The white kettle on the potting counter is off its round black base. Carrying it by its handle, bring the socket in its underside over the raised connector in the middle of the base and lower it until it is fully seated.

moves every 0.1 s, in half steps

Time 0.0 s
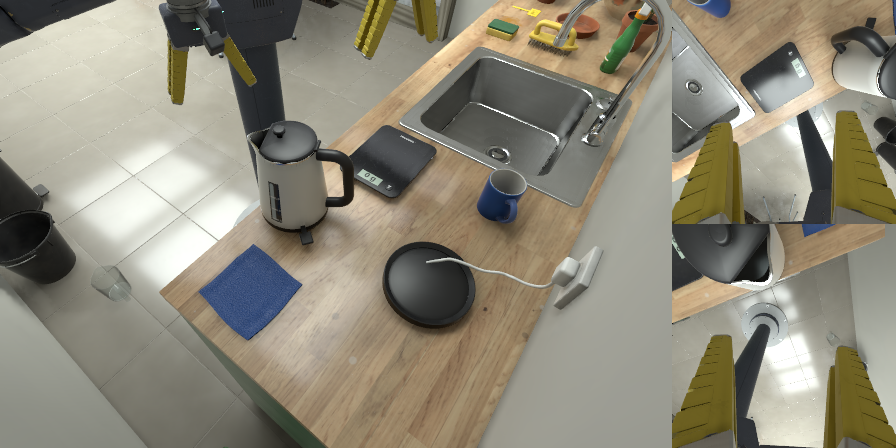C553 R436607406500600500411500455110e355566381 L522594423500600500411500455110e586550480

L500500500500500500485
L498506496498502500500
L493516489492506501469
L488530478486510502500
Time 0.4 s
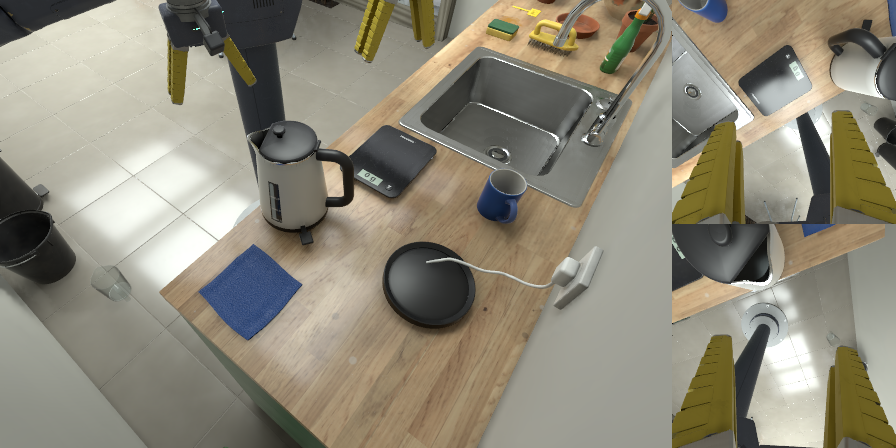C553 R436607406500600500411500455110e355566381 L522596422499600497410498457099e586551480

L485542470479516504460
L482552464473520505500
L478554463469522506468
L478554463467522506500
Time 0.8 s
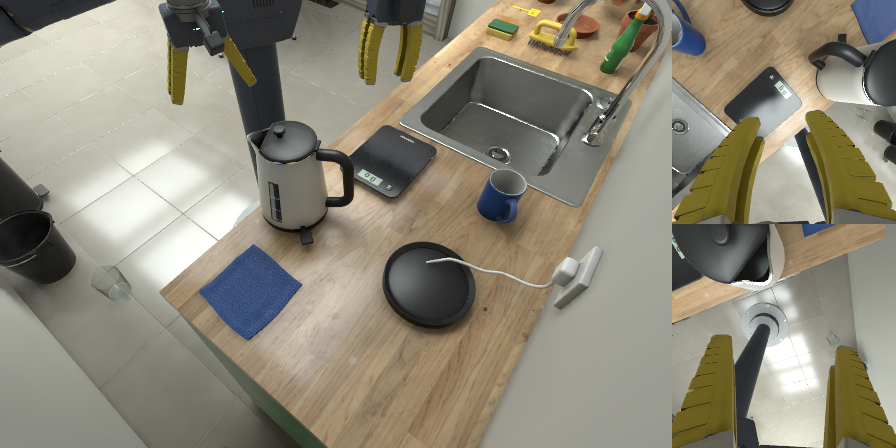C553 R436607406500600500411500455110e355566381 L518606415494598479405488472050e588560479

L480552461467524506500
L480552461467524506500
L482552464467524506500
L482552464467524506500
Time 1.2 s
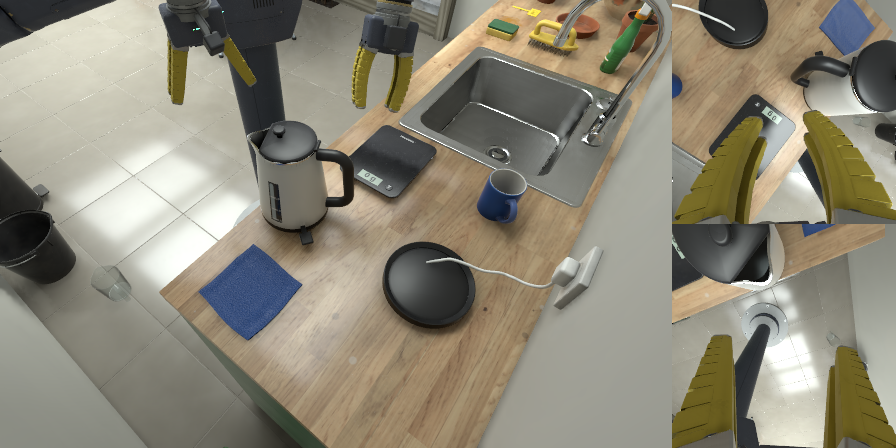C553 R436607406500600500411500455110e355566381 L514617407486590459402481491049e591572482

L480550463467524506500
L480552461467524508500
L480552461467522508500
L481554459467522506500
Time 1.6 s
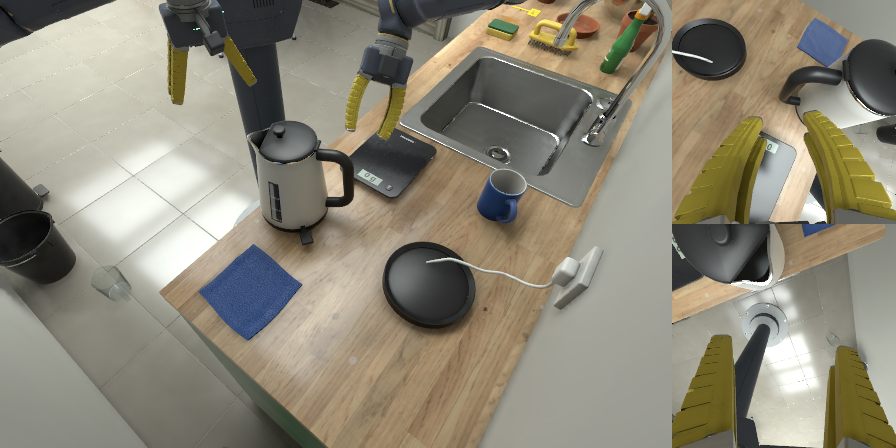C553 R436607406500600500411500455110e355566381 L510626400475580446403476510049e592585485

L479556457467522504500
L483552460473518505500
L486546464483510504500
L491530475492504501500
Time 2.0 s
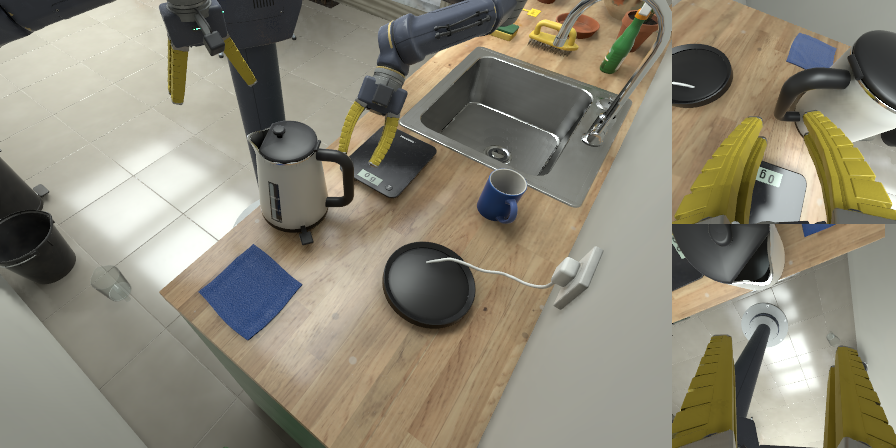C553 R436607406500600500411500455110e355566381 L506637391465569436406477526049e592597486

L495516487
hold
hold
L500500498
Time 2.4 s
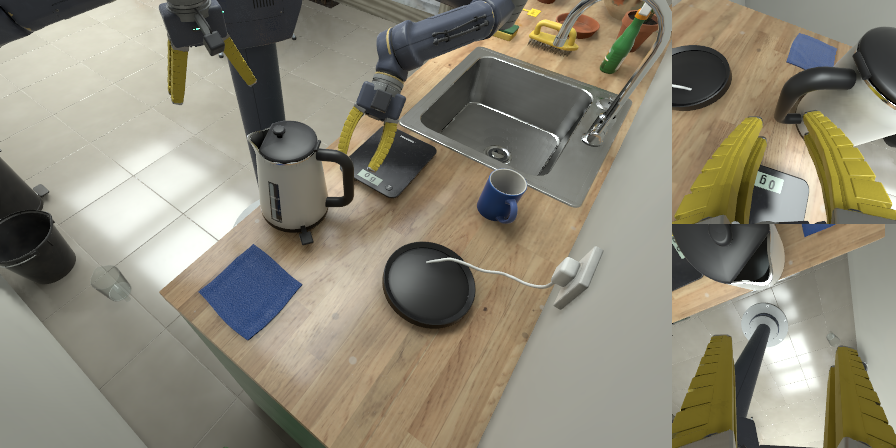C553 R436607406500600500411500455110e355566381 L505638390465568436406477527049e591599485

L496504485
L491510473
L488516464
L488516462
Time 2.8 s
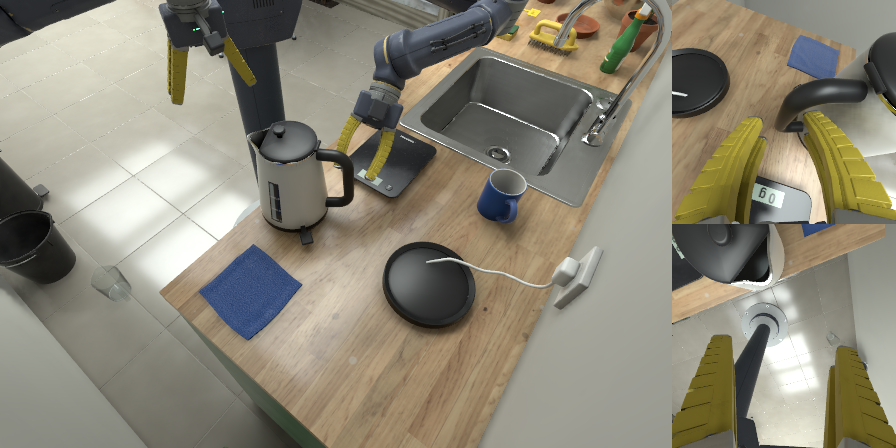C553 R436607406500600500411500455110e355566381 L504641385465568436406477527049e589600481

L490516465
L490514467
L491512471
L493510475
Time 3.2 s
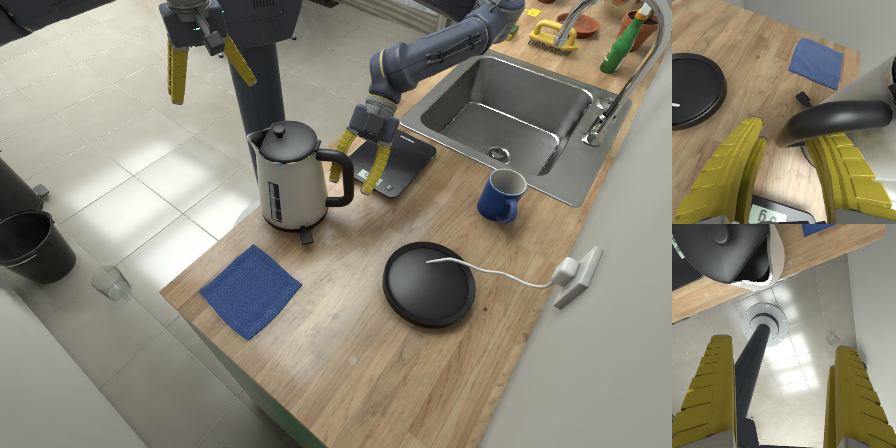C553 R436607406500600500411500455110e355566381 L502643378465568436406477527049e586602476

L498506484
L499502494
hold
L500500500500500502460
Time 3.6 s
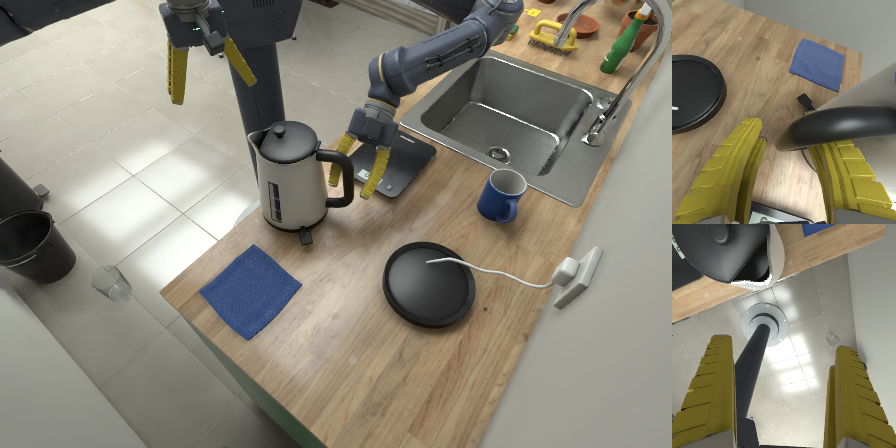C553 R436607406500600500411500455110e355566381 L501644377465568436406477527049e585603474

L500500500500500502460
L500500500500500500460
hold
L502500500500500500460
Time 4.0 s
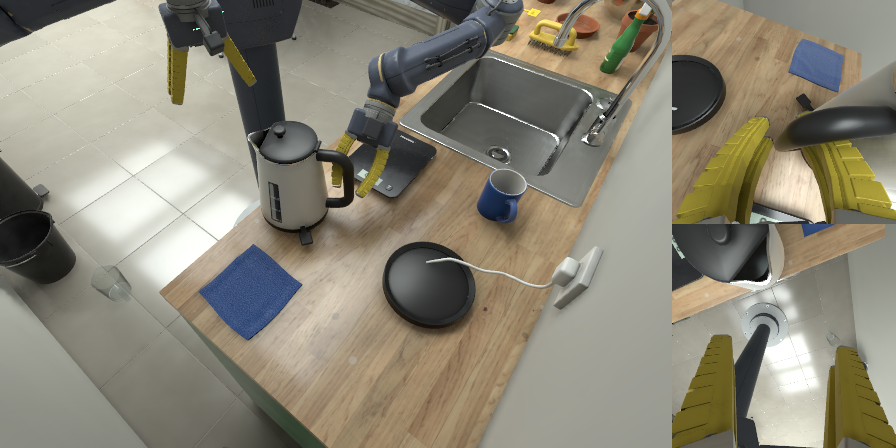C553 R436607406500600500411500455110e355566381 L501644377465568436406477527027e585603474

L502500500500500500467
hold
hold
L502498500
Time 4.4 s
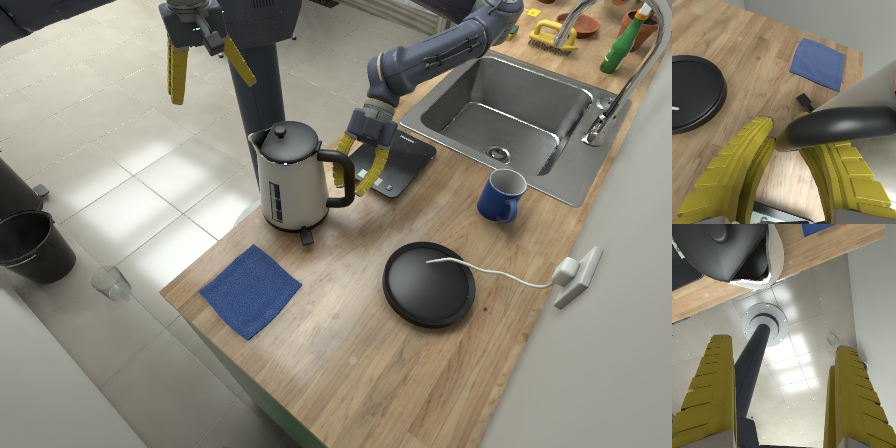C553 R436607406500600500411500455110e355566381 L501644377466568435406478527023e585602474

L502488500
L500476500
L500456500500500504500
L498442500
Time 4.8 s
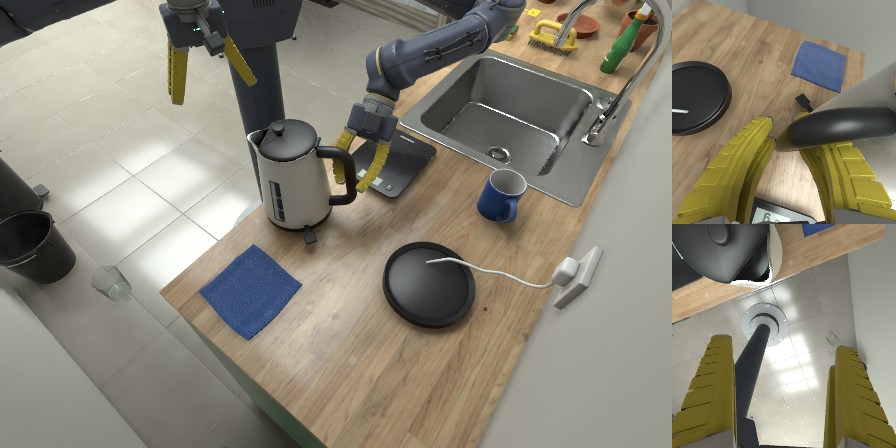C553 R436607406500600500411500455110e355566381 L502640377469569435405482526023e585600473

L498440502
L500444504
L502462504
hold
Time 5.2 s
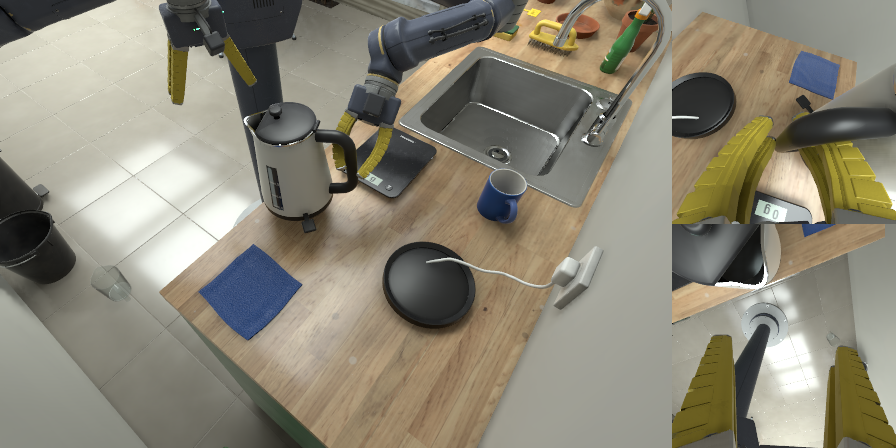C553 R436607406500600500411500455110e355566381 L502631377468569435405481527023e585594473

hold
hold
L498494502505500513500
L498494502504500515500
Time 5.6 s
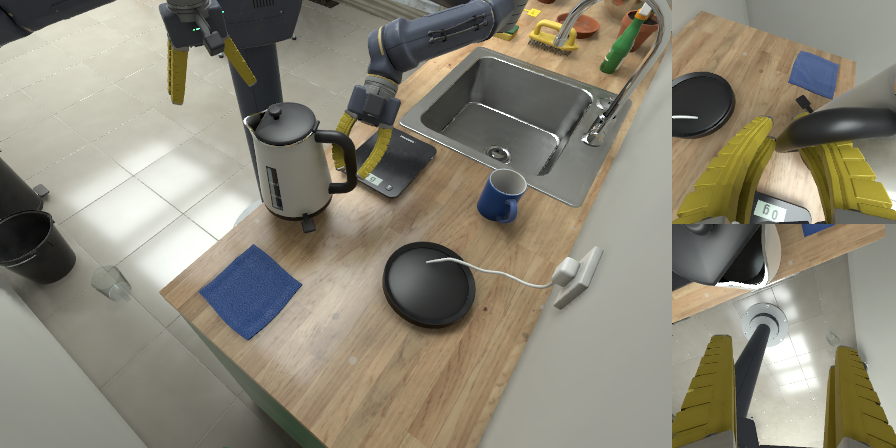C553 R436607406500600500411500455110e355566381 L502632377467569435406480527023e585594472

R506504499500500498485 L504492498504498517500
R519510494500500496500 L517492494503496512500
R538522486501502492470 L530494485503494510500
R559532477502504486500 L541494477503490510500
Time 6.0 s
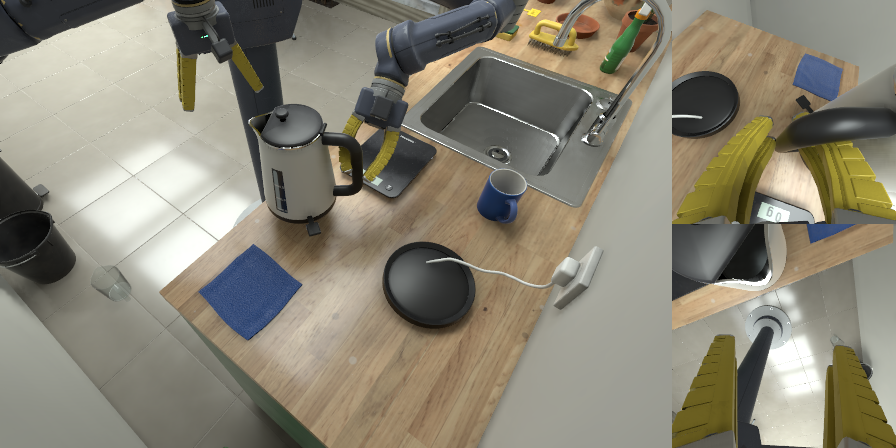C553 R441610404504600501410504456101e357569381 L506631374468568434405478524023e586595474

R574542470502506482460 L556494466504484515500
R584548468503506478470 L571494460504480515500
R589552466503506476468e537574494 L584496456502476514500
R591552466501506474500e537580496 L588496452500472514500
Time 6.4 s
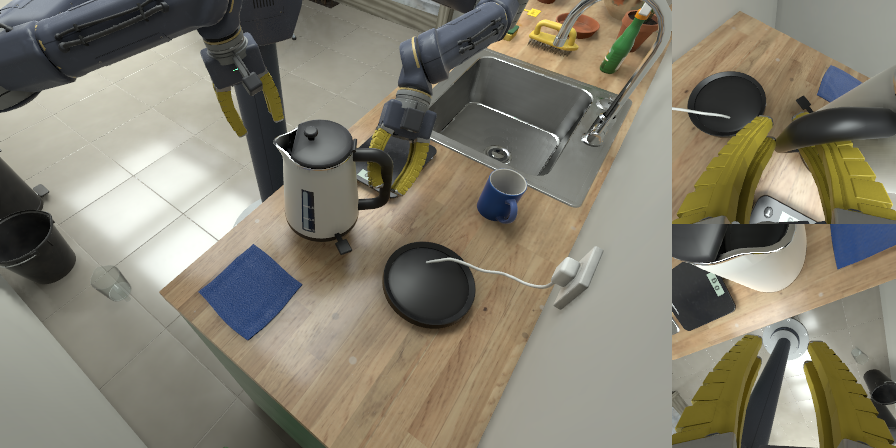C553 R458620397518598503410518460052e365581379 L521632365475568431404474509023e587595475

R593550465501506474480e536580500 L593494449500468514500
R593550465501506472500 L593492449501468512500
R591550464501506472475 L591490448501468510500
R591552466501506472500 L589488446501466510500
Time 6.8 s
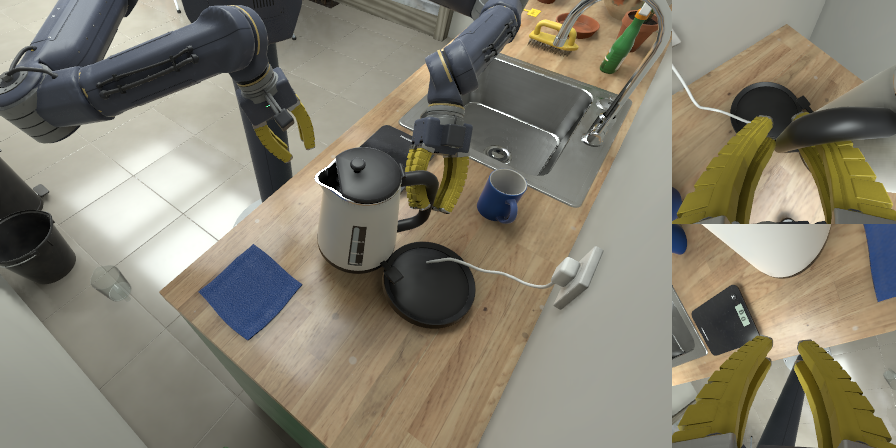C553 R477630390535593503413534464024e372596379 L540632354490568427405473487023e586595474

R593550465501508472500 L585486446499466508500
R593550465504508470500e538588521 L579486449497470508500
R593548467502508470500e539588525 L570490454497474508500
R593548467502508470500e543584527 L559494457497476508500
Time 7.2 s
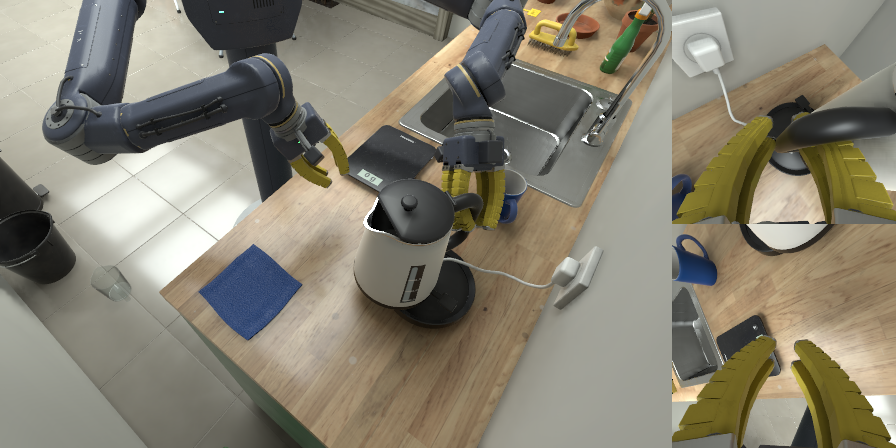C553 R496641383552585503420551469022e381612383 L556632343506569428409474468023e583593468

R595546467501508472500e547576530 L551498460497480508500
R594544469501508472500e552574534 L542504467497484508500
R596542471501506472500 L533508474497490510500
R596542471501506474500 L520510482495494509500
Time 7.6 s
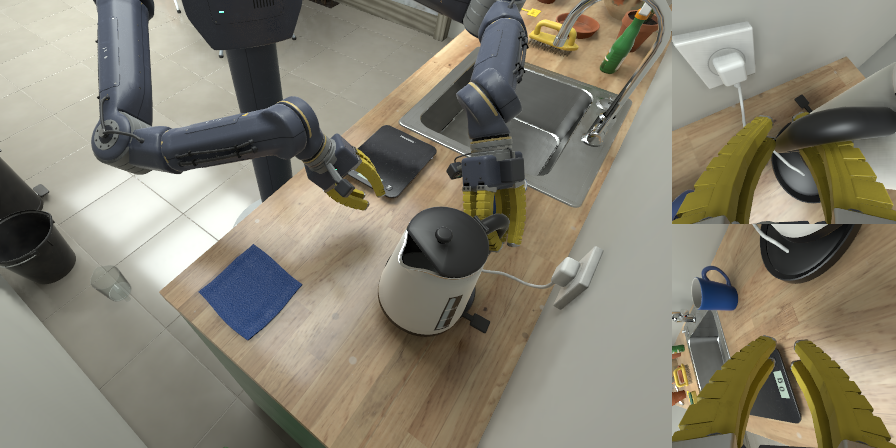C553 R515650376567574503429565473022e392626389 L565634336514569429413475458023e579594462

R592538473501508476500 L509506489
R589534476501508478500 L502500496
R581530479500506480500
R575526483500506482500e560532539
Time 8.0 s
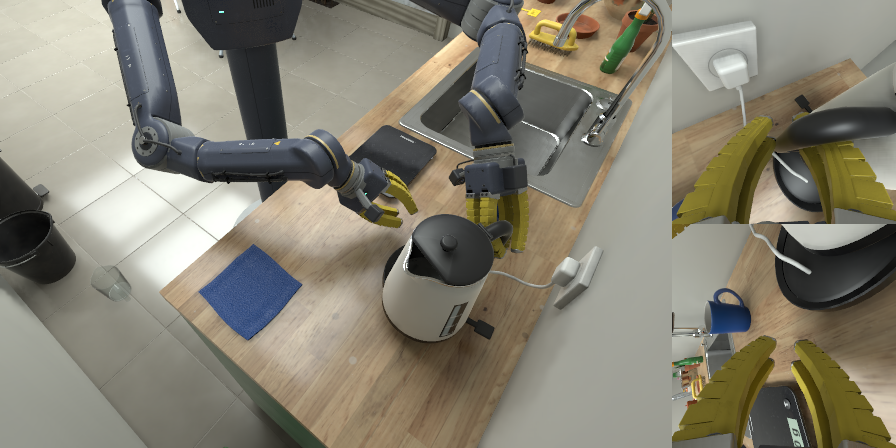C553 R533657371577564502438575477022e406634396 L566636335514569429413475458023e578595461

R564522485500504486500e556524535
R552518488 L496490502493500509500
R535512490 L498492502491500509500
R517502496
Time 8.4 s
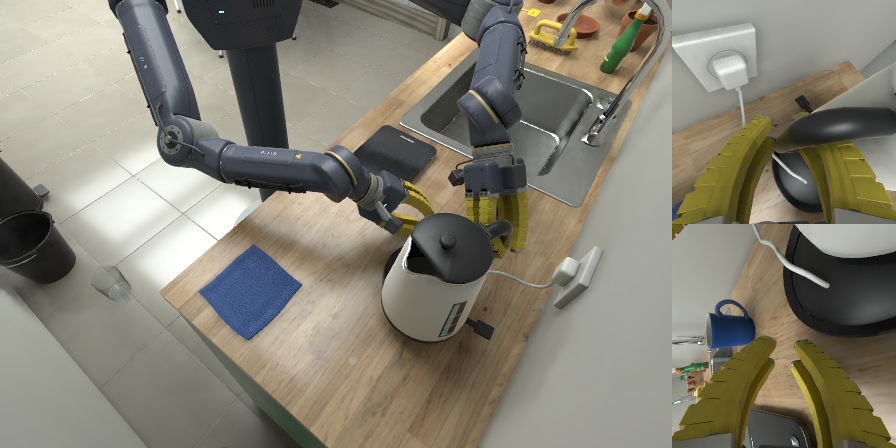C553 R543661369579561501441578478022e416636401 L566636335515567428413474458023e578595461

hold
hold
R500500500
hold
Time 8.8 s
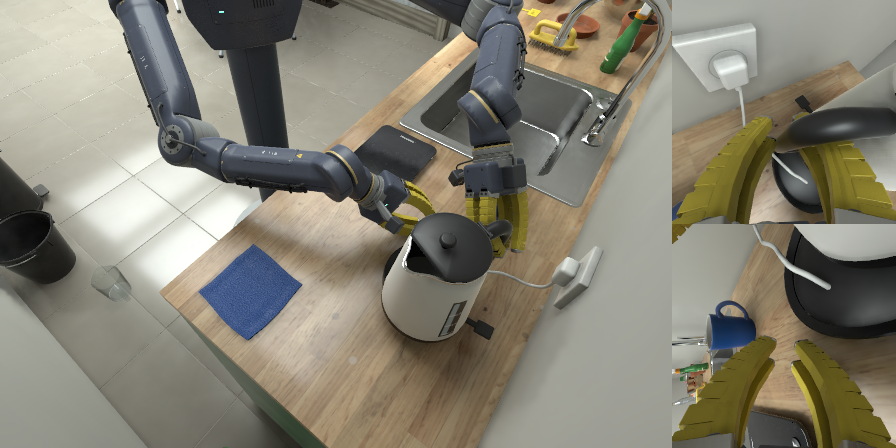C553 R543661369579561500441578478022e416636401 L566636335514567428413474458023e578596462

hold
L496492504
L496490504
hold
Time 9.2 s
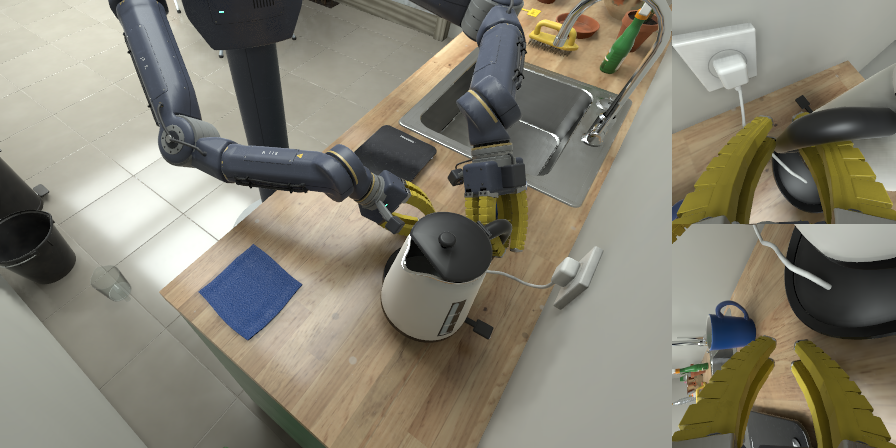C553 R543661369579561500441578478022e417636401 L565635335515567428413474458023e578596462

L498492502
L498494502495500511500
R500500500
R504504496 L499496506493500509500
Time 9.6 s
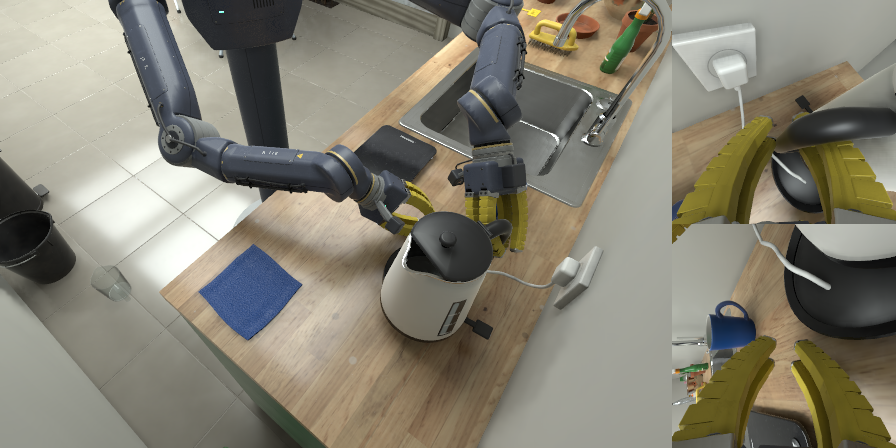C553 R543661369579561500441578478022e417636401 L565635335514567427413473459023e578596462

R511506493 L501498508491500509500
R513508491 L501504512489500511500
R513508491 L503504512487500511500
R509506489 L502506514487500511500
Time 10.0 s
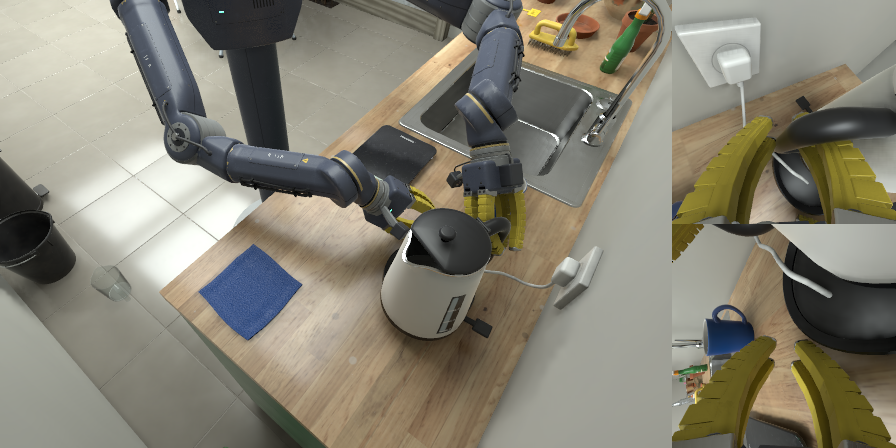C553 R545663367580561501441578478022e420635402 L566637337514563424413471460023e580599465

R508504487 L502506514487502511500
R503502490 L502502514
L502500514493500509500
L502498514
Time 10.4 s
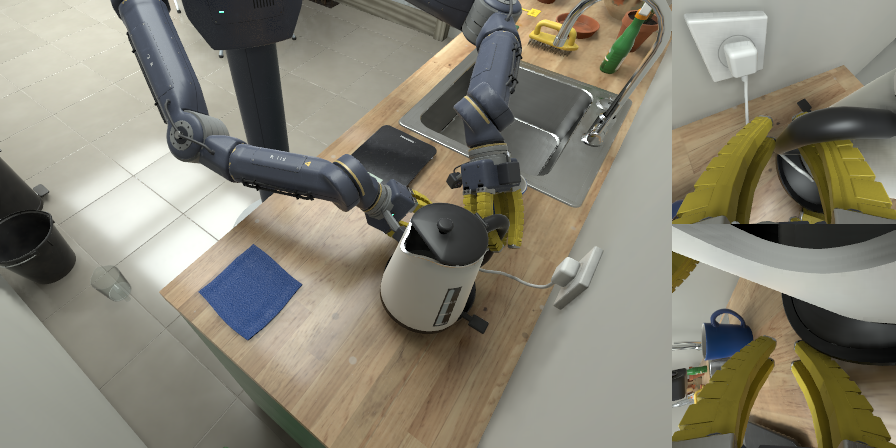C553 R546663366579561500441578478022e421634403 L567639339513560421413469462024e582602469

L504498517
L508496519
L508496521
L508496521
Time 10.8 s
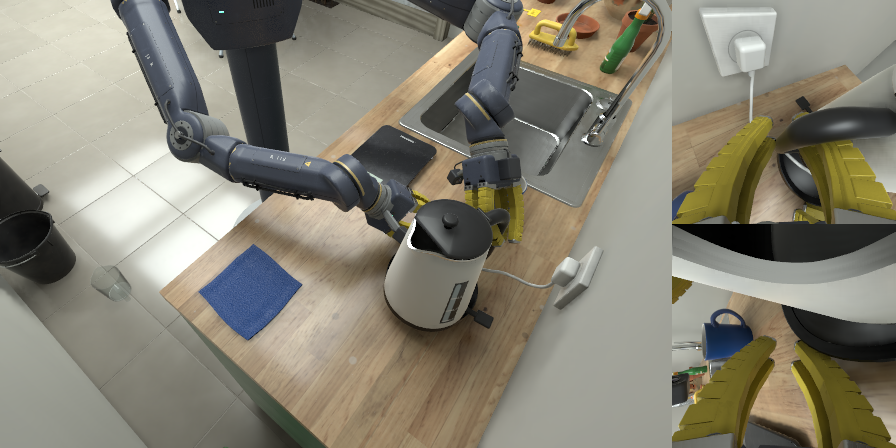C553 R546663366580561500441578478022e421634403 L568640343513560421414468461024e583602472

L508496521
L508496521
L510494521
L510494521
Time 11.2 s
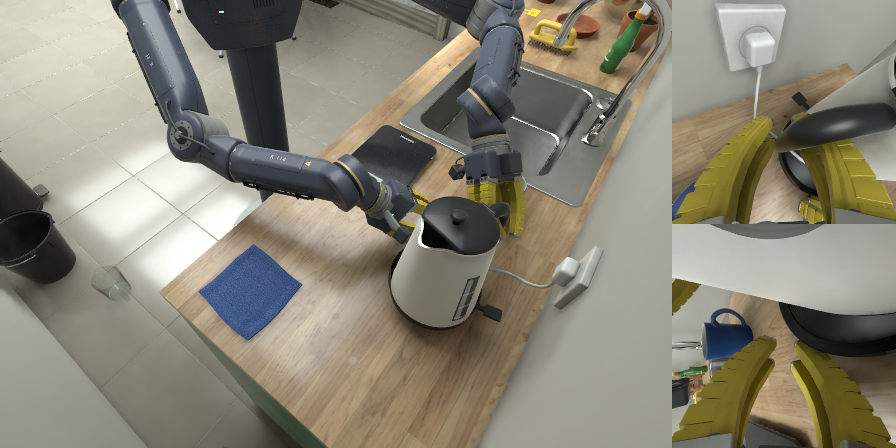C553 R546663366580561501441578478022e422634403 L570640346513560421414468461023e585602475

L508494521
L507494523
L508494521
L504494515
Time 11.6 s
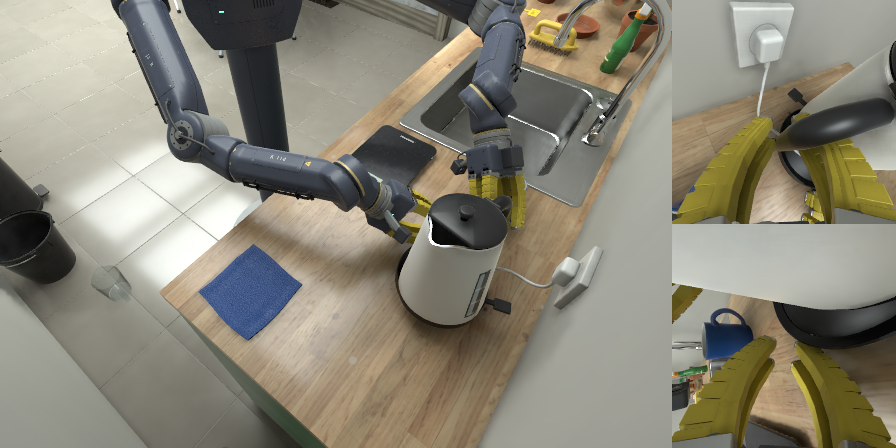C553 R546663366580561501441578478022e422634403 L572640350513560421414468461023e587602479

hold
hold
R485492506500502500493 L498486498
R468486512500504500500 L495474491499502506500
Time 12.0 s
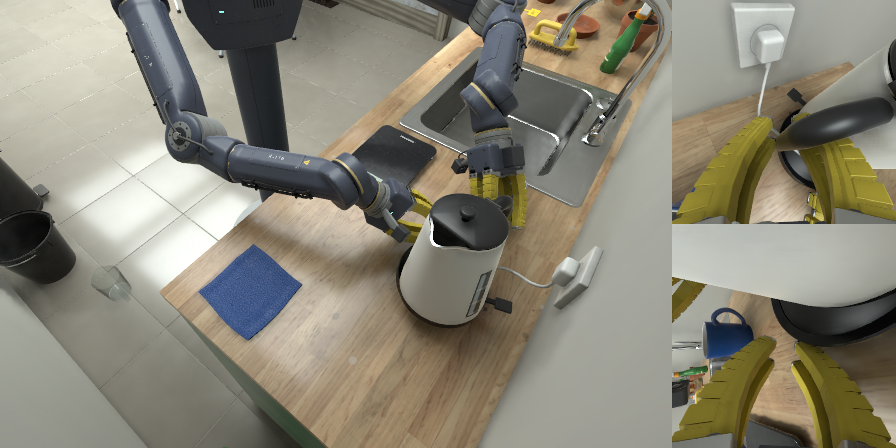C553 R545662367579561500441578479022e420635402 L572639349513561422414468461023e587602479

R444478517504512498500 L488462478503504506500
R423476517506520499500e417538490 L482456466507504507500
R413480506510526497500e410544497 L472460448511506505500
R410486495514532498500e415540502 L459468437513508506500
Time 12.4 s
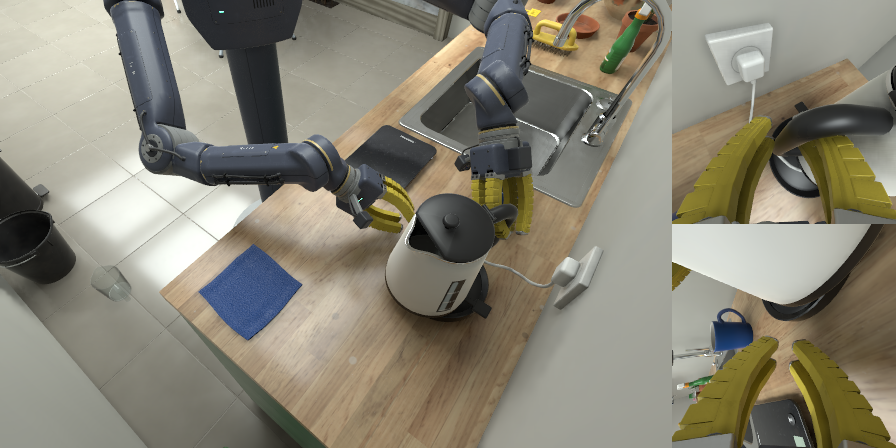C553 R532658369580560492439579489017e405641400 L569633343513567427412473461026e583595469

R409488485514536498500e421536505 L450480432507510507500e445484419
R409490483514536498500 L448488431499510510500e446500429
R407490483512532497500 L448494431495510509500e445508435
R409492483510528497500 L448494431495512509500e443508437
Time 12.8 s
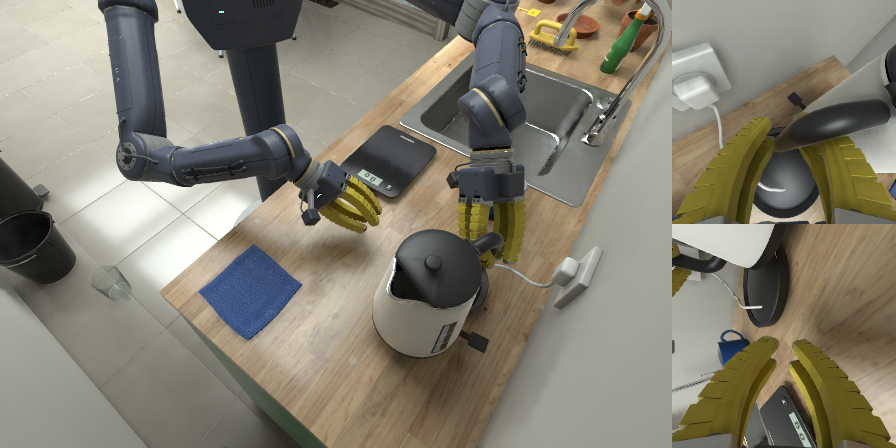C553 R511656365577560477442580514017e389648402 L557632326508571430409477466024e572592454

R423492485508518499500 L445494433495514509500e439508438
R443496489504510500500 L445496433493514509500e435508440
R468496494 L445502437493512509500e432512444
R488498499 L442510445493510509500e433516450
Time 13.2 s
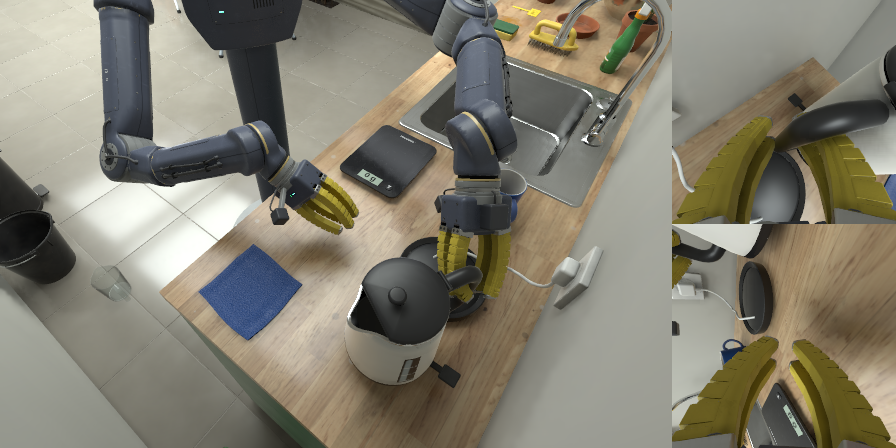C553 R500655363575560473443580520017e379650402 L546633312501571430406476475025e558592441

L447516457493508509500e442518459
L453520470e453518470
L464518484495502509500e468518482
L473512493e479516489
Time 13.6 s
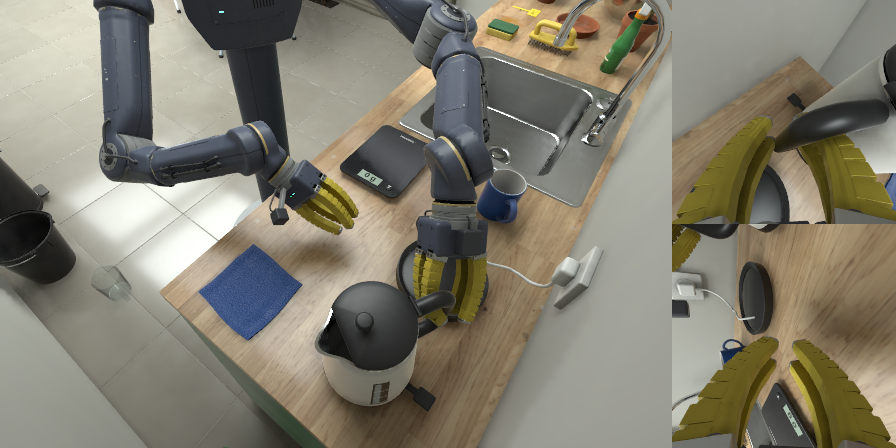C553 R500655363575560473443580520017e379650402 L537638306499570429405476478025e548595434

L486504500e492510497
Le498506500
L498492504
hold
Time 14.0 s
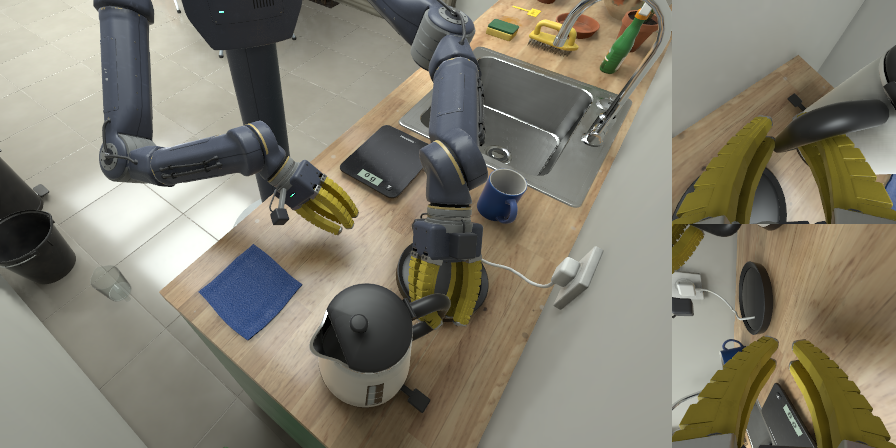C553 R500655363575560473443580520017e379650402 L536639305499570429405476478025e547596433

hold
L500498504495500509500
L501502506493500511500
L501506508492500513500
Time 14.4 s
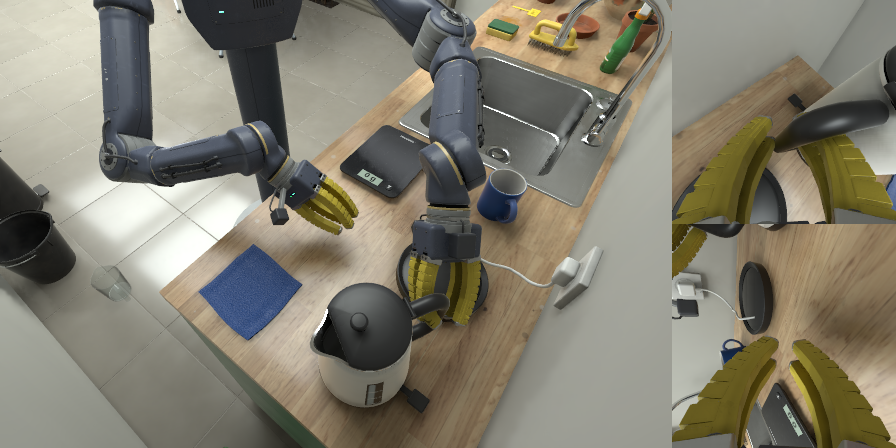C553 R500655363575560473443580520017e379650402 L537640306498569427406475479025e548597434

L503504508492500513500
L501504508490500513500
L503504508490500513500
L501504508
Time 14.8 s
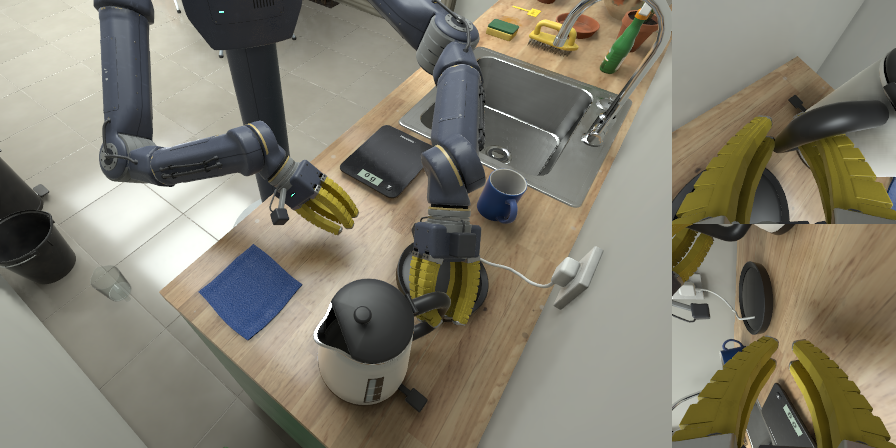C553 R500655363575560473443580520017e379650402 L537643307496566425406472480026e551601437

L500510504498500502518
hold
hold
L498504502499500506500
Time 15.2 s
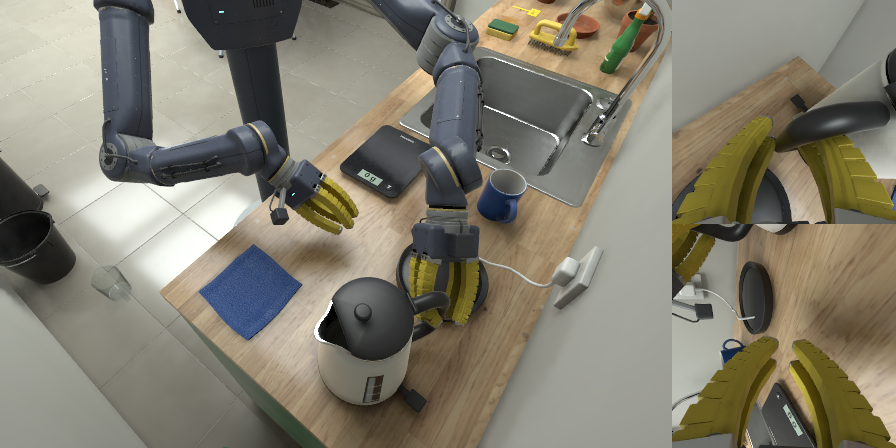C553 R500655363575560473443580520017e379650402 L537643307498565424406474480024e551601437

hold
hold
hold
L500504502
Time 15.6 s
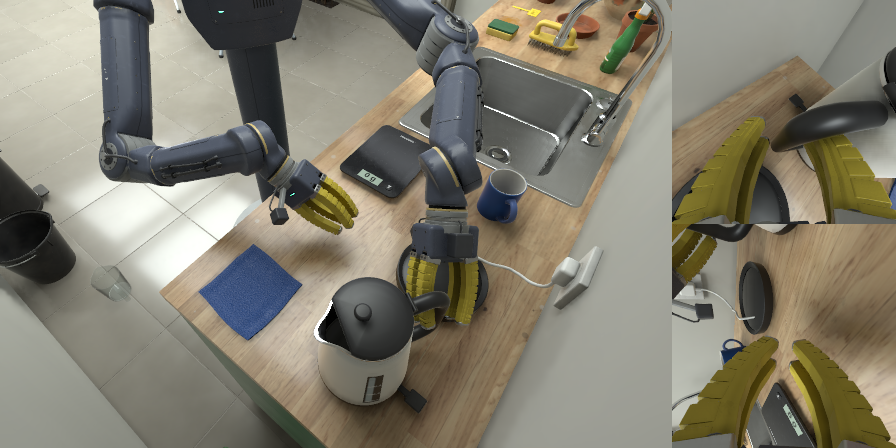C553 R500655363575560473443580520017e379650402 L537643307497565424406472480048e551601437

hold
hold
L500500504
L494494517
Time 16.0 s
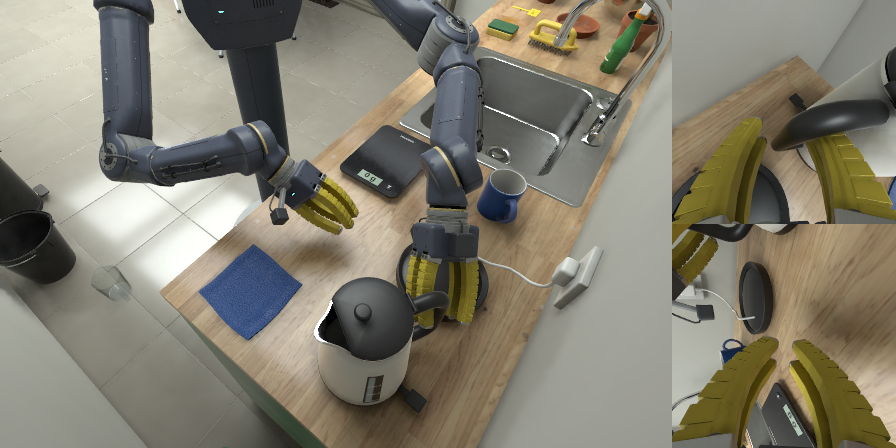C553 R500655363575560473443580520017e379650402 L537644308496565424406471480050e552602438

L488486537
L481476558e554498541
L480474568504496502500
L484480565509486509500
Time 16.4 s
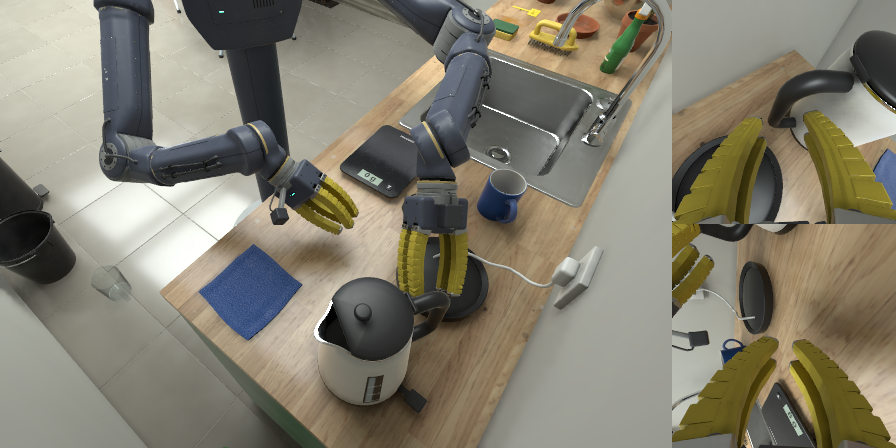C553 R500655363575560474443580519017e379650402 L533639320497566425407471478050e561601445

L494486554514476514500
L505498547518470516500
L511502542518468516512
L515506540518468516500
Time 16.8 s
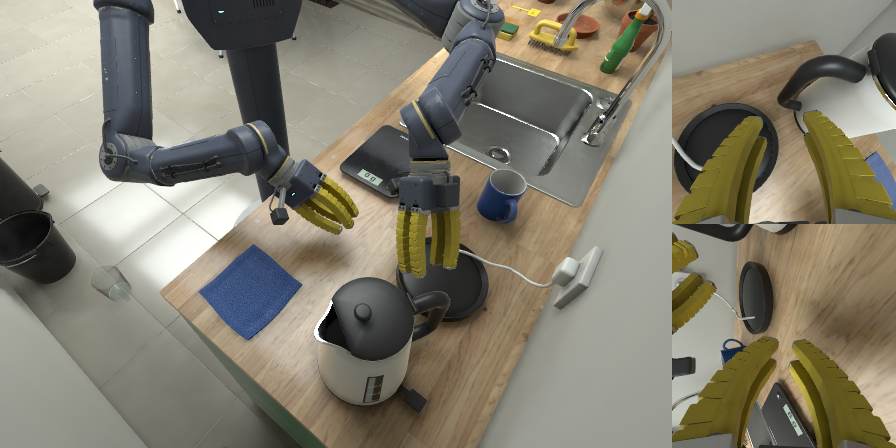C553 R500655363575560473443580520017e379650402 L534638329505574433418465456050e565597448

L518508536520468516500
L518510536520468516500
L518508534518468516500
L518508534518468516500
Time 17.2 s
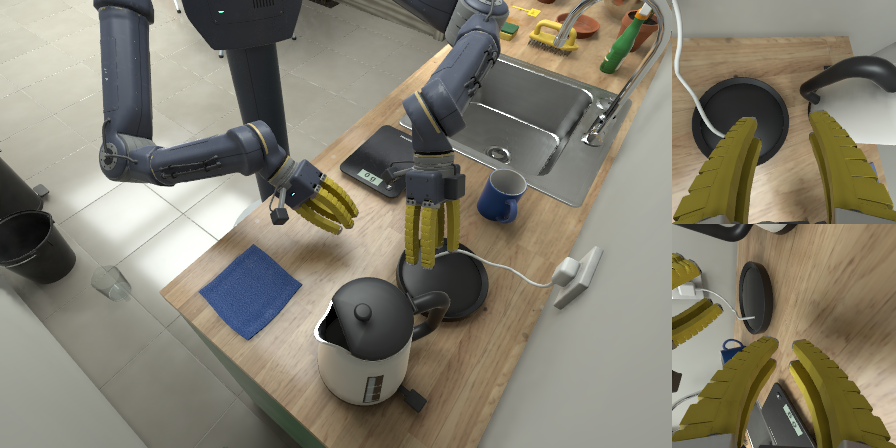C553 R500655363575560473443580520017e379650402 L538640336509583444435463434063e567595449

L518508534518468516500
L518510534518468516500
L518510534518468516500
L518510532518468516500
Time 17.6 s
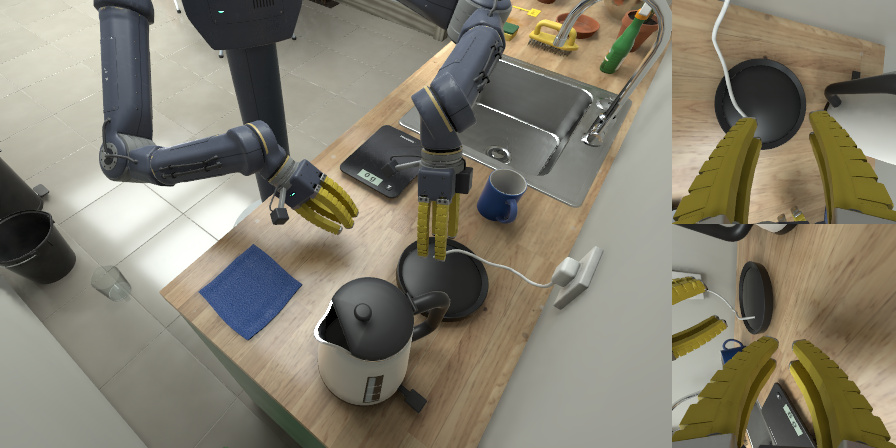C553 R500655363575560473443580520017e379650402 L542642343510590458456466417063e567593449

L516512532518468516500e498500498
L516516532518468516500e498504498
L518520532518468516500e498504498
L517522530518468516500e498504498
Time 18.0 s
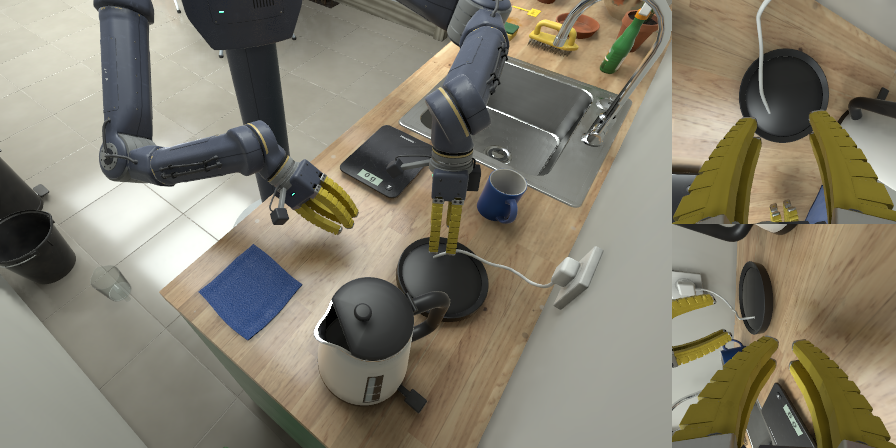C553 R500655363575560473443580520017e379650402 L545645349508595470477472407063e567593449

L517526530518468516500
L513530526518470514500
L513534524516472514500
L510536519511480509500
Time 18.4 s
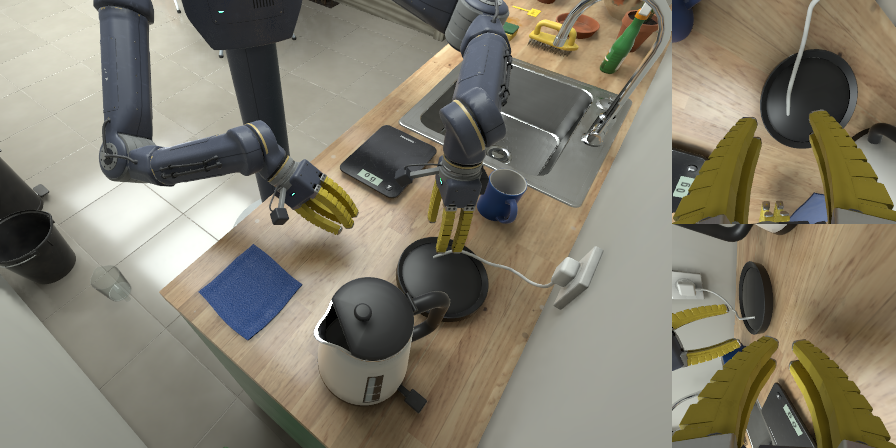C553 R500655363575560473443580520017e379650402 L548652355502599484503484401063e567595449

L510532517507488505500
L507518509504494502500
hold
hold
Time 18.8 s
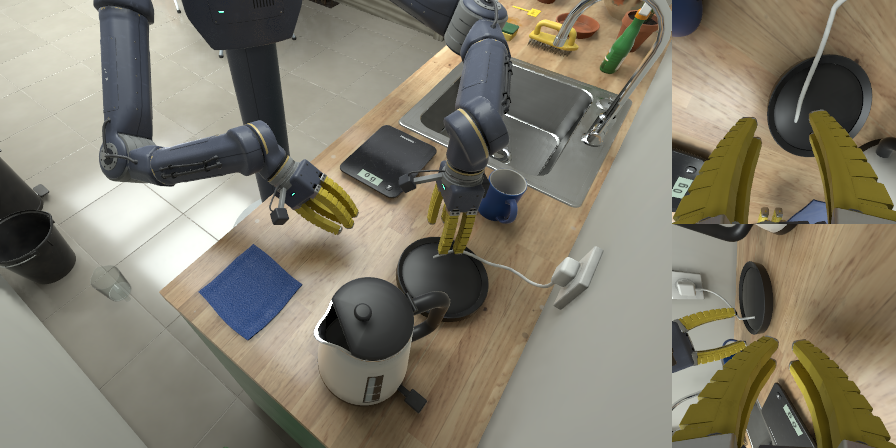C553 R500655363575560473443580520017e379650402 L550655357501599486507486401063e567597449

hold
hold
hold
L500502500
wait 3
L500512498
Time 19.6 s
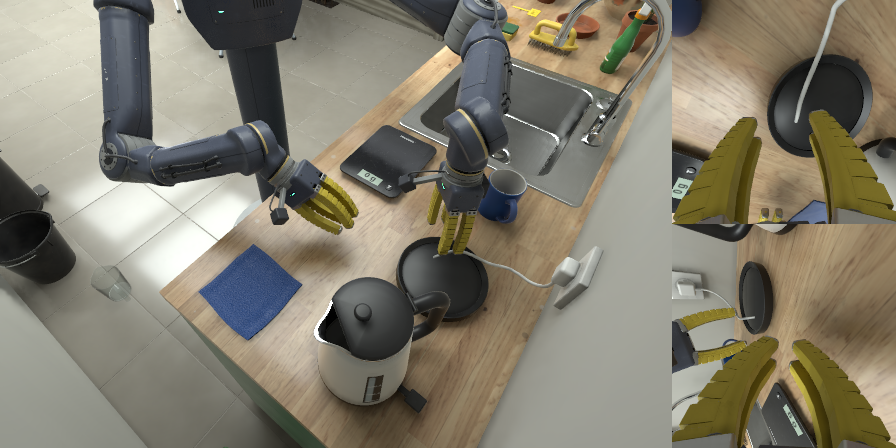C553 R500655363575560473443580520017e379650402 L550655357501599486507486401063e567597449

L500526496
L498534496
L498532496
L498528496
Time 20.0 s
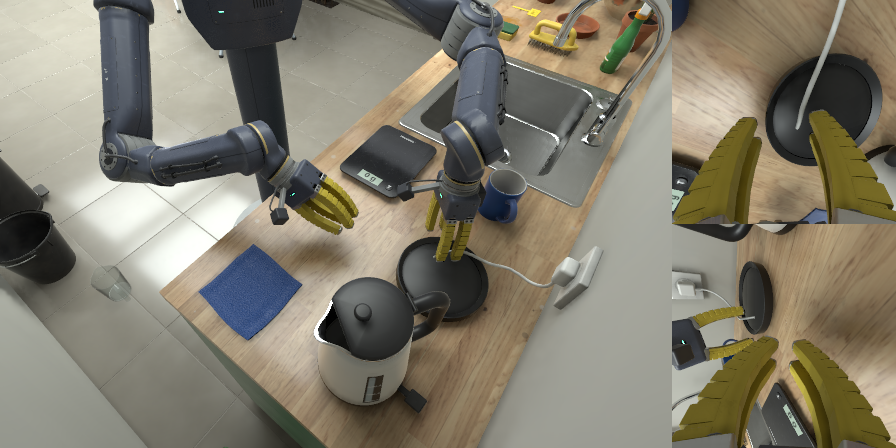C553 R500655363575560473443580520017e379650402 L550660356501599486507486401063e566600449

L498528498
L498524498
L500518496
L500510498
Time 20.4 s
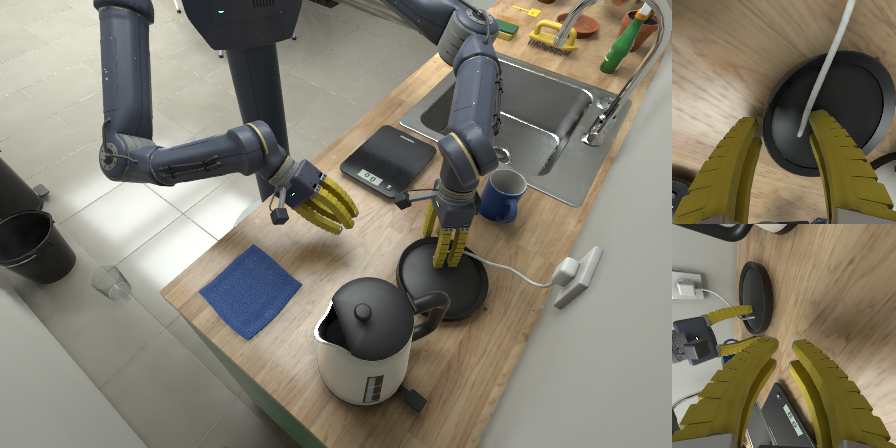C553 R500655363575560473443580520017e379650402 L549666355501599486507486401063e564603448

hold
hold
L500502500500500500489
hold
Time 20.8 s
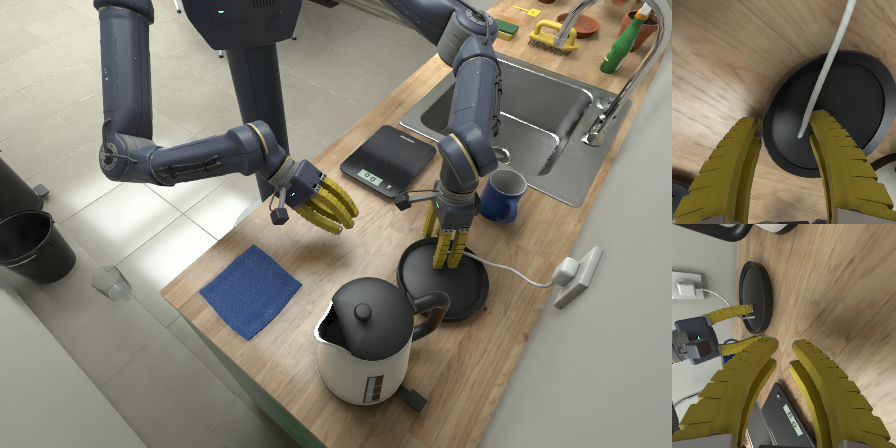C553 R500655363575560473443580520017e379650402 L549666355501599486507486401063e564603448

hold
hold
hold
hold
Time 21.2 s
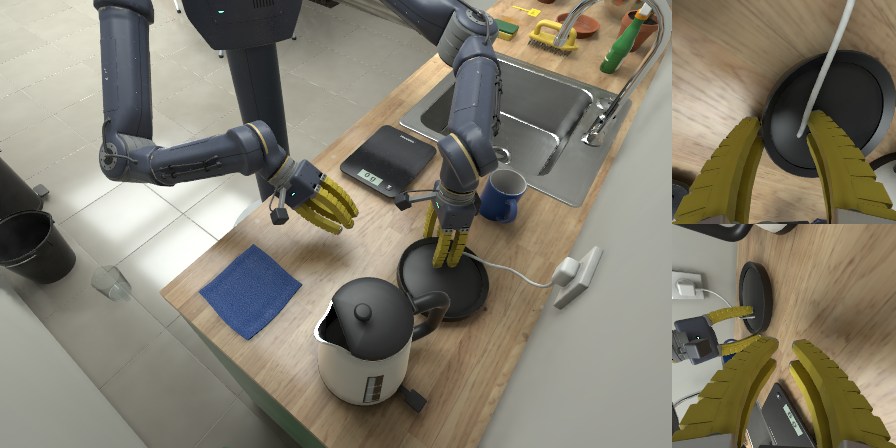C553 R500655363575560473443580520017e379650402 L549666355501599486507486401054e564603448

L500504502502502500490
hold
L500504500
hold
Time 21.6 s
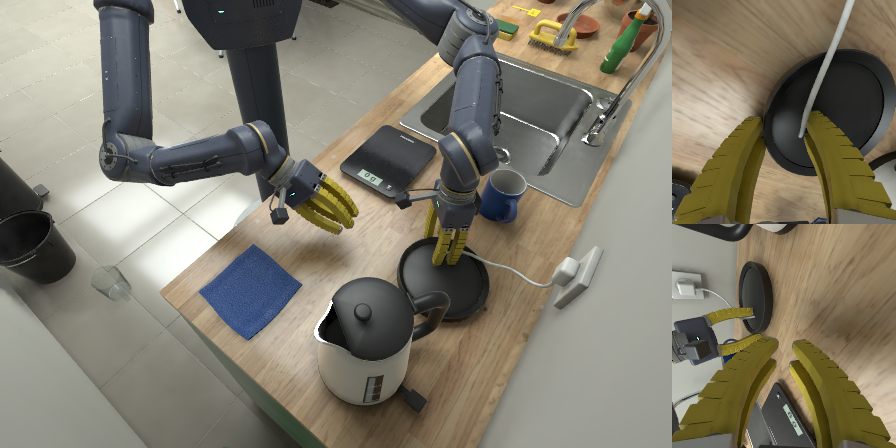C553 R500655363575560473443580520017e379650402 L549666355501599486506486401048e565603449

L498504500502498500490
L498502500502498500490
L500504500502500498491
L500502500502500498490
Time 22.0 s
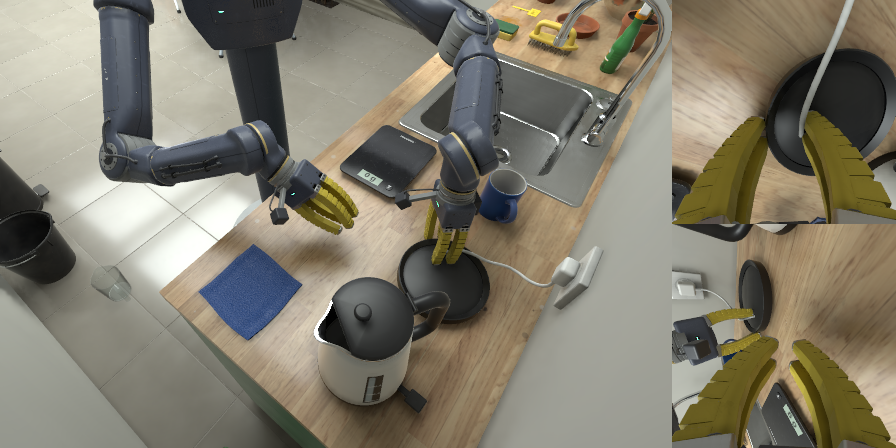C553 R500655363575560473443580520017e379650402 L549666355501599486507486401042e565603448

L500502500502500500490
L500502500502500500479
L500502500
L500502500
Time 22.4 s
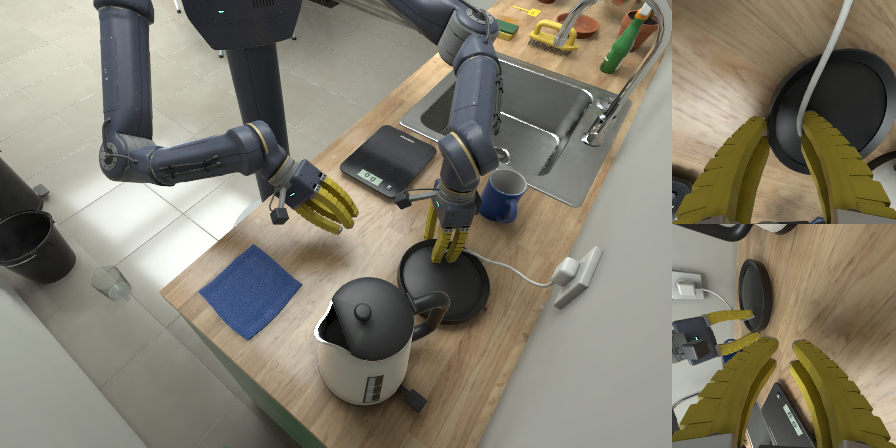C553 R500655363575560473443580520017e379650402 L549665355501599486507486401037e564602448

hold
hold
hold
hold
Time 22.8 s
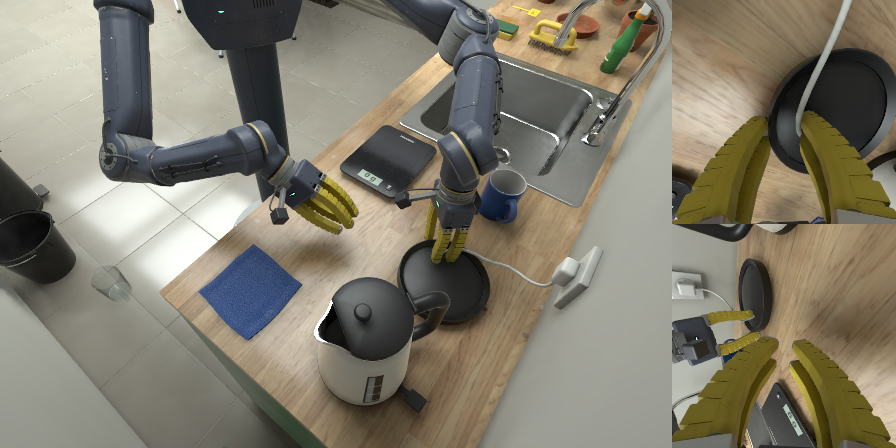C553 R500655363575560473443580520017e379650402 L549665355501599486507486401035e564602448

hold
hold
hold
hold
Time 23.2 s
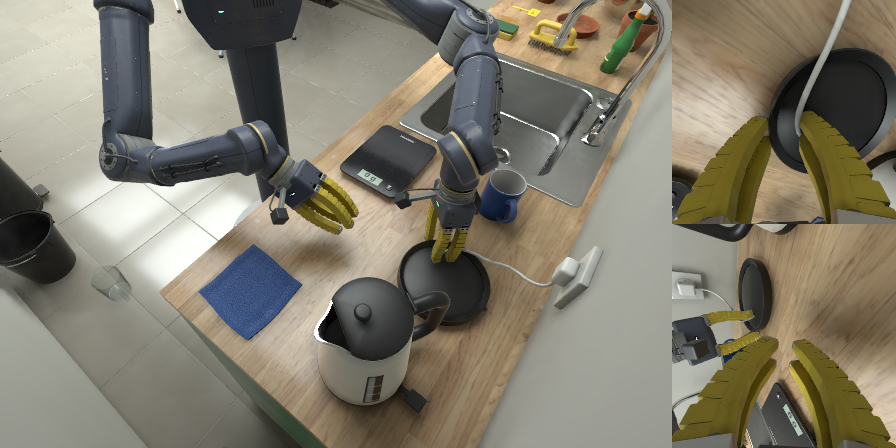C553 R500655363575560473443580520017e379650402 L549665355501599486507486401034e565602448

hold
hold
hold
hold
hold
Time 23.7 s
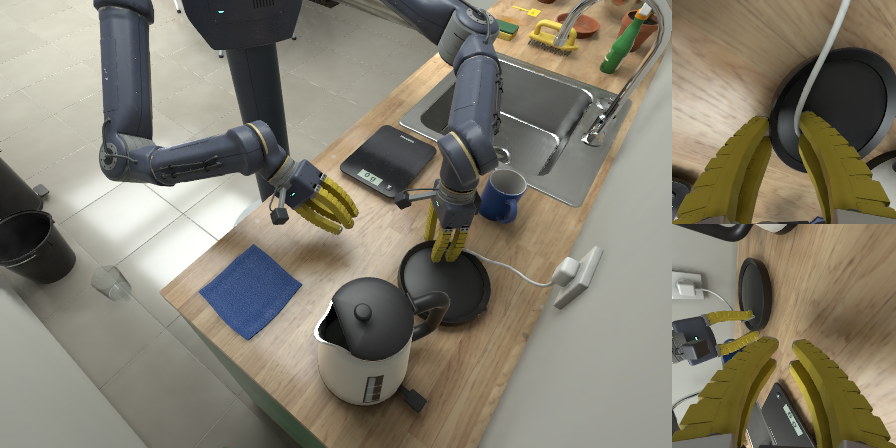C553 R500655363575560473443580520017e379650402 L549665355501599485507485401032e565603448

hold
hold
L502504502502500500500
hold
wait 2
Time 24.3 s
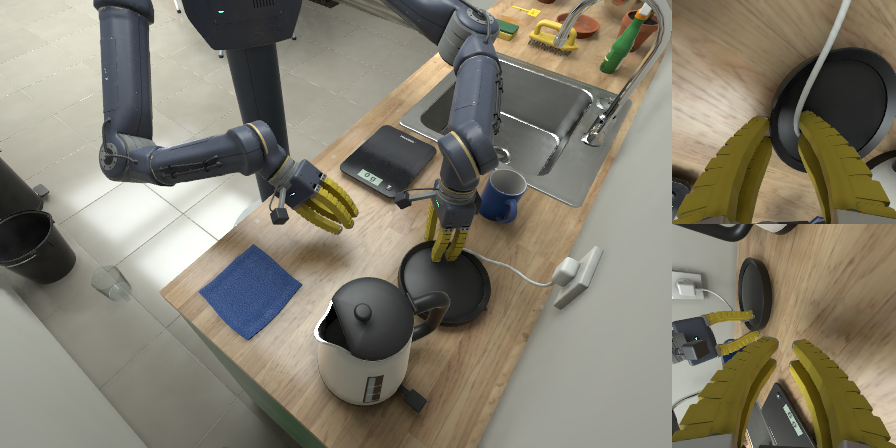C553 R500655363575560473443580520017e379650402 L549665355501599485507485401031e565603449

hold
hold
hold
hold
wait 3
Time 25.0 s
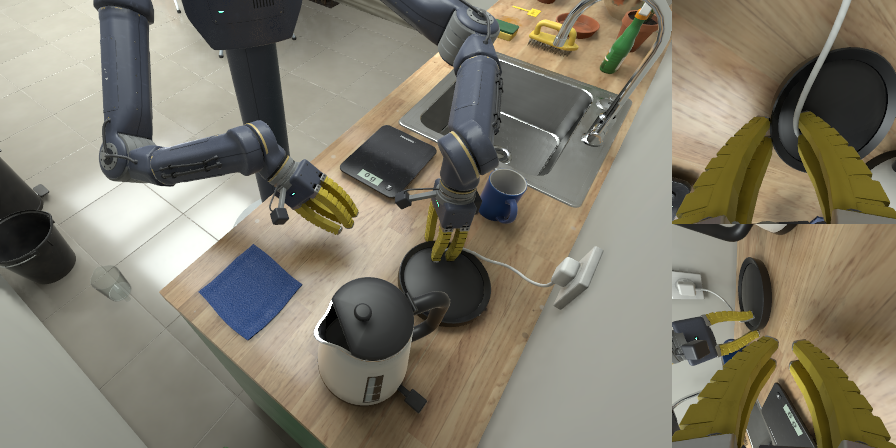C553 R500655363575560473443580520017e379650402 L549665355501599485507485401030e565603449

hold
hold
hold
hold
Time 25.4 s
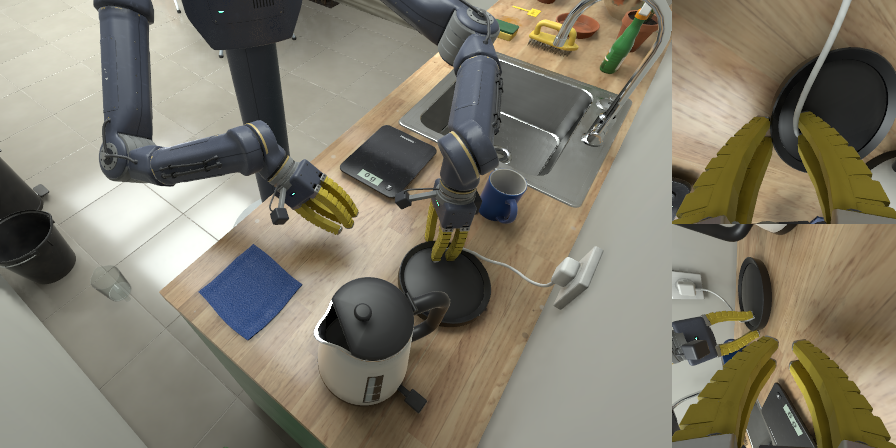C553 R500655363575560473443580520017e379650402 L549665355501599485507485401029e565603449

hold
hold
hold
L500504500
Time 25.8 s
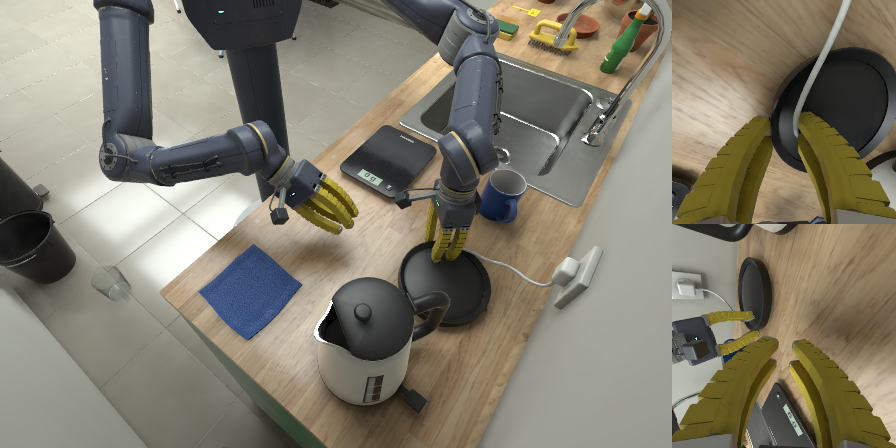C553 R500655363575560473443580520017e379650402 L549665355501599485507485401029e565603449

hold
hold
hold
hold
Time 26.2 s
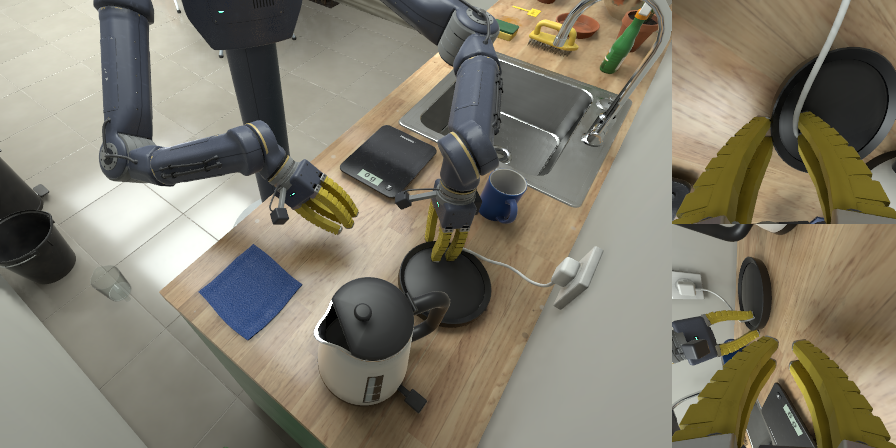C553 R500655363575560473443580520017e379650402 L549665355501599485507485401029e565603448

hold
hold
hold
hold
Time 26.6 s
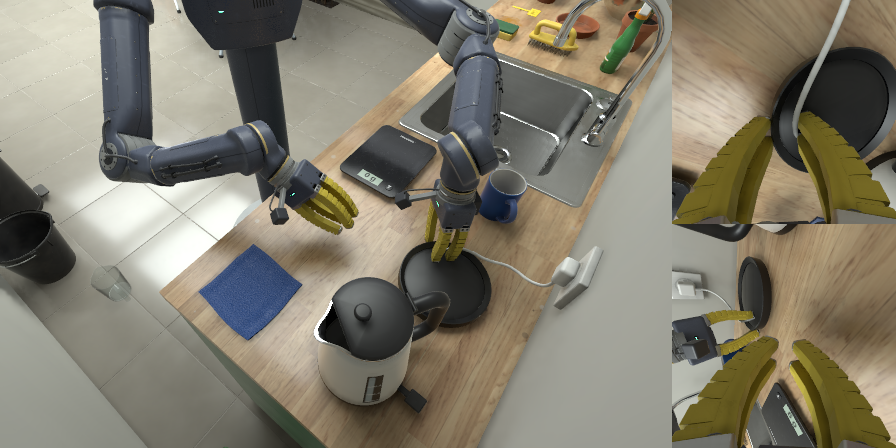C553 R500655363575560473443580520017e379650402 L549665355501599485507485401028e564603448

hold
hold
hold
hold
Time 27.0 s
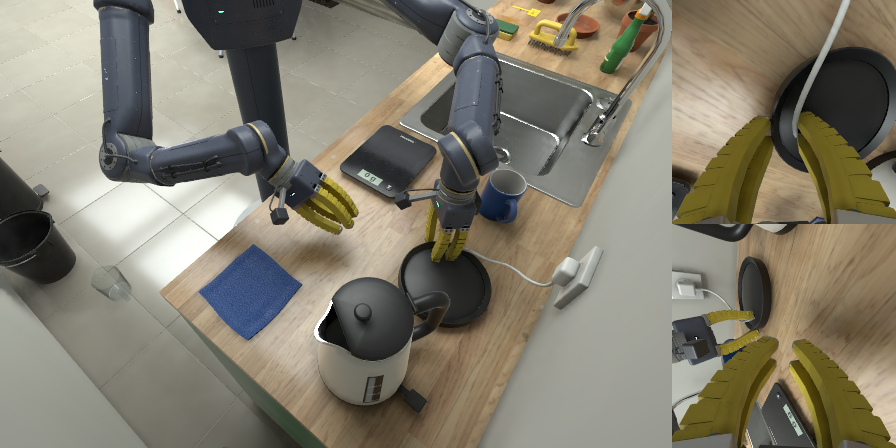C553 R500655363575560473443580520017e379650402 L549665355501599486507485401028e564603448

hold
hold
L500502502
hold
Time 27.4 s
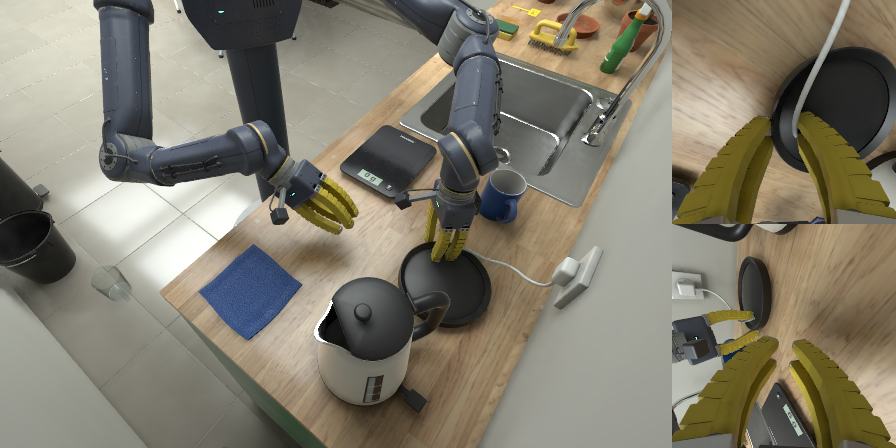C553 R500655363575560473443580520017e379650402 L549665355501599486507486401028e564603448

L500500502502500500485
hold
hold
hold
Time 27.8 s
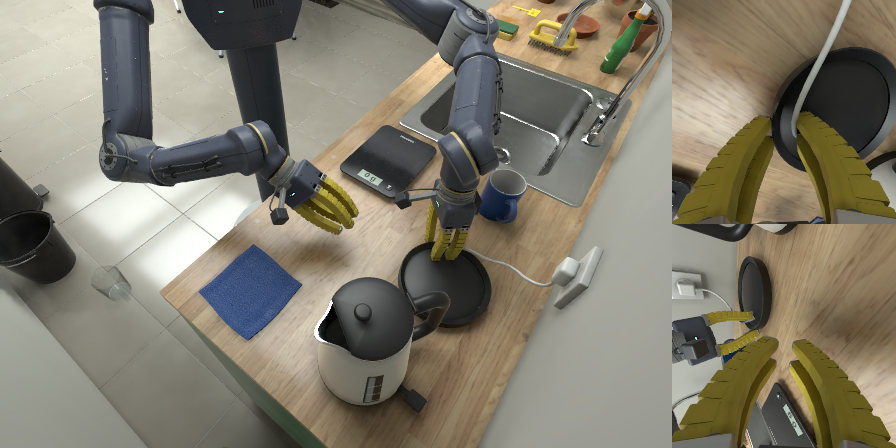C553 R500655363575560473443580520017e379650402 L549665355501599486507486401025e564602448

hold
hold
hold
hold
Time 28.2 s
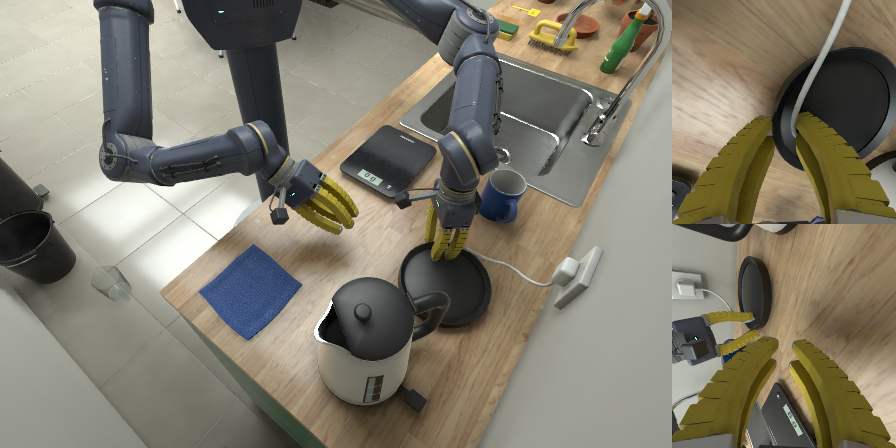C553 R500655363575560473443580520017e379650402 L549665355501599486507486401024e565602448

hold
hold
hold
hold
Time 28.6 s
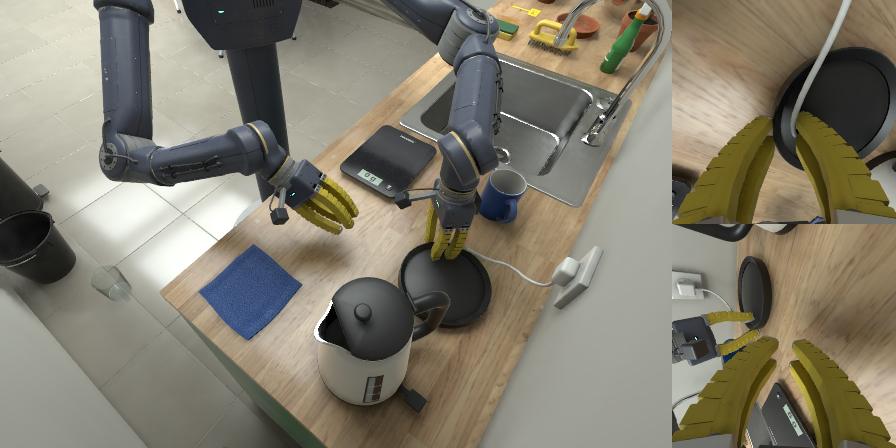C553 R500655363575560473443580520017e379650402 L549665355501599486507486401023e565602448

hold
hold
hold
hold
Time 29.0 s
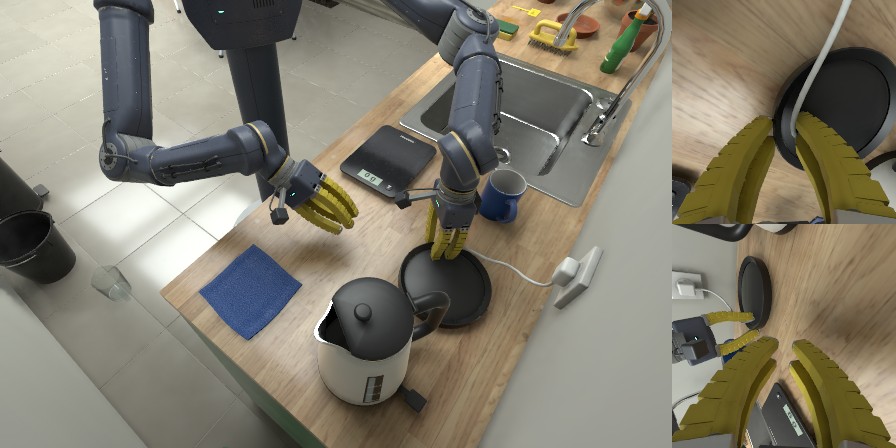C553 R500655363575560473443580520017e379650402 L549665355501599486507486401023e565602448

hold
hold
hold
hold
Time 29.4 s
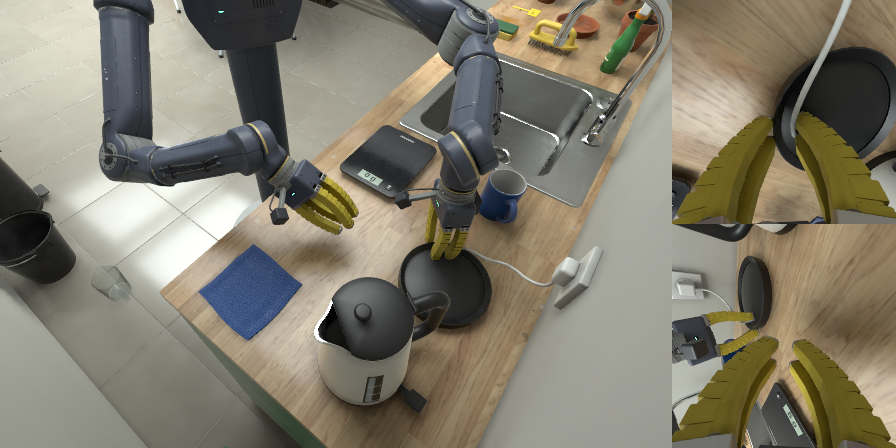C553 R500655363575560473443580520017e379650402 L549665355501599486507486401022e565602448

hold
hold
hold
hold
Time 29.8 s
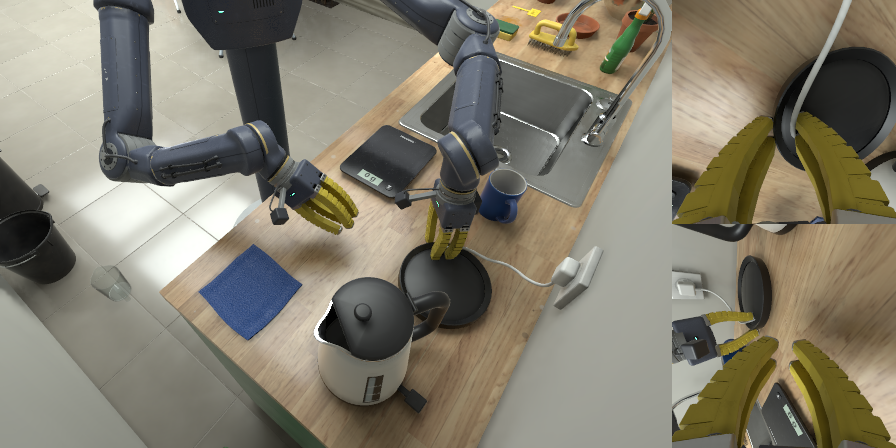C553 R500655363575560473443580520017e379650402 L549665355501599486507486401022e564602448

hold
hold
hold
hold
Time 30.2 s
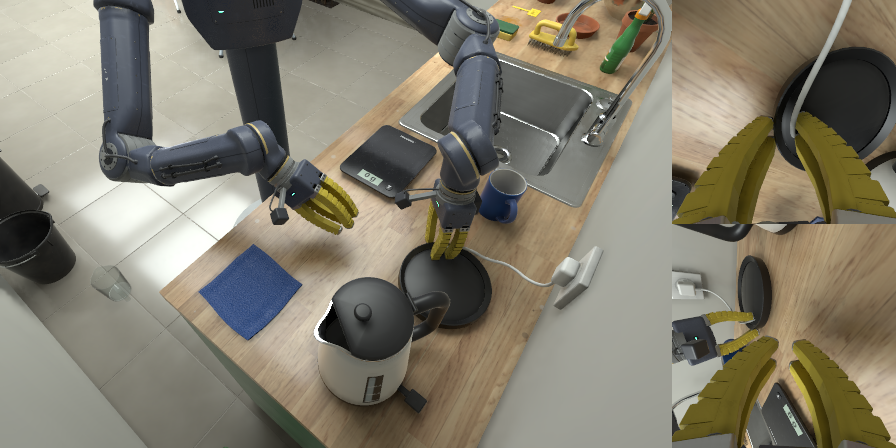C553 R500655363575560473443580520017e379650402 L549665355501599486507486401021e564602448

hold
hold
hold
hold
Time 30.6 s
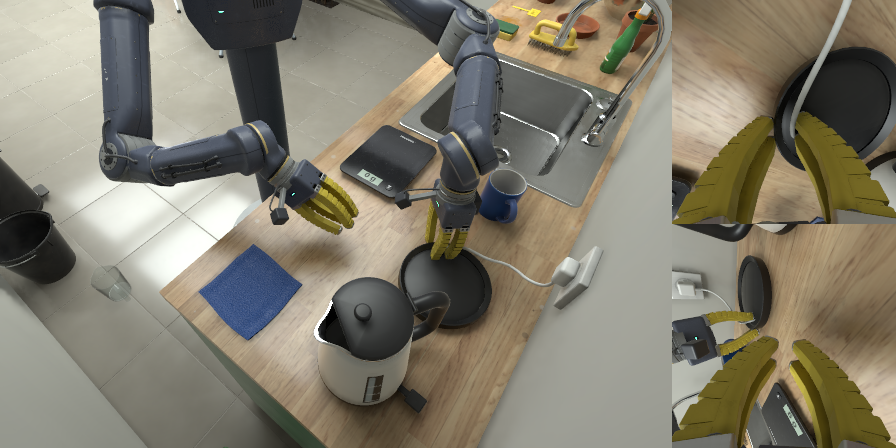C553 R500655363575560473443580520017e379650402 L549665355501599486507486401021e564602448

hold
hold
hold
hold
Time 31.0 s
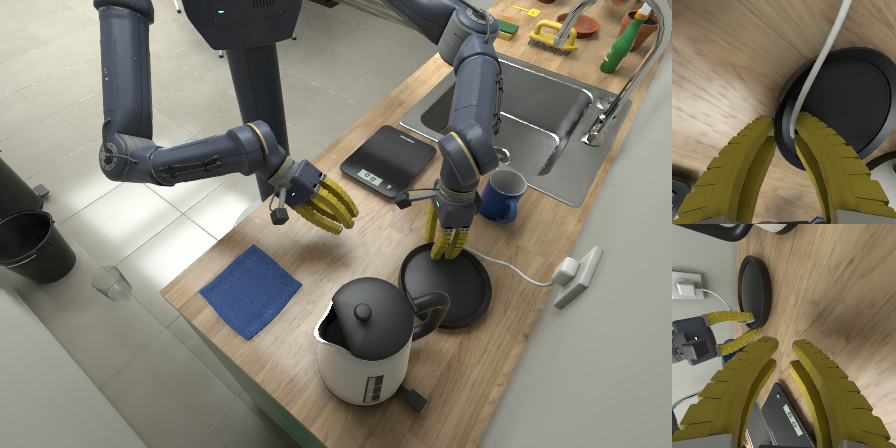C553 R500655363575560473443580520017e379650402 L549665355501599486507486401021e564602448

hold
hold
hold
hold
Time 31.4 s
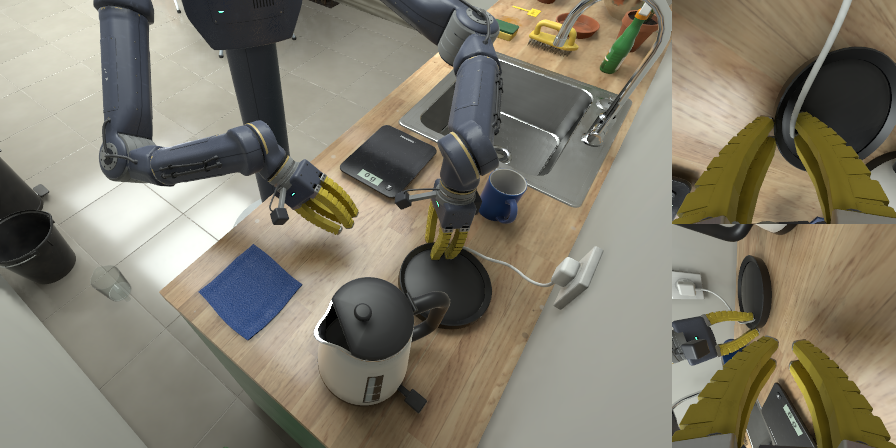C553 R500655363575560473443580520017e379650402 L549665355501599486507486401021e564602448

hold
L500502500500500500490
hold
hold
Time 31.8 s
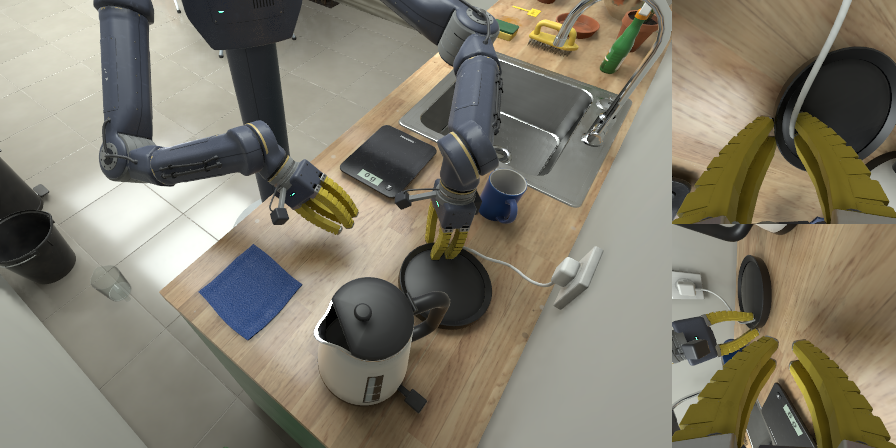C553 R500655363575560473443580520017e379650402 L549665355501599486507486401020e565603448

L500500500
hold
hold
L500500500502500500504
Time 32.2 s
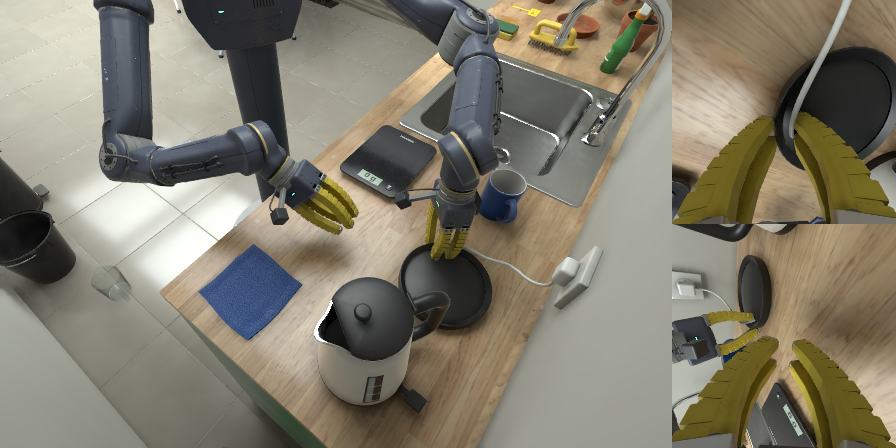C553 R500655363575560473443580520017e379650402 L549665355501599486507486401019e565602448

hold
L500500500500500500492
hold
hold
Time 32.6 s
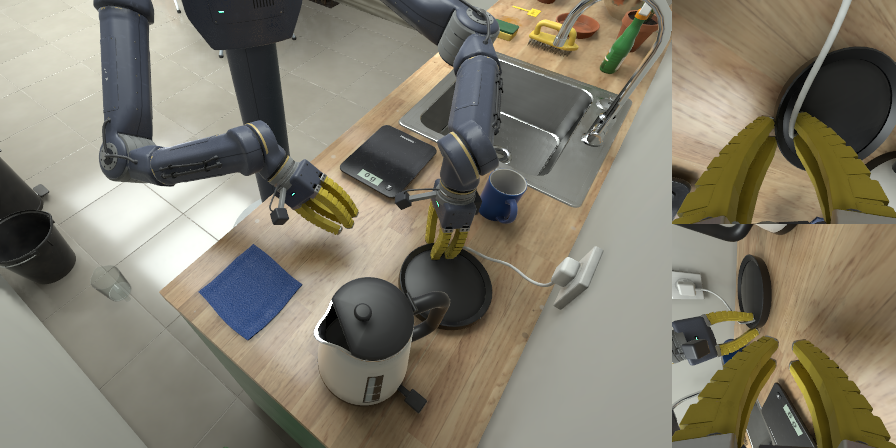C553 R500655363575560473443580520017e379650402 L549665355501599486507486401019e565603448

hold
hold
hold
hold
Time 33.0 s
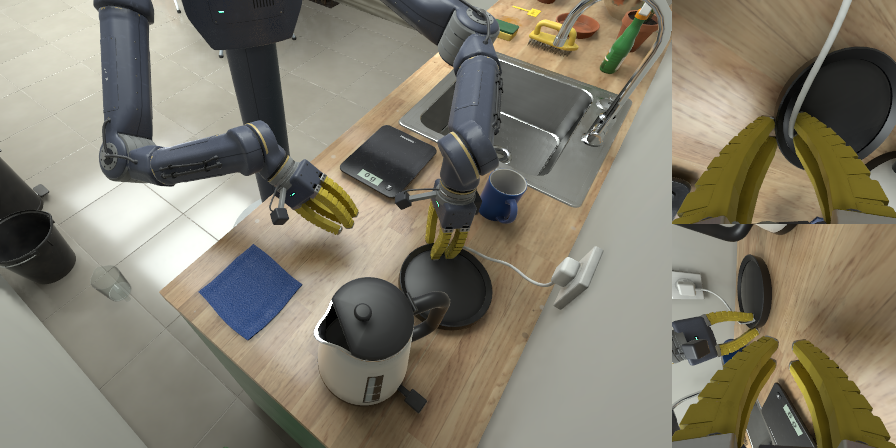C553 R500655363575560473443580520017e379650402 L549665355501599486507486401018e565603448

hold
hold
hold
hold
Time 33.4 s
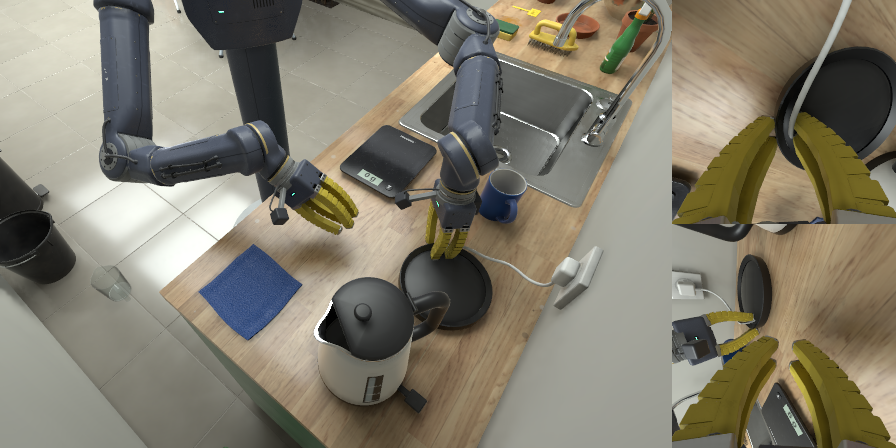C553 R500655363575560473443580520017e379650402 L549665355501599486507486401018e565603448

L500498500502504500500
L500498500502506500500
L498500500500510500490
L498500500500514500500
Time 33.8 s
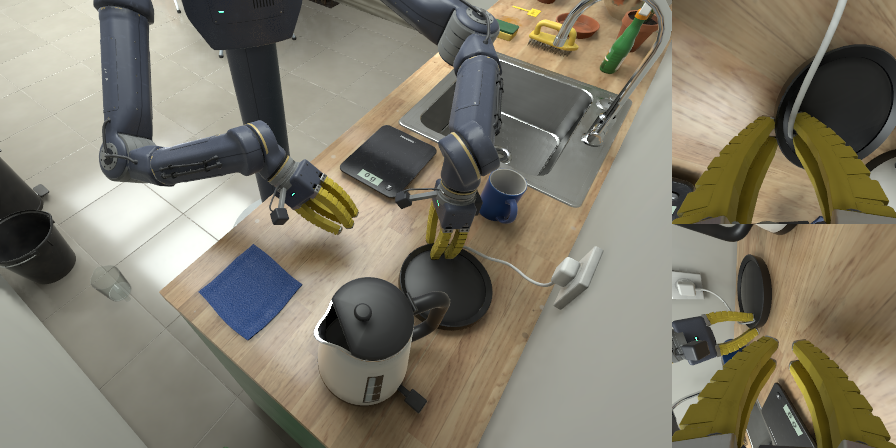C553 R500655363575560473443580520017e379650402 L549665355500599486503486401017e564602448

L498500500500518500500
L500498500500518500500
L498500500500518500485
L498500500502516500500e496504498
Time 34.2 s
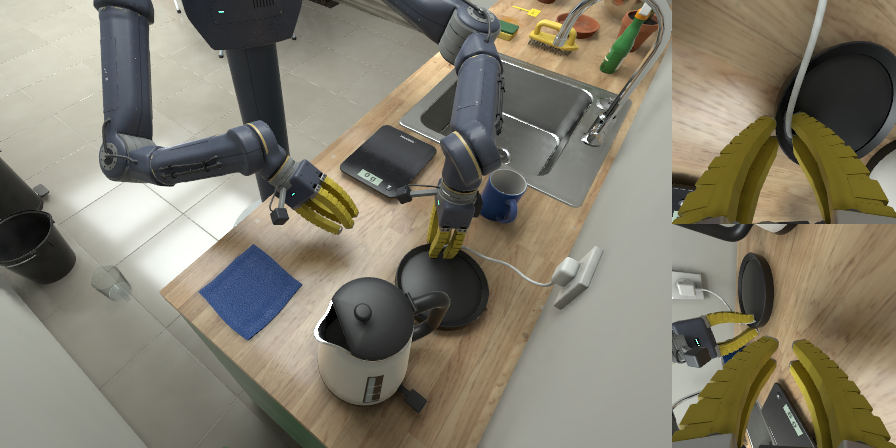C553 R500655363575560473443580520017e379650402 L549665355499599485491485401014e565602448

L498500500502512500500
L498500500502508500529
L500500500500504500500
hold
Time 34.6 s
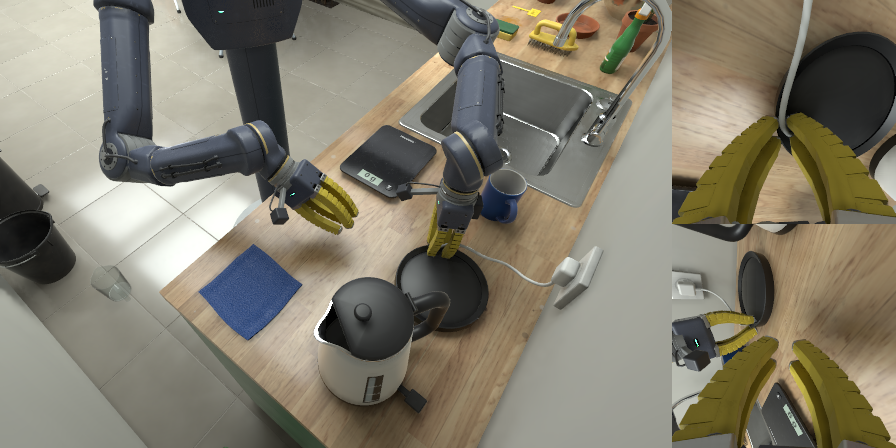C553 R500655363575560473443580520017e379650402 L548665355498599486484486402008e564602448

hold
hold
hold
hold
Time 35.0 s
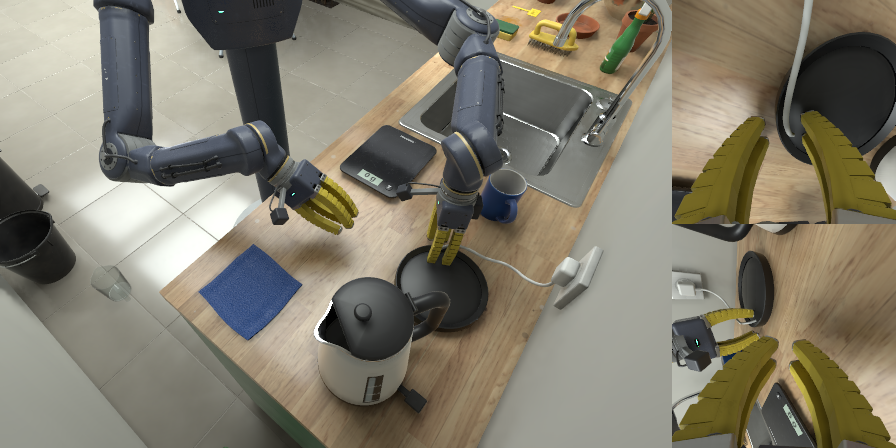C553 R500655363575560473443580520017e379650402 L549665355498599486485486402044e564602448

hold
hold
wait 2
L496500498500496500500
L494500497500490500500
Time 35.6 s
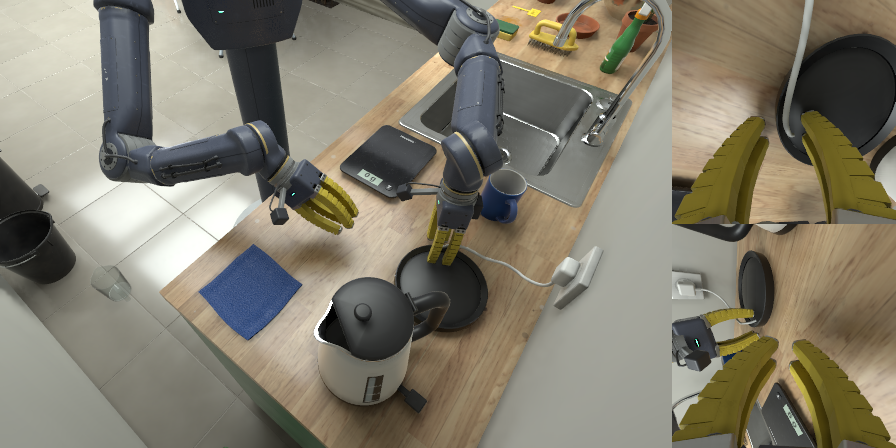C553 R500655363575560473443580520017e379650402 L549665355498599486486486402044e564602448

L488500497500482500500
L486500496500474500500
L480500496500470500500
L478500495500466500500
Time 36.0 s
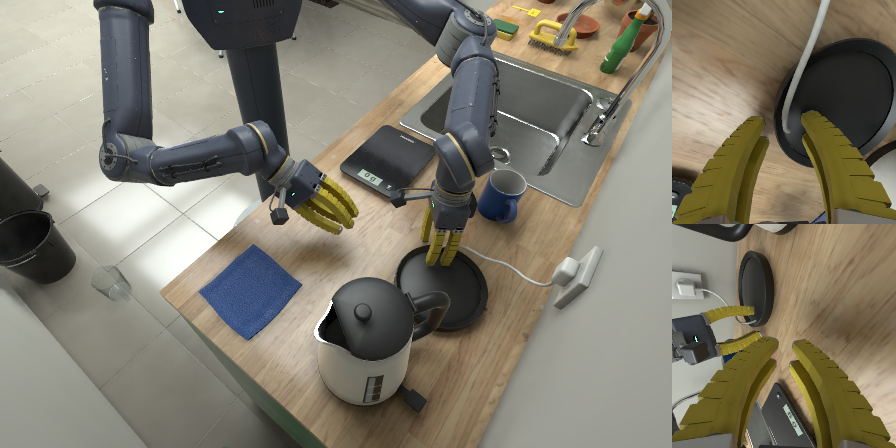C553 R500655363575560473443580520017e379650402 L546665354500599486502486401044e563603447

L478502497500468500500
L484502498500472500500
L488502499500478500500
L492502499500484500500
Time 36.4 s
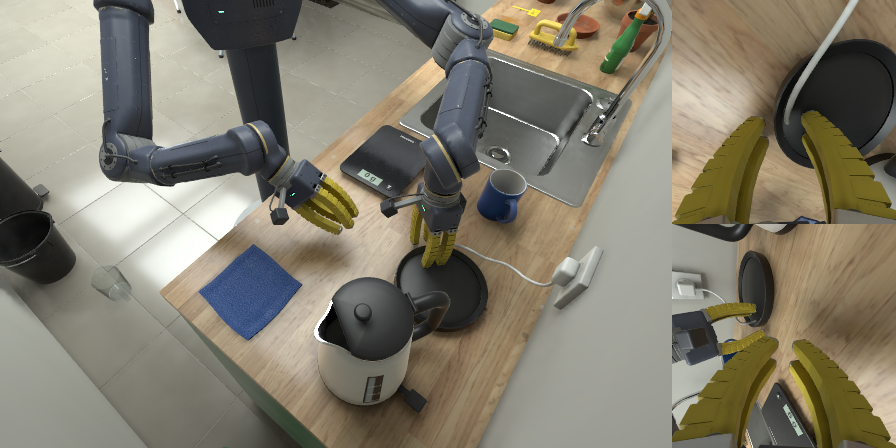C553 R500655363575560473443580520017e379650402 L542665354503599486522486403044e561604446

hold
L498500500
L500498500500500500500
L500500500500500500460
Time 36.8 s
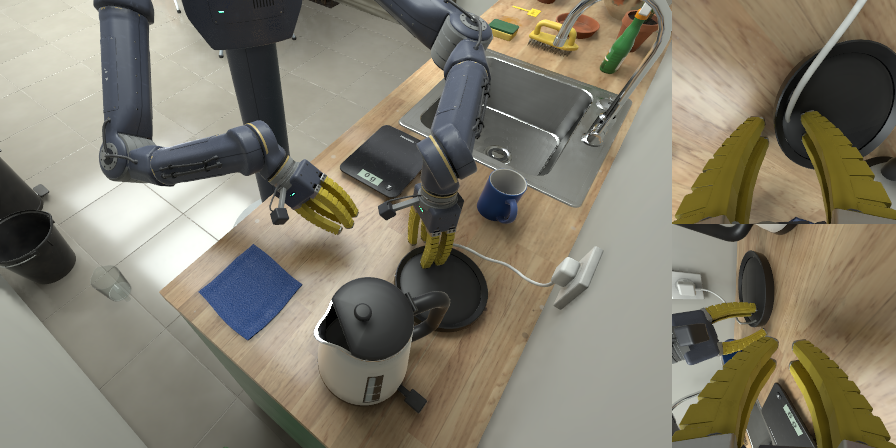C553 R500655363575560473443580520017e379650402 L542665354503599486525486404044e561604445

L500500500500500500460
L500500500500500500460
hold
hold
L500500500500500500463
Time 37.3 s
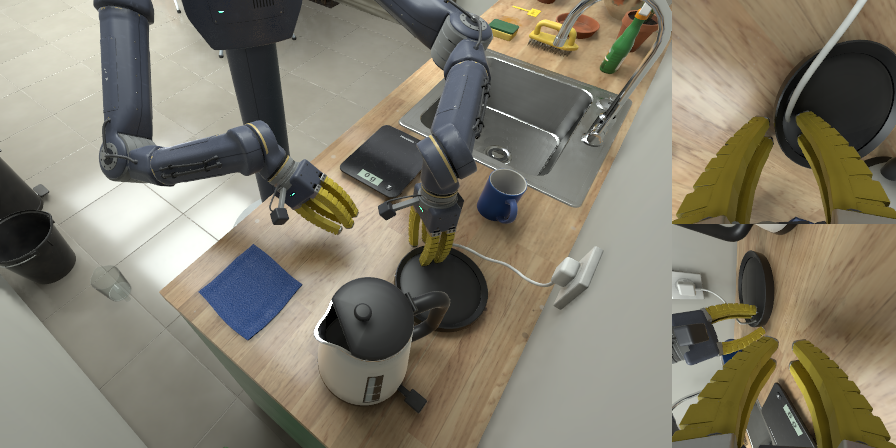C553 R500655363575560473443580520017e379650402 L542665354504599486525486404025e561604445

hold
hold
hold
hold
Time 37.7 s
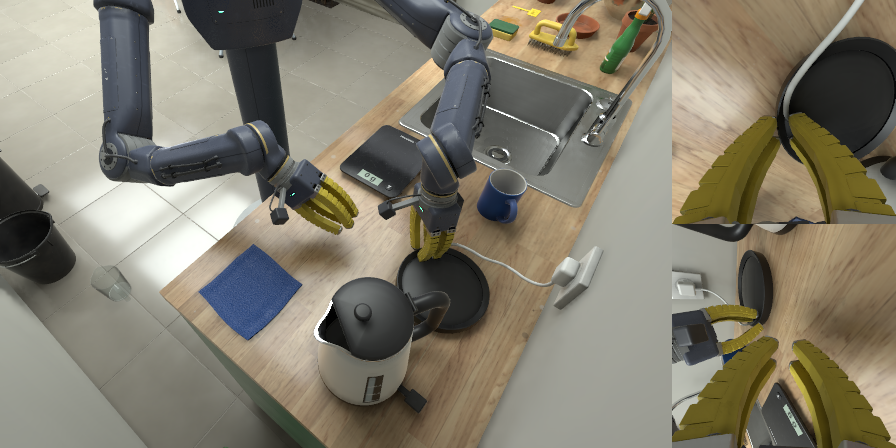C553 R500655363575560473443580520017e379650402 L542665354504599486525486404011e561604445

hold
hold
hold
hold
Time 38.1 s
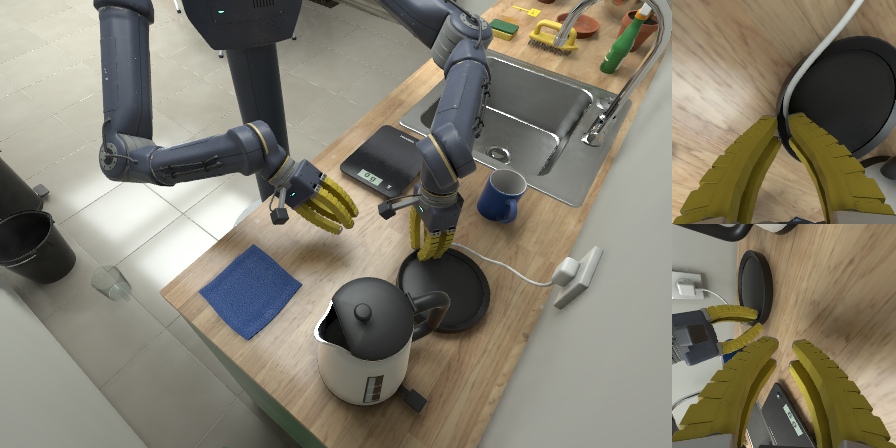C553 R500655363575560473443580520017e379650402 L542665354504599486525485404010e561604445

hold
hold
hold
hold
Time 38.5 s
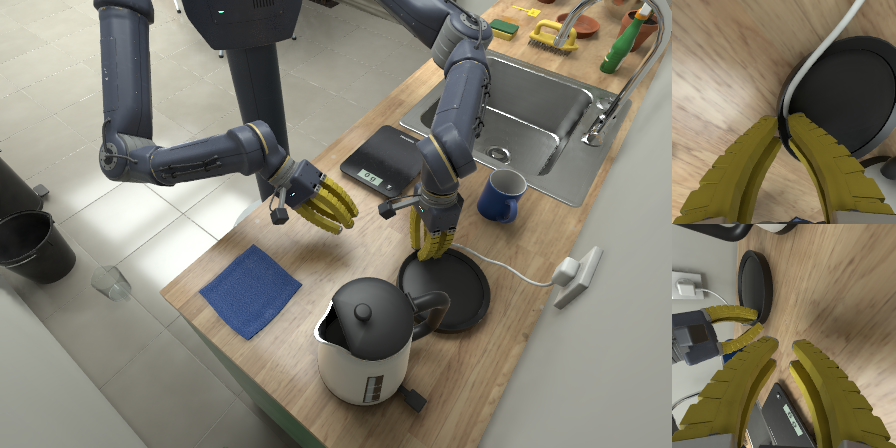C553 R500655363575560473443580520017e379650402 L542665354504599486525486404009e561604445

hold
hold
hold
hold
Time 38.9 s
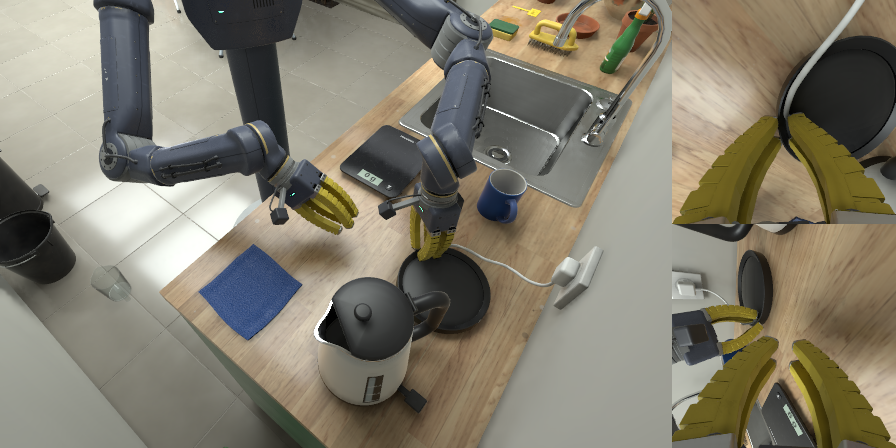C553 R500655363575560473443580520017e379650402 L542665354504599486525486404009e561604445

hold
hold
hold
hold
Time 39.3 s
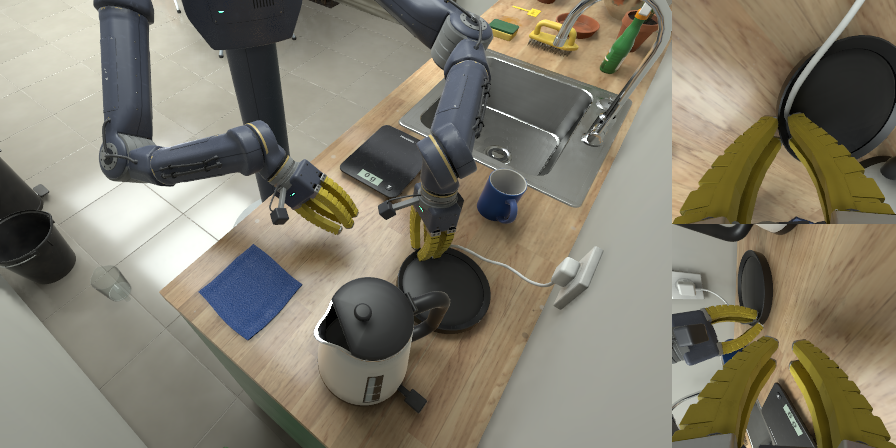C553 R500655363575560473443580520017e379650402 L542665354504599486525486404009e561604445

hold
hold
hold
hold
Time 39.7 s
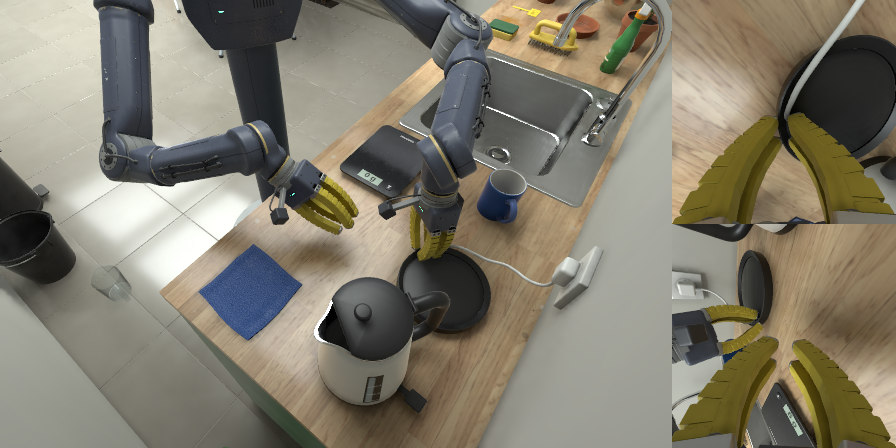C553 R500655363575560473443580520017e379650402 L542665354504599486525486404008e561604445

hold
hold
hold
hold
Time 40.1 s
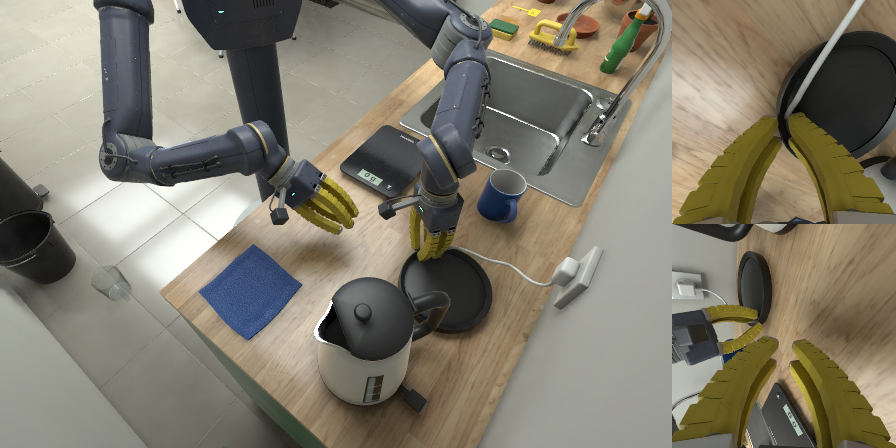C553 R500655363575560473443580520017e379650402 L542665354504599486525486404009e561604445

hold
hold
hold
hold
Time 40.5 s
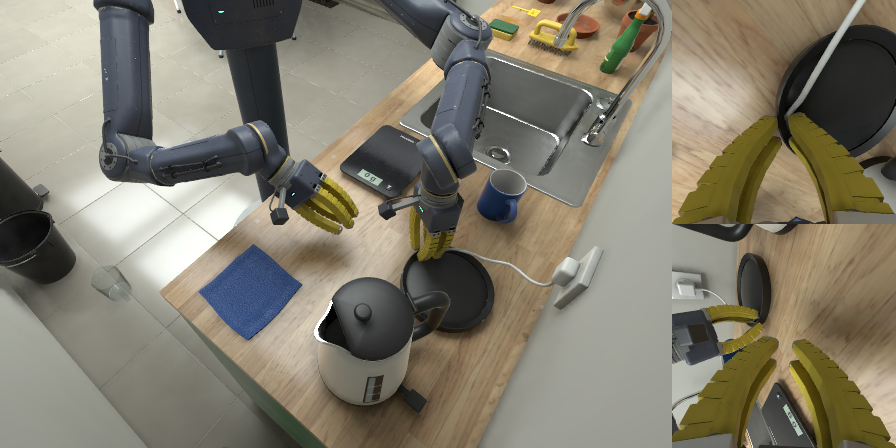C553 R500655363575560473443580520017e379650402 L542665354503599486525486404010e561604445

hold
L500500500
hold
hold
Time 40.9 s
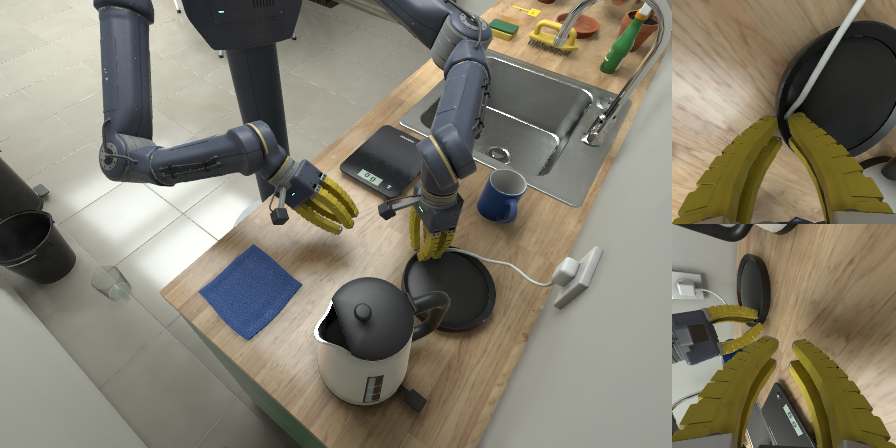C553 R500655363575560473443580520017e379650402 L542665354503599486525486404009e561604445

hold
hold
hold
hold
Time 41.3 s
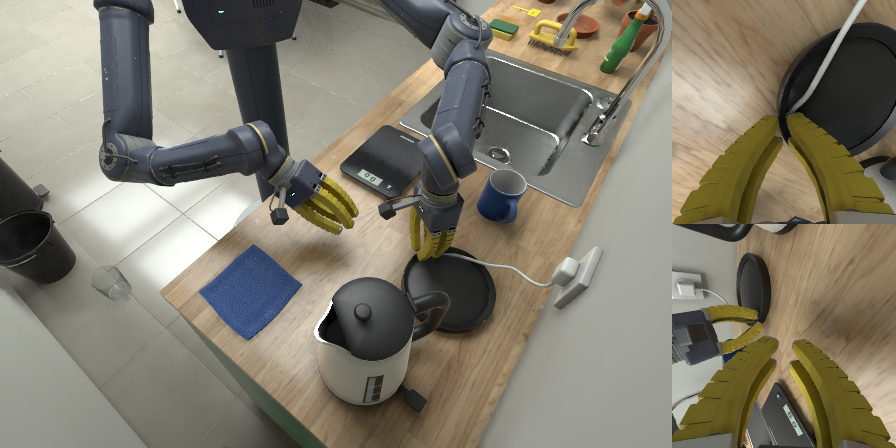C553 R500655363575560473443580520017e379650402 L542665353503599486526485404003e561604445

hold
hold
hold
hold
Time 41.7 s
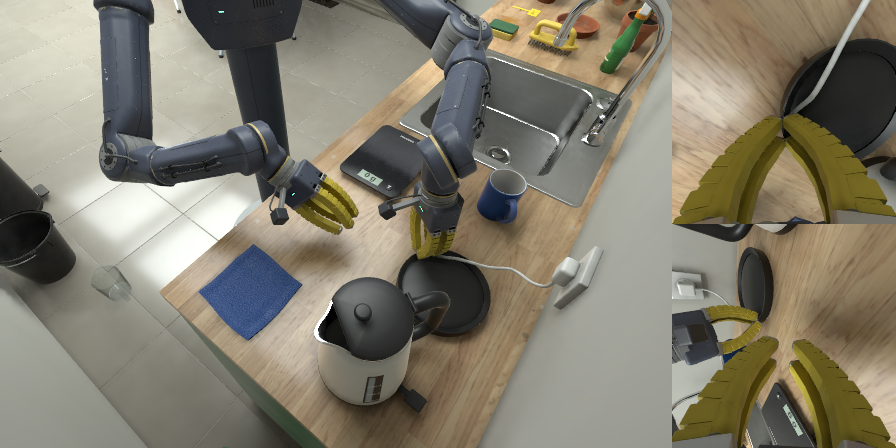C553 R500655363575560473443580520017e379650402 L542665354504599486526486404000e561604445

hold
hold
hold
hold
L500500500
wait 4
L500482502
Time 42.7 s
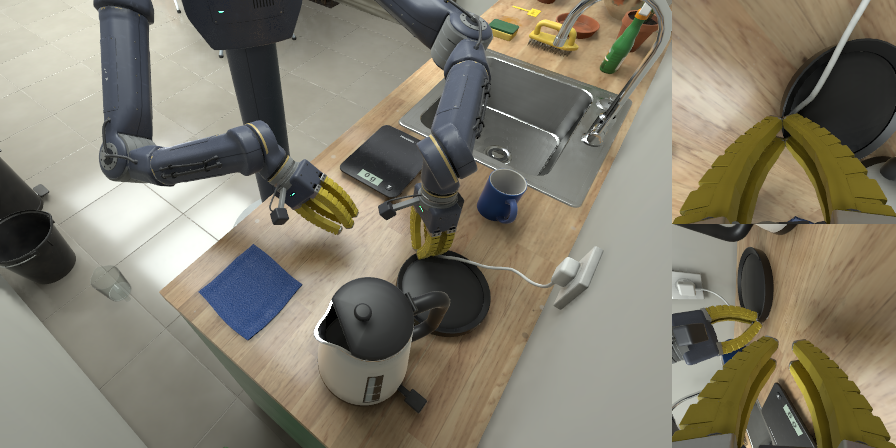C553 R500655363575560473443580520017e379650402 L542665354503599486526486404000e561604445

L498462504500502498540
L492446501501508494540
L488446499501516488540
L483450494504524482540
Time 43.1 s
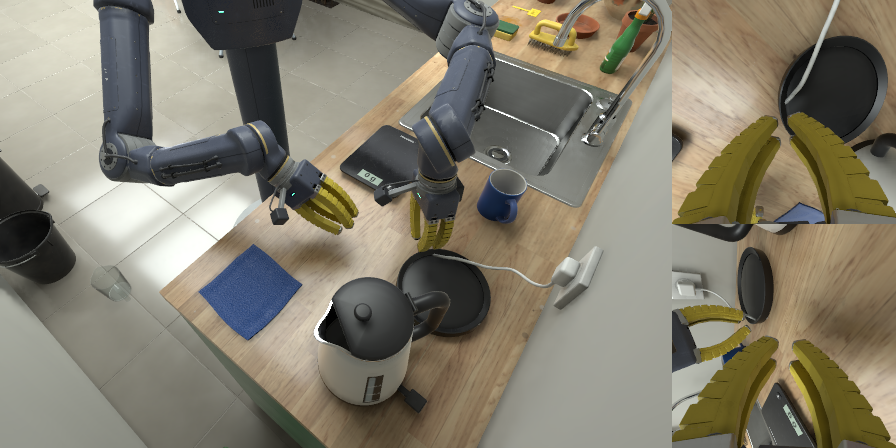C553 R500655363575560473443580520017e379650402 L540655354508599486517485403018e562597444

L483454490505526478536
L481458488504522482500
L483464490503516488500
L489478495
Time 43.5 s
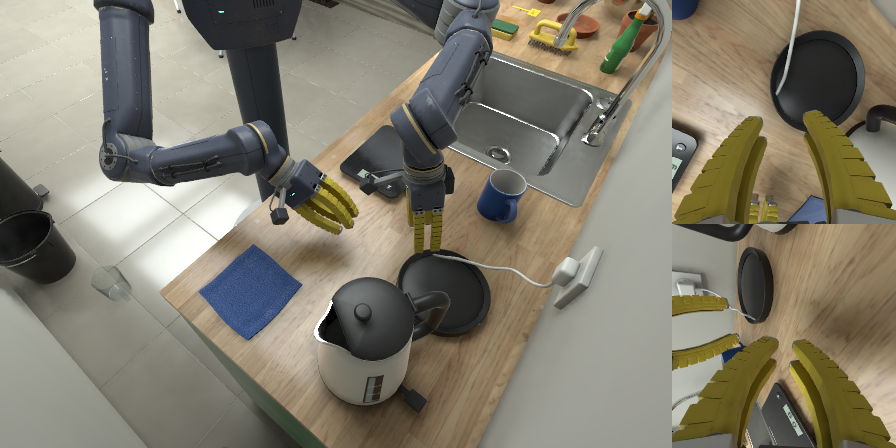C553 R500655363575560473443580520017e379650402 L536647352517598487501486401049e558588440

L494492497500502498500
hold
hold
L518504500500504502515
L534510502502510502500
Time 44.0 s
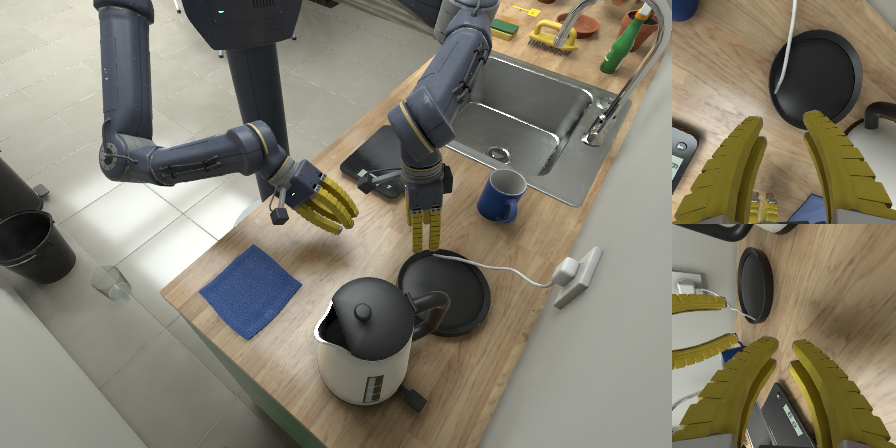C553 R500655363575560473443580520017e379650402 L536646351517598487501486401049e558588440

L546512501501518506500
L542512501501526508500
L542512501501532510500
L540512503503534510500
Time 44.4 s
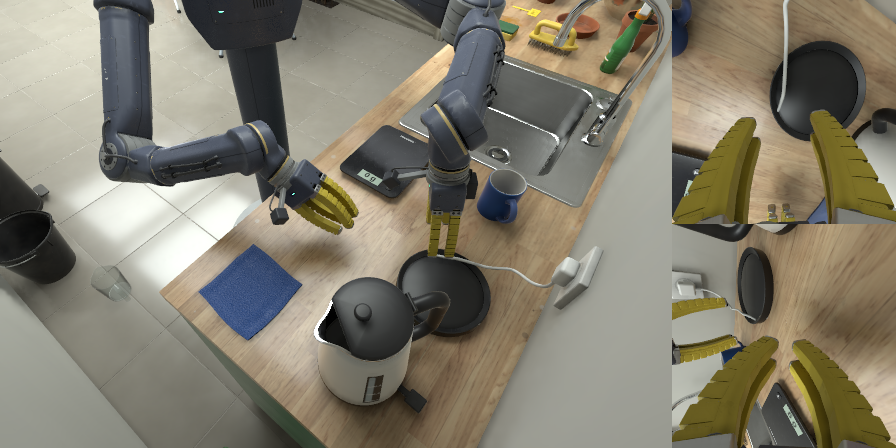C553 R500655363575560473443580520017e379650402 L546649352510598486484487402065e562589444

L538512502503536510500e514514514
L540510501501534510500
L540516501501534510500
L538522500503532508500
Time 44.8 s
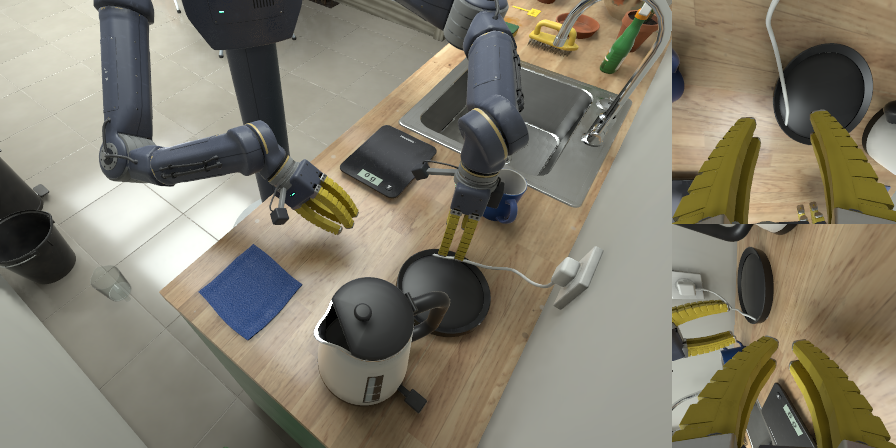C553 R500655363575560473443580520017e379650402 L554652352499599486462487409065e564591446

L530534500503524506500
L523540497502516504500
L511544495500508502500
L503540494
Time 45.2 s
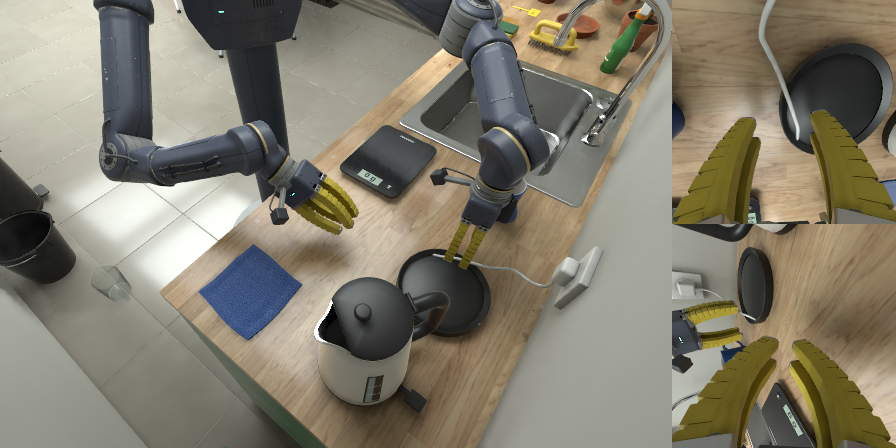C553 R500655363575560473443580520017e379650402 L559659351493599488450486414065e562595445

L498536496
L498528496
L498516498
hold
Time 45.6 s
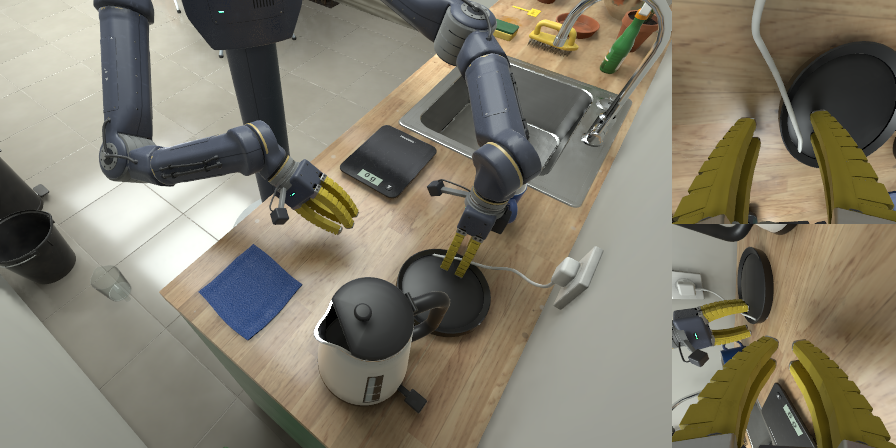C553 R500655363575560473443580520017e379649402 L559665351493599488450486414065e560598444

hold
L502500500500500500460
L500500500500500500460
L500500500500500500460
hold
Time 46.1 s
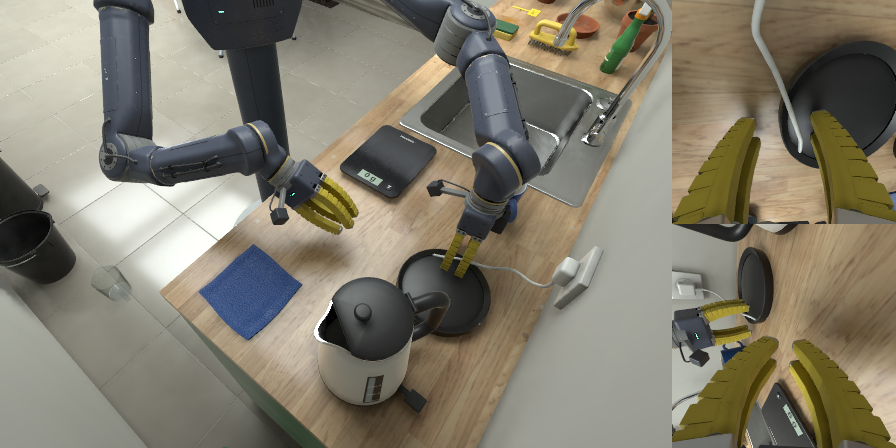C553 R500655363575560473443580520017e379649402 L559665351493599488450486414064e561598444

hold
L500500500500500500460
L500500500500500500460
L500500500500500500470
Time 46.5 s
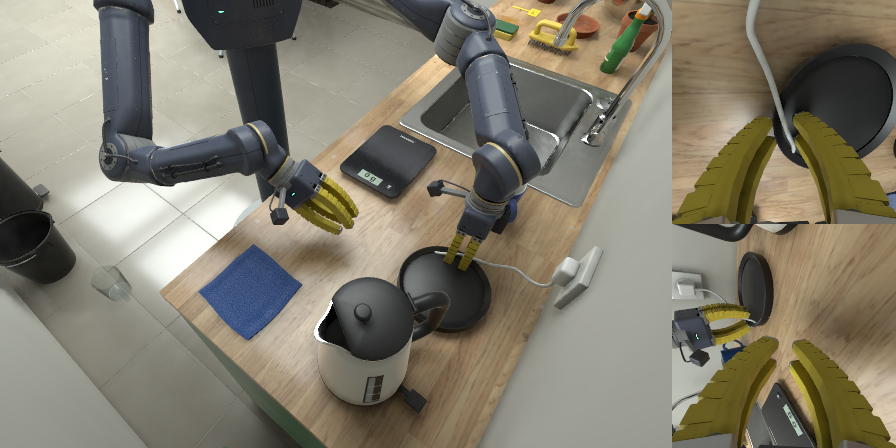C553 R500655363575560473443580520017e379650402 L559665351493599488450486414019e561598444

hold
hold
hold
hold
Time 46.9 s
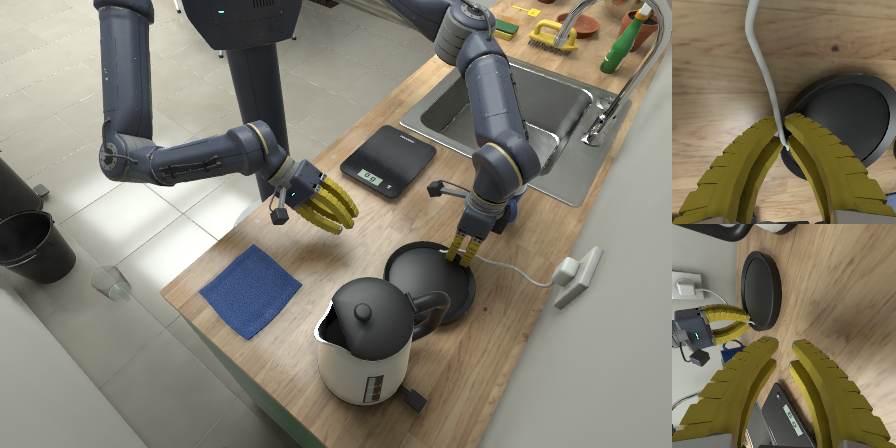C553 R500655363575560473443580520017e379650402 L559665351493599488451486414003e560598444

hold
hold
hold
hold
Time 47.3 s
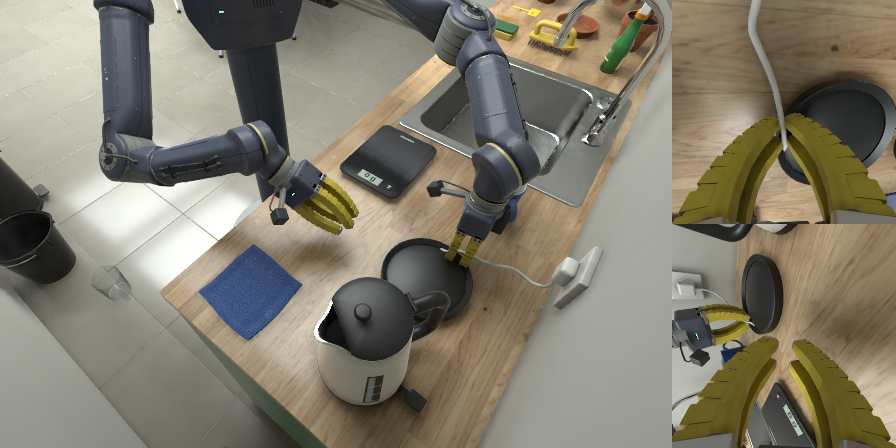C553 R500655363575560473443580520017e379649402 L559665351494599488450486414003e560598444

hold
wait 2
L498498504500498502500
L495498505500494502500
L493498509500490500500
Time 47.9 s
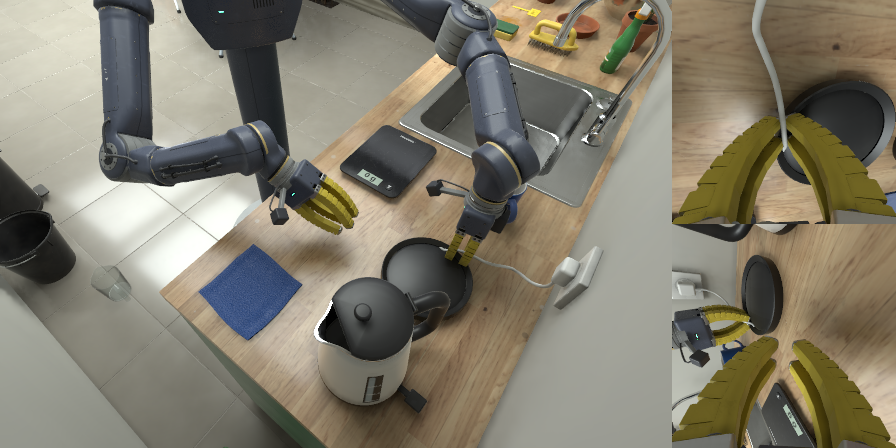C553 R500655363575560473443580520017e379649402 L558665351493599488452486413003e561598444

L491498509500488500500
L491498511500488500500
L491500511500488500500
L489500509500490500500
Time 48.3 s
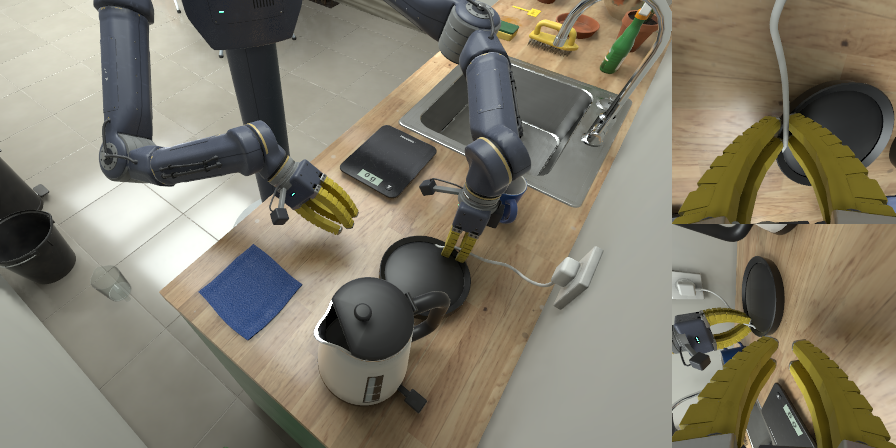C553 R500655363575560473443580520017e379650402 L556665353495599487460486410004e564599447

L491498505500492502530
L496496504
L498496502500498500500
L500496502
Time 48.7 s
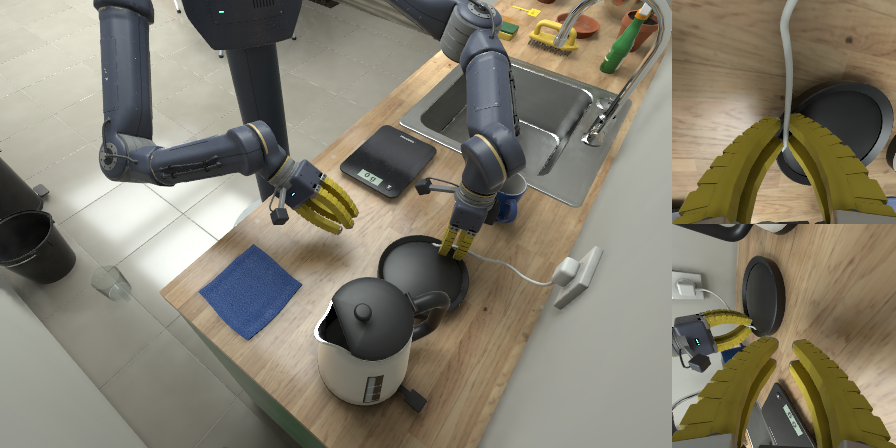C553 R500655363575560473443580520017e379650402 L555665354495599486463486408004e565599448

L500494500
L502494500
L500494500
hold
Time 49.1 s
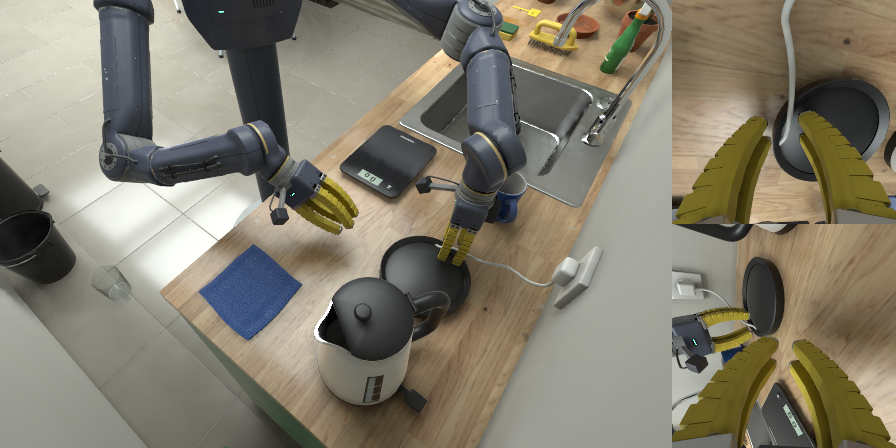C553 R500655363575560473443580520017e379650402 L555664354495599486463486408037e565598448

L500498500
hold
hold
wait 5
L500484500
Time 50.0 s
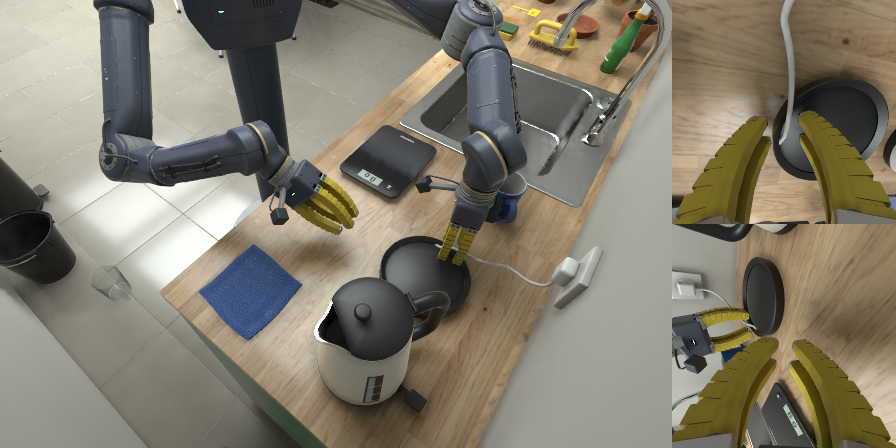C553 R500655363575560473443580520017e379649402 L555663354495599487463486408037e565598448

L500466500498502498500
L500448498491510493500
L496446496483518488510
L491444489480522485500e525484523
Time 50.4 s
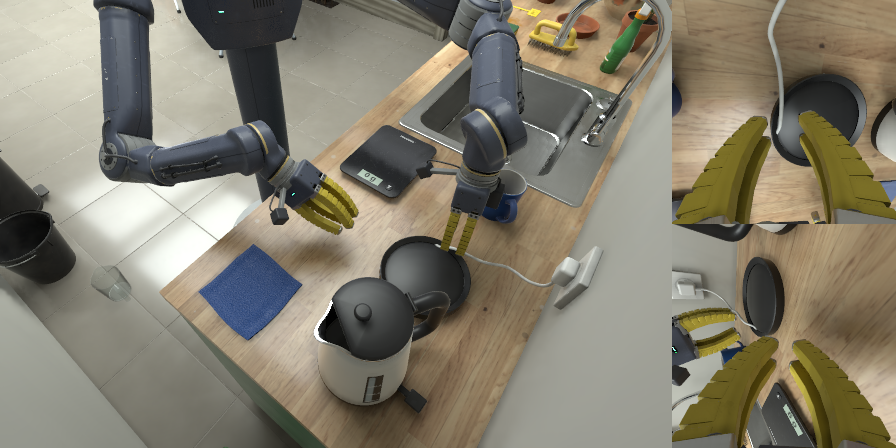C553 R500655363575560473443580520017e379649402 L555653354500598479455481413037e569594450

L486448482480524485500e518490518
L479454473478526483500
L475464469478526483500
L470474466478524483500
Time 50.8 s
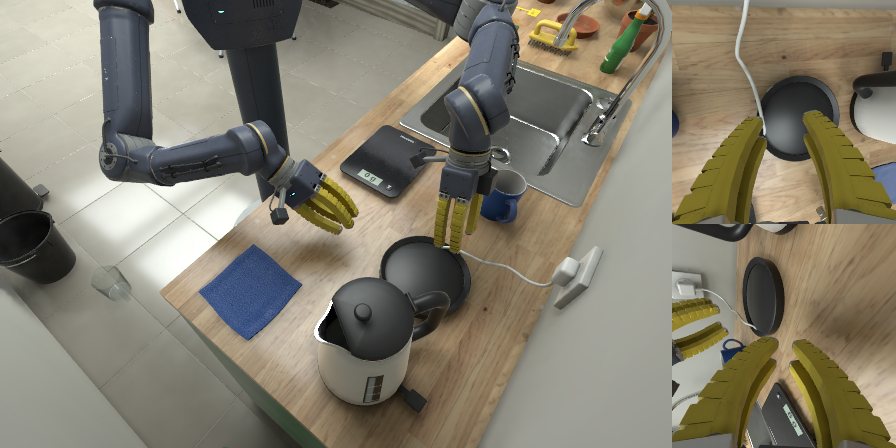C553 R500655363575560473443580520017e379650402 L551645348506593464438475426049e571592452

L466478462478524485500
L466482462476524483500
L466482462476524483500
L468482462476524483500
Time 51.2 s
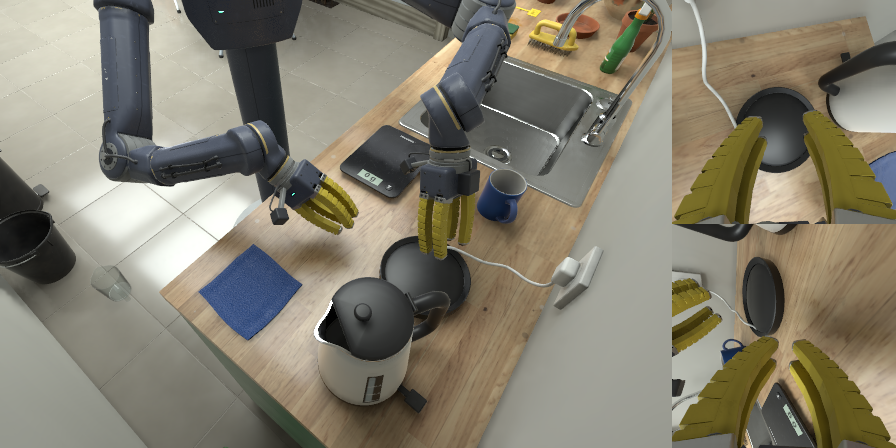C553 R500655363575560473443580520017e379649402 L543641340509585448423472442049e570592452

L466480460478526485500
L467482458478526483500
L467484454476524483500
L469490452476524485500
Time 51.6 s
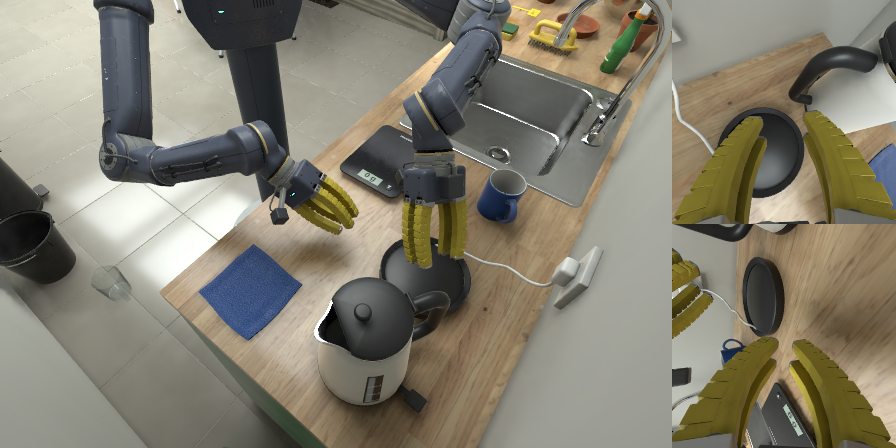C553 R500655363575560473443580520017e379649402 L537637331507574434411474461049e568594450

L474494451480522485500
L484502452485514490500
L489506456493508495500
L499508474
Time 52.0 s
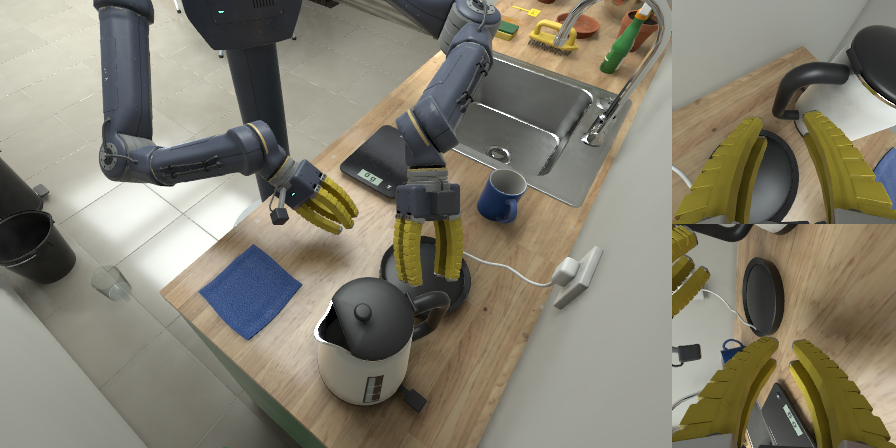C553 R500655363575560473443580520017e379649402 L533638322505568427407477472049e563597446

L501502490498500500500
hold
hold
L504506486
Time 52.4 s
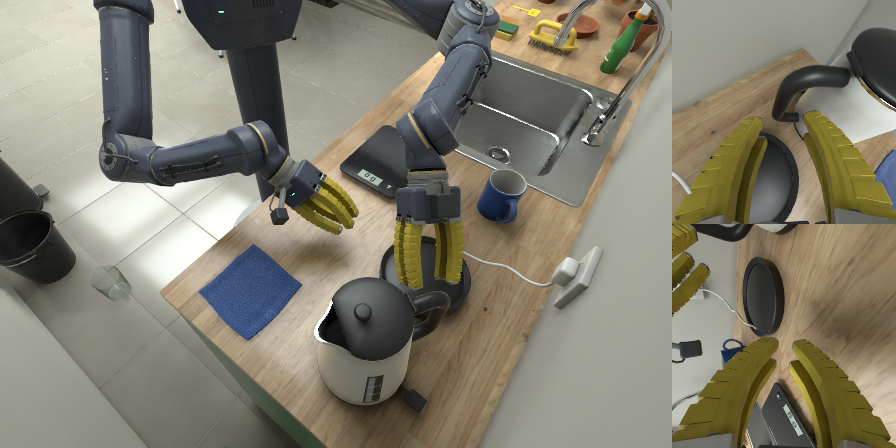C553 R500655363575560473443580520017e379649402 L534638321505568427407477472049e562597445

L509512471
L513518461
L513518459
L513518461
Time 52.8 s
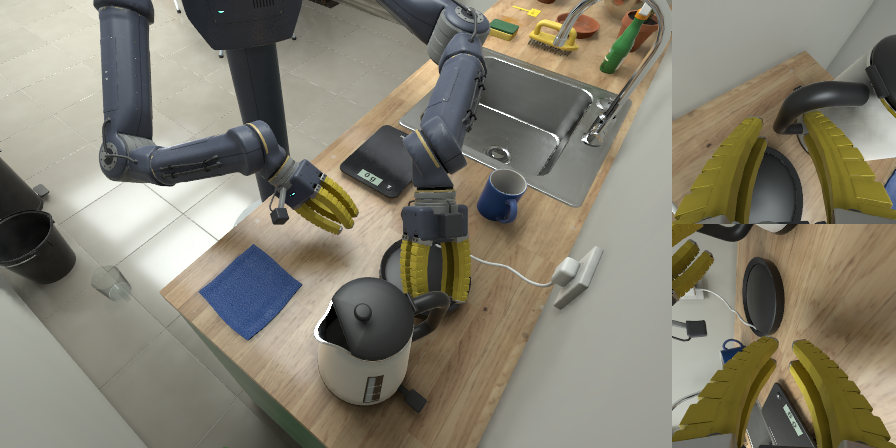C553 R500655363575560473443580520017e379649402 L536641313505568427407476472049e557599441

L510516463
L510512469
L509510475
L506506485
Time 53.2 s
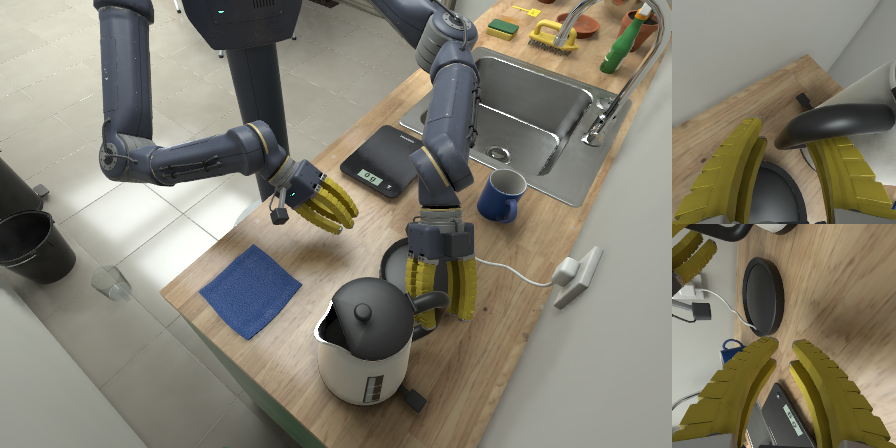C553 R500655363575560473443580520017e379649402 L538644307505568427407476472049e550600436

hold
hold
L500498500500500500460
L500500500500500500460
L500500500500500500460
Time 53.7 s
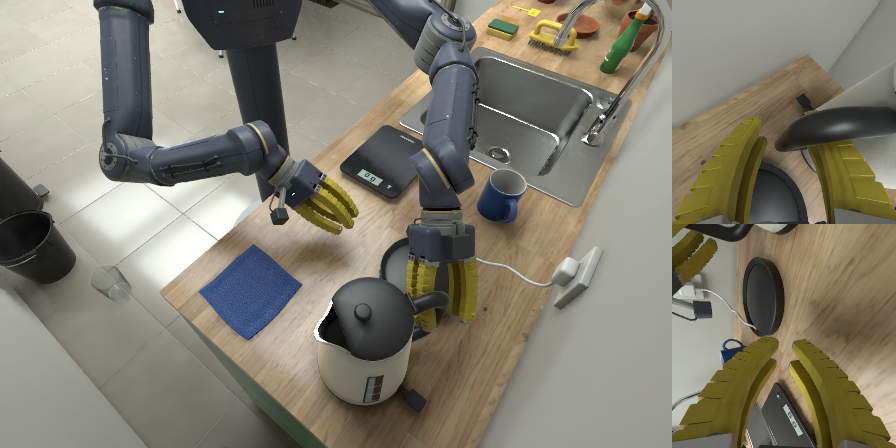C553 R500655363575560473443580520017e379649402 L538644307505568427407477472048e549600436

hold
L500500500500500500460
hold
L500496500
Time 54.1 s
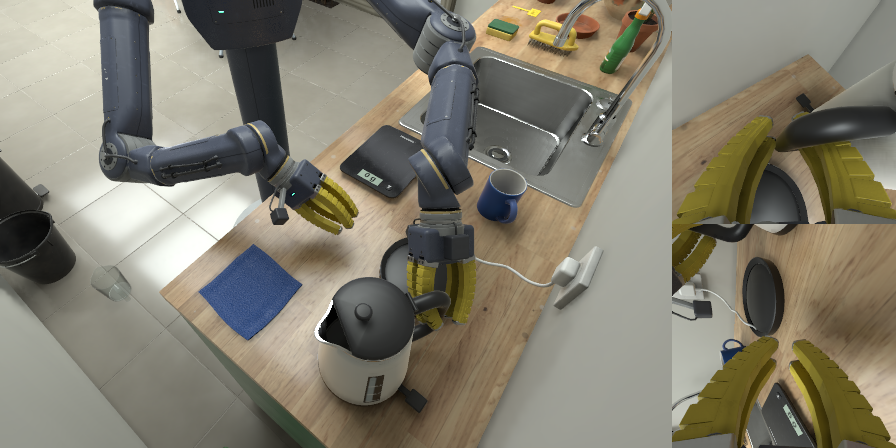C553 R500655363575560473443580520017e379649402 L538644307506568427407478472023e549599435

L502486500
L502474500e508496503
L500454500
L498440502
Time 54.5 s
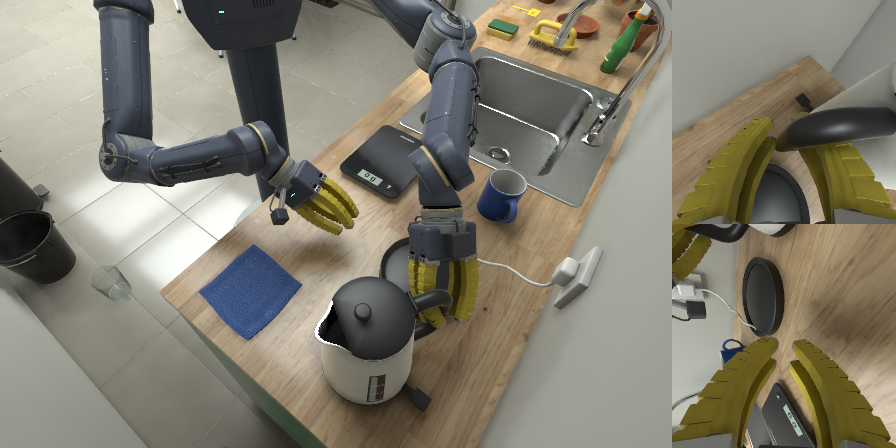C553 R501655363575560473443580520017e379649402 L539641307508569428406481472023e549598435

L496438500
L498442504
L498462504
L498478504
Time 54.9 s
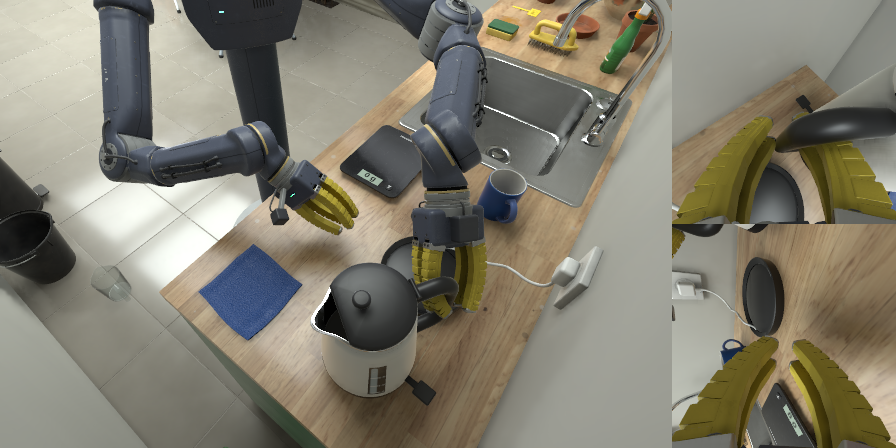C553 R500655363575560473443580520017e379649402 L538631307508568427406481472023e550592435

hold
hold
L505492513496498514500
L511492525496496516500
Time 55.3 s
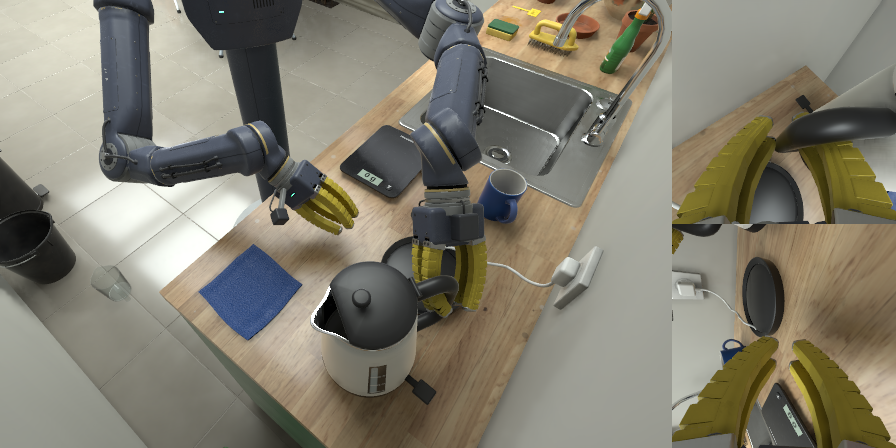C553 R500655363575560473443580520017e379649402 L538631308508568427406480471023e551592435

L525492543494494515500
L534494554494492513500
L542494569494490513500
L549496580496488514500
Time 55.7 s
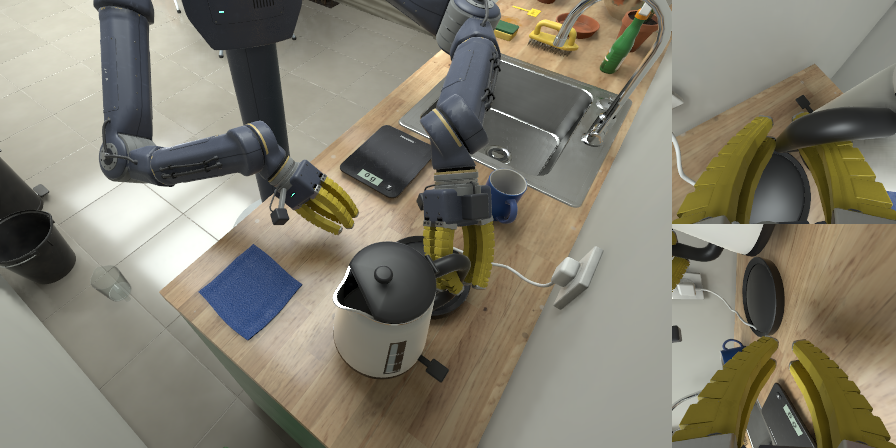C553 R500655363575560474443580520017e379649402 L545632318510567426409477466023e562594445

L550494588496486514500e572514575
L548494588497484512500
L541492581497484510500
L539492575497486510500
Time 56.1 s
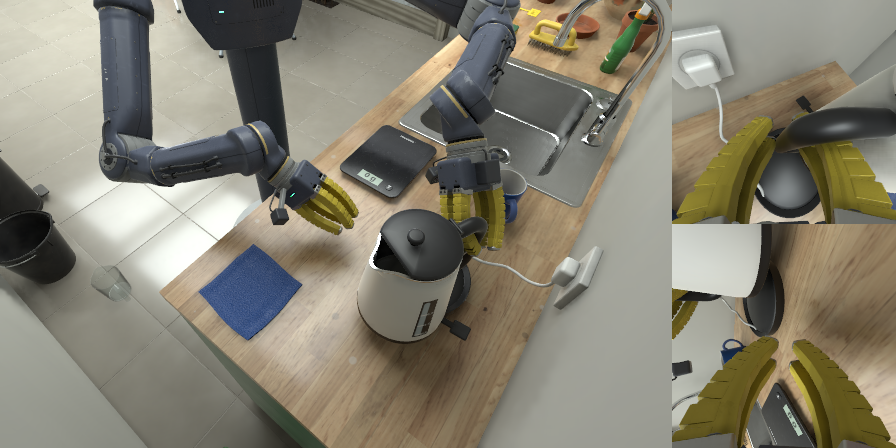C553 R500655363575560474443580520017e378649402 L555632335517567428413475457023e576594459

L534494567497488510500
L533498562497488510500
L528504554497490508500
L525506547497492508500
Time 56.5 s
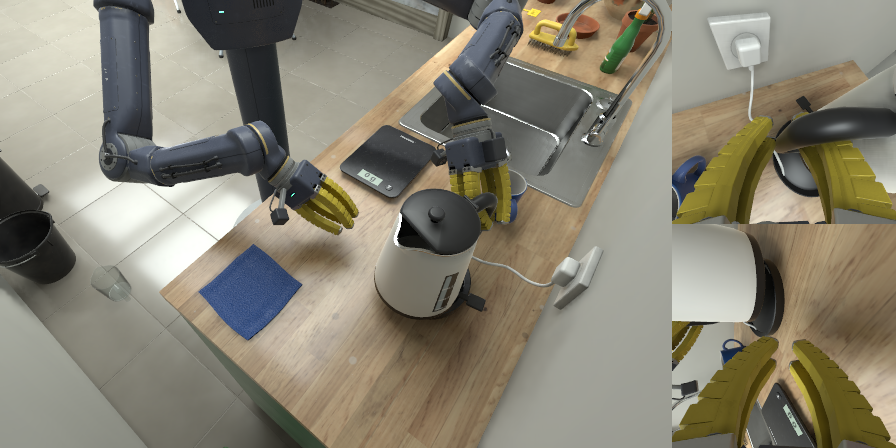C553 R500655363575560474443580520017e378649402 L562633348523567430417475450023e583594469

L520510537495494507500
L515510526
L507506513
L501498506495500511500
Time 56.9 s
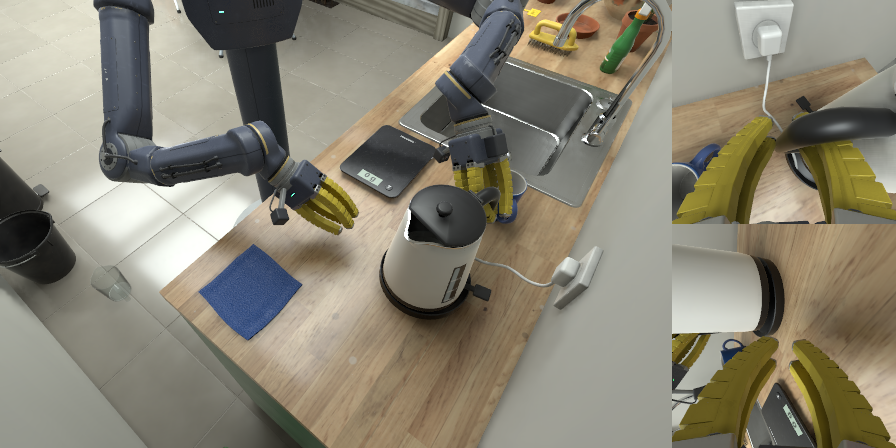C553 R501655363575560474443580520017e379649402 L566636353525567430418476448023e586595474

hold
hold
hold
L498492502493500509500
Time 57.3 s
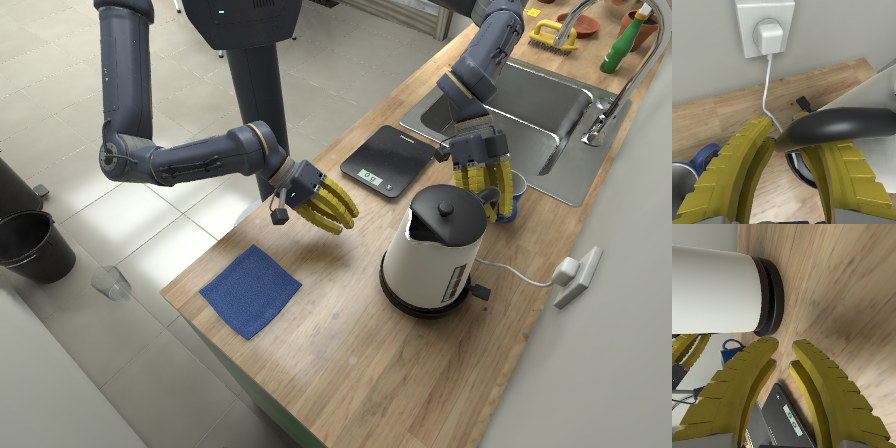C553 R500655363575560473443580520017e379649402 L566636353524567430419475447023e586596474

L498494502
L500498504491500511500
L502502504491500511500
L503504506489500511500
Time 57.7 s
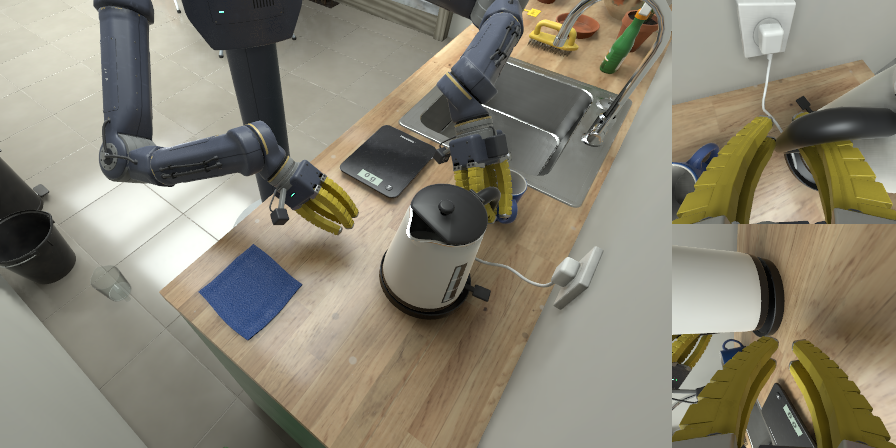C553 R500655363575560473443580520017e379649402 L566637353524566429419473448024e586597475

L503508506491500511500
L503508506491500511500
L502504504491500511500
L501504506489500511500
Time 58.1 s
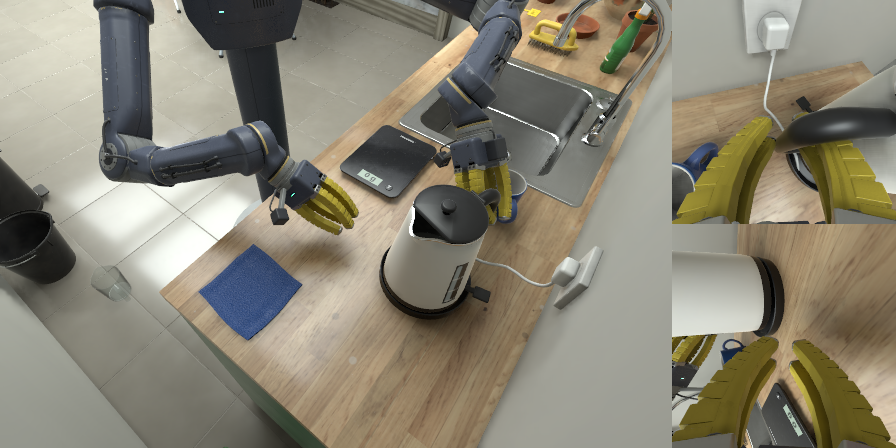C553 R500655363575560473443580520017e379649402 L567640354523564427420470449024e587600477

L503500506491500511500
L505498511
L505494513
L505494513
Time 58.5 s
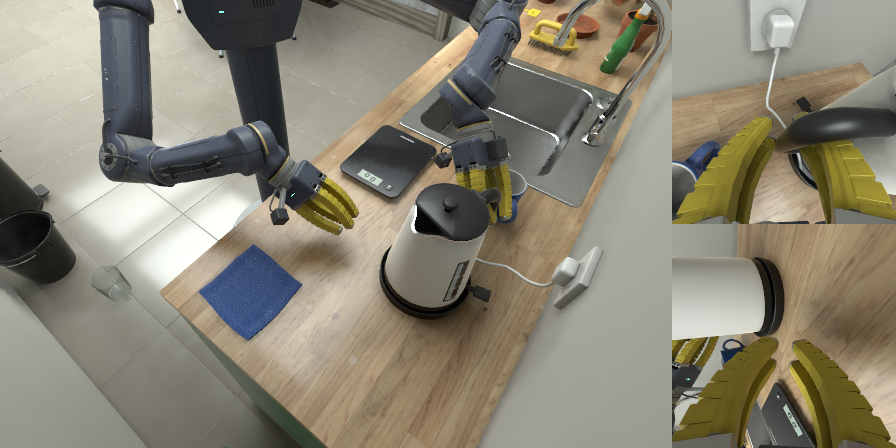C553 R500655363575560473443580520017e379649402 L568641356522563426420469449024e588601480

hold
L498494502497500508500
L494494499499500506500
L494492497502500504500
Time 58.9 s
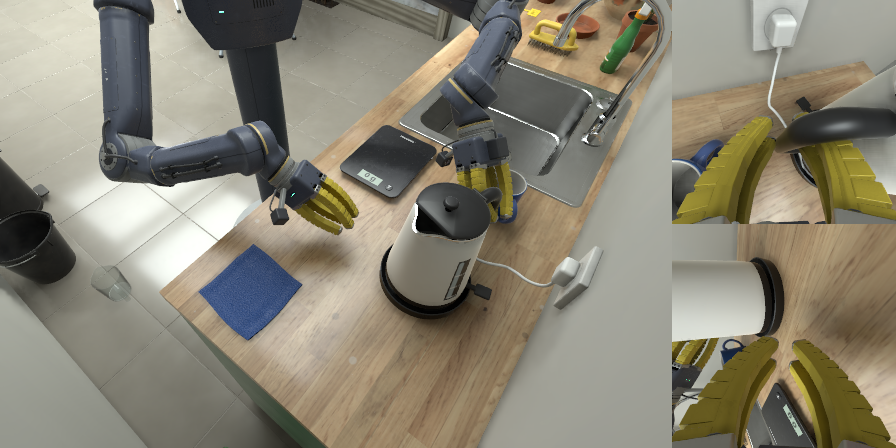C553 R500655363575560473443580520017e379649402 L569641356523564427419470449024e588600479

L494494497502500504500
hold
L496496500497500506500
hold
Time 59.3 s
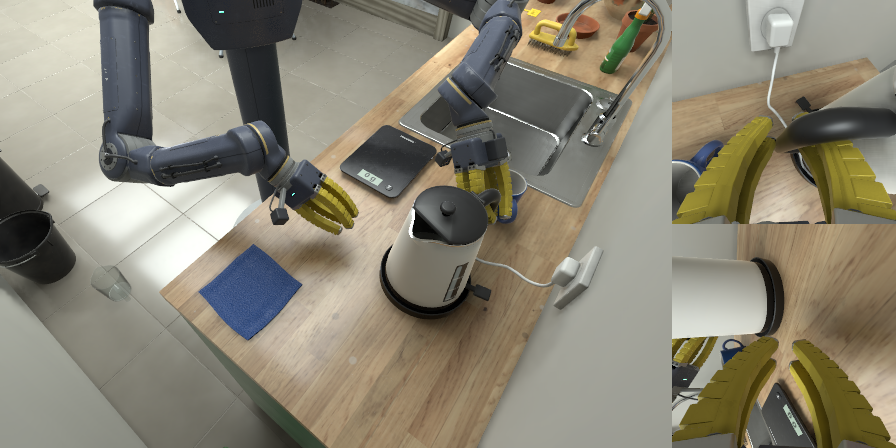C553 R500655363575560473443580520017e379649402 L568640356524565428419473448024e587599477

hold
hold
L500504500502500498521
hold
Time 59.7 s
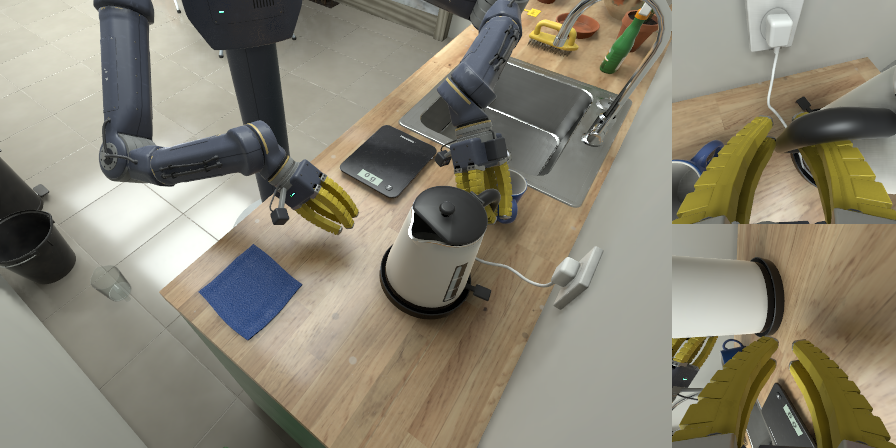C553 R500655363575560473443580520017e379649402 L568640355525566429418475448023e587598476

L500504500
L500504502497500506500
L500502500
L500502500
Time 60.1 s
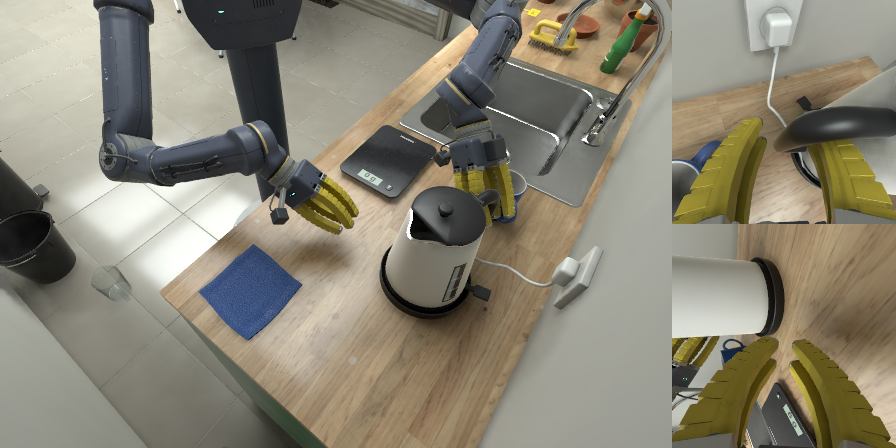C553 R500655363575560473443580520017e379649402 L568640355525566429419475448050e587598477

R498498500 L500502502
R489488505 L490496515
R479476508500500500531 L480486530
R469466510 L470476547
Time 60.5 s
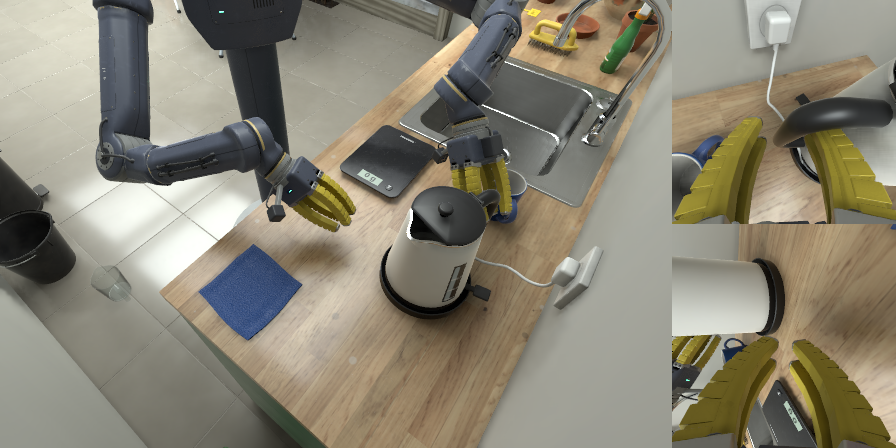C553 R498653364575560473443580520017e377649402 L566639358525566429419474448050e588598478

R464462512 L465468556
R464460512 L463454560
R464460514 L465438556
R464460514 L470428549
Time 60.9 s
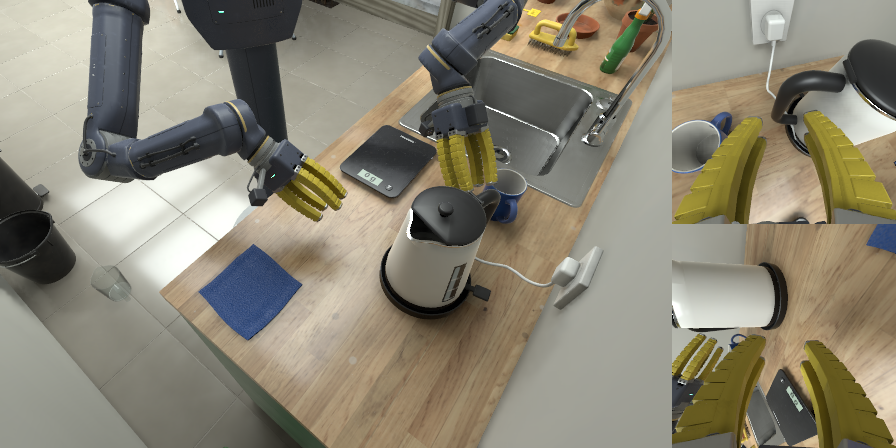C553 R491644367575560473443580520049e370645399 L559630370525565428419474448050e592593484

R464462512e473486493 L475424539
R469464510 L480434530
R473470509 L485448520
R483482504 L493470511
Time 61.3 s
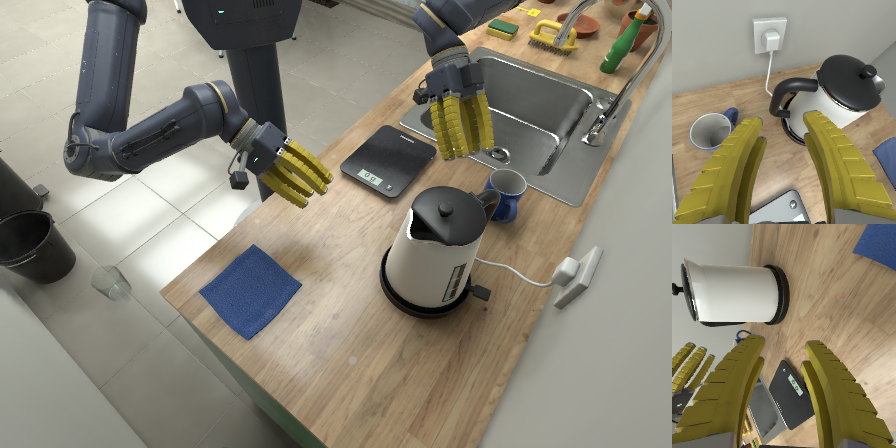C553 R484637369575560473443580519049e364642397 L555617377525566429419474448050e593585487

R494494501
hold
hold
hold
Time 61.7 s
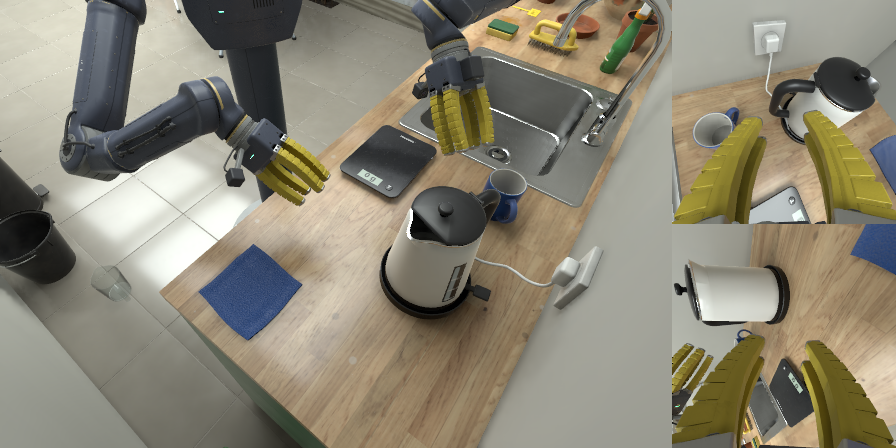C553 R483636369575560473443580520049e364641397 L554615377525566429419474448050e593584487

hold
hold
hold
hold
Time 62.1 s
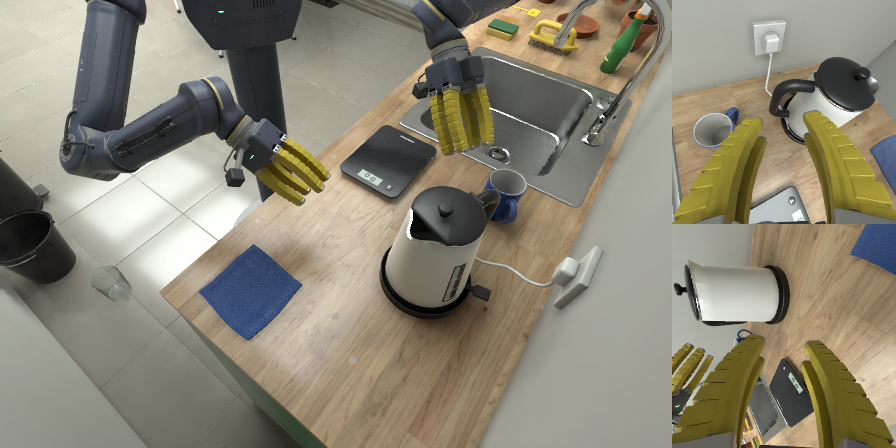C553 R483636369575560473443580520049e364641397 L554615377525566429419474448050e593584487

hold
hold
hold
hold
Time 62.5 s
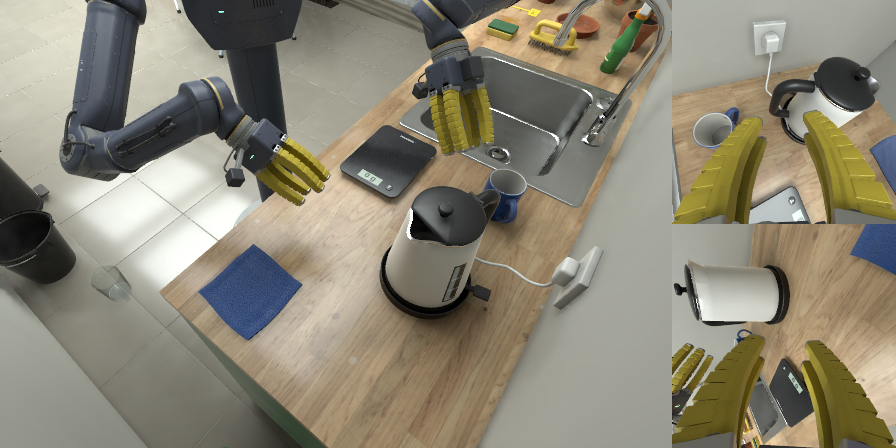C553 R483636369575560473443580520049e364641397 L554615377525566429419474448050e593584487

done
